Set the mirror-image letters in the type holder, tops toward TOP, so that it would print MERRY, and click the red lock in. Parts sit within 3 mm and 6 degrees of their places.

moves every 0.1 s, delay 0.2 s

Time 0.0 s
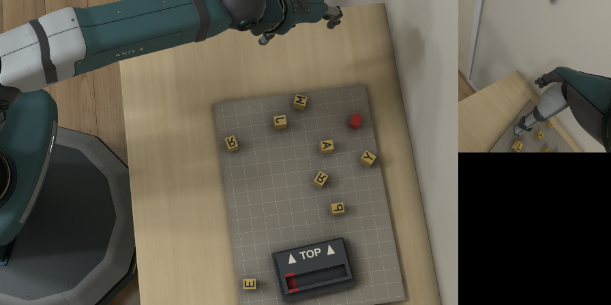C576 R529778369500600500594500534096t515488623i521606624m504606625e420719325

hold
Rm500498500
Ri498500500m500481499
Ri496500500m500456485
Ri495500500m501445462
Rm502459456
Ri498500500m502482469
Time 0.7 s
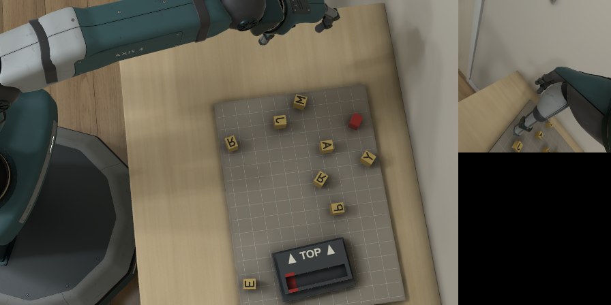C576 R529778368500600500594500534081t515488623i518606624m504562610e420719325

hold
Rm500498493
Rt500501500i499499500m500500495
R505505485501504500500t500504501i499496501
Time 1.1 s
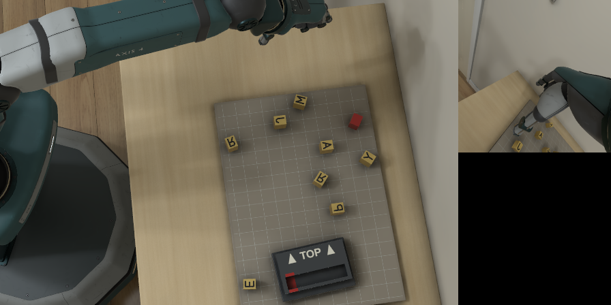C576 R529778368500600500594500534072t515488623i516605624m506543578e420719325

R514513462502510500500t500505501
R519518445503514500500i500497501
R518520440503515501500
R515520438503515500500
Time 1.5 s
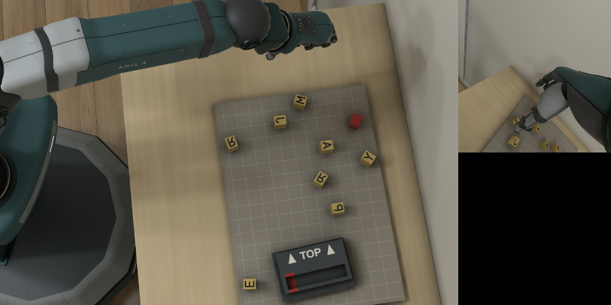C576 R533783355500600503598500522065t515493624i515601625m506544574e421719322

R513520437503515500500
R511520436503515500500
R508520436502515500500
R505520435502515499500
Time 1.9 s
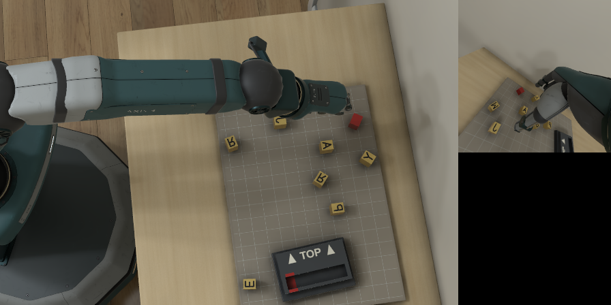C576 R539791330500600507600500499064t515493624i515600625m506544574e424720315

R502520435502515499500
R499520435502515499500
R497519435502515499500
R495519436503515499500
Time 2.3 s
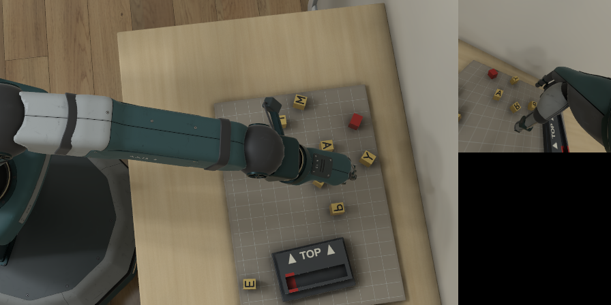C576 R540800304503599511597499477064t515493624i515600625m506544574e426721308

R492519438502515499500
R491519447502512499500
R492516460501509499500
R495511476501505500500
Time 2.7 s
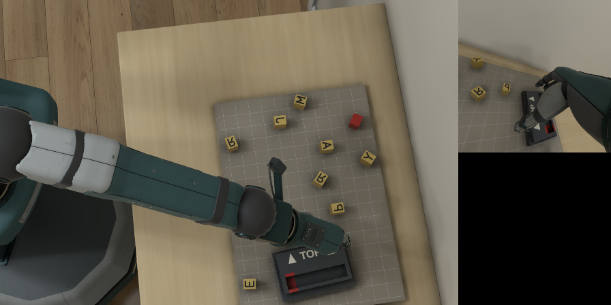C576 R538808280507599513591499458064t515493624i515600625m506544574e427723301

R498505489500502500500
R499501496
hold
hold
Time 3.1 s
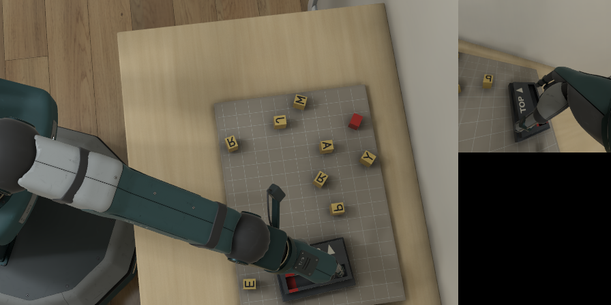C576 R536811274508599514588499453064t515493624i515600625m506544574e428723299

hold
hold
R499506501
R499512502501500501500
R499514502
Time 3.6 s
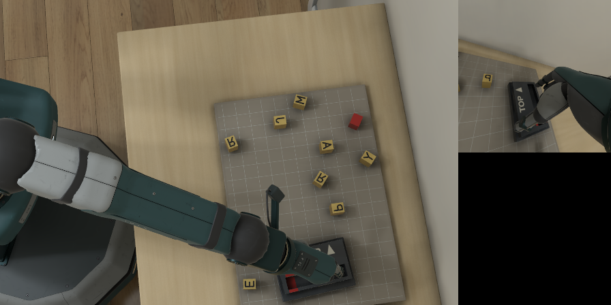C576 R536812274508599513588499453064t515493624i515600625m506544574e428723299

R500513501
R500512500
R500511500
hold
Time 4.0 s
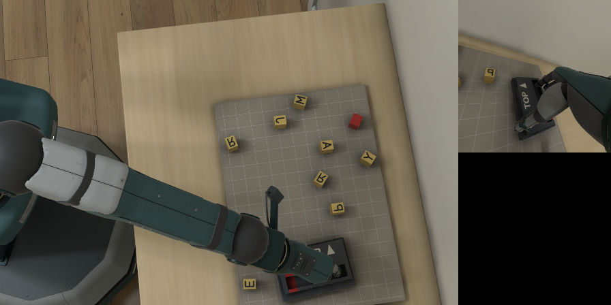C576 R536817274507599514588500453064t515493624i515600625m506544574e430725299

hold
hold
R500501500
hold
hold
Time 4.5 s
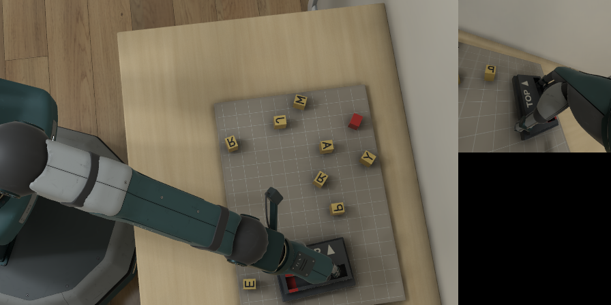C576 R536819274507599514588500453064t515493624i515601625m506544574e430725299

R501500500497495501500i500499500
R501499500493490503500
R501499501492488504500
R501499502492488504500
R501500503492488503500
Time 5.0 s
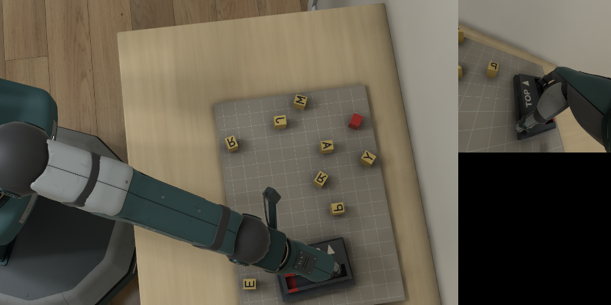C576 R536819274503600507593500464064t516493624i515600625m506544574e431725299

R500500504492488503500
R499500505492487503500t497501500
R499500505491487502500i502499501
R499500505491487501500t493502500i504498501
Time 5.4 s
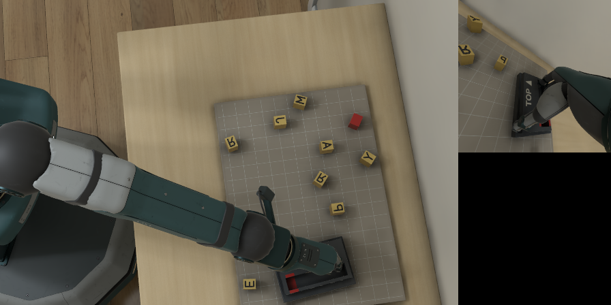C576 R536819274498600495598501480065t520492624i512602624m506544574e431726299

R499501506491486501500t489502501
R500501507490486501500i507495502
R500501508490485500500t484501501i508494503
R500502509489485500500t481501500i509493503
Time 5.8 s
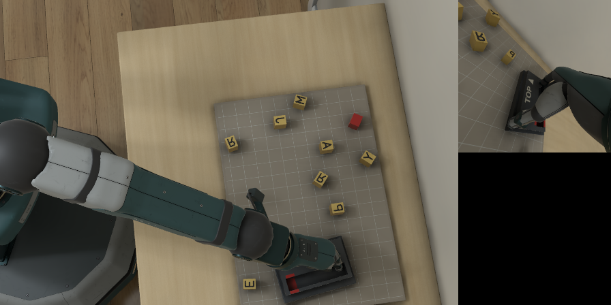C576 R535818273499599483600500496066t530493624i510604623m506544574e430725299

R499503510490485500500t477501500
R500503511493489500500t472502500i510491504
Rt467502500i511491504
Rt466503498i511489504
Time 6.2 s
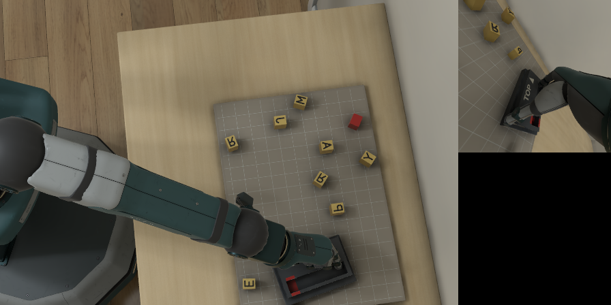C576 R534818272503596472600500509067t534492624i511604623m506544574e429724300

Rt476507502i506487504m500500499
Rt486520504i504477505m500500497
Rt490532504i504467504
R502503513498494502500t490530504i505470504m500500497
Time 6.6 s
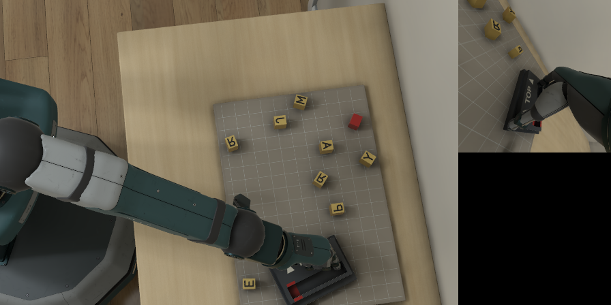C576 R534818271504596472600499510067t527491624i511602624m506544573e429724300

R501505512495491501500i505471503m500500497
R501506513491487501500t487523502i505475502m500500497
R500507513489485500500t485520502i505478502m500500497
R500509513489486500500t483515502i505484502m500500497
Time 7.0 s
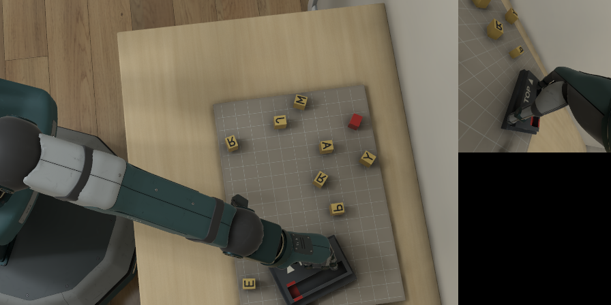C576 R534816271507594466599498516055t534499625i511594626m506544569e428723300

R501510514493489502500t479509502i504489502m500500497
Rt476504502i504494501m500500497
Rt478500501i504499501m500500497
R504511508t481499501i504501501m500501498
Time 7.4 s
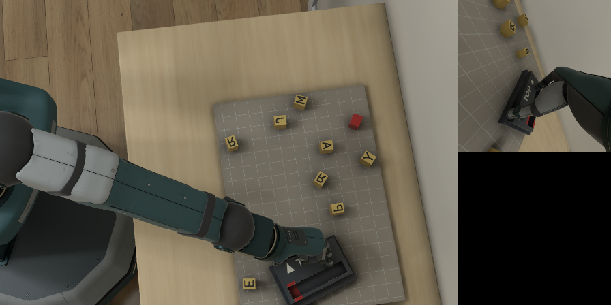C576 R533816273514590459596497526051t535502625i511592627m506544566e426722301

Rt482499500i504503500
Rt484498500i504503500m500500502
R502509502500499504500t485501500i504500500m500499503
R501508501506505505500t486506501i504496501
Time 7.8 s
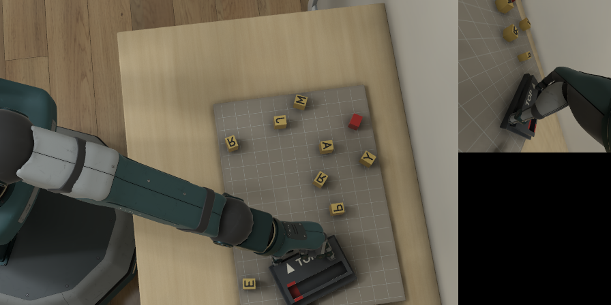C576 R534816274515590458596497528057t530498625i511594626m506545564e427722302

R501507500513512506500m500500499
R501504499514514506500t489504501i504498501m500501498
R500501498512512506500t493501500i504500500
R499494498507508505500t495498500i502502500m500500501
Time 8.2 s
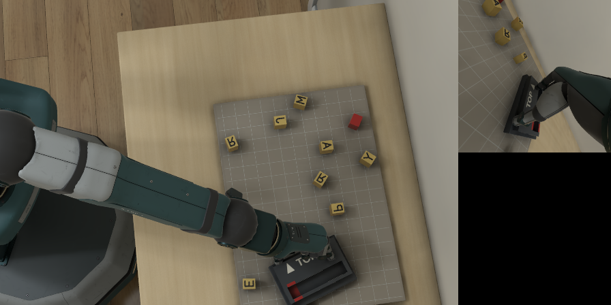C576 R534816275508595470599496513053t520501626i513593627m506544565e427723301

R499487498i501503500
R499488498t499493499i501509498m500499509
Rm500499508
R500499499i500504499m500500507
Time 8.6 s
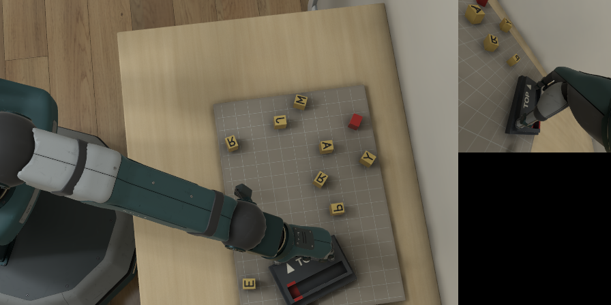C576 R533812275502597476600500506058t515497625i515596627m506544567e426722301

R500499500500500500500
R500499500
hold
hold
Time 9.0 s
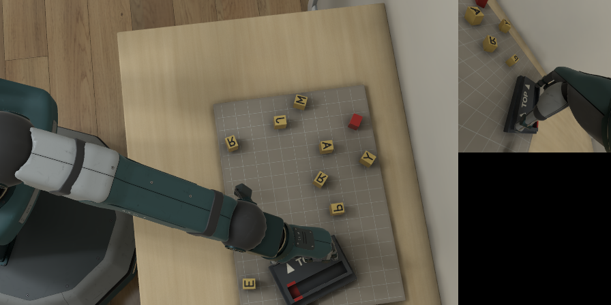C576 R533812275502597476600500506063t515493625i515600625m506544574e426722301

R500492520506504499500t500510500i500490500
R499486541511507497500
R497489555514509496500t500509499i500491499
R497496560517510496500t500508499i500491499
R498500563518511497500t500510500i500489500
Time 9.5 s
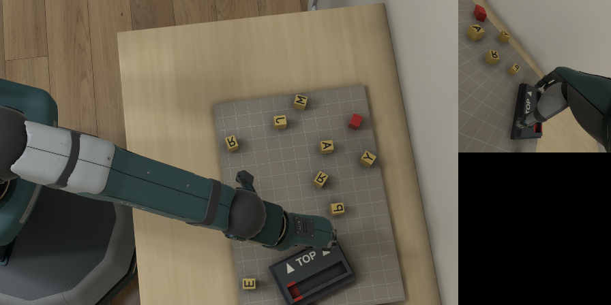C576 R533808286503599486600496499050t515502625i515590626m506544574e423720305

R498500564518510498500t500512500i500488500
R498501564518510499500t500511500i500489500
R498501564518510499500t500509500i500495500
R498501563518509500500t500498500i500499500
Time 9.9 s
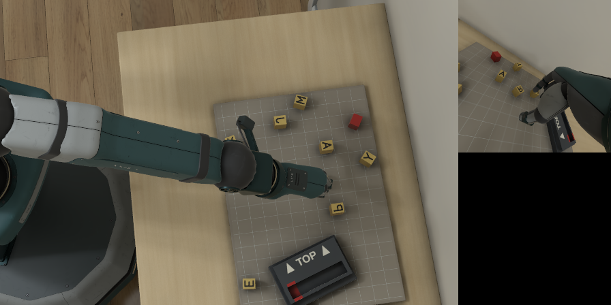C576 R532808313507599510598495483032t515514625i515578625m506544574e420718312

R498501559516508500500t501510498i502487497m500500499
R498507545513506500500t500503500i500497500m500499500
R499512530509504500500t501516497i502486497m500500499
R499510516t499499500i499503501m500500501
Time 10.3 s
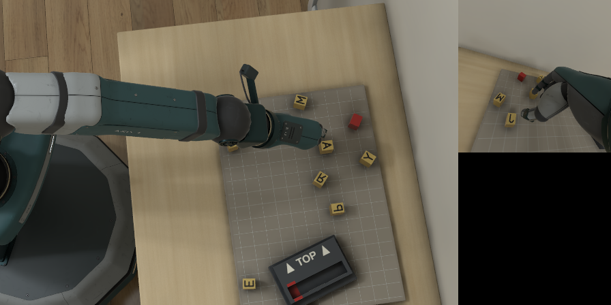C576 R532808335510595531596500471024t515519624i516572625m506544574e420718316

Rt499497501i499505501
hold
hold
Rt500499500
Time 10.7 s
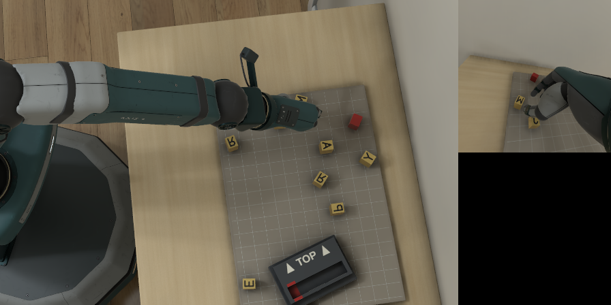C576 R531812344511592538595502467018t515523624i516570625m506544574e422719318

hold
hold
R503502507500499500500
R506505514500498500500
R506508514500497501500
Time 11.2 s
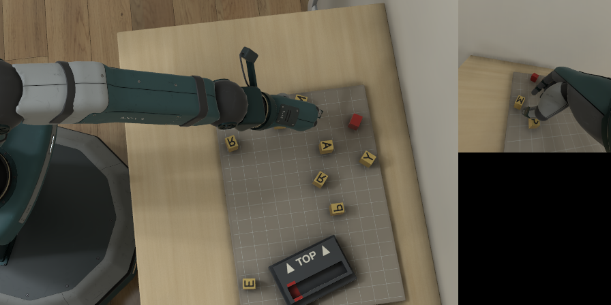C576 R532812345511592538595502468021t515522624i515572625m506544575e423720319

R504511511
R501512506500499500500
R500513502
R500508500
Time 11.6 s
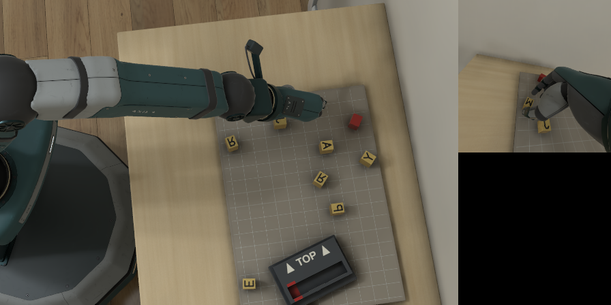C576 R534816350509592538596503471021t515522624i515572625m506544575e426722320

R500503500
hold
hold
hold
Rt501506500i500495500
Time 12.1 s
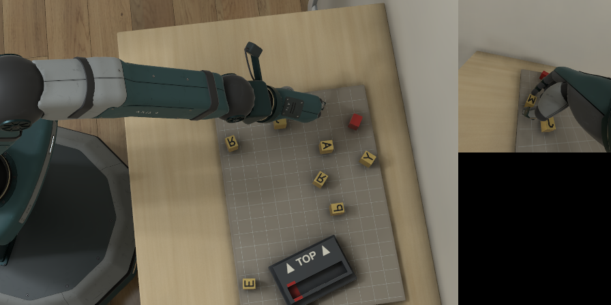C576 R534818350509592538596503471021t515522624i515572625m506544575e427723321

hold
R499500499t500505500i500495500
Rt500505500i500495500
Rt500501500i500499500m500500499
R500500500501501500500t500501500i500498500m500500498
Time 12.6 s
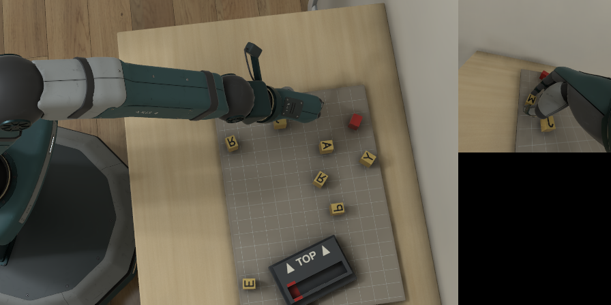C576 R533818349509592538596503471012t515528625i515566626m506544575e427722321

R499501499508509499500t500501500i500498500
R498502498516517497500
R497502497520520496500
R497503497521520496500t500502499i500498499
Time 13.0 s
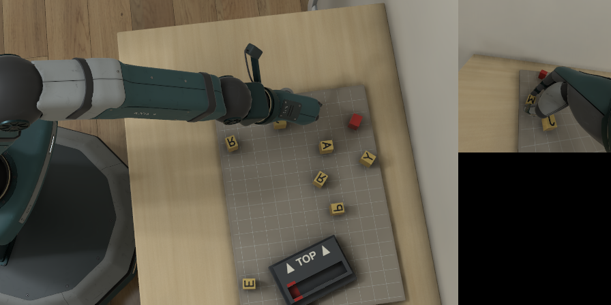C576 R533819349514589544593504463010t515529625i515565626m506544573e427722320

R497504498522519495500t500503499
R497504498521517495500
R498502499513510497500i500498500
hold
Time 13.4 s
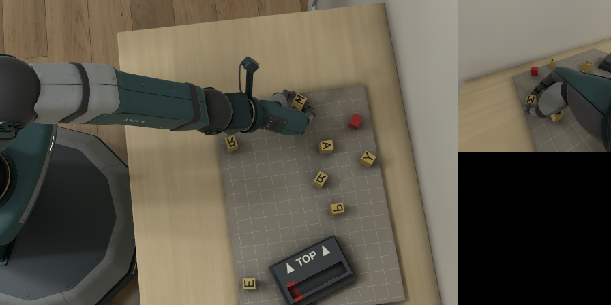C576 R533819349537568564578515439009t515529624i515564625m506544573e426722320

hold
R500500499500500500500
hold
R500500500
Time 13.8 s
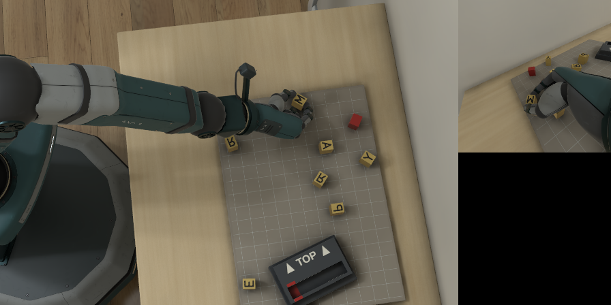C576 R533819349540565565576517437009t515529624i515564626m506544573e426722320

hold
hold
Rt501504500i500496499
Rt501508499i501492498m500500498
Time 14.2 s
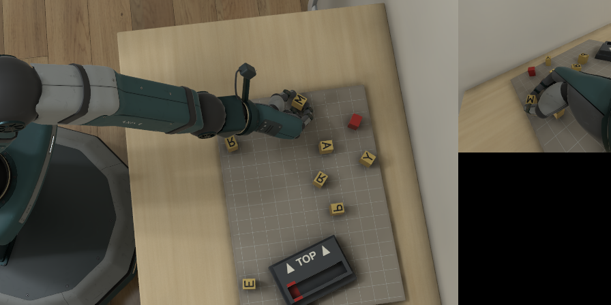C576 R533819349540565565576517437009t515529624i515564626m506544573e426722320

Rt501509498i501491497m500500497
R500497500m500500497
R500491500m500500497
R500473499m500500497
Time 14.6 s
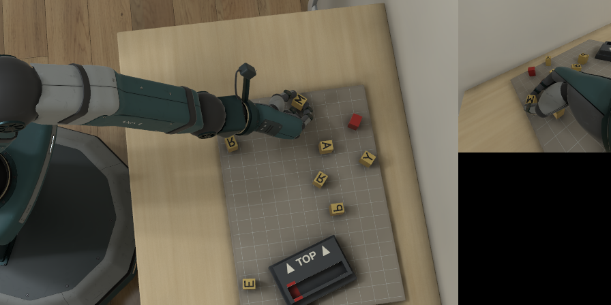C576 R533819349540565565576517437008t515530625i515563625m506544570e426721320

R500457496500501500500m500500497
R503460480501504501500
R506474463501508501500m500500497
R509488452501510502500
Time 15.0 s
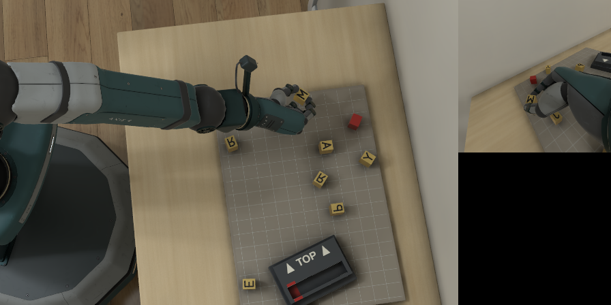C576 R533805346541565564574517435008t515530624i515563625m507544567e418717318

R509496448501510502500
R509500446501511501500m500501498
R509500445501511501500
R509500445501511501500
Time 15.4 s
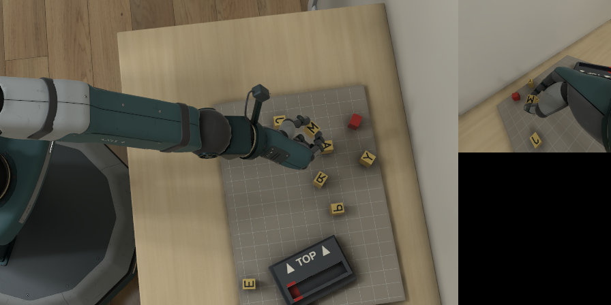C576 R537802325549565559563520425008t515531624i515563625m507544564e417717313

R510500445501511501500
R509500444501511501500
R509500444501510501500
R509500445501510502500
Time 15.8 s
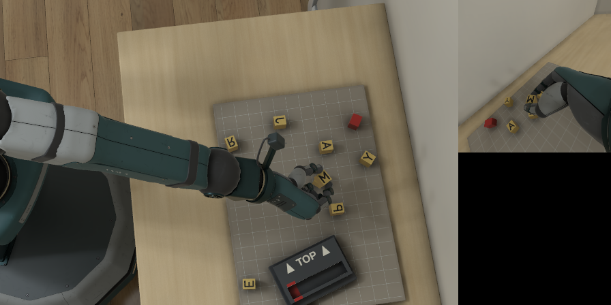C576 R542802302557564552550523417008t515531624i515563625m507545563e420718308

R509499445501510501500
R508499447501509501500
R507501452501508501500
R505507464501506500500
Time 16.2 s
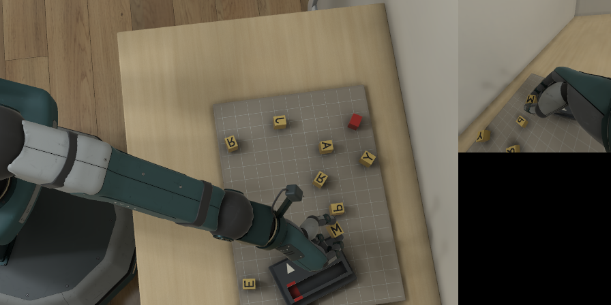C576 R545802282561565545539525411008t515531624i515563625m507545563e424720303

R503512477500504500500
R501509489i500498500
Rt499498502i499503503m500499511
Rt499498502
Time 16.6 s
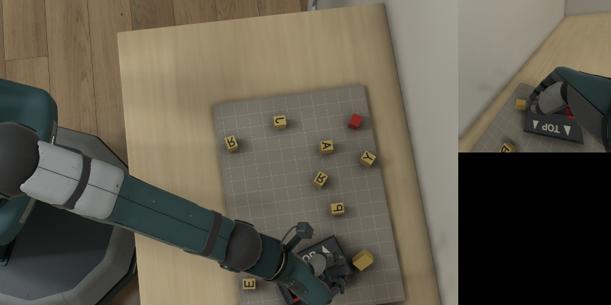C576 R548805269564565541532526409000t516538622i516556623m507545563e428724298

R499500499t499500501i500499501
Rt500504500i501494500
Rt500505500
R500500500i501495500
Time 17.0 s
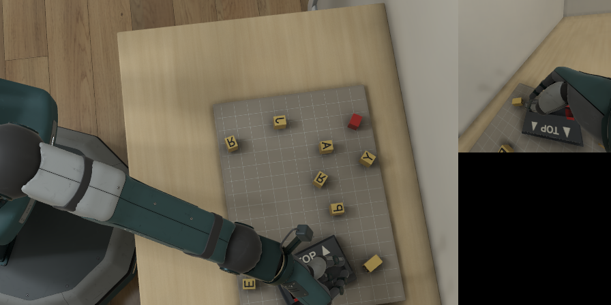C576 R548805269564565541532525409000t515537624i516557626m507544574e428724298

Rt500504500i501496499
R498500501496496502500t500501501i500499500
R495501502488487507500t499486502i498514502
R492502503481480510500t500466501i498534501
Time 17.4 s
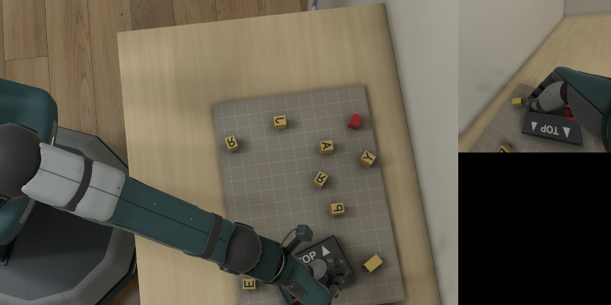C576 R547806269563567541533524409000t515540625i517553626m507544574e428724298

R491503504478476512500t500460499i499540499
R490503505478475512500t500470498
R491504505479474512500
R491504505479474512500
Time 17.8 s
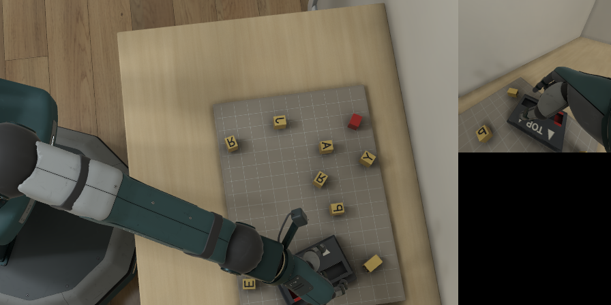C576 R543808270538586534560506420049t515503626i515592626m507544574e427723298

R491505506480473511500
R491504507480473511500
R490505507481473511500
R492505506484477509500
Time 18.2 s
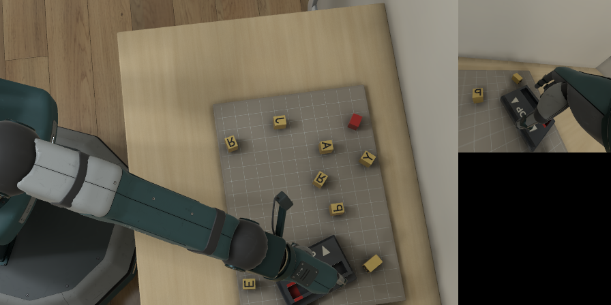C576 R538810272512598516586498449057t515497625i515596626m507544574e428723299

R495503503491487505500
hold
R500500500
hold
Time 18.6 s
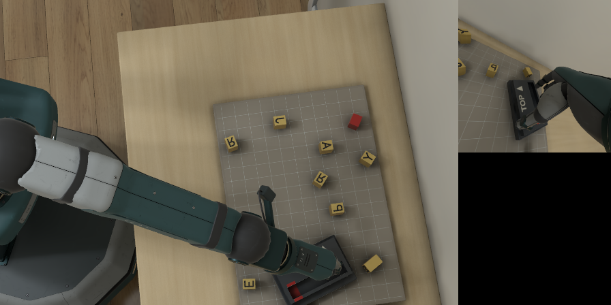C576 R535811273502600503595499469057t515497625i515596626m507544574e428723299

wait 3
R500506501501501500500
R500512501
R500514500501501501500
R500512500
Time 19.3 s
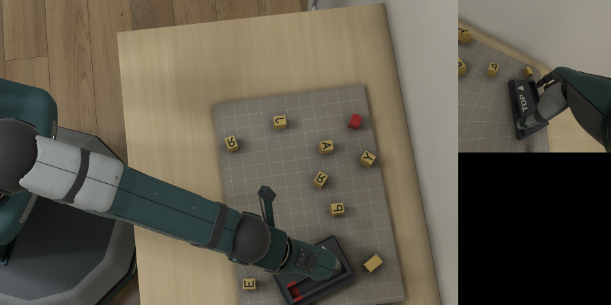C576 R535814273502600503595499468057t515497625i515596626m507544574e429724299

R500510500
R500509500
R500505500
hold
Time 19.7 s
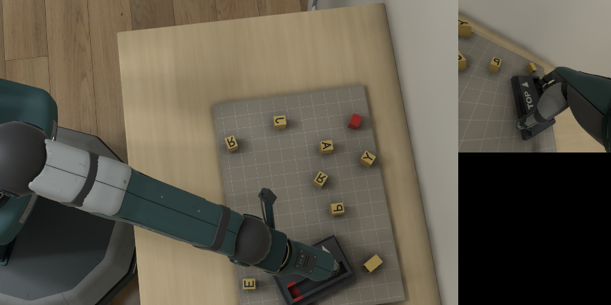C576 R535818273501600504594500467057t515497625i515596626m507544574e430725298

hold
R501501500496495501500
R501500500493490502500i500501500
R501500501492488503500
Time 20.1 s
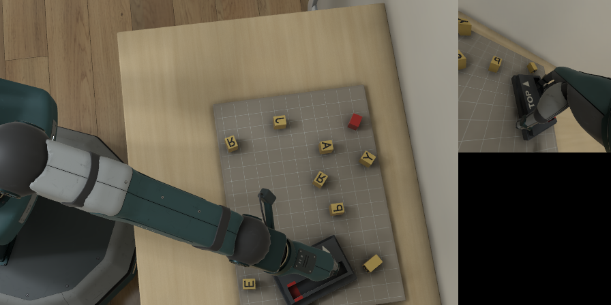C576 R535819273501600502595500470057t515497625i515596626m507544574e430725298

R501500503491487503500
R500500503491487502500
R499501504491487501500
R499501505491487501500t499505501i501494501
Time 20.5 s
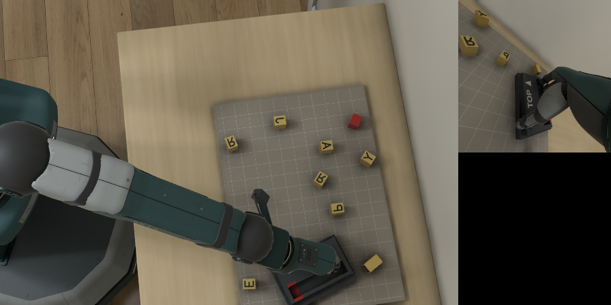C576 R535819273499599489599500488058t515497625i514598625m507544574e431725299

R499501505491487501500t498513501i502485502m500500497
R499501505491487501500t498521501i503477502
R498501506491488500500t496522501m500500497
R499502507494491500500t493519500i504480502m500500497
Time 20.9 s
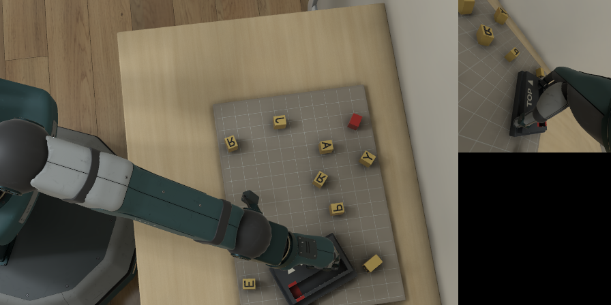C576 R535818272500597477600501504056t523499625i511597625m507544572e430725300

R500503508497495500500t491515501i505484502m500500497
Rt489512501i504486502m500500497
Rt489509501i504489502m500500497
Rt490506500i504492501m500500497
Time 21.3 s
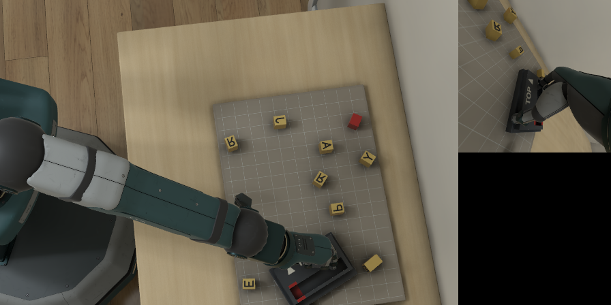C576 R534818272502596472599501510054t526501625i511595625m507544568e429724300

Rt490505500i504493501m500500497
R501503507501499500500
R501502505506506500500t492504501i504495502m500501499
R501501503511513500500t493503500i504496501m500500501
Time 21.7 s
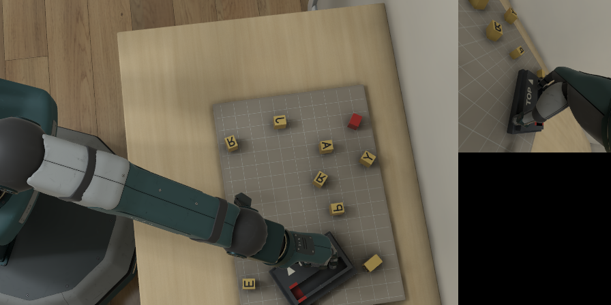C576 R534818272503596472600500510055t523499625i511595625m507544565e429724300

R501498501512515500500m500500502
R501493499510512500500t499501500m500500503
R500486500505507500500t499500500m500500504
R500482500t499495500i500504500m500499508
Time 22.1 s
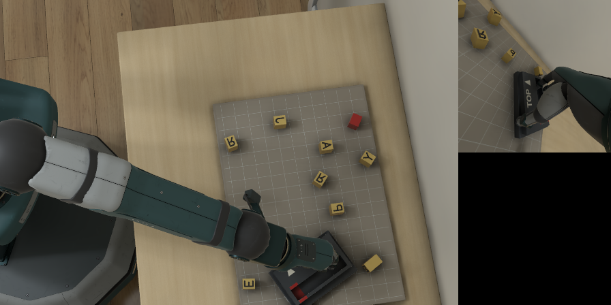C576 R534817273499599487600500490051t516502625i515592626m507544566e430725299

R500487500
R500494500500500500500
hold
hold
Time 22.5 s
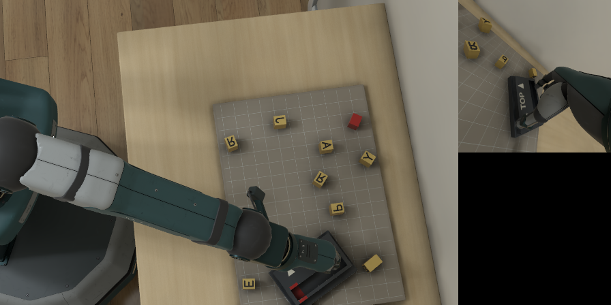C576 R534812273499599489599500488057t515497625i515596626m507543574e428723300

R509497498506510495500i500498500
R518494496513519491500t500510500i500489500
R523496495517524489500i500489500
R524499494519525487500t500509500i500490500
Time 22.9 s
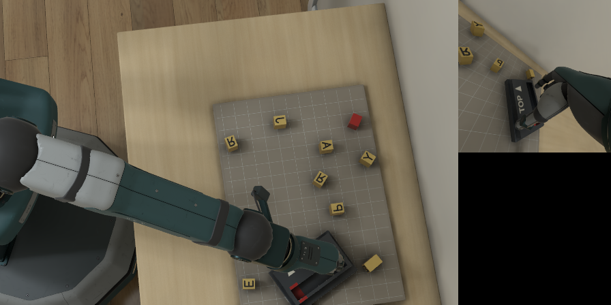C576 R538811272504600498597495475054t515499625i515592626m507543574e429724299

R524501494520525486500t500508499i500489500
R523501495520524486500t500508500i500489500
R523502495521523486500t500509500i500488500
R523502495521522486500t500510500i500494500
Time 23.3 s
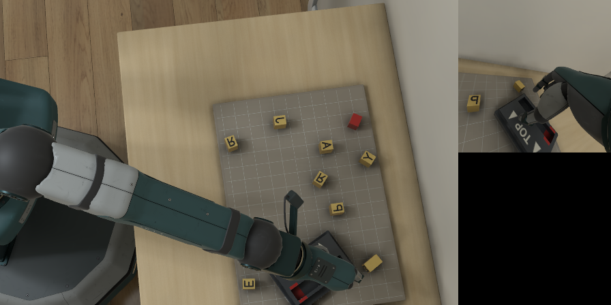C576 R549810271526594520579491440034t515511625i515577626m507543574e433728297

R522505496520520486500t500509500i500495500
R518507497517516488500t500501500
R510505498510509493500t501510498i502485497m499500499
Rt500504500i500499500m499501500
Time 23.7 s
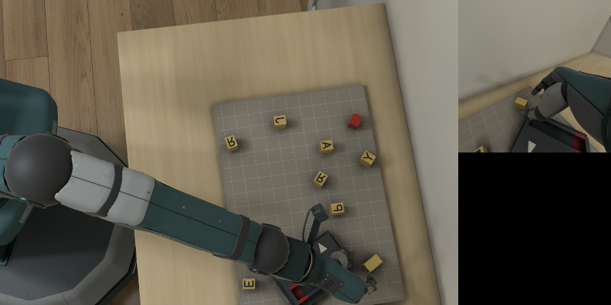C576 R559812270551579534557498418021t515520625i515570626m507543574e438732296

R500500499501501499500t500513497i501490497m500500499
Rt499500500i499506501m500500501
hold
hold
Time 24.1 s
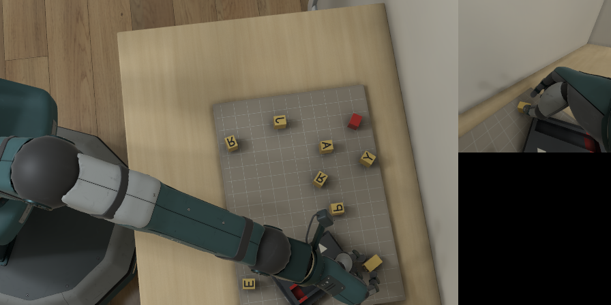C576 R560812270554576535555500416008t515530623i516562624m506543574e439733296

R504505504500499500500
R508511506
R507515505500499501500
R502516502
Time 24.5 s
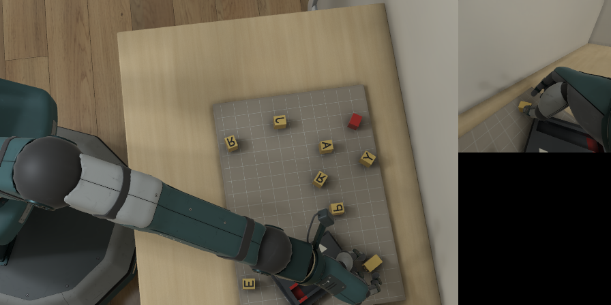C576 R562814271554576536555500417015t515525624i515568625m506543574e441734296

R500516501
R500514500
R500509500
hold
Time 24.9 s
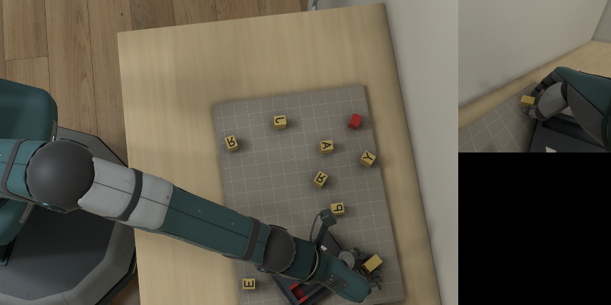C576 R563821272553577536556501417015t515525624i515568625m506543574e444737295

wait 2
Rt501504500i500495500
hold
Rt500504500i500495500
Rt500503500i500495500
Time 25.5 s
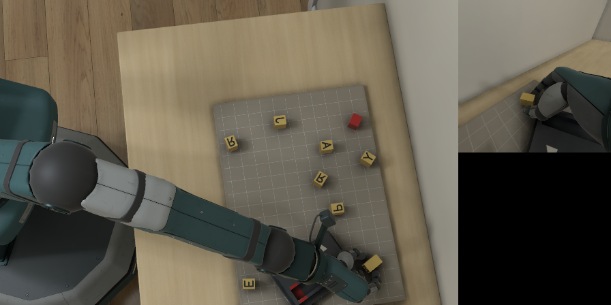C576 R563822272553577536556500417013t515527624i515566626m506543574e444737295

Rt500503501i500499500
hold
Rt500504500
Rt500506500
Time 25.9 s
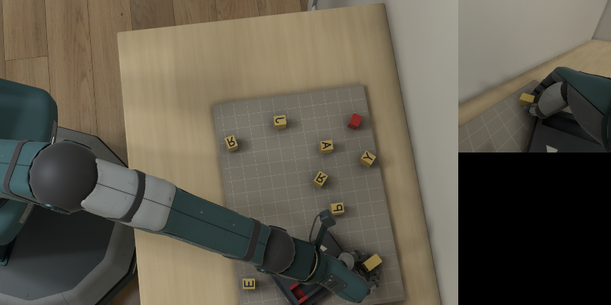C576 R563822272553577536556500417007t515531625i515562626m506543574e444737295

Rt500503499i500497499
Rt500506498i501492498m500500498
Rt500507497i501490497m500500497
Rm500500497
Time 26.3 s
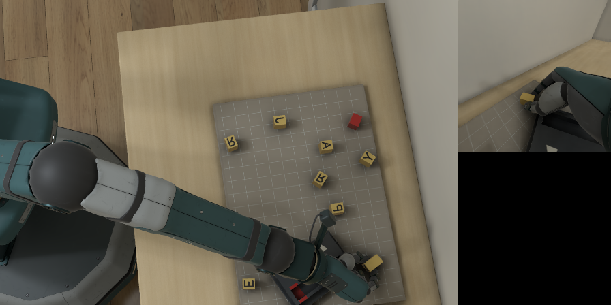C576 R563822272553577536556500417005t515533625i515563626m506543575e444737295

Rt501508498m500500497
Ri501492498m500500497
R500498500m500500497
R500495500m500500497
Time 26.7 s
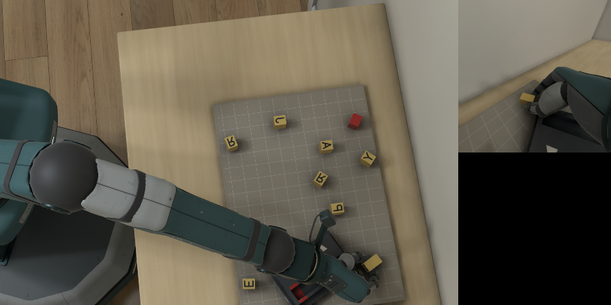C576 R563822272553577536556501417004t515533624i515561625m506544570e444737295

R500489500
R500482500m500500497
R500477500
R500475500m500500497
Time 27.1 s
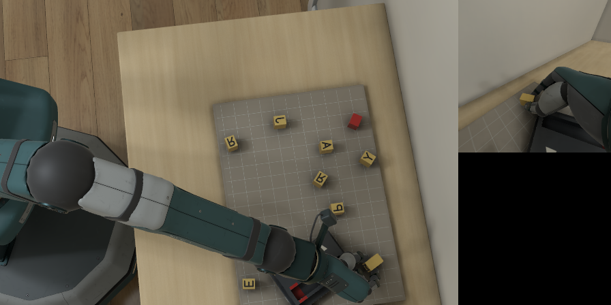C576 R563818272553577536556501417005t515533624i515561625m506544567e442736296

R501479501497496504500
R503488503491490511500m500501497
R504495505487484515500
R504498506486482515500
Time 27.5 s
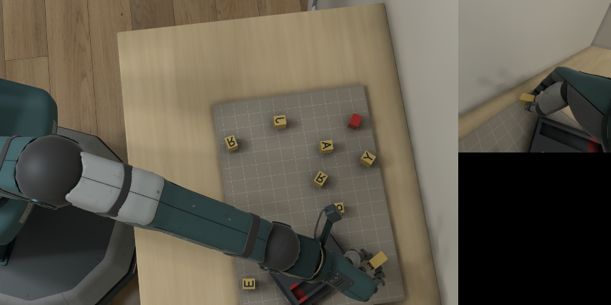C576 R563810272545582535561500421005t515533624i515561625m506544564e441734296

R504498506486480514500
R504498506485479512500
R504499505485479510500
R503499505485478509500
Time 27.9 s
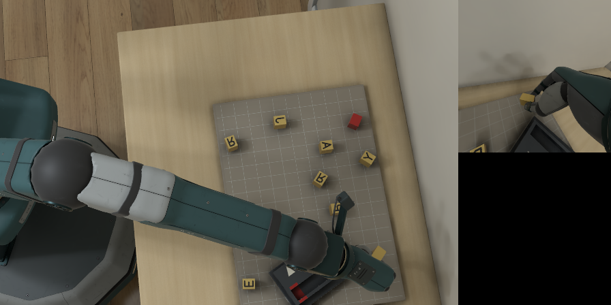C576 R564810274518595524581500442005t515533624i515561625m506545563e445739296

R503499506485478507500
R502499507485477506500
R501499507485477504500
R501500507484477503500
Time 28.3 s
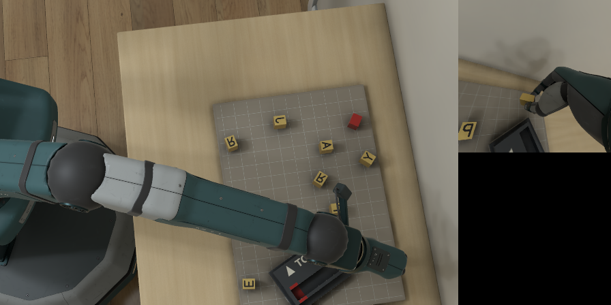C576 R564809275502600505596500471005t515533624i515561625m506545563e449743297

R501500507484477501500
R500500507484477500500
R499500507483478499500
R499500507483478498500
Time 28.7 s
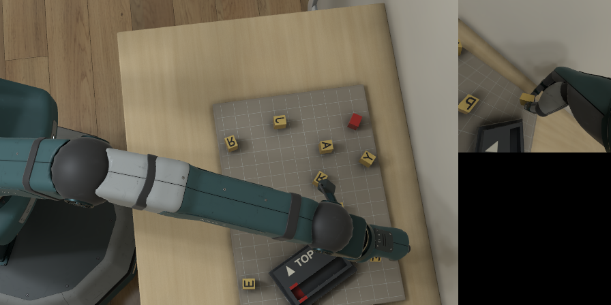C576 R564810277501599484600500500005t515533624i515561625m506545563e450743298

R499500506482479496500
R498501506482480494500
R497502507481481492500
R497502507481482491500
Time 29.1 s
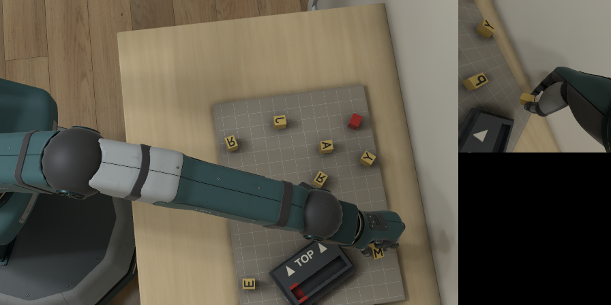C576 R564810279516590459594500535005t515533624i515561625m506545563e446738301

R497502507481483490500
R497502506480485488500
R498507505484489489500
R499513503
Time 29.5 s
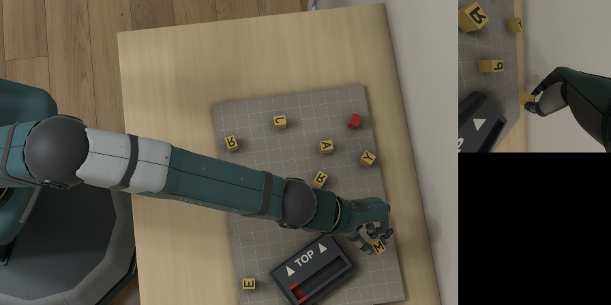C576 R564810281541571442582500558005t515533624i515561625m506545563e441733304

R500519501498499499500
R500520500
R500516500
R500510500
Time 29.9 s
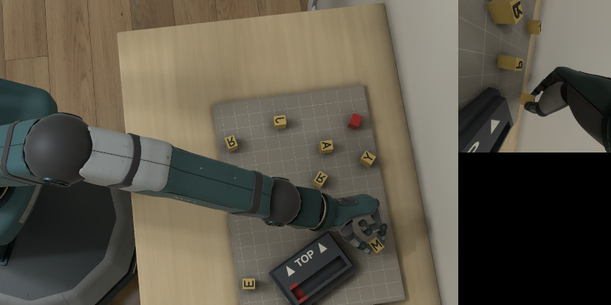C576 R564816282547564439579500561005t515533624i515561625m506545563e443735304

R500505500
R500502500
R500502500
hold
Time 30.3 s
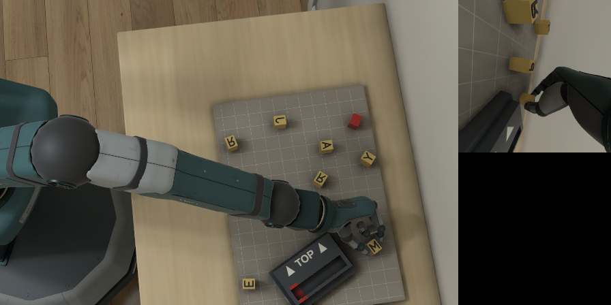C576 R564820282547564439579500561005t515533624i515561625m506545563e444736304

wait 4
Rt500504499i500496499
Rt501500500i500499500
R500501500t500498500i500502500
Rt500496500i500504500
Rt500489500i500511500m500500502
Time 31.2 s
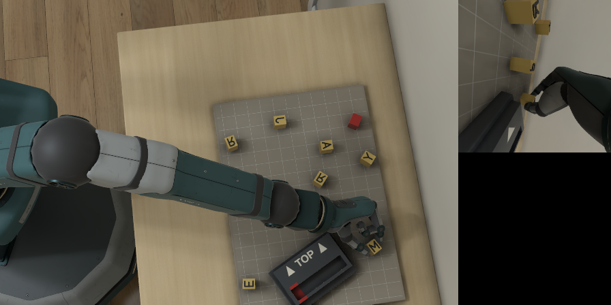C576 R564820282547564439579500561007t515532625i515563626m506545563e444736304

Ri500509500m500497504
Rt500493500i500505500m500498508
Rt500498500m500499507
Rm500501506
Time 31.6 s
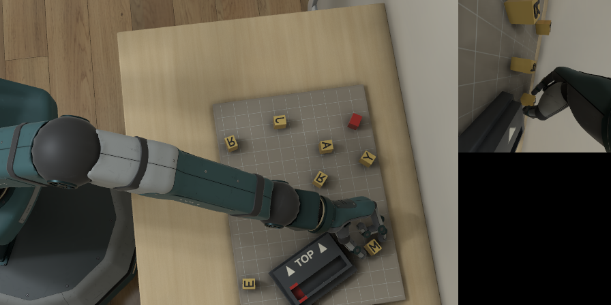C576 R564820282547564439579500561020t515522625i515572626m506542567e444736304

Rm500501504
R500491499504502500500
R499476498510507500500
R498472497518513500500
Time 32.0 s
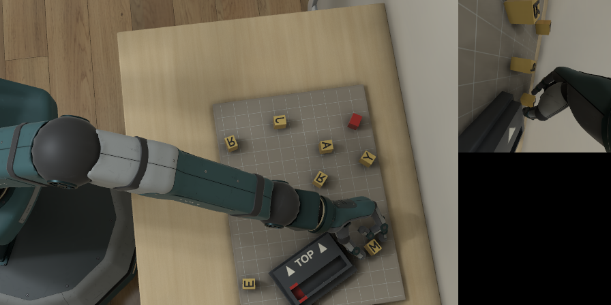C576 R564820282546565440579500561021t515521625i515572626m506543573e444736304

R498482495525518500500
R499492494529521500500
R499496493530523499500
R497498493530523499500
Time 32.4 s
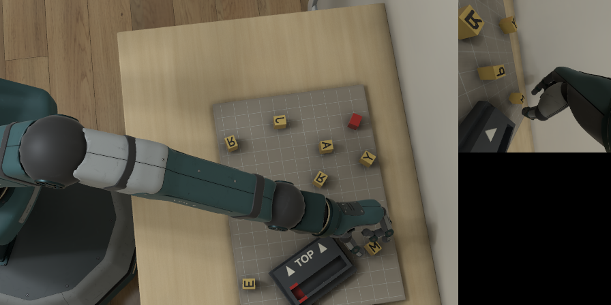C576 R563812280533583456591482536021t515521625i515572626m506543574e441733303

R497499493529524499500
R497499492529524499500
R496499492528524499500
R496500493528525498500
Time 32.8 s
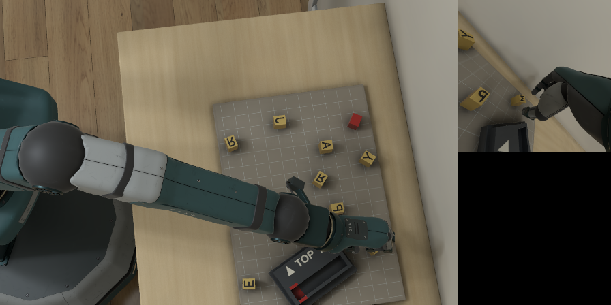C576 R562811279524596486596474493021t515521625i515572626m506543574e441733300

R496500493528525498500
R495501492528526498500
R495501492527526498500
R494501493527526498500
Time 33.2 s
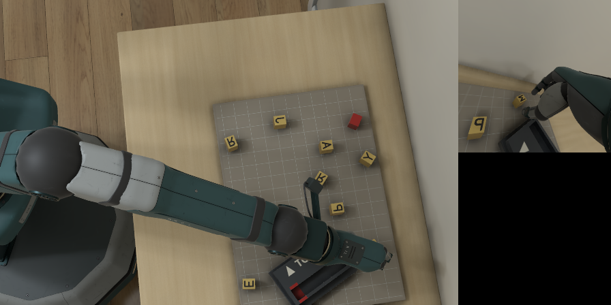C576 R560811277528595516585484450021t515521625i515572626m506543574e440733299

R494502494526526498500
R495502495520520498500
R498501497510510499500
hold
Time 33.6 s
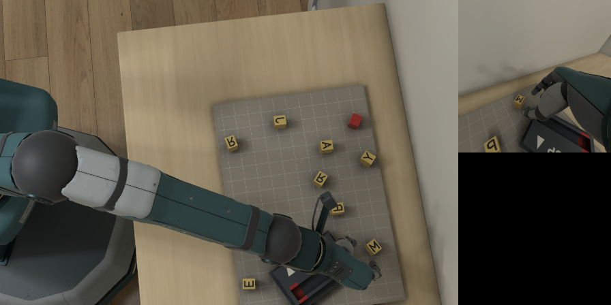C576 R558812275540584537561505421021t515521625i515572626m506543574e439732297

hold
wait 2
R506501504
R511502508501499499500
R513504509
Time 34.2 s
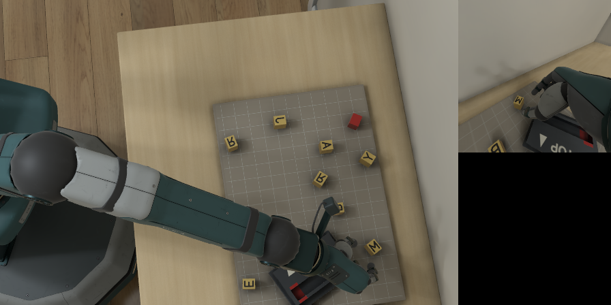C576 R558812275541583538560507420021t515521625i515572626m506543574e439733297

R511506508501500499500
R508509506
R506511504
R503511502500500500500
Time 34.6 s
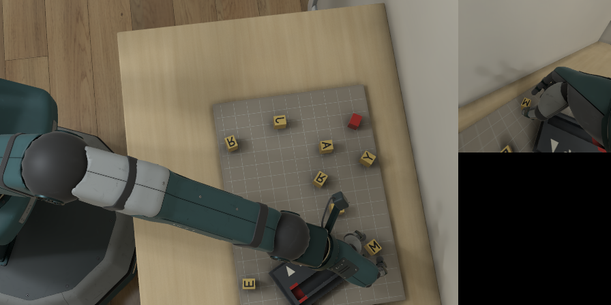C576 R563814279542582539560507421021t515521625i515572626m506543574e443736298

R500511501
R499507500
R500502500
hold
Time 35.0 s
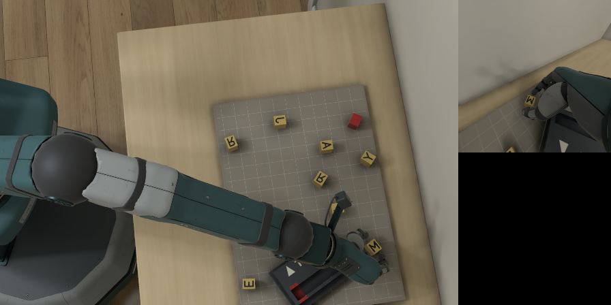C576 R564819280541582540561508421021t515521625i515572626m506543574e445738298

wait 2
R500501499t500506500i500494500
R501501499
R501501500t500506500i500494500
Rt500506500i500494500
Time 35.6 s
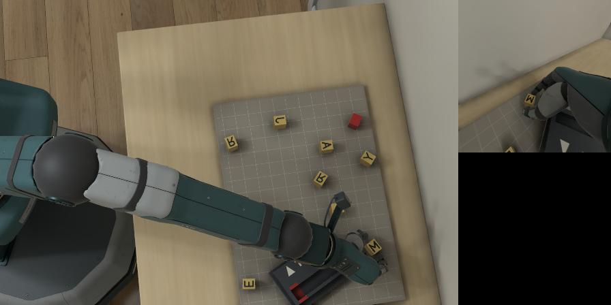C576 R565819279542582540560508421015t515525625i515568626m506543574e445738298

Rt500505500i500494500
Rt500505500i500494500
R500497500t500503499i500496499
R500492500t500507497i501493497m500500498
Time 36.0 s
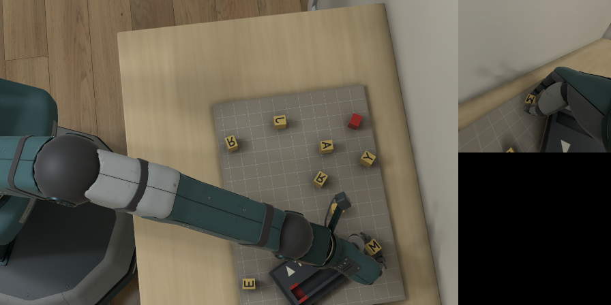C576 R565819280542582540561508421009t515529625i515563626m506543574e445738298

R500477500t501509497i502491497m500500497
R497464499500500499500t501510497i501491497m500500497
R485467494498500496500i501491498m500500497
R472477488496501494500t501509498m500500497
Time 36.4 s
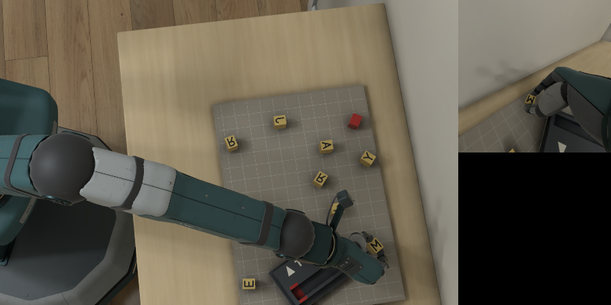C576 R564810279542582539560507421008t515530624i516562625m507544571e442735298

R466488486496501492500m500500497
R467496486495502492500
R473503489496501494500m500500497
R481505492497501496500
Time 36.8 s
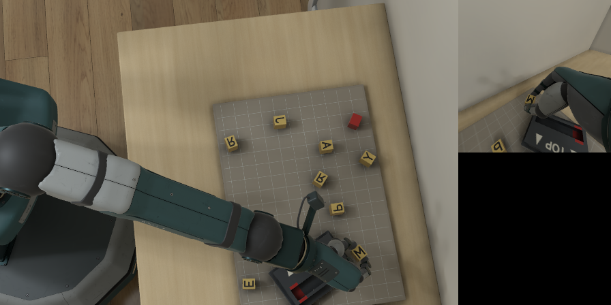C576 R552804274551579534559496420008t515530624i515562626m507544568e430725299

R490504496
Rm500500497
hold
R500500500
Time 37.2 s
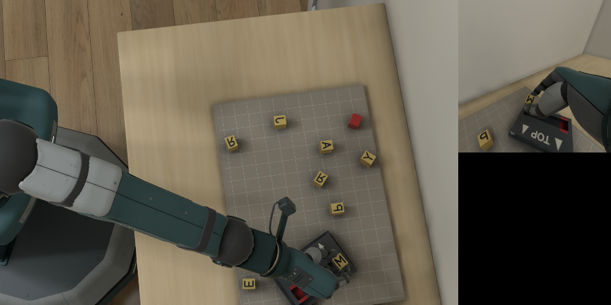C576 R547805272555578531558491419008t515530624i515562626m507544565e427723299

Rm500501499
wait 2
R500502500501501498500
R500504500502502497500
R500508500
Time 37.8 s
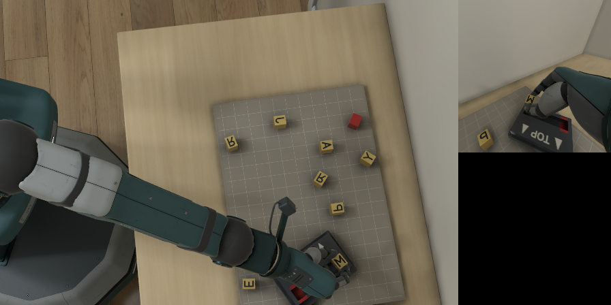C576 R547806272555577531558491419009t515530624i515562626m507545563e427723299

R500509500
R500511500500500499500
R500510500
R499507501
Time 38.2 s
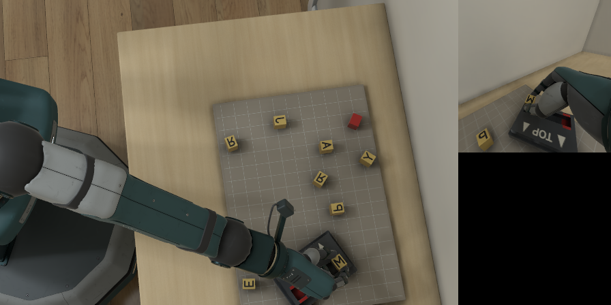C576 R547810272557576531557491418009t515530624i515562626m507545563e429724298

R498502502500500501500
R500502501502500503500
R502504500503501506500
R501505500503501505500
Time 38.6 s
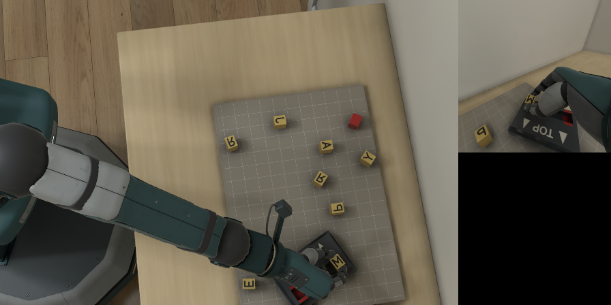C576 R547811272556576532557493418008t515530624i515563626m507545563e430725298

R500501500
hold
hold
R501501500502501504500
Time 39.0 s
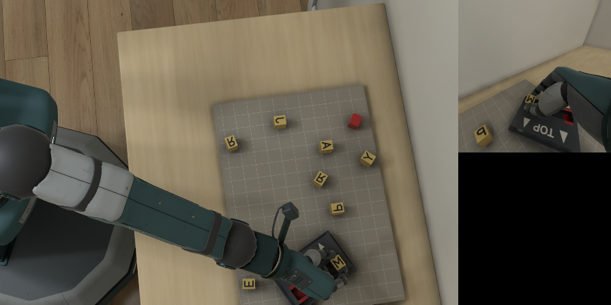C576 R547813272553578534556497417008t515531624i515563626m507545563e431726298

R503503499504501508500
R504503500503501506500
R504501501
R502500501
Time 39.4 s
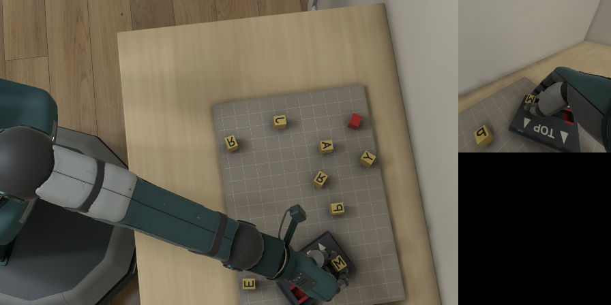C576 R548814272548580536555504417008t515531624i515563626m507545563e432727297

R501501500500500500500
hold
hold
Rt501506499i501492498
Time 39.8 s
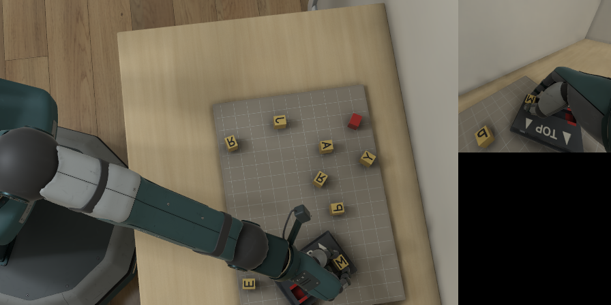C576 R549814272548580536555505417008t515531624i515563626m507545563e433727297

Rt500502499i500497499
Rt500499500i500501500
Rt500497500i500504500
Rt500496500i500505500
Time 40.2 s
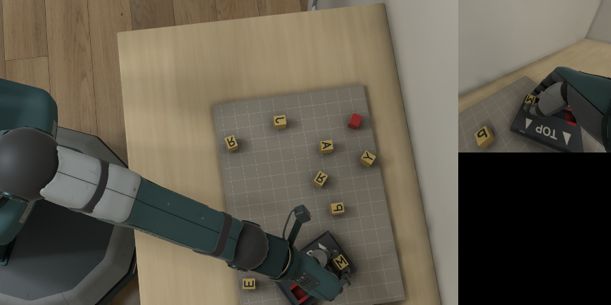C576 R549814272548580536555505417010t515529624i515563626m507545563e433727297

Rt500491500i500510500m500499505
Rt500494500i500507500m500499506
Ri500503500m500500506
Ri500500499m499500506
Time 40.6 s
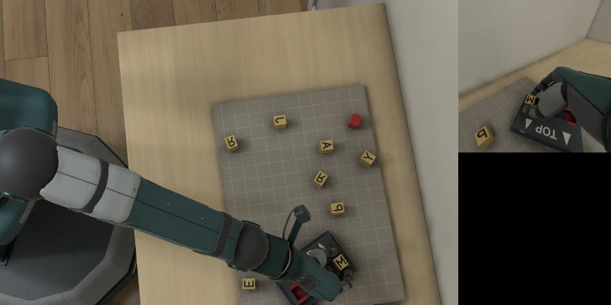C576 R549814272548580536555505417021t515522624i515572626m507544567e433727297

Rm499500505
R499497500m500499504
R494481499496496502500m500500502
R488467497491492504500
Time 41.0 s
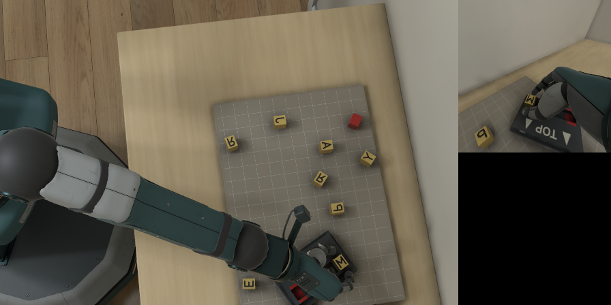C576 R549814272548580536555505417022t515521624i515572625m506543573e433727297

R479472495484486507500
R472488494479481510500i500499500
R469497493478479511500
R468499493478478512500
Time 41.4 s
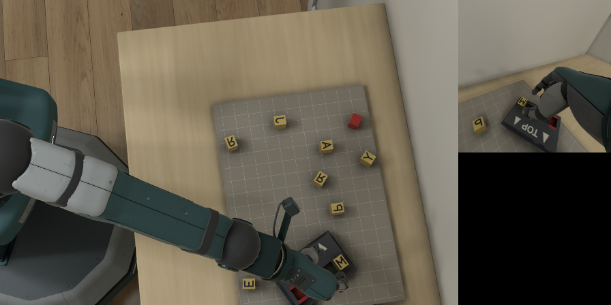C576 R540805270534591526570494429022t515521624i515572625m506543574e424721299

R468499494478477512500
R468500495478476512500
R468500494478476511500
R468500493479476512500
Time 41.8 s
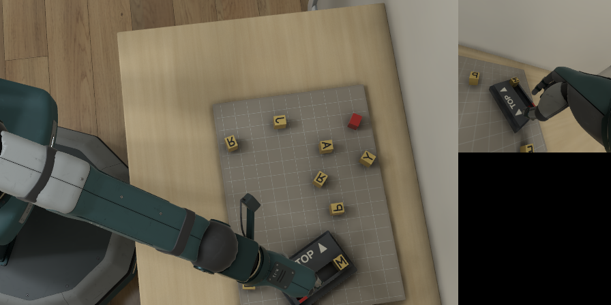C576 R525805266513599502590489459022t515521624i515572625m506543574e416717300

R468502494480476512500
R470505495481477511500
R479515496487484508500
R490522497494492504500
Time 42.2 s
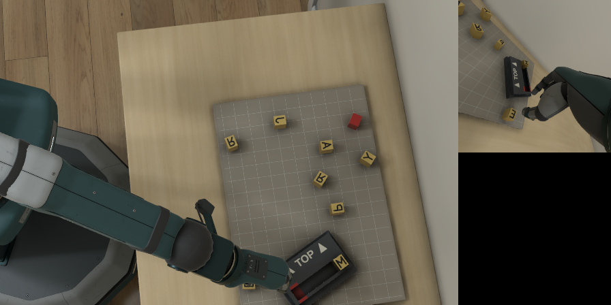C576 R512806263501597474600497495022t515521624i515572625m506543574e408714302

R497518498
hold
R499500500500500500500
hold
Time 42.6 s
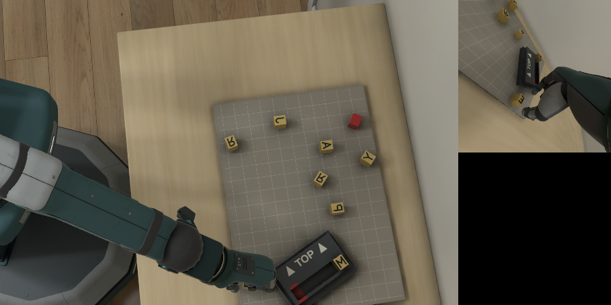C576 R509812262500595469600501502022t515521624i515572625m506543574e410715302

hold
R500504502
R499508504
R499511505500499500500
R500511504
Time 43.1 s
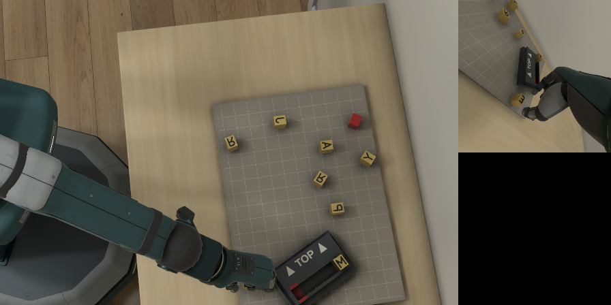C576 R509813263500595469600501502022t515521624i515572625m506543574e410715302

R500511502
R500510501
hold
R500502500
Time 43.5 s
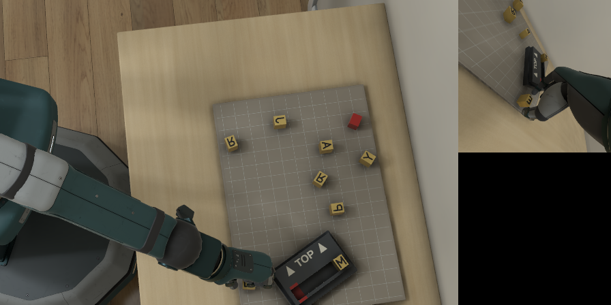C576 R508817264500595469600501503022t515521624i515572625m506543574e412716301

hold
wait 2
Rt501505500i500496500
hold
Rt500505500i500496500
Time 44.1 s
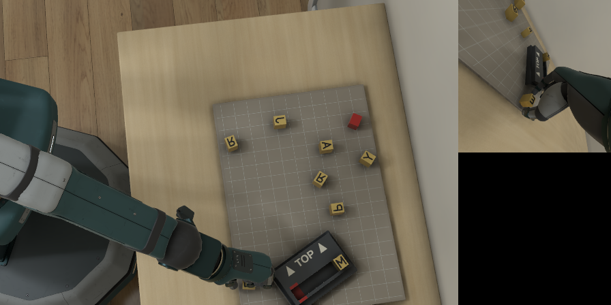C576 R508818264500595469600501503020t515522624i515571625m506543574e412716301

Rt500505500i500496500
Rt500504500i500496500
R500500500499499500500t500503500i500496500
R499500501493492501500t500501500i500499500
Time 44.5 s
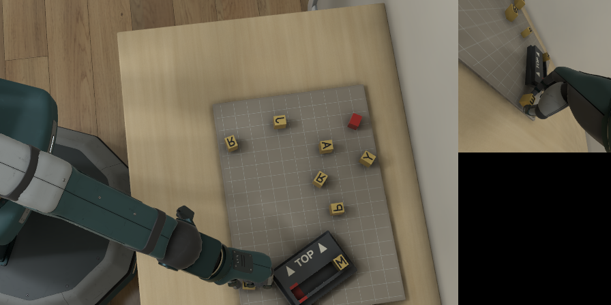C576 R508818264500595469600501503011t515528624i515566625m506543574e412716301

R499501503487484501500m500500499
R498502503483481501500t500501500i500499500
R498502503482480500500
R498502503482481499500m500500499
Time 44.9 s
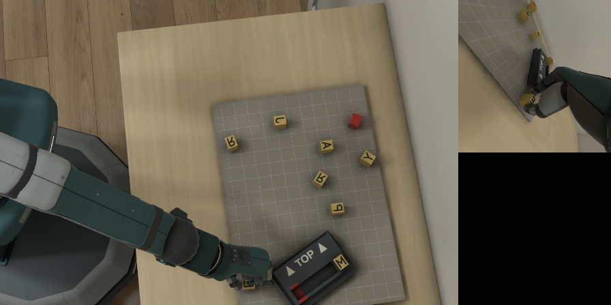C576 R508819264506589455598504522010t515529625i516565625m506544573e412715302

R498502503483483499500t500502500
R499501501489489499500
hold
Rt500502499
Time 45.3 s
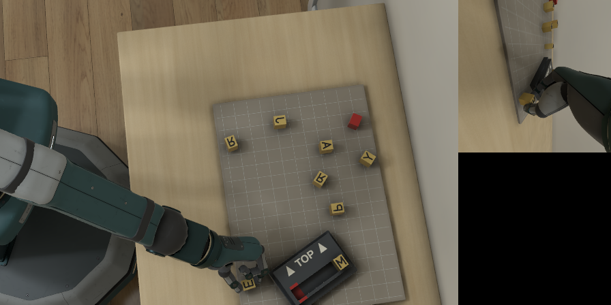C576 R508819264520577439590510542010t515530625i516565626m506544572e410715303

R500501500500500500500i500498499
hold
hold
Ri500499500
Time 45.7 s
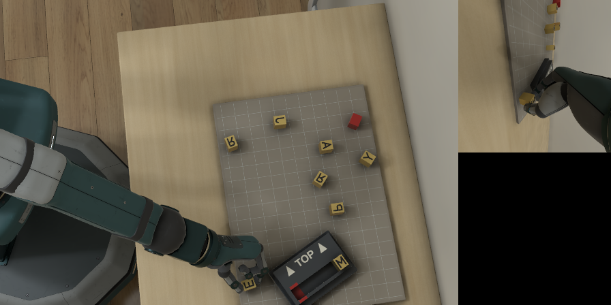C576 R508819264520576438590510542009t515530624i516564625m506544572e411715303

hold
hold
Rt500501500i500499500
Rt500499500i500501500
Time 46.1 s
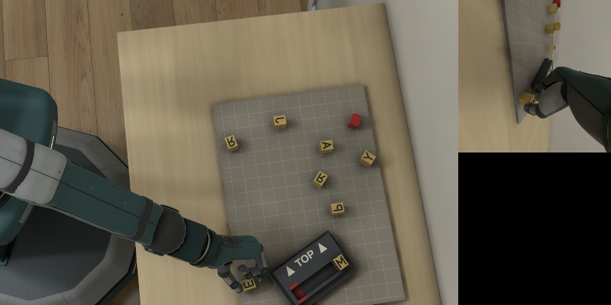C576 R508819264520576438590510542009t515530624i515565625m506544572e411715303

Rt500496500i500503500
Rt500496500i500504500
Rt500496500i500502500
Ri500502500m500500501
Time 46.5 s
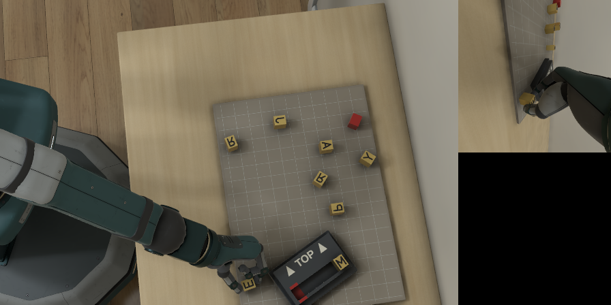C576 R508819264520576438590510542013t515527624i516566625m506544572e411715303

hold
R500498500t500499500
R500492500501501500500m500500501
R500486500504504499500
R500485498514515495500
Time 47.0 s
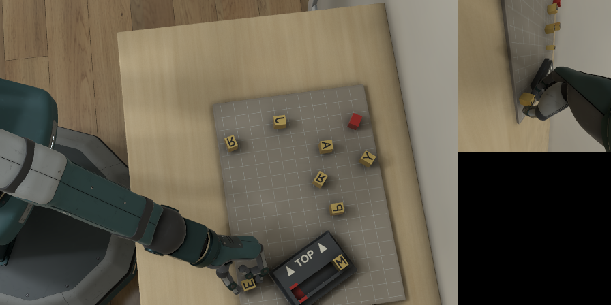C576 R508818264520576438590510542017t515524624i516569625m506544573e410714303

R501489496525527491500
R501494495531533489500i499501500
R500497495532534488500
R500498495531534488500
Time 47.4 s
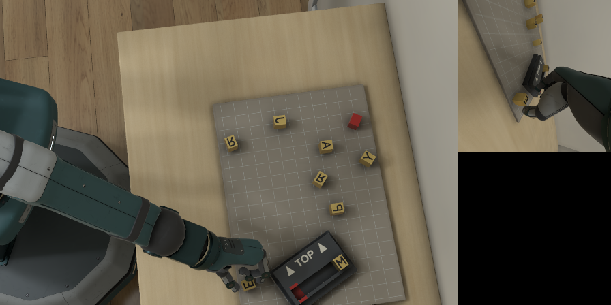C576 R508814264514586451597497523017t515524624i516569625m506544574e407714303

R499499495531533487500
R498500495531533487500
R497501495531533487500
R497502495531533486500
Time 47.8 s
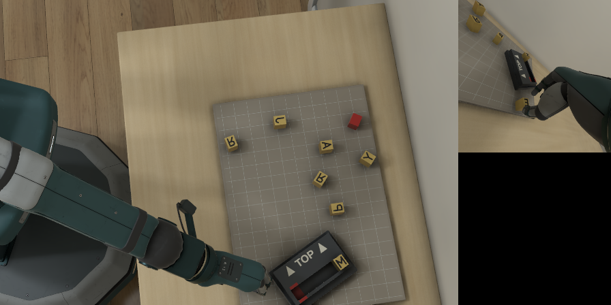C576 R508814264517598492591481462018t515524624i515570625m506544574e407714302

R496502495531533486500
R496503496531533486500
R496506497529531486500
R497512498520521490500
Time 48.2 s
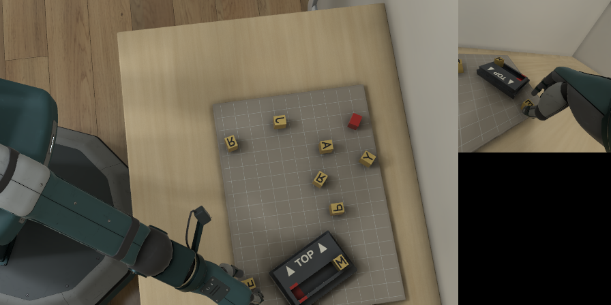C576 R508814263540589522558494419018t515524624i515570625m506544574e406714301

R498515499510510496500
R499511499503503499500
R500504499
hold
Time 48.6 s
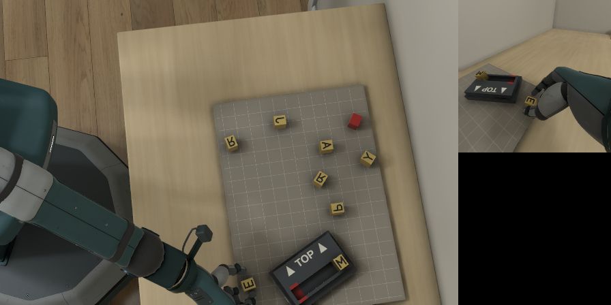C576 R507818263557576530535511407018t515524624i515570625m506544574e409715300

R500500500500500500500
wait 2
Rt500505500i500495500
hold
Rt500505500i500495500
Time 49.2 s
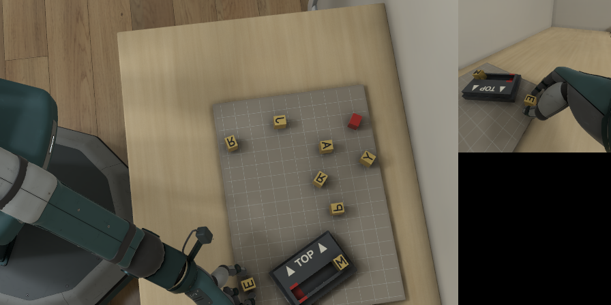C576 R507819263557576530535510407017t515524624i515570625m506544574e409715300

Rt500504500i500495500
Rt500501500i500499500
Rt500501500i500499500m500500499
Ri500498500m499500500
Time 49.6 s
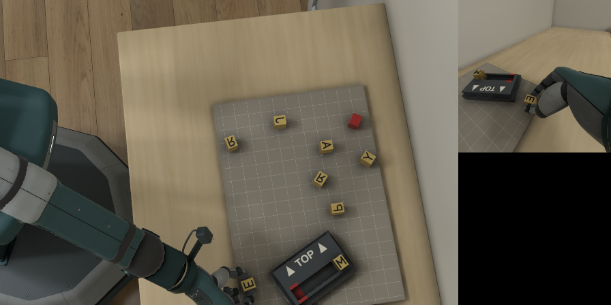C576 R507819263557576530535510407008t515530624i515564626m506544574e409715300

Rm500500499
Ri500499500m500500501
Rt500502500i500498500m501500500
hold
Ri500498499m500500499
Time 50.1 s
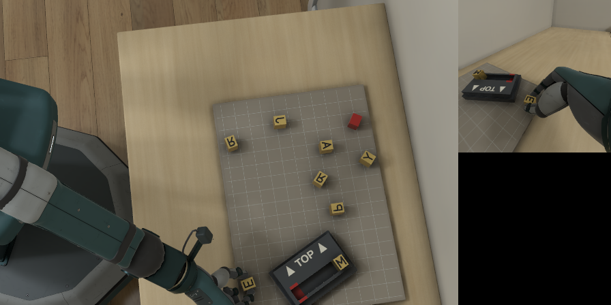C576 R507819263557576530535510407007t515531625i515562626m507544574e409715300

R501499500497496504500
R502499500491488510500
R503498500487482514500t500502499
R504498501485479515500m500500499
R504498501485478514500
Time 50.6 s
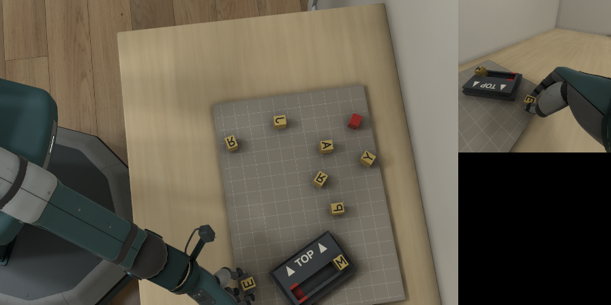C576 R507819263547584529545506411007t515531625i515562625m506544573e409715300

R503499501485477513500
R503499502485477512500
R503499503486476512500
R503500503485476511500
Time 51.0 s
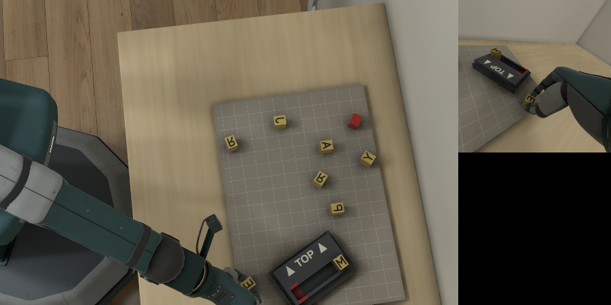C576 R508819263520596520571500429007t515531624i515562625m506544572e411715299

R503500503485476509500
R502500503485476507500
R501500503484476506500
R500500504483476505500
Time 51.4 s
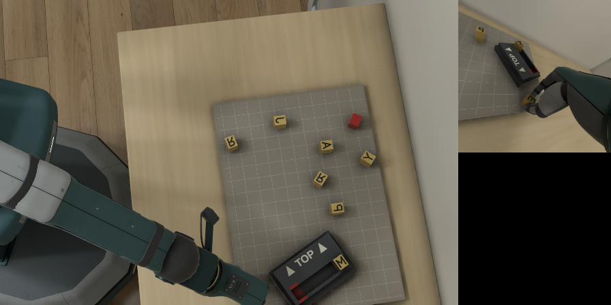C576 R508819263501600502591500458007t515531624i515562625m506544572e413716299

R500501504483476504500
R500501504482476503500
R500501504482476502500
R499502504481477501500
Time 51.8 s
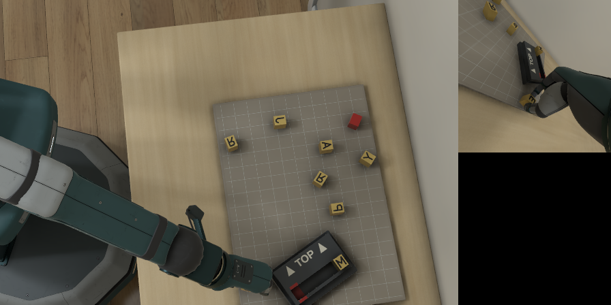C576 R508819263498597477600500493007t515531624i515562625m506544572e413716301

R498502504481477501500
R498502504480478500500
R498502503479479499500
R498502502483484499500
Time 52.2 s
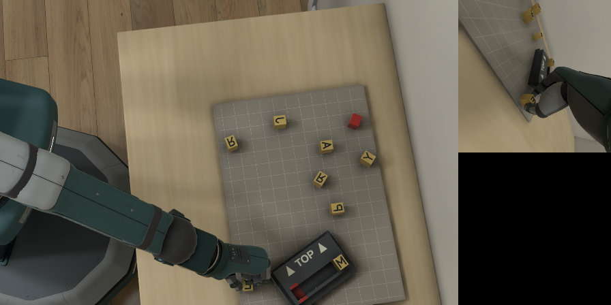C576 R508819264509587451596505526007t515531624i515562625m506544572e411715302

R499501501492492499500
R500500500498498500500
hold
hold
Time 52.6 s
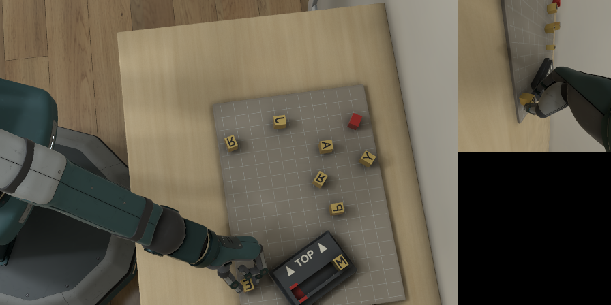C576 R508819264520576438590510542007t515531624i515562625m506544572e410715303

hold
Rt500501500i500499500
Rt501500500i500500501
Rt500498500i500502500
Rt500496500i500504500
Rt500491500i500509500m500500501
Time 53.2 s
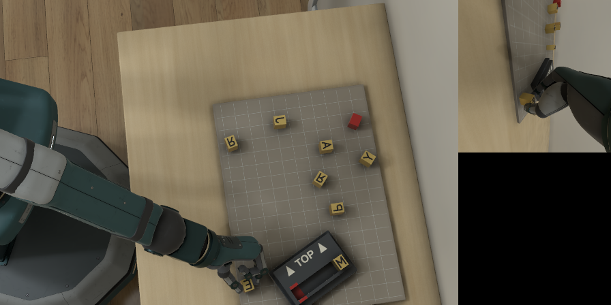C576 R508819264520576438590510542008t516530624i515562626m507544572e410715303

Rt500493500i500508500
hold
Rm500500501
hold
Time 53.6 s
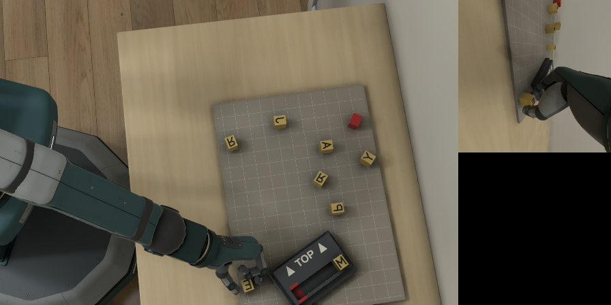C576 R508819264520576438590510542019t515523624i515570626m507544573e410715303

hold
R500496500
R500489500501501499500
R500485499508508497500
R501487497520521493500
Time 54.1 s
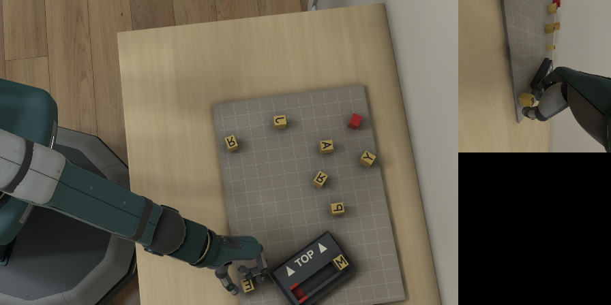C576 R508817264520576439590510542020t515522624i515571625m507544574e409714303

R502491496529530490500
R501495495531533489500
R499498495531534488500
R499499495531534487500
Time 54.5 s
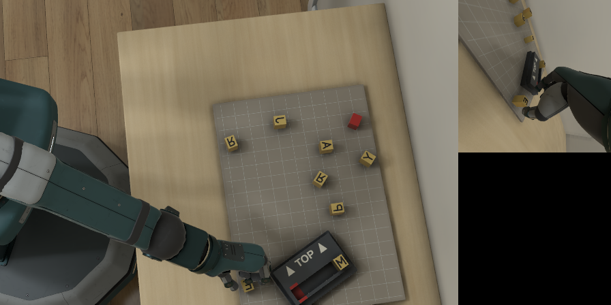C576 R508814264512592464599489505020t515522624i515571625m507544574e407714303

R499499494531534487500
R498500495531534487500
R497501495531534486500
R496502495531534486500
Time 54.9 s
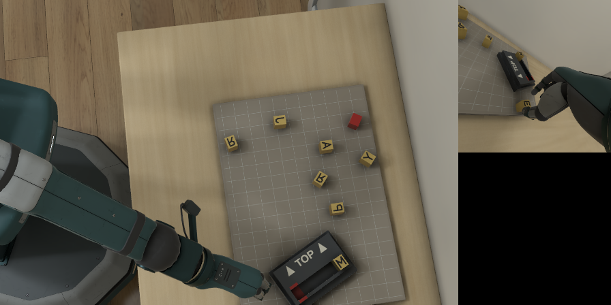C576 R508814263521598501585482450020t515522624i515571625m507544574e407714302

R496502496531533486500
R496505497531533486500
R496509497525527488500
R497514498515515493500
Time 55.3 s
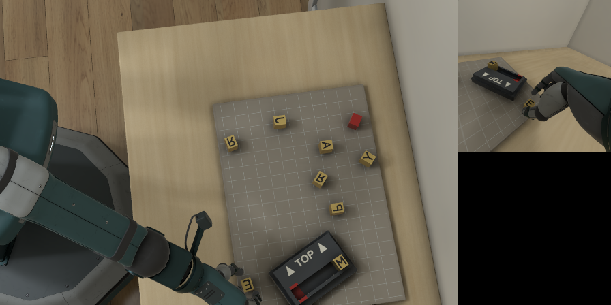C576 R507814263548584527548501412020t515522624i515571625m507544574e406714301

R499513499506506497500
R500508499
hold
hold
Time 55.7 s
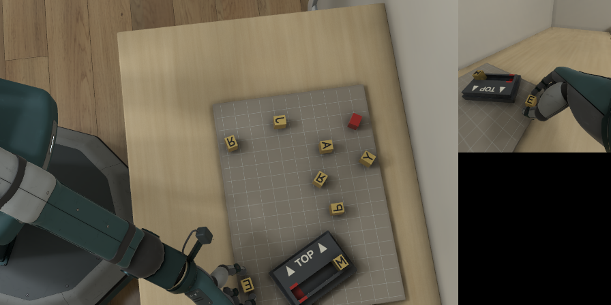C576 R507819263557576530535511407020t515522624i515571625m507544574e409715300

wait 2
R499499500500500500500t500505500i500495500
hold
Rt500505500i500495500
Rt500504500i500495500
Rt500501500i500499500
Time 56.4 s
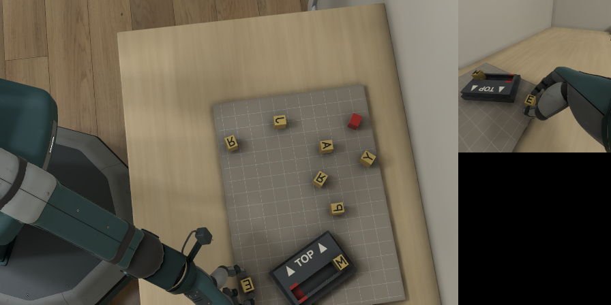C576 R507819263557576530535510407014t515526624i516567625m507544574e409715300

Ri500499500
R500500500497495504500t500501500i500498500m500500499
R501499500493491508500
R502499500492488509500
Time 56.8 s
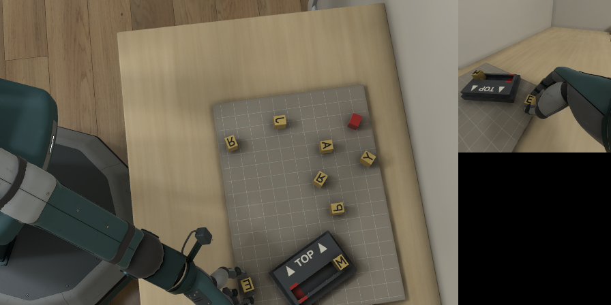C576 R507819263557577530535510407011t515528624i516565626m507544574e409715300

R502499501492489509500t500502500
R502500500495493506500i500498500
R501500500i500498499m500500499
hold
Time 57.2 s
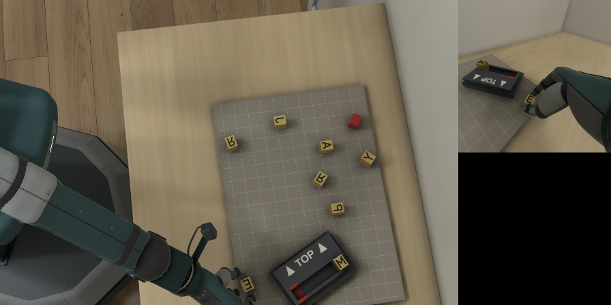C576 R507819263542586528549505413010t516529624i516564626m507544573e409715300

R500500500500500500500
R500500500
hold
hold
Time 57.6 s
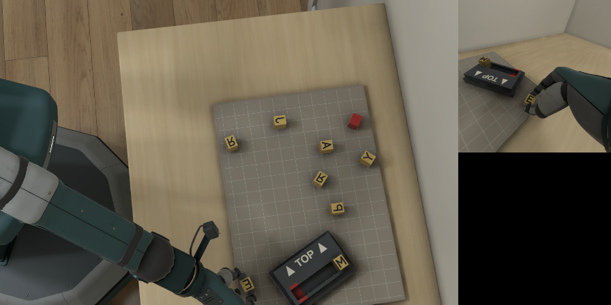C576 R507819263541587528549505413010t516529625i515564625m507544572e409715300

Rt500505499i501495499
Rt500508498i501492498m500500497
R500499500t500508498
R500496500m500500497
R500484500m500500497
R500468500m500500497
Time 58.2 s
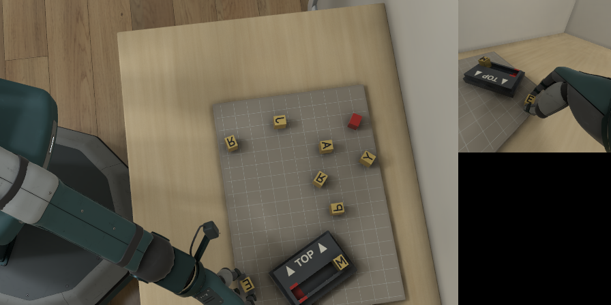C576 R507819263541587528549505413008t515530624i516563625m507544570e409715300

R507461501500499501500m500500497
R522467503501498502500
R536480505502496503500m500500497
R543492506502496504500
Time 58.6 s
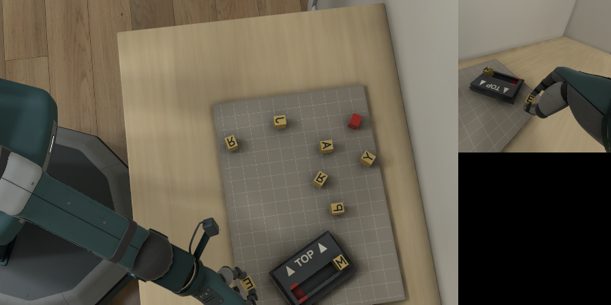C576 R509806263540587529550506414008t515530624i516563625m507544566e404713302

R546498507502496504500
R547499508502496504500m500501499
R545499508502496504500
R540500507502497503500
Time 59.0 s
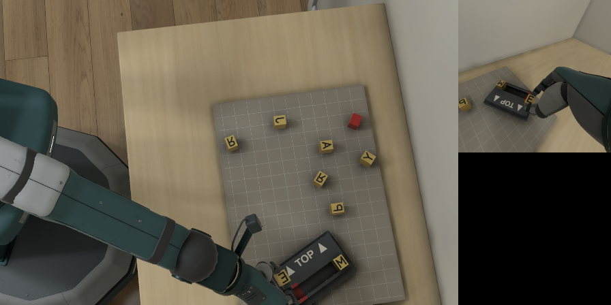C576 R527803265532588534555512417008t515530624i516563625m507544564e419719299

R533502505501498502500
R523507504501498501500
R513508503500499501500
hold
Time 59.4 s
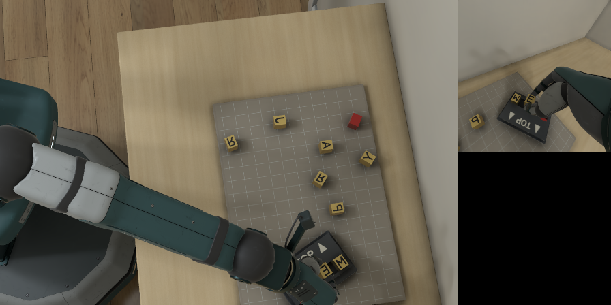C576 R543803268526589537557517420009t515530624i516563625m507545563e431726296

R501500500
hold
hold
hold
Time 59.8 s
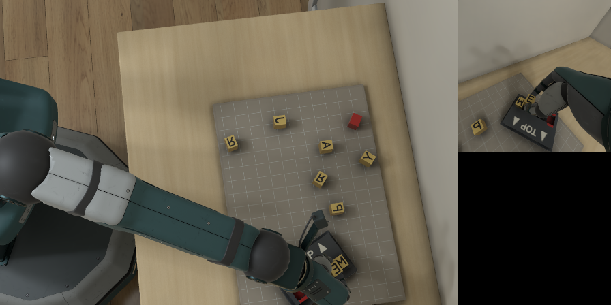C576 R545805268525589538558517420009t515530624i516563625m507545563e432727296

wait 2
R499501500501501499500t502508498
R499503500501502499500
R499507500
R500510501
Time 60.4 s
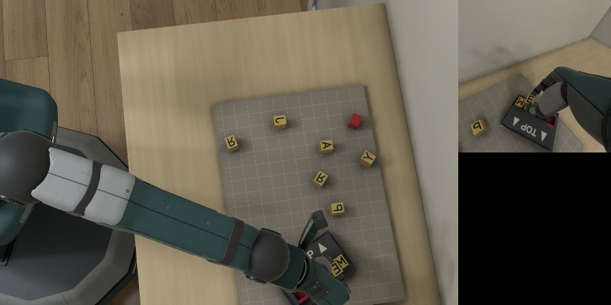C576 R545806268527589538557517420009t515530624i516563625m507545563e432727296

R501511501
R501510500
R501507498
R501503497500500499500
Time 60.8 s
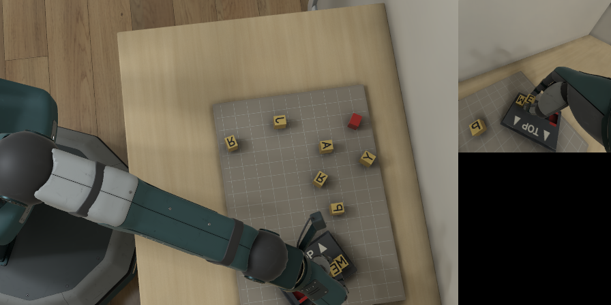C576 R545810269527589538557517420009t516530624i516563625m507545563e433728296

R500502499498499496500
R498504501497499494500
R497504501498499495500
hold
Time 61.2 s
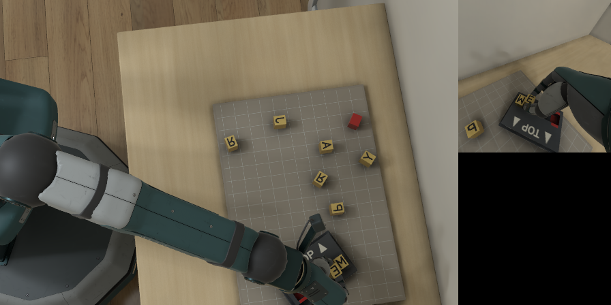C576 R545812268530588537558514420009t516530624i515563625m507545563e433727296

hold
hold
R499501501498499496500
R498503502496498492500
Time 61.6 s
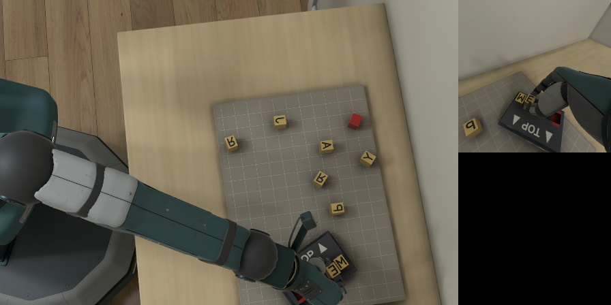C576 R545813268532588536559511420009t516530624i515563625m507545563e432727296

R499503503497499493500
R501502503
R502502502
hold
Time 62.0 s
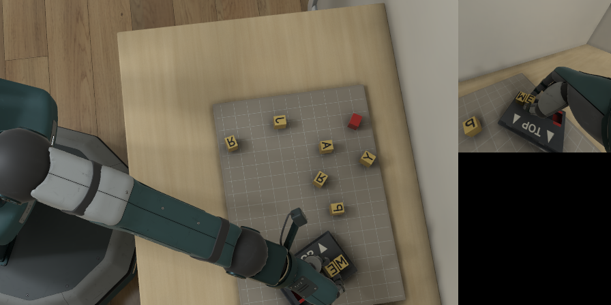C576 R545813269539586533560503420009t516530624i515563625m507545563e431726297

R500501500
hold
hold
hold
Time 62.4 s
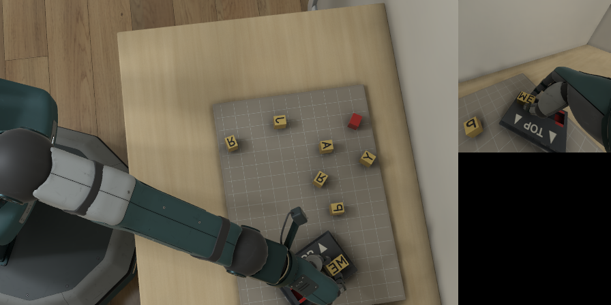C576 R545814269539586533561503420009t516530624i515563625m507545563e431726297

Rt500504499i501496499
Rt499500500i500499500
Rt500498500i500502500
Rt501496500i500504500
Rt501495500i500505500
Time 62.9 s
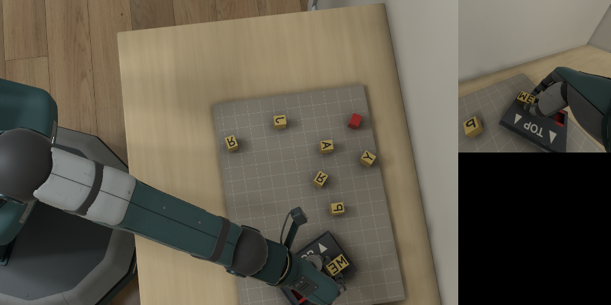C576 R545814269539586533560503420010t515529624i516564625m507545563e431726297

Rm500500501
Rm500499505
Rt499499500i500501500m500500506
R496489505499498500500m499500506
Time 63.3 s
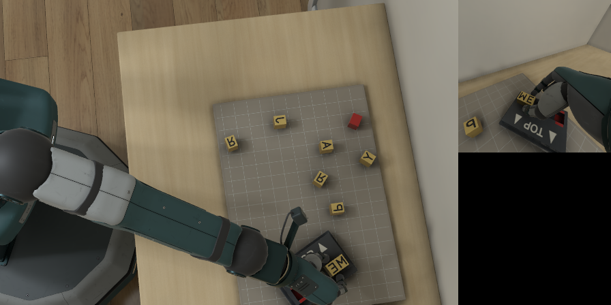C576 R545814269539586533560503420017t516525624i515569625m507545564e431726297

R490470513496494502500m499500506
R480465526491486504500m500500502
R470479540485478506500m500500502
R464494550482472508500m500500502
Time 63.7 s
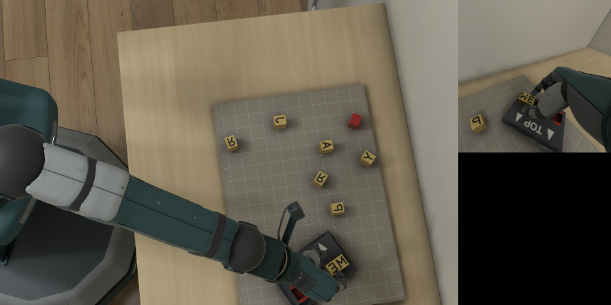C576 R542806273535588532565501424018t515524624i516570626m506544571e425721300

R461499555481470508500
R461500555481469507500
R461500555481468507500m500500501
R461500555482467506500
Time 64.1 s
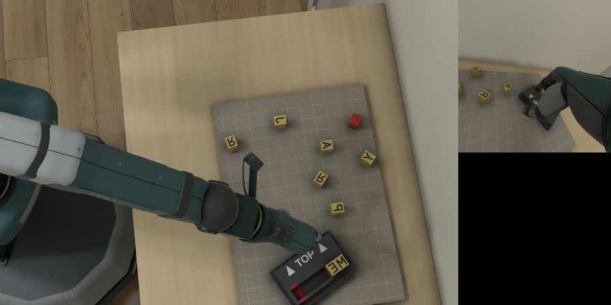C576 R526803293516597517590493457018t515524624i516570626m506544573e411714307

R461500555482467505500
R461501554483467504500
R462503552484467503500
R470511542487473502500
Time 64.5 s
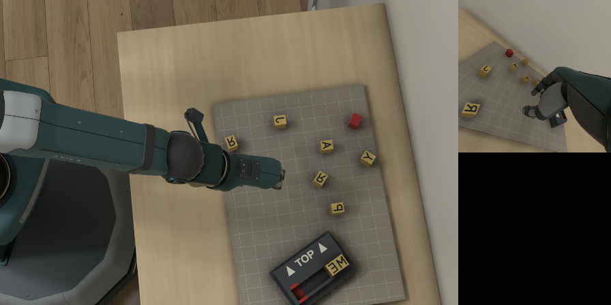C576 R509803313506600495600494505018t515524624i516570626m506544574e398711312

R484523525493485502500
R495525512498494502500
R499514505
hold
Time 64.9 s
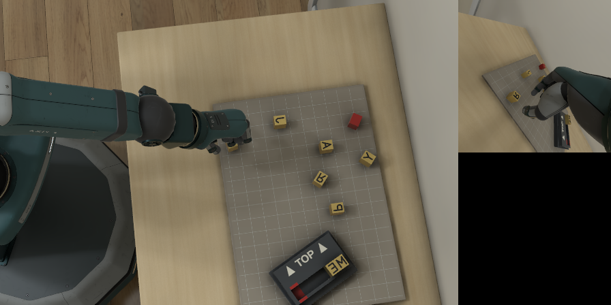C576 R499810326507598481593500536018t515524624i516570626m506544574e396711313

hold
R500500501
hold
hold
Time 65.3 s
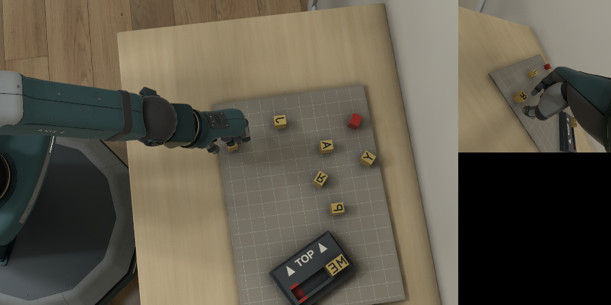C576 R499811327507598481593501537018t515524624i516570626m506544574e396711314

hold
R502504504
R504508508501499500500
R504511507
R503511505
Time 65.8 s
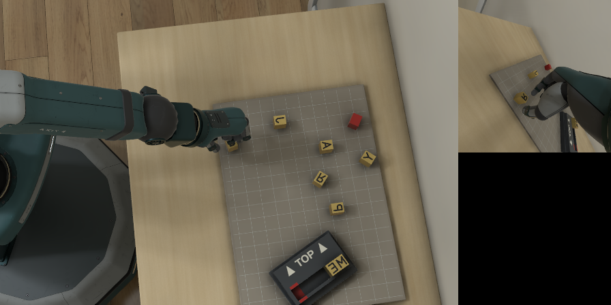C576 R499813328507598482593500537018t515524624i516570626m506544574e397711314

R501511503
R500511501
R500507500
hold
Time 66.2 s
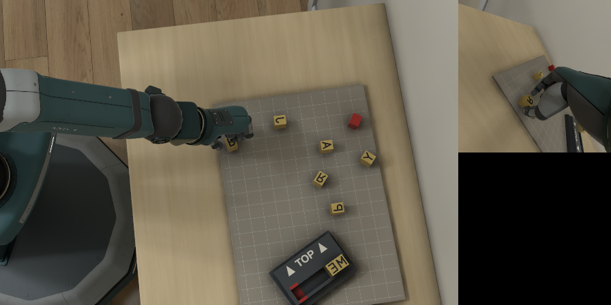C576 R500818330507598483593500538018t515524624i516570626m506544574e402712315

hold
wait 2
Rt500505500i500495500
R500499500
Rt500505500i500495500
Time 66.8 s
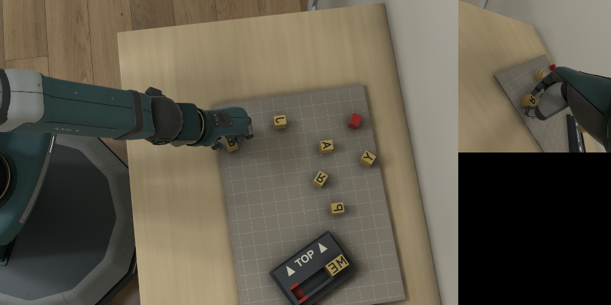C576 R501818330507598483593500538016t515525624i516569626m506544574e402712315

R500499500501501500500t500504500i500495500
R500500499506509502500t500501500i500498500
R501500497512517504500t500501500i500498500m500500499
R501500496515522504500i500497500m500499500
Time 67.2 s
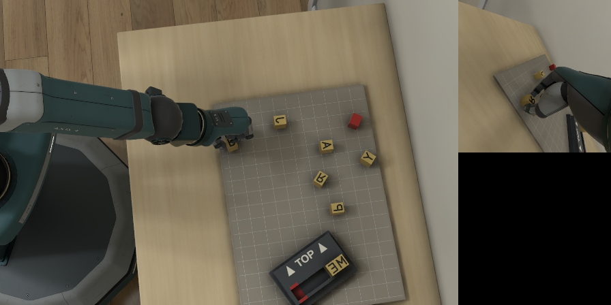C576 R500818330505599486594500533008t515530624i516563626m506544574e402712315

R500500496516523502500m500500499
R500501497516523501500t500502499i500497499
R500501497516522500500t500502500
R499501496516522499500
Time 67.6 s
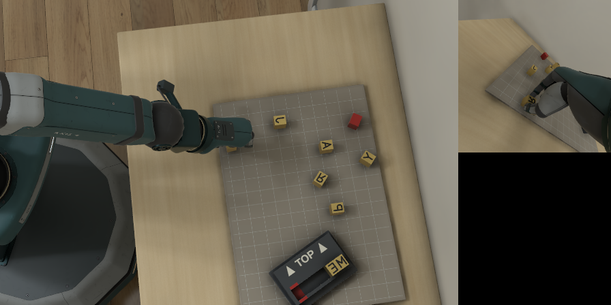C576 R501818329500600508600500500007t515530624i516561626m506544573e402712314

R498501496517522498500i500499500m500500499
R498501496517522497500
R498502497517521497500
R498502497518521496500
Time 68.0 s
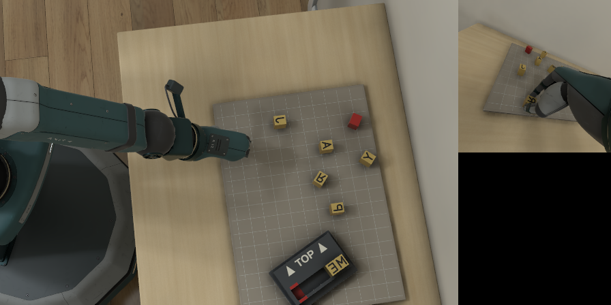C576 R500819329507596528596501472007t515530625i516561626m506544573e401712314

R498502497518520495500
R497502497519519494500
R497502497518518494500
R498502498511511496500
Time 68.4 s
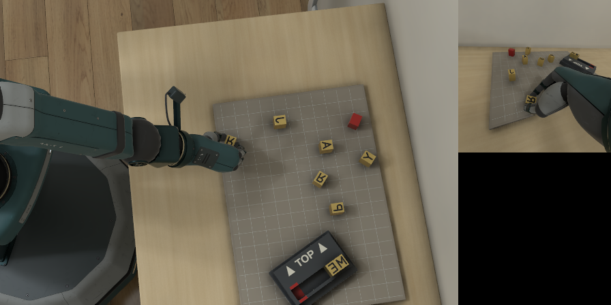C576 R500819329527583549582507443007t515530625i515561626m506544572e400711313

hold
hold
R500500500500500500500
hold
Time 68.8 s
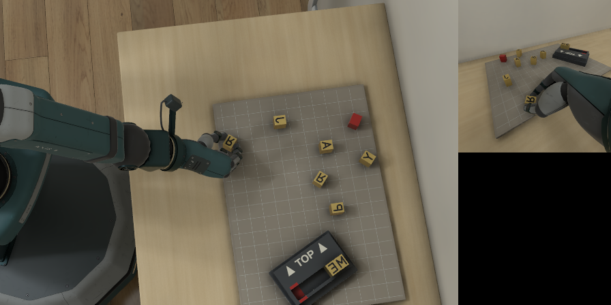C576 R500819329535576554576510436007t515530625i516561626m506544572e400711313

hold
Rt500501500i500499500
Rt500499500i500500501
Rt500498500i500502500
Rt500496500i500504500
Rt500491500i500511499m500500501
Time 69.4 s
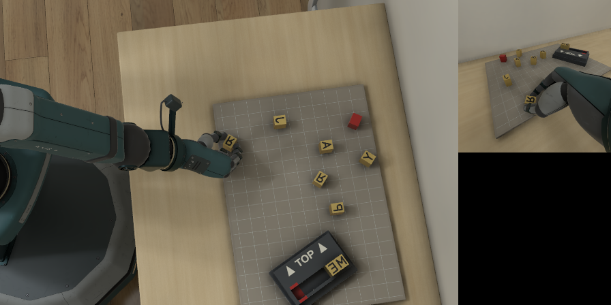C576 R500819329535576554576510436008t515529625i515562626m506544572e400711313

Rt500493500
Ri499506499m500500502
hold
Rt500500499
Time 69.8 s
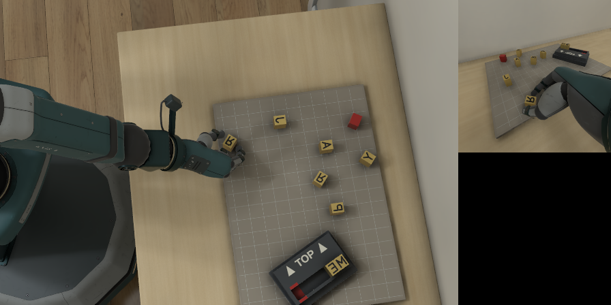C576 R500819329535576554576510436021t515522625i516571625m506544573e400711313

hold
R500495500
R500488500499499500500
R500485501491491499500
R502487502478479498500
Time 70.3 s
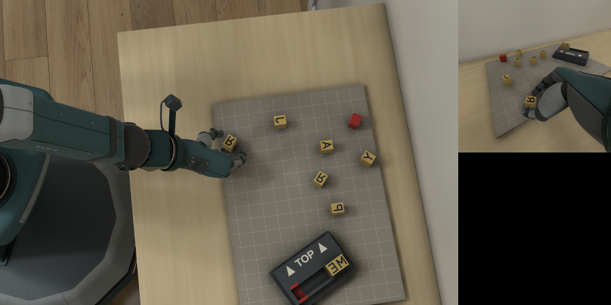C576 R500818329535576554576510436021t515521624i515572625m506544574e398711313

R503492503469470498500
R502496505466467498500
R500498506466467497500
R500498506466466496500
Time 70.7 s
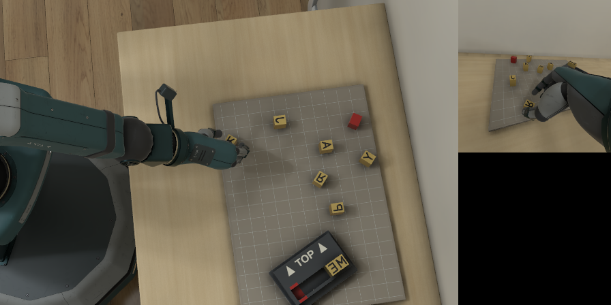C576 R500814329523591535593491463021t515521624i515572625m506544574e395711313

R499499506466466496500
R499500506467466496500
R498501506467466496500
R498501505467466495500
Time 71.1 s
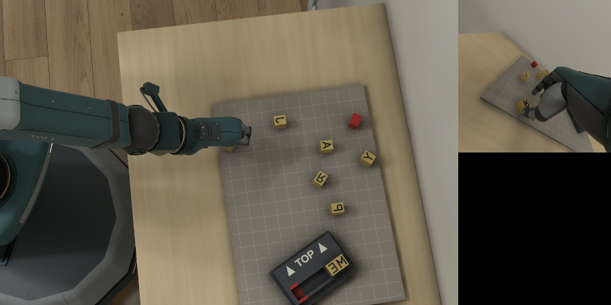C576 R500814329519598501597481512021t515521624i515572625m506544574e395711313

R497503505467466495500
R496505504467466494500
R497509503474473495500
R498513502485484497500
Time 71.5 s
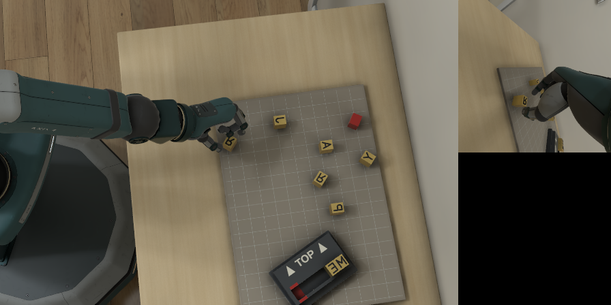C576 R500814330537586465572497569021t515521624i515572625m506544574e395711314

R499514501494493499500
R500507500498498500500
R500501500
hold
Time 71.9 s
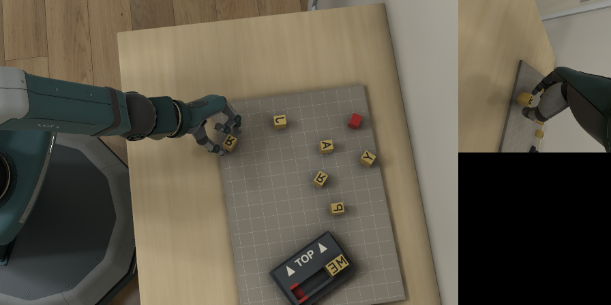C576 R499819330548576457557510582021t515521624i515572625m506544574e398711315

hold
R500500500
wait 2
Rt500504500i500496500
R499501500
Rt500504500
R500500499501501501500t500503500i500496500
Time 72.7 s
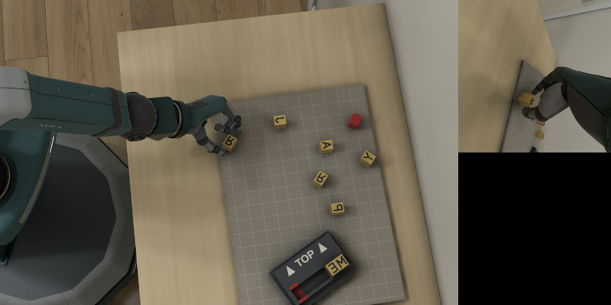C576 R499818330548576457557510582019t515523624i515570625m506544574e398711315

R502499499507509505500t500503500i500496500
R503499499514516509500t500503500i500496500
R503499498517521511500t500503500
R503498498517522510500t500499500i500499500
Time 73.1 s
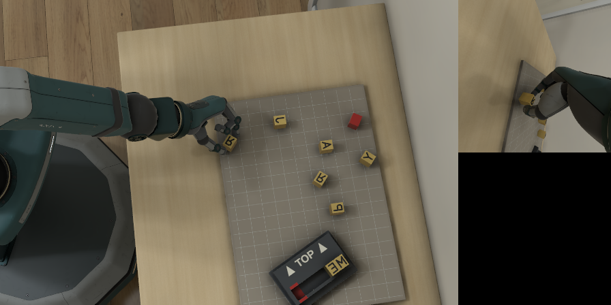C576 R499819330541581459563508578013t515527624i515566625m506544574e399711315

R503498498517523509500t500499500m500500499
R503499498517523508500t500501500i500499500
R502499497517524507500t500501500
R502499496517524506500m500500499
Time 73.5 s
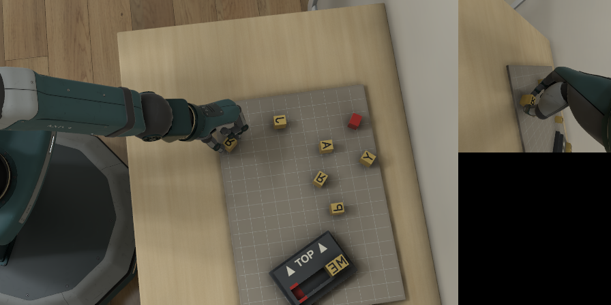C576 R500819330517595472584501554012t515527624i515565625m506544574e401712315

R502500496516524505500
R501500497516524504500t500501500i500498500
R500500497517524503500
R500500496517524501500
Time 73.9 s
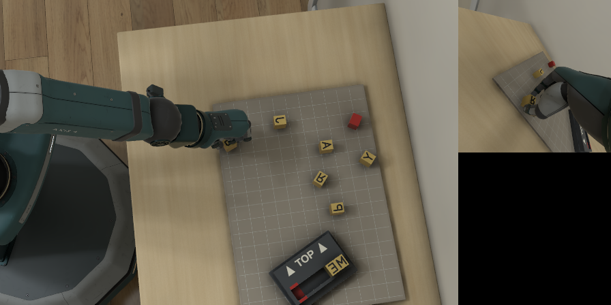C576 R500819330502600493598500522011t515528624i515565625m506544573e402712314

R500501496517524500500t500502500
R499501496517524499500
R498501496518524498500
R498502496518523496500
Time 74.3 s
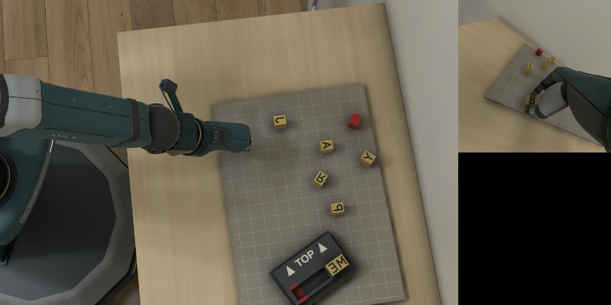C576 R500819329502598518599500486011t515528624i515564626m506544572e401712314

R498502497519523495500
R497502497519522495500
R497502497520521495500
R497502497519519494500
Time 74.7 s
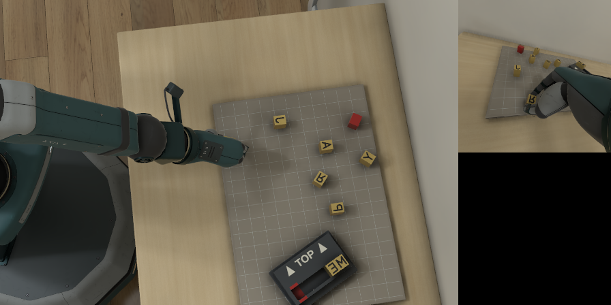C576 R500819329518589541589503454010t515529624i515564626m506544572e400711313

R498502498512512496500
hold
hold
R500500499500500500500
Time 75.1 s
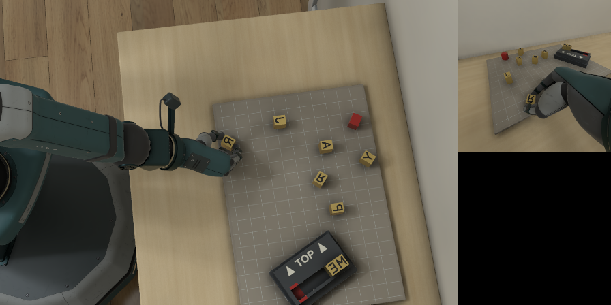C576 R499819329534577553577510437010t515528624i515564626m506544572e400711313

hold
hold
hold
Rt501505499i501495499m500500499
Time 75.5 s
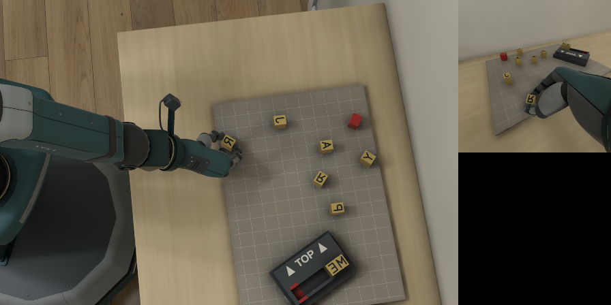C576 R499819329534577553577510437010t515528624i515564626m506544572e400711313

Rt501508498i501492498m500500497
R500498500m500500497
R500495500t500508498i501492498m500500497
R500483500m500500497
R500465500m500500497
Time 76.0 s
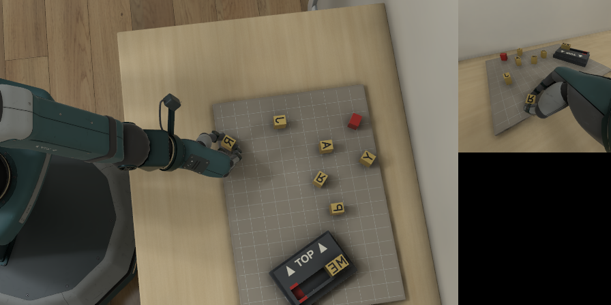C576 R499819329534578553577510437009t515530624i515563625m507544570e399711313

R505458492500502500500t501508498m500500497
R514467479500505501500
R523481467500508502500m500500497
R527492460500510503500
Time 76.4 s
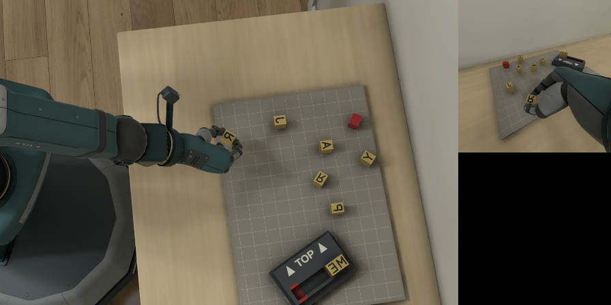C576 R501806326535578553576510435008t515530624i515563626m507544566e389710312

R527497457501510503500
R528500456501510502500m500501498
R528500456500509502500
R528500455500509502500
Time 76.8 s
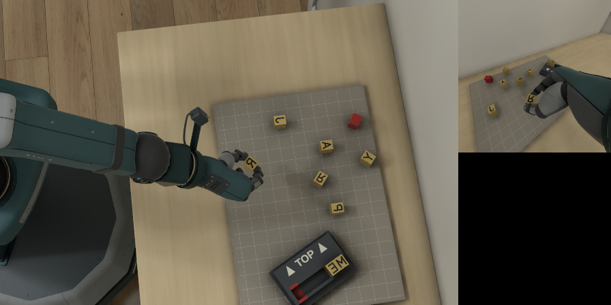C576 R512802310538579548566514426008t515530624i515563626m507544564e398711310

R528500455500508502500
R528500455500508502500
R527500455501508502500
R527500455501508502500
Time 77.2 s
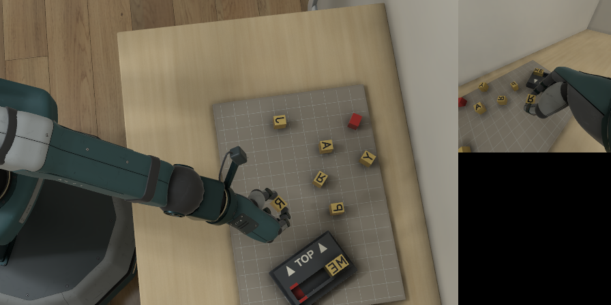C576 R524802292541580544556516419009t515530624i515563626m507545562e410714306

R526500457501507502500
R525500459500506501500
R520503467500504501500
R513509478500503501500
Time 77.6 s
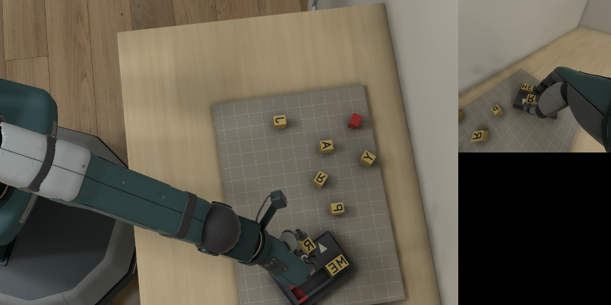C576 R536803274543581541546520414009t515530624i515563626m507545562e422720300

R506510488
R502505494
hold
hold
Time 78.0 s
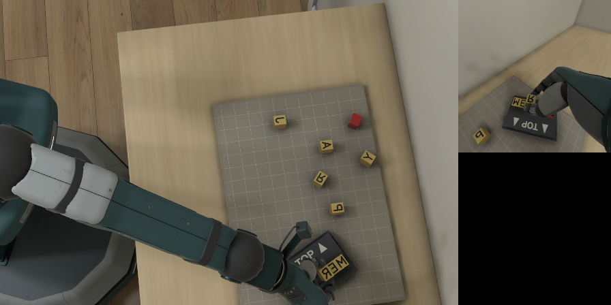C576 R541806266543581540543520412009t515530624i515563626m507545562e427723297

R499500500
hold
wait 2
R500502501
R500504502
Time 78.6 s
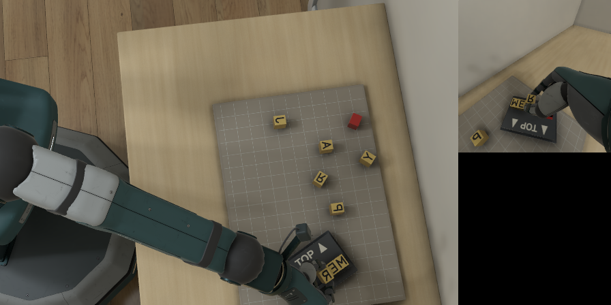C576 R541806266543581540543520412009t515530624i515563626m507545562e427723297

R500507501
R501509501
R501510500
R501510500
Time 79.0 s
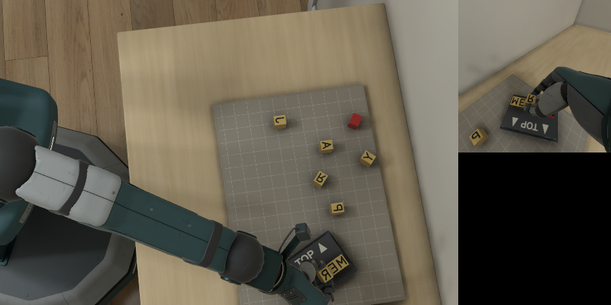C576 R541809266543581540543520412009t515530624i515563626m507545562e428724296

R501506499
R501503498499500499500
R500503499498499496500
R498504500497499494500
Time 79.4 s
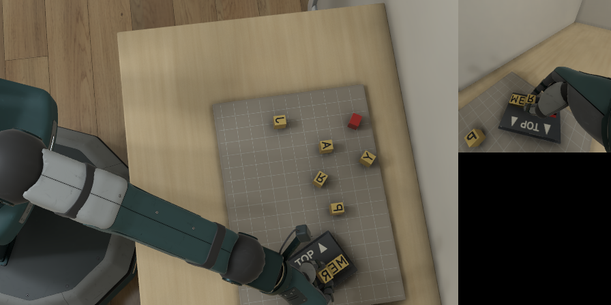C576 R542812266543581539543520412009t515530624i515563626m507545562e429725296

R498503501
R499501500499500498500
R500500500
hold
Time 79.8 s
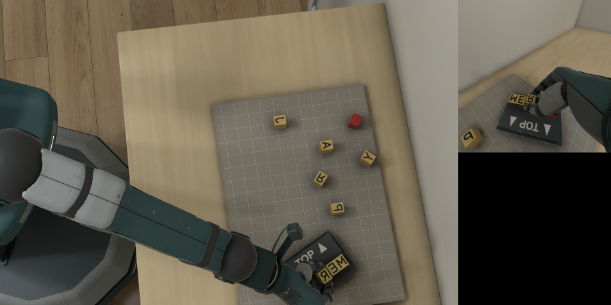C576 R541813266547580538545515412009t515530624i515563626m507545562e429725296

hold
R498502501498499496500
R497504502496498493500
R499503503497499494500
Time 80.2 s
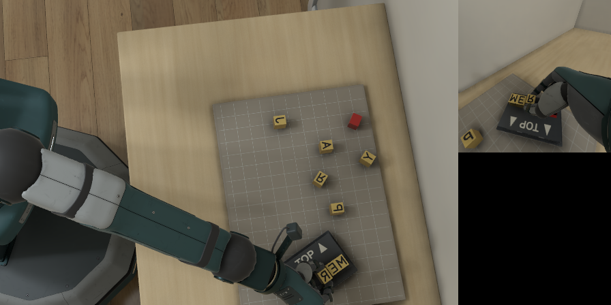C576 R541813266549579537546512412009t515530624i515563626m507545562e428724296

R502502503
R502502502
R501501501
R500501501
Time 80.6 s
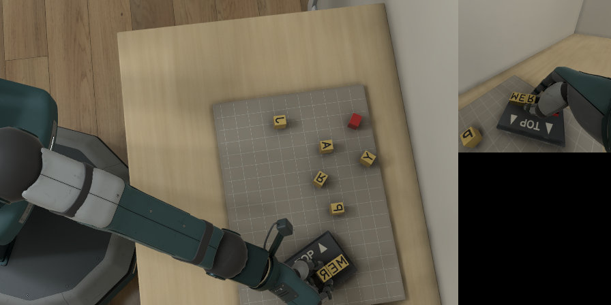C576 R541815267553577535547508412009t515530624i515563626m507545562e428724296

hold
hold
Rt501506499i501494498
Rt500502500i500498500
Rt500499500i500501500
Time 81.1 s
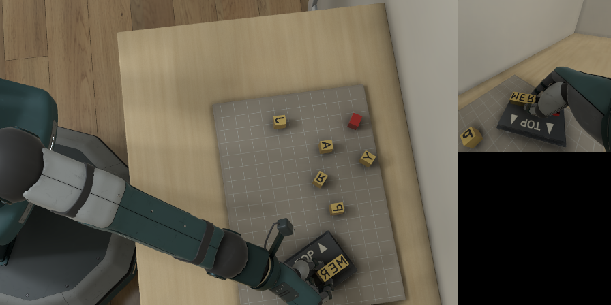C576 R541815267553577535547508412009t515530624i515563626m507545562e428724296

Rt500497500i500503500
Rt500495500i500505500
Rt500492500i500510500m500499505
Rt500495500i500507500m500499506
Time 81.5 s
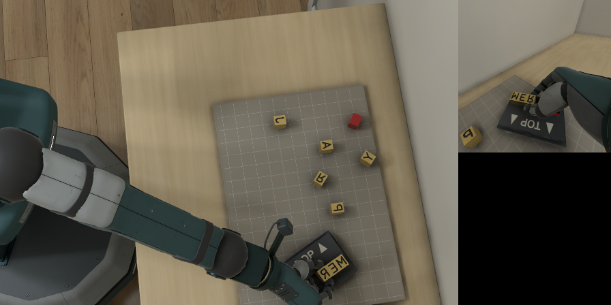C576 R541815267553577535547508412012t515528624i515565626m507545562e428724296

Ri500503500m500500506
Rm499500506
Rm499500506
R500497500499499500500
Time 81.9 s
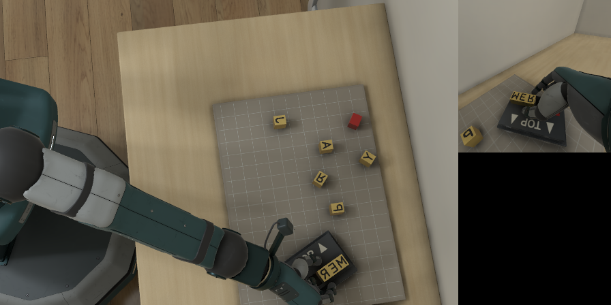C576 R541815267553577536547508412021t515522624i515572626m507544569e428724296

R501481504496495501500m500500502
R501467509492491503500m500500501
R501471515485484505500
R502486521480478506500
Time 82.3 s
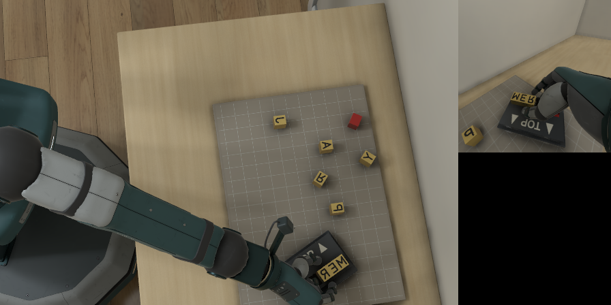C576 R542810268551579535551505414021t515522624i515572626m506544573e426722298

R503496524478475506500
R503498525477475506500
R502498525477475505500
R502499526477475505500
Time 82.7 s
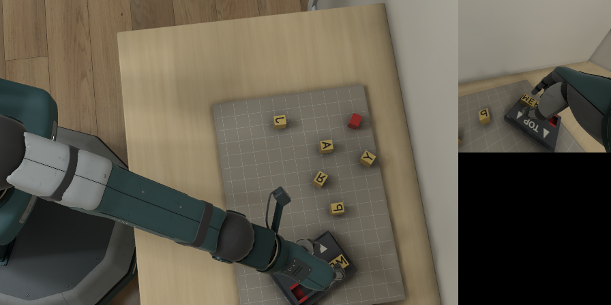C576 R542805276534591523576488436021t515522624i515572626m506544574e424721301

R501499526477475505500
R501499526477475504500
R501500526477475503500
R500501526477475503500
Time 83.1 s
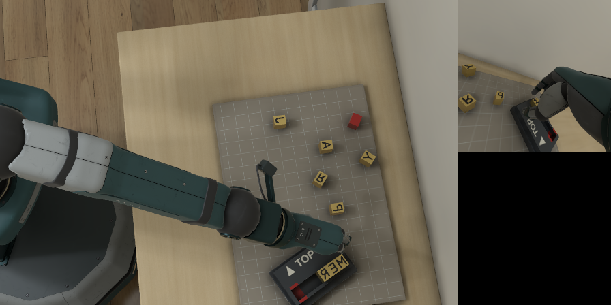C576 R542804286522597501594479474021t515522624i515572626m506544574e424721304

R500501527477475503500
R500501526477475503500
R499501526477475502500
R498501526477475501500
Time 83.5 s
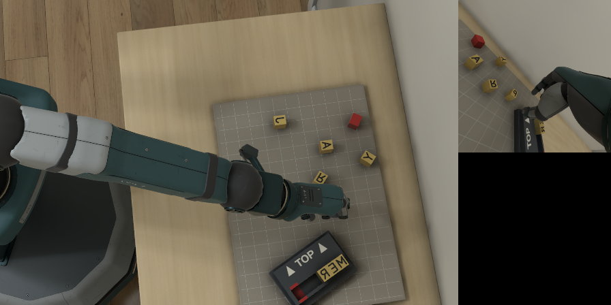C576 R542804295522595476597482518021t515522624i515572626m506544574e424720308

R498501525477475501500
R498502525477475501500
R498504525477475500500
R498507523478476499500
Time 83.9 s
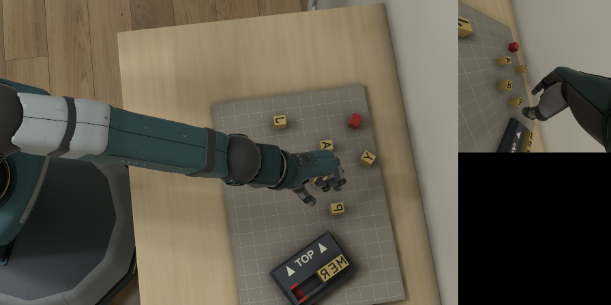C576 R542805305533583456583496556021t515522624i515572626m506544574e423720311

R498516516484483499500
R499523508492491500500
R500517503
R500507501
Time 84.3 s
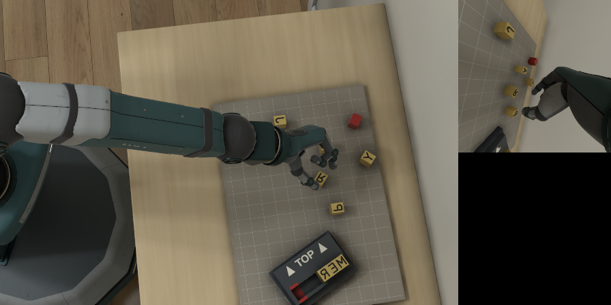C576 R541809312549569447564514576021t515522624i515572626m506544574e425721314

hold
R499500500500500500500
hold
hold
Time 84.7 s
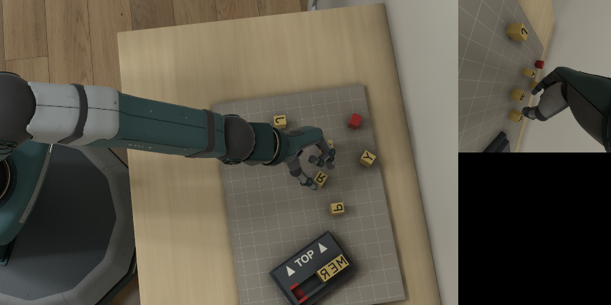C576 R541812313549569447563515577021t515522624i515572626m506544574e426721314

hold
R501506500
R501513500
R501517500
R500515500
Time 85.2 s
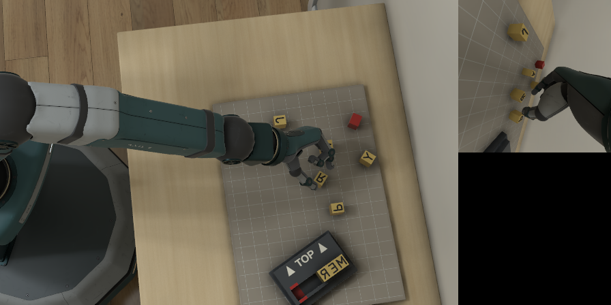C576 R541814313549569447563515577021t515522624i515572626m506544574e427722314

R499508500
R499503500
hold
hold
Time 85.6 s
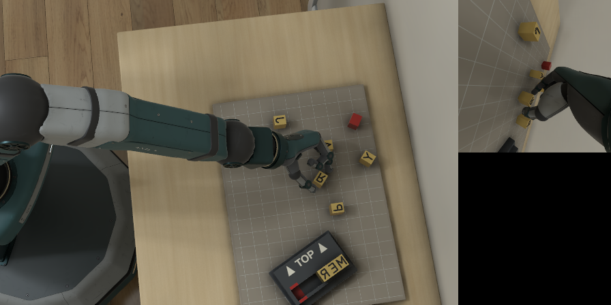C576 R541819313549569447563515577021t515522624i515572626m506544574e429723314

hold
Rt500505500i500494500
hold
Rt500505500i500493500
Rt500504500i500495500
Rt500501500i500497499
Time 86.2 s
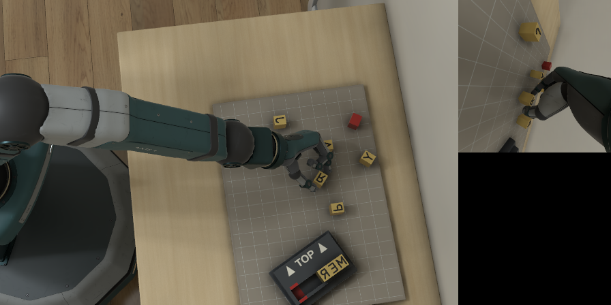C576 R541819313549569447563515577015t515526624i515567626m506544574e429723314

Rt500501500i500497499
Ri500497499m500500499
Rt500502500
R501500499505504502500
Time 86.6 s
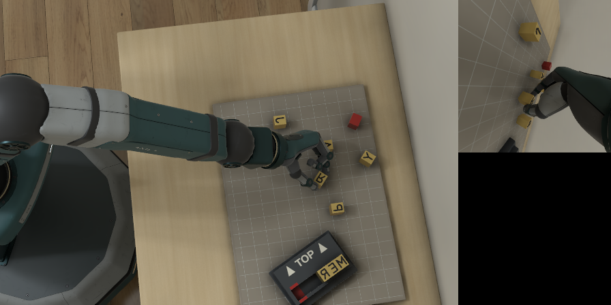C576 R541819313549569447563515577011t515528625i516564625m506544574e429723314

R502499499513512506500m500500499
R503498498519518509500
R503498498520521509500
R503498498520522508500
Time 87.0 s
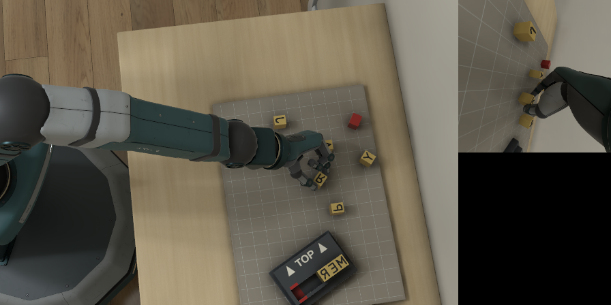C576 R542819313539578450570510570011t515528625i515563625m506544573e430724314

R503499497520523507500
R503499497519524506500
R502499497519524506500
R502499497518524505500
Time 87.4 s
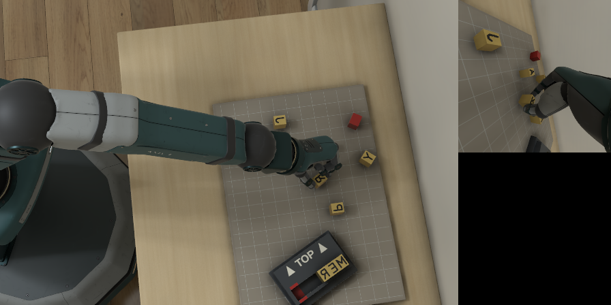C576 R542819312515593467589502545010t515528625i515563625m506544572e433726312

R502500497518524503500
R501500496518525502500
R500500496518525501500
R499500496518525499500
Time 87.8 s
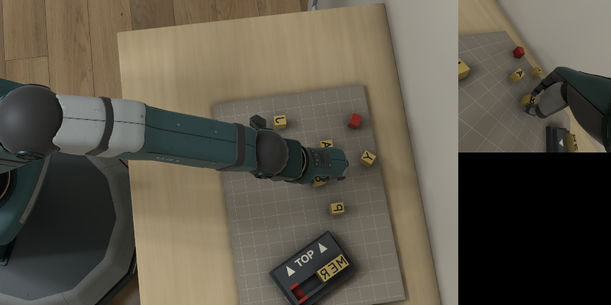C576 R542819312502599487599500516010t515528625i516563625m506544572e434727311

R499500496518525497500
R498501496518525496500
R498501497518524495500
R498501497519524494500i500499500
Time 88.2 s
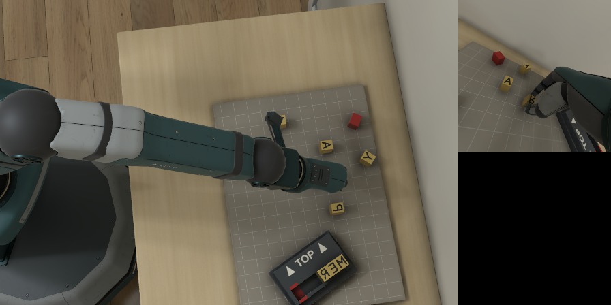C576 R542819312505599516597500474010t515528625i516563625m506544572e433726310

R497502497519523493500
R497502497519523493500
R497503497520522492500
R497502498516517493500
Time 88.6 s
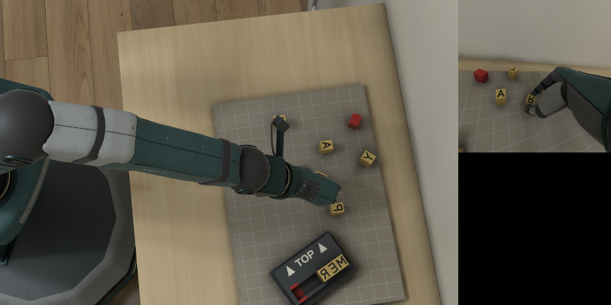C576 R542819311520591536584503446010t515528625i515563625m506544572e431724309

R498501499508508496500
hold
hold
hold
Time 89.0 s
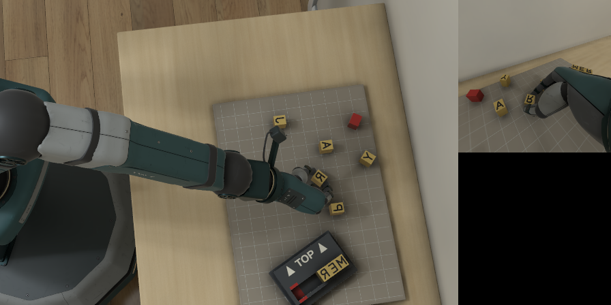C576 R541820311538579548570509429010t515528625i515563625m506544572e429723309

hold
Rt501505499i501495499m500500499
Rt501508498i501492498m500500497
R500498500
R500495500t501509498i501492498m500500497
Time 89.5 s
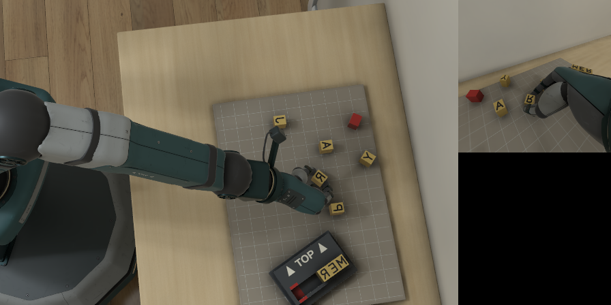C576 R541820311538579548570509429009t515529625i516562625m506544571e429723309

R500483499m500500497
R500463499m500500497
R498457488499502499500m500500497
R495468470499504497500
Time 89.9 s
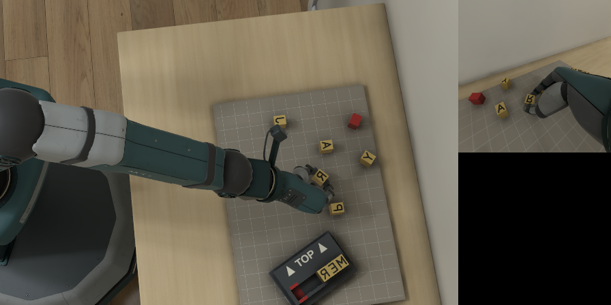C576 R542812311538579548570509429009t515529625i516562625m506544567e426721309

R494483456498507496500m500500497
R494493449497508496500
R493498446497508496500
R493500445496508496500m500501499
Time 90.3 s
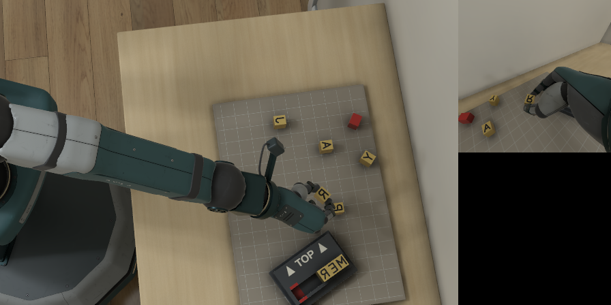C576 R540803295546578542564504423009t515529625i516562625m506544564e420718306

R493500446496508496500
R493501449496508496500
R494504457497506497500
R496509470498504498500
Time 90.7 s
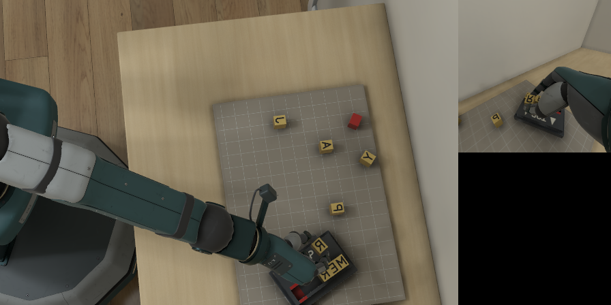C576 R537803272555577532555496417009t515529625i516562625m506545563e419719301

R498510482499503499500
R498506492
R499501497
hold
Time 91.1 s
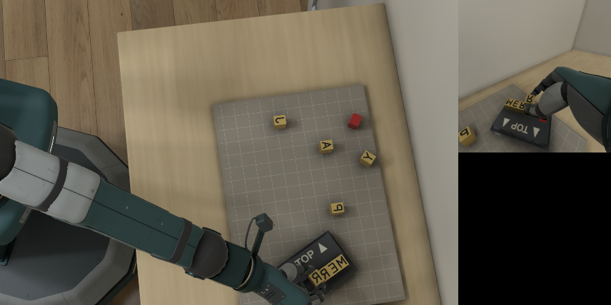C576 R536806264557577529551494414009t515529625i516562625m506545563e421720298

hold
hold
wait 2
R499502501500500498500
R498504501500501497500
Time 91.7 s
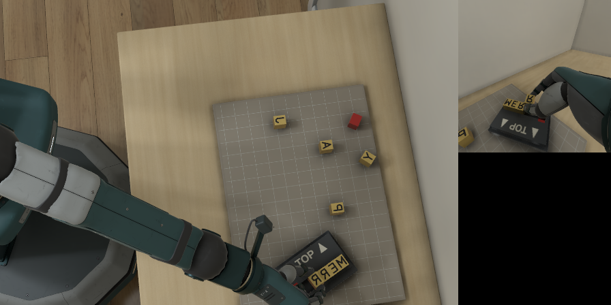C576 R536806264557577528551494414009t515529625i516562625m506545563e421720298

R499507500
R500509500
R501511501
R500510501
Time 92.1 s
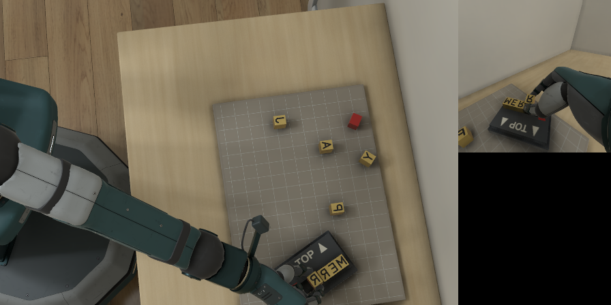C576 R536809264560575528550492414009t515529625i516562625m506545563e422721297

R499506502500500500500
R498503502
R500503501502500503500
R502504499504501506500
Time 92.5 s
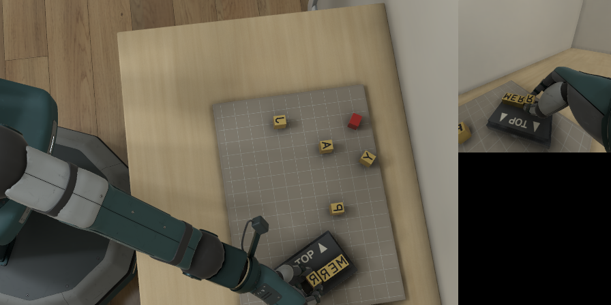C576 R536812264560575528550492414009t515529625i516562625m506545563e423721297

R501504500
R500502500
hold
hold
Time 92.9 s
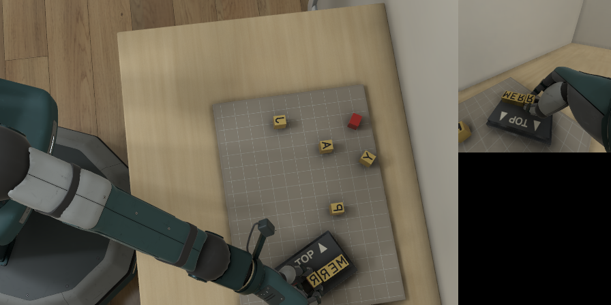C576 R536813264556577530550498413009t515530624i516563626m506545563e424722297

R501501500503501504500
R503503499505502507500
R503503500504502504500
R502502501503502499500
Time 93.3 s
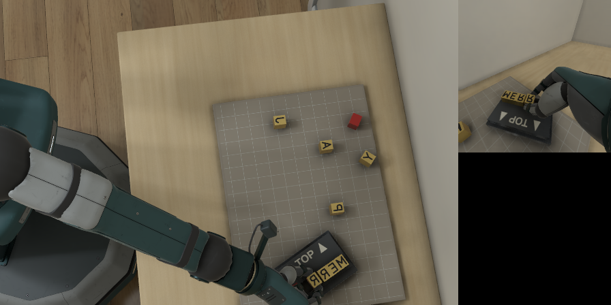C576 R536814264553578532549502413009t515530624i516563626m506545563e425722296

R501501501
hold
hold
R500500500
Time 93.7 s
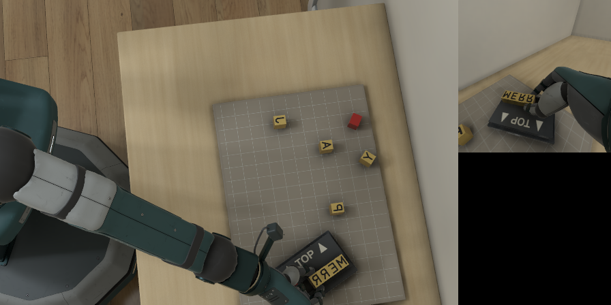C576 R537815264554578533547506412009t515530624i516562626m506545563e426723296

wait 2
Rt501505498i500493498
Rt500502500i500498500
Rt500499500i500501500
Rt500497500i500503500
Rt500495500i500505500
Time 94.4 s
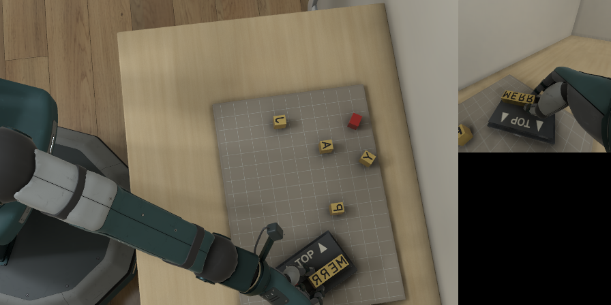C576 R537815264554578533547505412010t515529625i515563626m506545563e426723296

Rt500492500i500509500m500498503
Rt500495500i500507500m500498505
Rm500501507
Ri500501500m500500506
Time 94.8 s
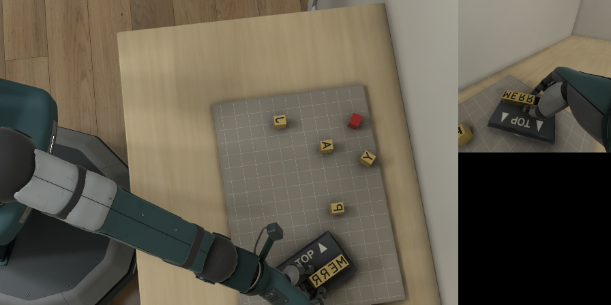C576 R537815264554578533547505412019t515523625i515570626m506544565e426723296

Rm500500506
R500497501i500499500
R504479509500498500500
R509463520499495501500
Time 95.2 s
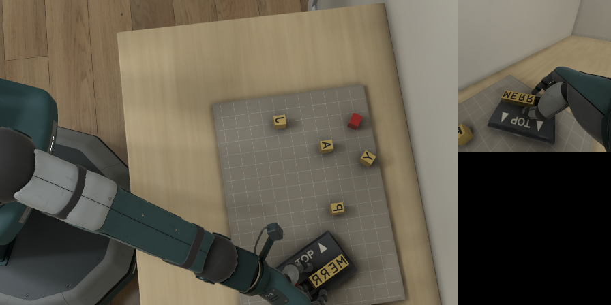C576 R537815264554578533547505412021t515522624i515572626m506543573e426723296

R516470537498491502500
R522489552498487504500
R527499560497485504500
R527499562497485504500
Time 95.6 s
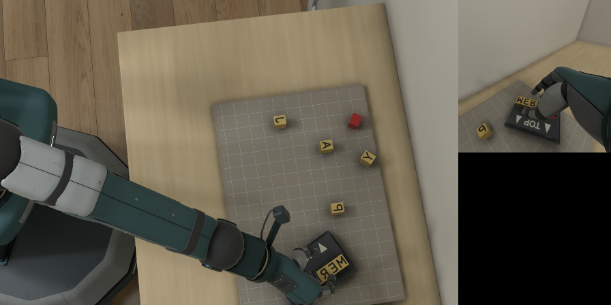C576 R541804273550579536553505415021t515522624i515572626m506543574e423721300

R526499563497486503500
R527500563497486503500
R526501561497486503500
R524505557497488503500
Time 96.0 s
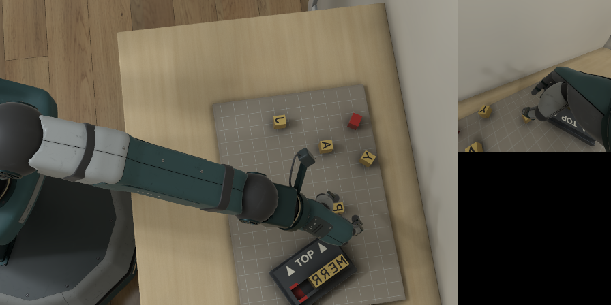C576 R553804301535584542571505430021t515522624i515572626m506543574e432726307

R515516538499492501500
R507525518
R501518505500499500500
R500507502
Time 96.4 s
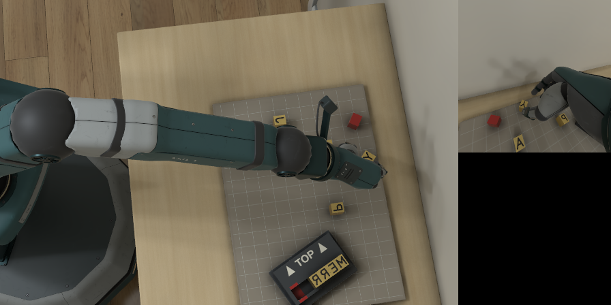C576 R561809320526586544581506441021t515522624i515572626m506543574e440732312

hold
hold
hold
R504504500
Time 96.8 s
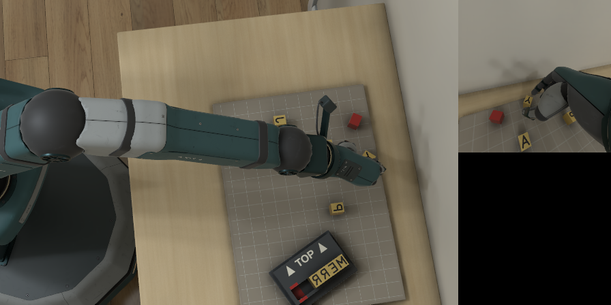C576 R561812321525586544581506442021t515522624i515572626m506543574e441732312

R508508500
R508511500
R506510500
R503511500
R501511500
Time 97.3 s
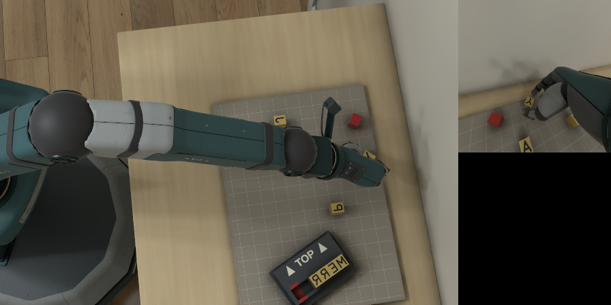C576 R564815321525586544581506442021t515522624i515572626m506543574e444735312

R500507500499499500500
hold
R500500500500500500500
hold
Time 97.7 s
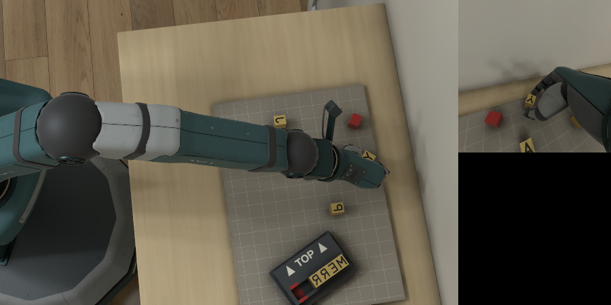C576 R564819321525586544582505443021t515522624i515572626m506543574e445737312

hold
R500500499t501505500i500494500
hold
R499501499t501505500i500493500
Rt500505500i500493500
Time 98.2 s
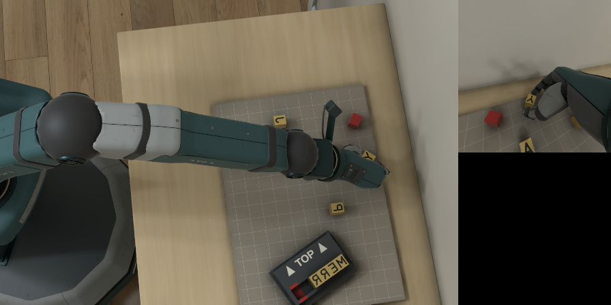C576 R564819321525586544581506442017t515524624i515569626m506543574e445737312

R500500500t500504500i500493500
R500499500t500504500i500498499
R500497500t500501500i501495499
R500491500t500505499i501492498m500500499
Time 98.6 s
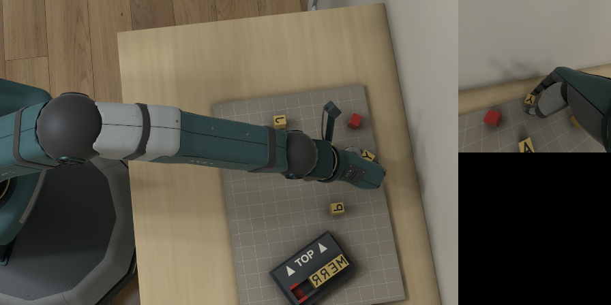C576 R564819321525586544581506442010t515528625i515563626m506543574e445737312

R500473500t500508497i501489497m500500497
R498458497500501499500i501491497
R490460483500503498500t501510497i501491497m500500497
R482474468500505498500t501510498m500500497
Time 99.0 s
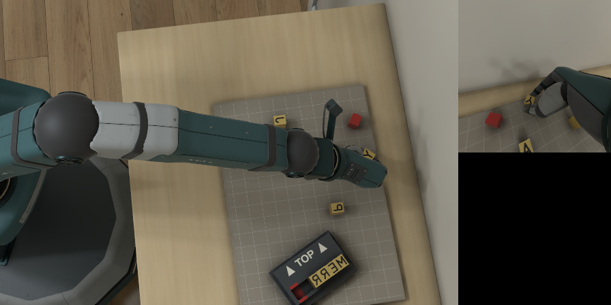C576 R564811321525586544581505442009t515528624i515561626m506544572e442733312

R477487459499506497500m500500497
R475495455499507496500
R474500453499508497500m500500497
R474501452499508497500
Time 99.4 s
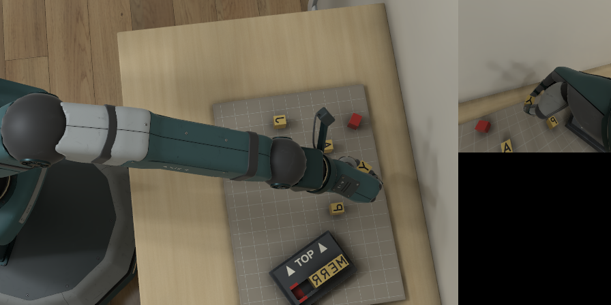C576 R557802307532585541577502436009t515528624i515560625m507544569e432725307

R474500452498508497500
R474500452498508496500i501491498m500500497
R474500453498508497500
R474500453498509497500
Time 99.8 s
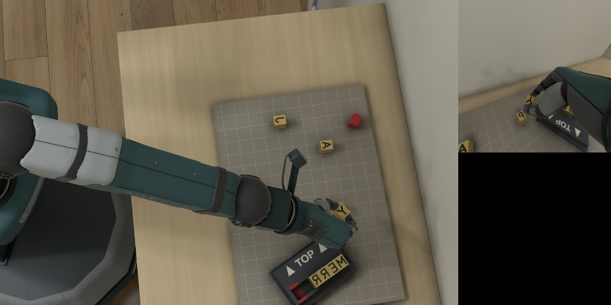C576 R546802287541584535569497428009t515528624i515561626m507544566e424721303

R475500455498509497500t502509498m500501498
R478501459498508497500
R484507470499506498500
R490512481499504499500
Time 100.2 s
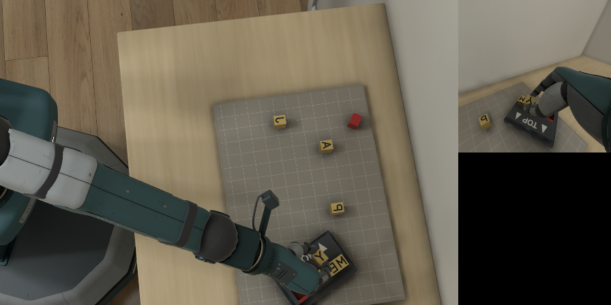C576 R536802269549582528559492420009t515529624i515561626m507545563e418718299

R495510490
hold
hold
hold
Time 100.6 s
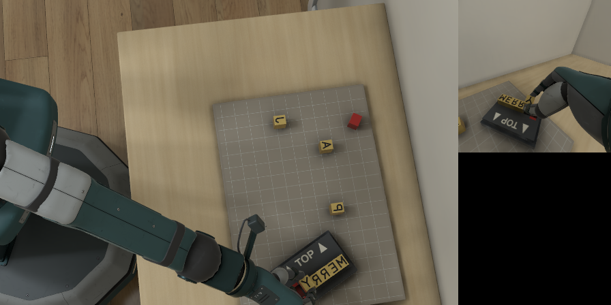C576 R532806261552582525555490417009t516529624i515561626m507545563e418719298

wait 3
R500501499
R501503498
R501507499
R501510500499499500500
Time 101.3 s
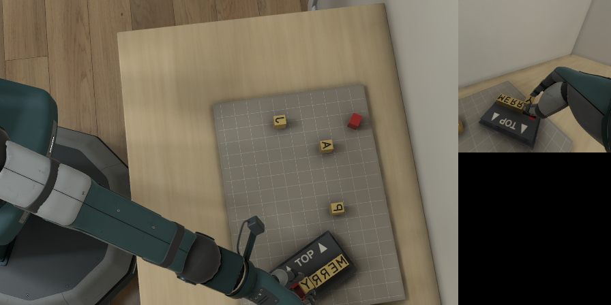C576 R532806261552582525555490417009t516529624i515561626m507545563e419719298

R501511501
R500510501500500500500
R499506502
R498502502501500501500
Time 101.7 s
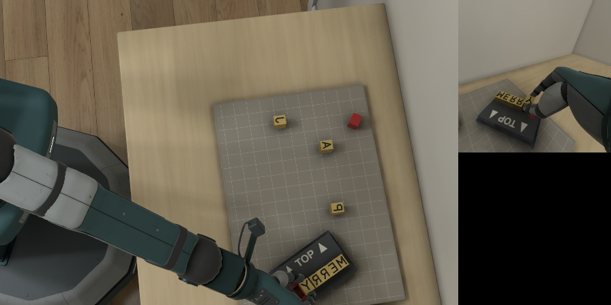C576 R533810261552582524556489418009t516529624i515561626m507545563e421720297

R500503501502500503500
R501505499503501505500
R501505499503501505500
hold
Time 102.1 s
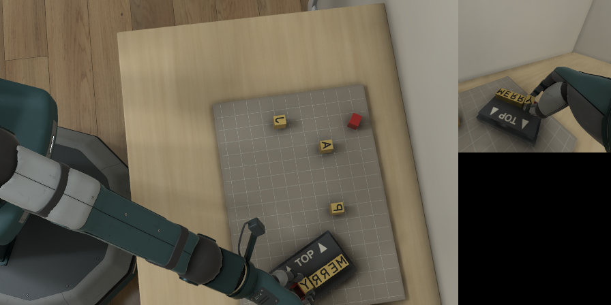C576 R533812261549583526556492417009t516529624i515561626m507545563e422721296

hold
R501501500502500504500
R503503499504501507500
R504503500504502504500
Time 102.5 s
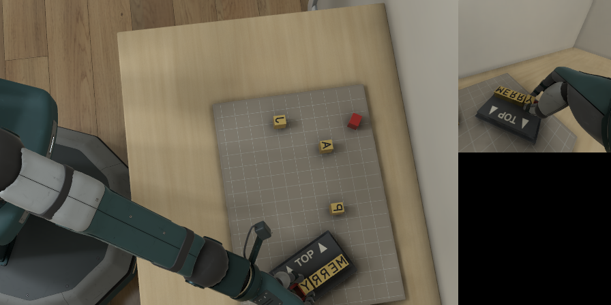C576 R533813261547584527555496417009t516529624i515561626m507545563e423721296

R503502501503502500500
R501501501501502498500
R500501501
hold
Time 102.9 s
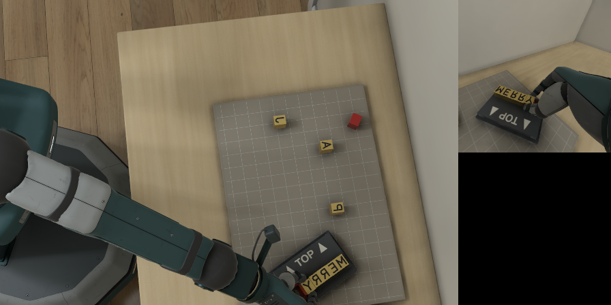C576 R534814261544585530553503415009t516529624i515561626m507545563e424722296

hold
hold
Rt500504499i501495499
Rt499500500i500499500
Rt500498500i500502500
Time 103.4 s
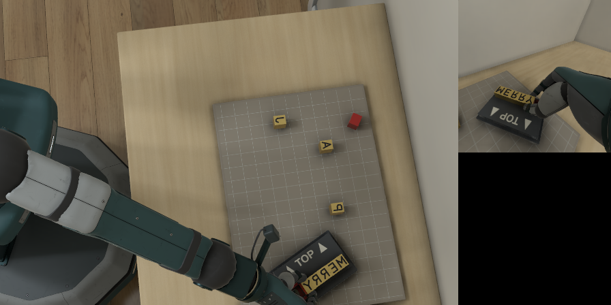C576 R534814261545584530553502415009t515529624i515561626m507545563e424722296

Rt500496500i499504500
Rt501490500i500513499m500500502
Ri500511499m500497504
Rt500497500i500506499m500500505
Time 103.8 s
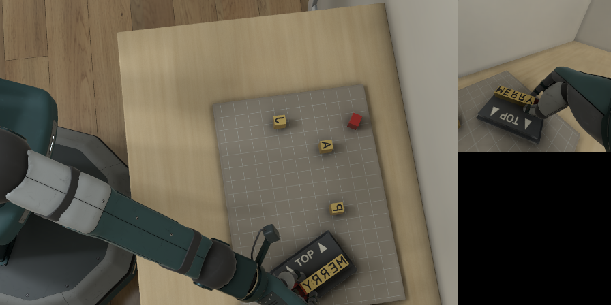C576 R534814262544584530553502415014t515526625i515565626m507545563e424722296

Rt500501500m500500506
R501489503498498501500i500499500m500500506
R504470510495493502500i500499500m499500506
R507465520490486503500
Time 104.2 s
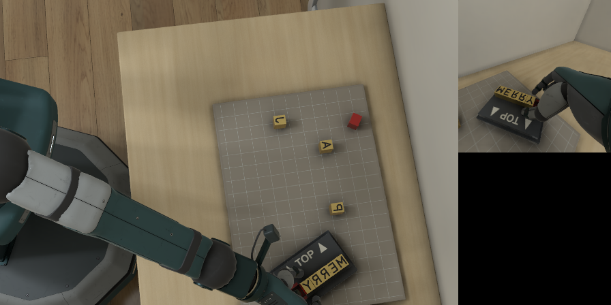C576 R534814262544584530553502415023t515520625i515573625m507544568e424722296

R511479531485479504500
R514494539481474505500t500501500m500500501
R516499542480472505500i500499500
R515499543479472505500
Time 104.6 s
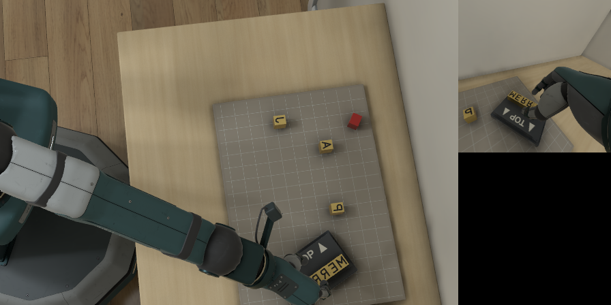C576 R537804271533591524572492431022t516521625i515573625m506544573e422720300

R514499543479472504500
R513500544479472503500
R513500544479472502500
R513500544479472501500
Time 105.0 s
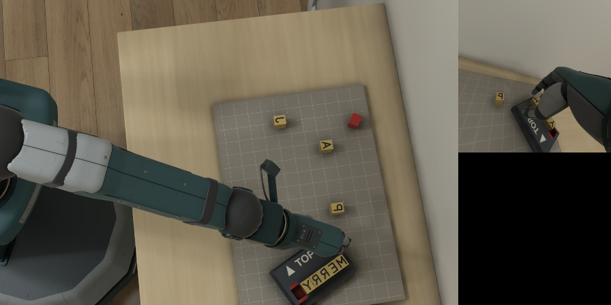C576 R543804287520598505594482470021t516522625i515572625m506543574e425721305

R513500544479473501500
R512500544479473500500
R511501544479473499500
R510501544479473499500
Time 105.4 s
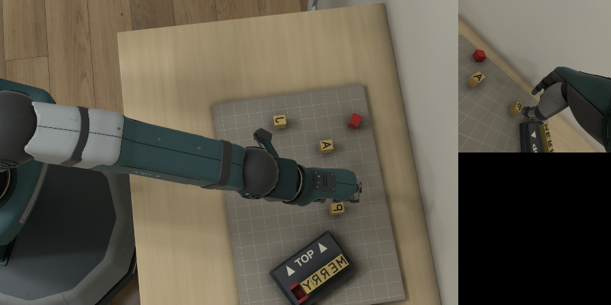C576 R548803304521596483597482516021t516522625i515572625m506543574e429723310

R510501544478473498500
R510501544478472497500
R510503544478473497500
R510504543478474496500
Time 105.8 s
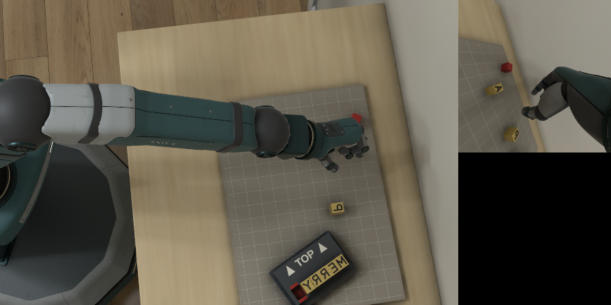C576 R553804322534587464582492557021t516522625i515572625m506543574e433726316

R509508542478474496500
R507514533483480496500
R504523517492490498500
R501523505498497499500
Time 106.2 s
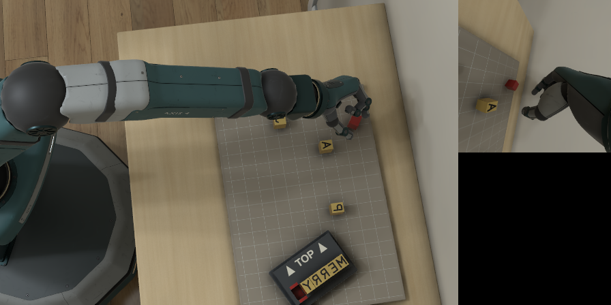C576 R558806338554571455554512583021t516522625i515572625m506543574e437729322

hold
R499503501
hold
hold
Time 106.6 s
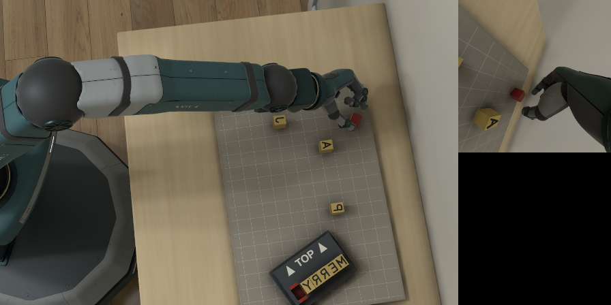C576 R559812341557569455550515585021t516522625i515572625m506543574e439731323

hold
R500506500
R500513500
R499517499
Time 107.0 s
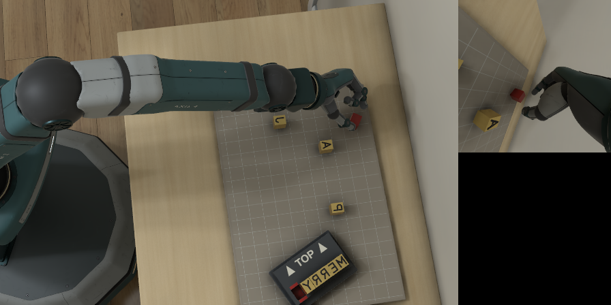C576 R559813341557569455550514585021t516522625i515572625m506543574e439732323

R499514499
R500508500
hold
R500500500
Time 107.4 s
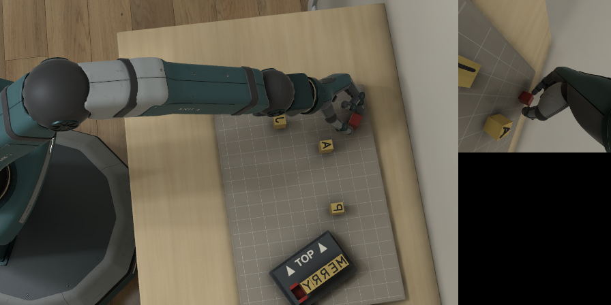C576 R559819341557569455550514585021t516522625i515572625m506543574e441733324

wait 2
Rt499505500i500495500
hold
Rt500505500i500495500
Rt500505500i500495500
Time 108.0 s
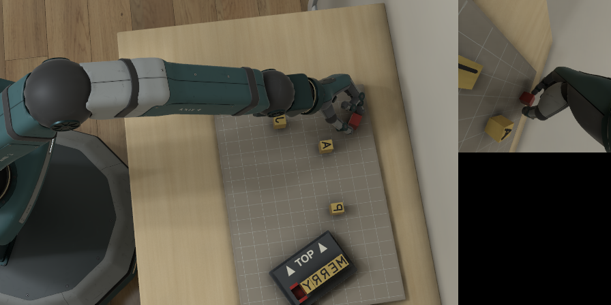C576 R559819341557569455550514585016t515525625i515569626m506543574e441733324

Rt500501500i500498500
Rt500501500i500498500m500500499
Rt500501499i500498499m501500500
Rm500500499
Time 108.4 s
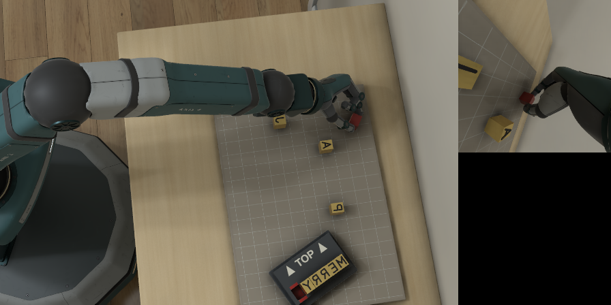C576 R559819341557569455550514585011t515528625i515566626m506543574e441733324

R500500500501501501500
R502499499508508506500t500501500i500499500
R503498499515516511500
R504498499518520512500
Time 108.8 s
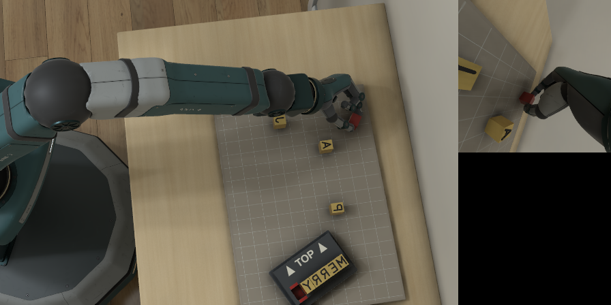C576 R559819341553573456554512583010t515529624i515565625m506544573e442734324

R503498499518522512500
R503498498518523511500
R503499498518523509500
R503499498518524508500
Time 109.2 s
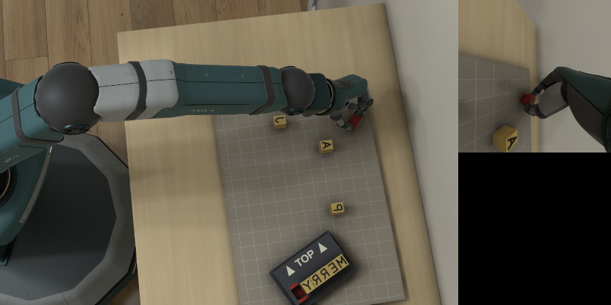C576 R559819341525590466576503565010t515529624i515565625m506543573e445737323

R503499497518524508500
R502500497517524507500
R501500497517524506500
R501499496518525504500
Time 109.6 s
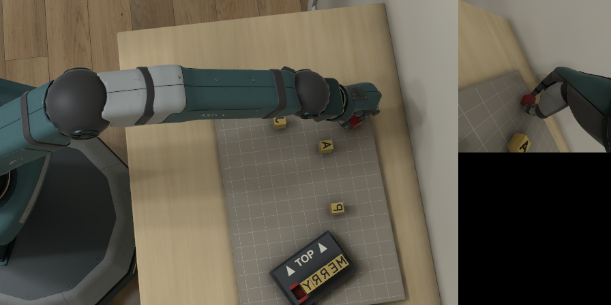C576 R560819341507598482592500539010t515529624i515565625m506543573e447739322

R501500496518525503500
R500500496518525501500
R499501496518525500500
R498501496519524498500
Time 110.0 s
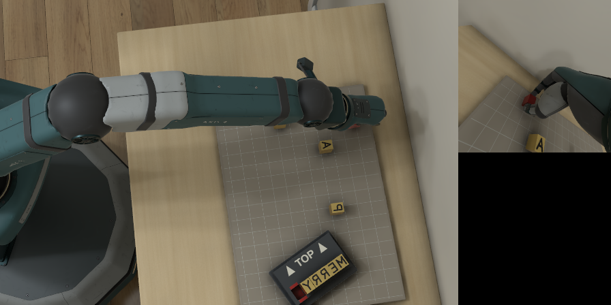C576 R560819340500600507600500504010t515529624i515565625m506543573e448740321

R498501496519524497500
R498501497520523497500
R498502497520523496500
R497503497521522495500
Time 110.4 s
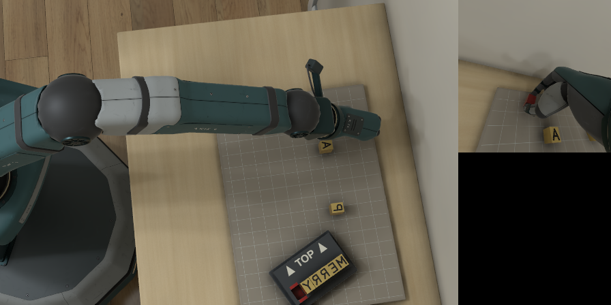C576 R559819340512592536593502464010t515529624i515565625m506543573e444736319

R497502497519519495500
R499501498507507498500
R501500500496496502500
R501500501494494503500
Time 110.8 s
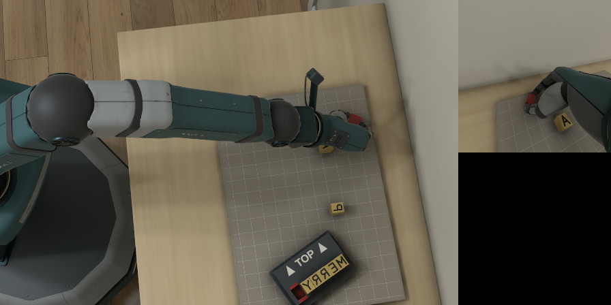C576 R559820340527581551583507444010t515529624i515565625m506543573e442734318

R500500500497497501500
hold
hold
hold
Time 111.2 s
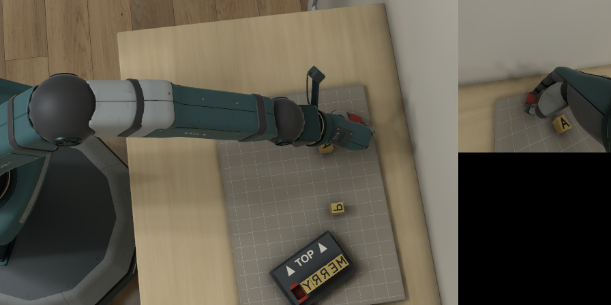C576 R559820339523585548585506448010t515529624i515565625m506543573e443734318

Rt500505499i500495499m500500499
Rt501508498i501493498m500500497
R500498500i501493498m500500497
R500496500m500500497
R500483500m500500497
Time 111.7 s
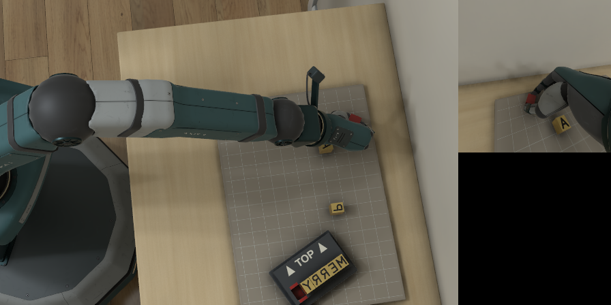C576 R559820339523585548585506448008t515530624i515563625m506544571e443734318

R500465500m500500497
R497458491500501501500m500500497
R491467476500504501500
R486480462500507502500t500506499m500500497
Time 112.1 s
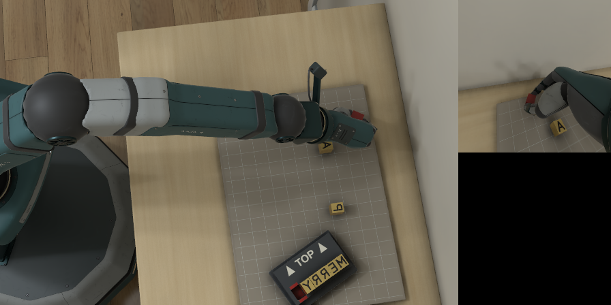C576 R559810339523585548585506448008t516530624i516563625m506544567e439730317

R483491455501508502500
R482498452500508502500
R482501451500509502500t500507498m500501498
R482500450500509503500
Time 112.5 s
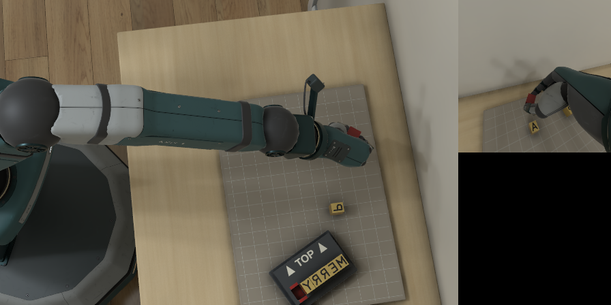C576 R553803323526585546580509440008t516530624i516563625m506544564e431725312

R482500450500509503500
R482500450501509502500
R481500450501510502500
R481500450501510502500
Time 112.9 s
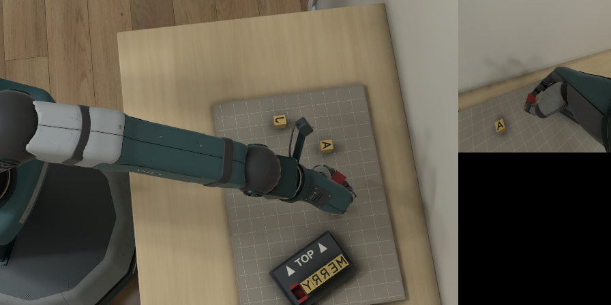C576 R545803303529585543571511430008t515530624i516563625m506545563e426721307

R482500450500510502500
R482500449500510503500
R481500449501510503500
R482500452501510502500
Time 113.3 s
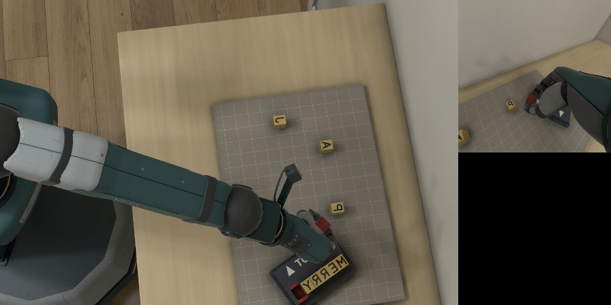C576 R538803282533586540559514421008t515530624i516563625m506545563e422720302

R483500455501509502500
R486503463500507501500
R491510474500505501500
R495511486
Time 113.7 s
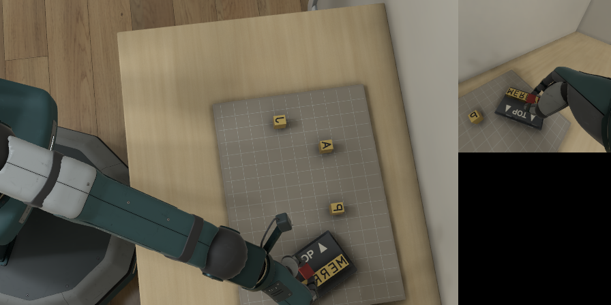C576 R531803263535586537548517414008t515530624i516563625m506545563e420719297

R498507494
hold
R499500499
hold
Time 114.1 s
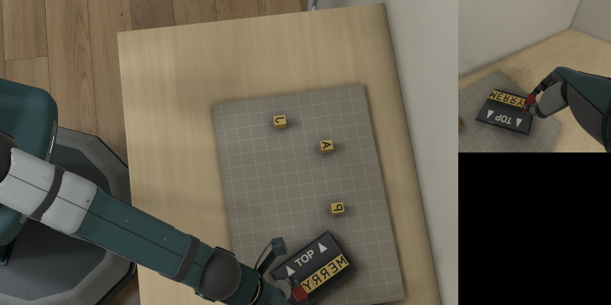C576 R529806258536586536545518412008t515530624i516563625m506545563e421720296

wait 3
R501502501
R501505501
R501509501500499500500
R502512501
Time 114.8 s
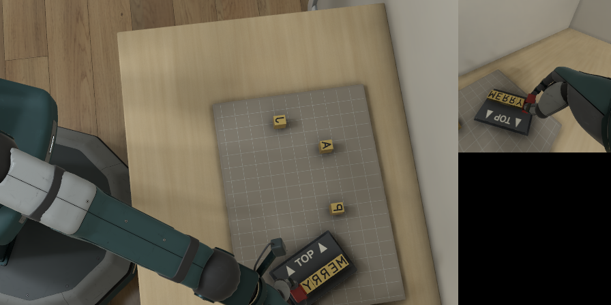C576 R529807258536586536545518412008t515530624i516563625m506545563e421720295

R503509502
R502504502
R502502501
R502502501500499500500
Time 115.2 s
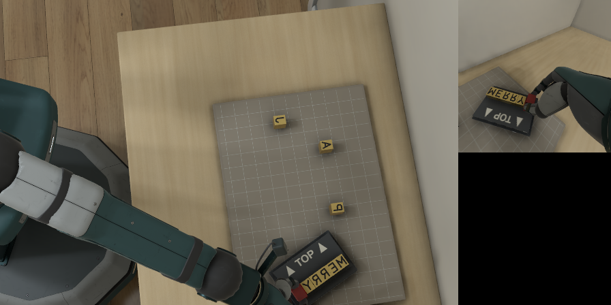C576 R530811259535586536545518413008t515530624i516563625m506545563e423721295

R502503501
R501503501
R501503499
R502502497500500499500
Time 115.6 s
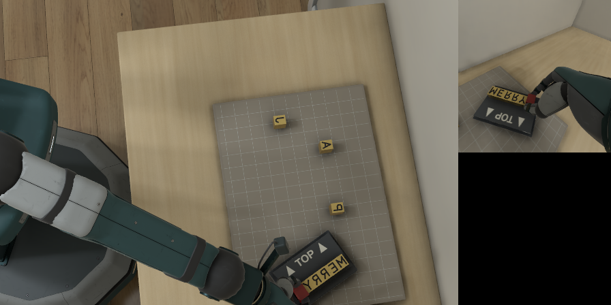C576 R531812259535586536546517413008t515531624i515563625m506545563e424722295

R501503498498500497500
R499504501497499494500
R499504501
hold
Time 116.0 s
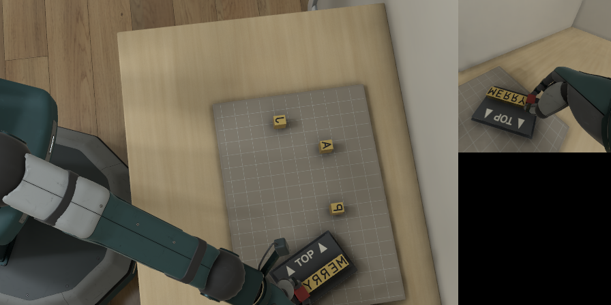C576 R531813259538586535547515413009t515530624i516563625m506545562e424722295

R500501500
hold
hold
R499503501497498497500
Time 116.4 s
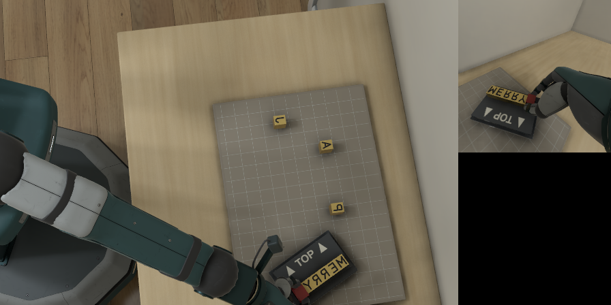C576 R531814259540585534547512413009t515530624i516563625m506545562e424722295

R498505502495497494500
R498504502496498495500
hold
hold
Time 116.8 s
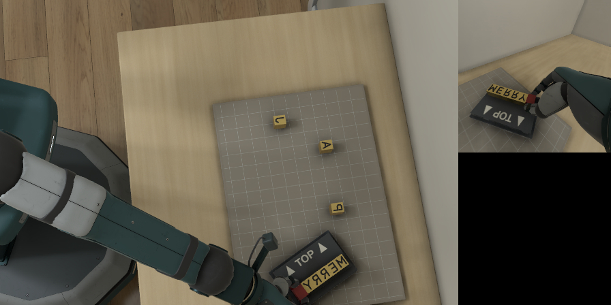C576 R530815259543585531550506414009t515530624i516563625m506545562e423721295

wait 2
Rt500503499i500497499
Rt500499500i500499500
Rt500498500i500502500
Rt500496500i500504500
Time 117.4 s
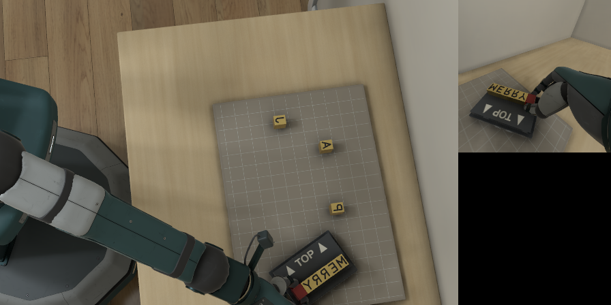C576 R530815259544585530550505414009t515530624i515564625m506545562e423721295

Rt500494500i500507500m500500502
Ri500507500m500499507
Ri500504500m500498508
Rm500499507
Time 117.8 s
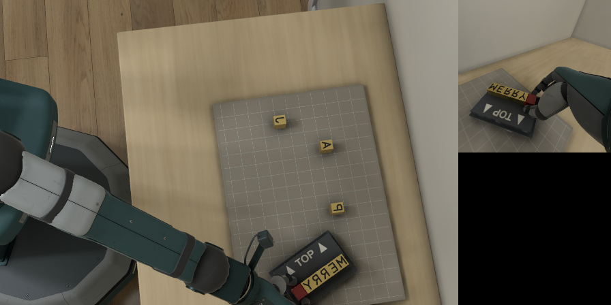C576 R530815260544585530550505414018t515524624i515570625m506544565e423721295

R500494500i500500501m500500505
R500483500
R500477500495495500500
R500481501485487501500m500500501
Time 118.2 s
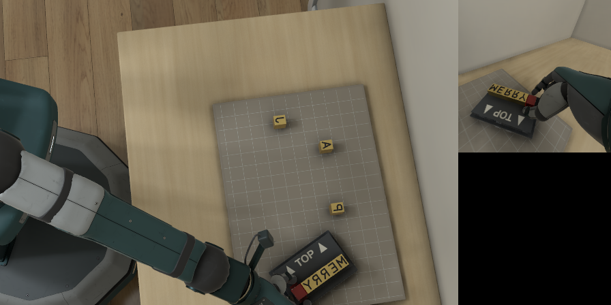C576 R530812260544585530550505414019t515523624i515572626m506543573e421720296

R500488502478480501500
R500492502473477501500
R500495503472477502500
R500498503471478502500
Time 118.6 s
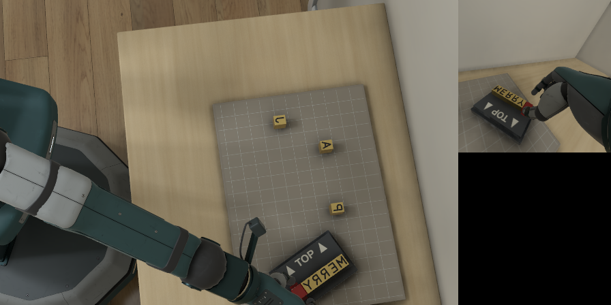C576 R530806259537592515570483431019t515523624i515571626m506543574e418719298

R499499503477483501500
R499500502489492501500
R500500501497498500500
hold
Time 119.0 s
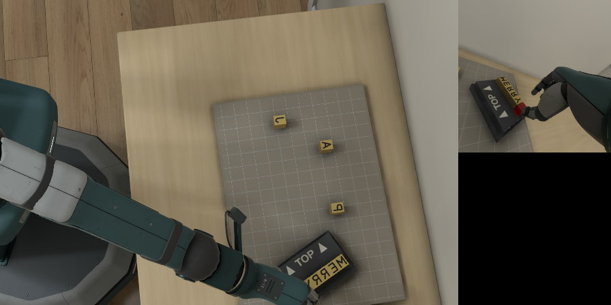C576 R529805259534594494584467457019t515523624i515571626m506543574e417718299

hold
Rt505501501i500503500m500500502
Rt529515498i500521499m499500514
Rt548535486i501548490m497529545
Rt547554468i508559478m497581544
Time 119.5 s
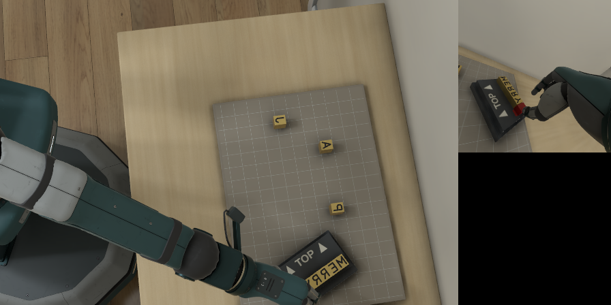C576 R530806260534594494584467458020t516523624i515572626m506543574e417718299

Rt520561457i509546476m499601515
Rt495550462i509524482m501577487
Ri505511490m501534482
Rt493510492i501501500m500508494
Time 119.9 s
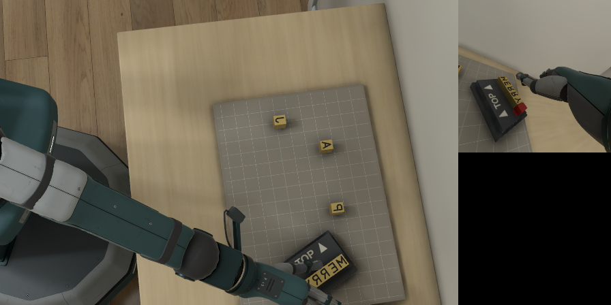C576 R530806260534594494584467458034t571583589i523636605m503630620e417718299

Rt497495505i494478518m499479512
Rt493479513i491445529m499431514
Rt482465512i492420522m501404481
Rt470456502i497435508m503424455
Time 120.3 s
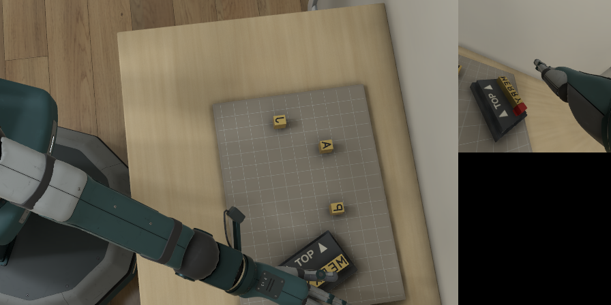C576 R530806260534594494584467458018t559598579i522629611m504634617e417718299

Rt472463493i501462498m502466459
Rt481476494i501488498
Rt491490497i500496499m501498493
Rt494496497i500496499m500499494
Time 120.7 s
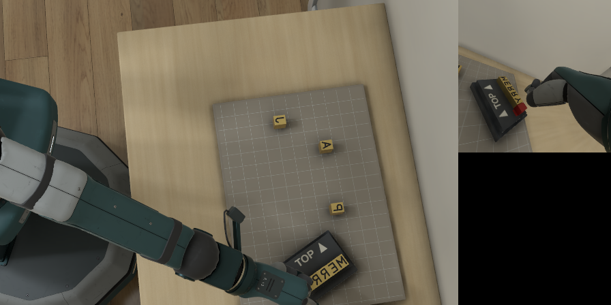C576 R530806260534594494584467458000t530552585i517552626m506544581e417718299

R500503500i500497499
R500508500i500497499
R500513500t499499498
R500513500
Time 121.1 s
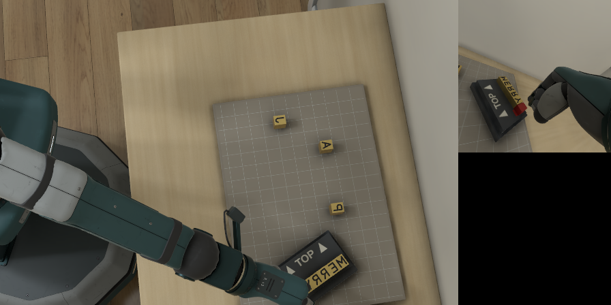C576 R530807260534594494584467458000t522545582i517549625m506543575e418718298

R500513500
R500513500
R500513500i500501500
R500516500
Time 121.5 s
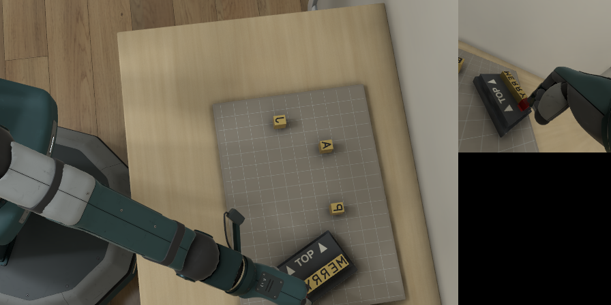C576 R530812260534594494584466458000t521544580i517547624m506543574e420720297

R500519500i500501500
R500520500
R500522500
R500524500
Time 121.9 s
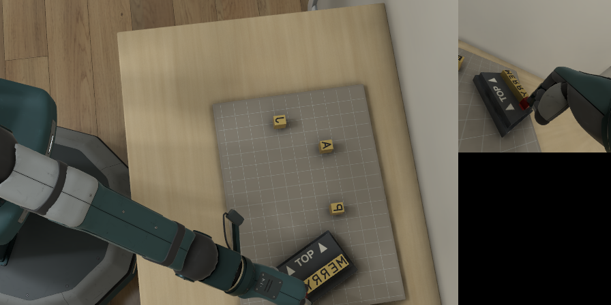C576 R530812259536593493583464458000t521544580i517547624m506543574e421720297

R500525500
hold
Ri499503501
hold
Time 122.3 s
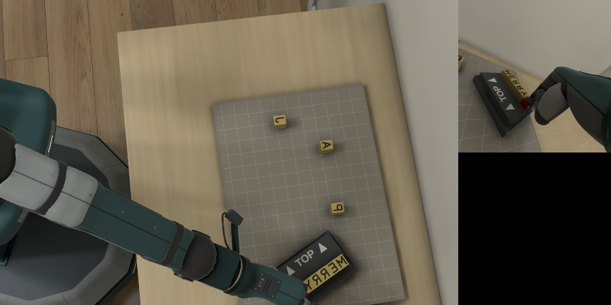C576 R530812260537593492583463458000t521544580i517548624m506543574e421720297

hold
R501502500i499503501
R501480500
R504460504500498504500i500501500
R504451511498495504500i500499500
R509464519496492507500
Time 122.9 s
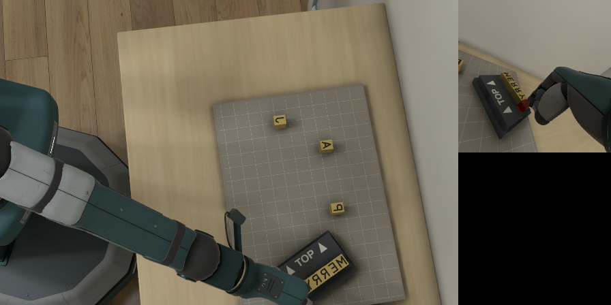C576 R530805260533594494585468459000t521544580i517549625m506543574e417718299

R512478523496490508500
R508489517497493506500
hold
hold
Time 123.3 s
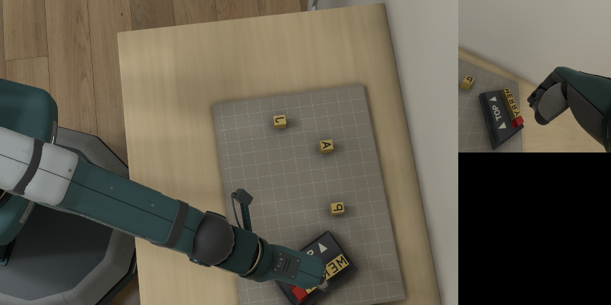C576 R533794268525597492592474470000t521544580i517548625m506543574e415717302

hold
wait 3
Rt500501508i499508502m500500504
Rt498492529i499527504m499502520
Rt495468543i501543503m498524542
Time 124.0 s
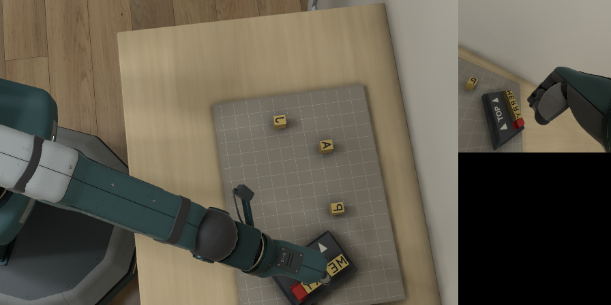C576 R533794268524597492592474471000t521544582i517550625m506543575e415717302

Rt495449534i504546498m498555545
Rt496454515i504532495m499553529
Rt498471499i504516496m500540508
Ri502507498m500518500
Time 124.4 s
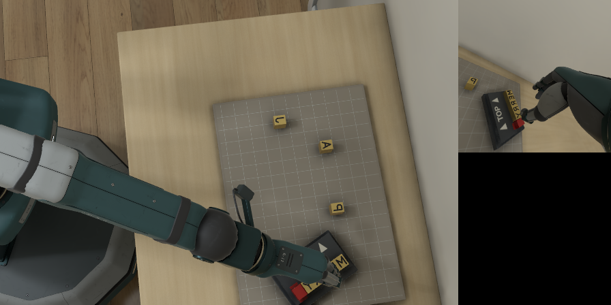C576 R533794268524597492592474471079t516500626i519599626m504588626e415717302

hold
hold
hold
hold
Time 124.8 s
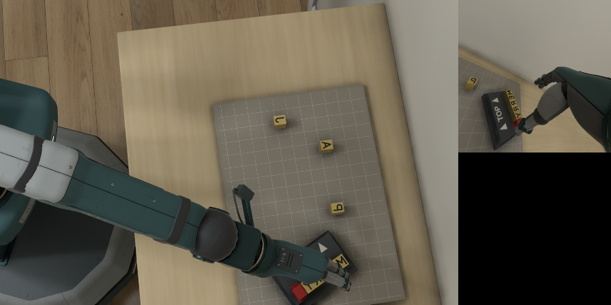C576 R533794268524597492592474471096t515488623i521605624m504606626e415717302

hold
hold
hold
hold
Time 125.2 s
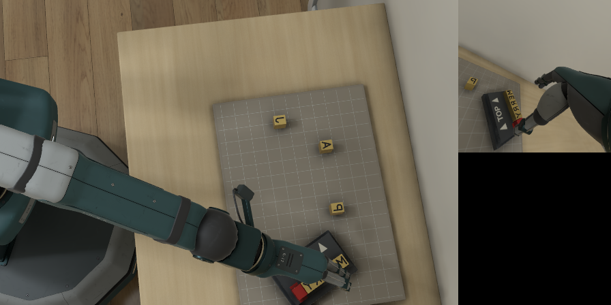C576 R533794268524597492592474471096t515488623i521606624m504606626e415717302

hold
hold
hold
hold
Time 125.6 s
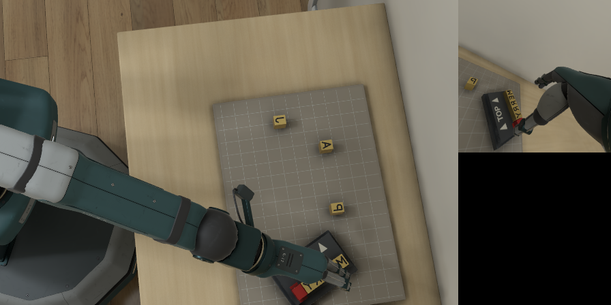C576 R533794268524597492592474471096t515488623i521606624m504606626e415717302

done
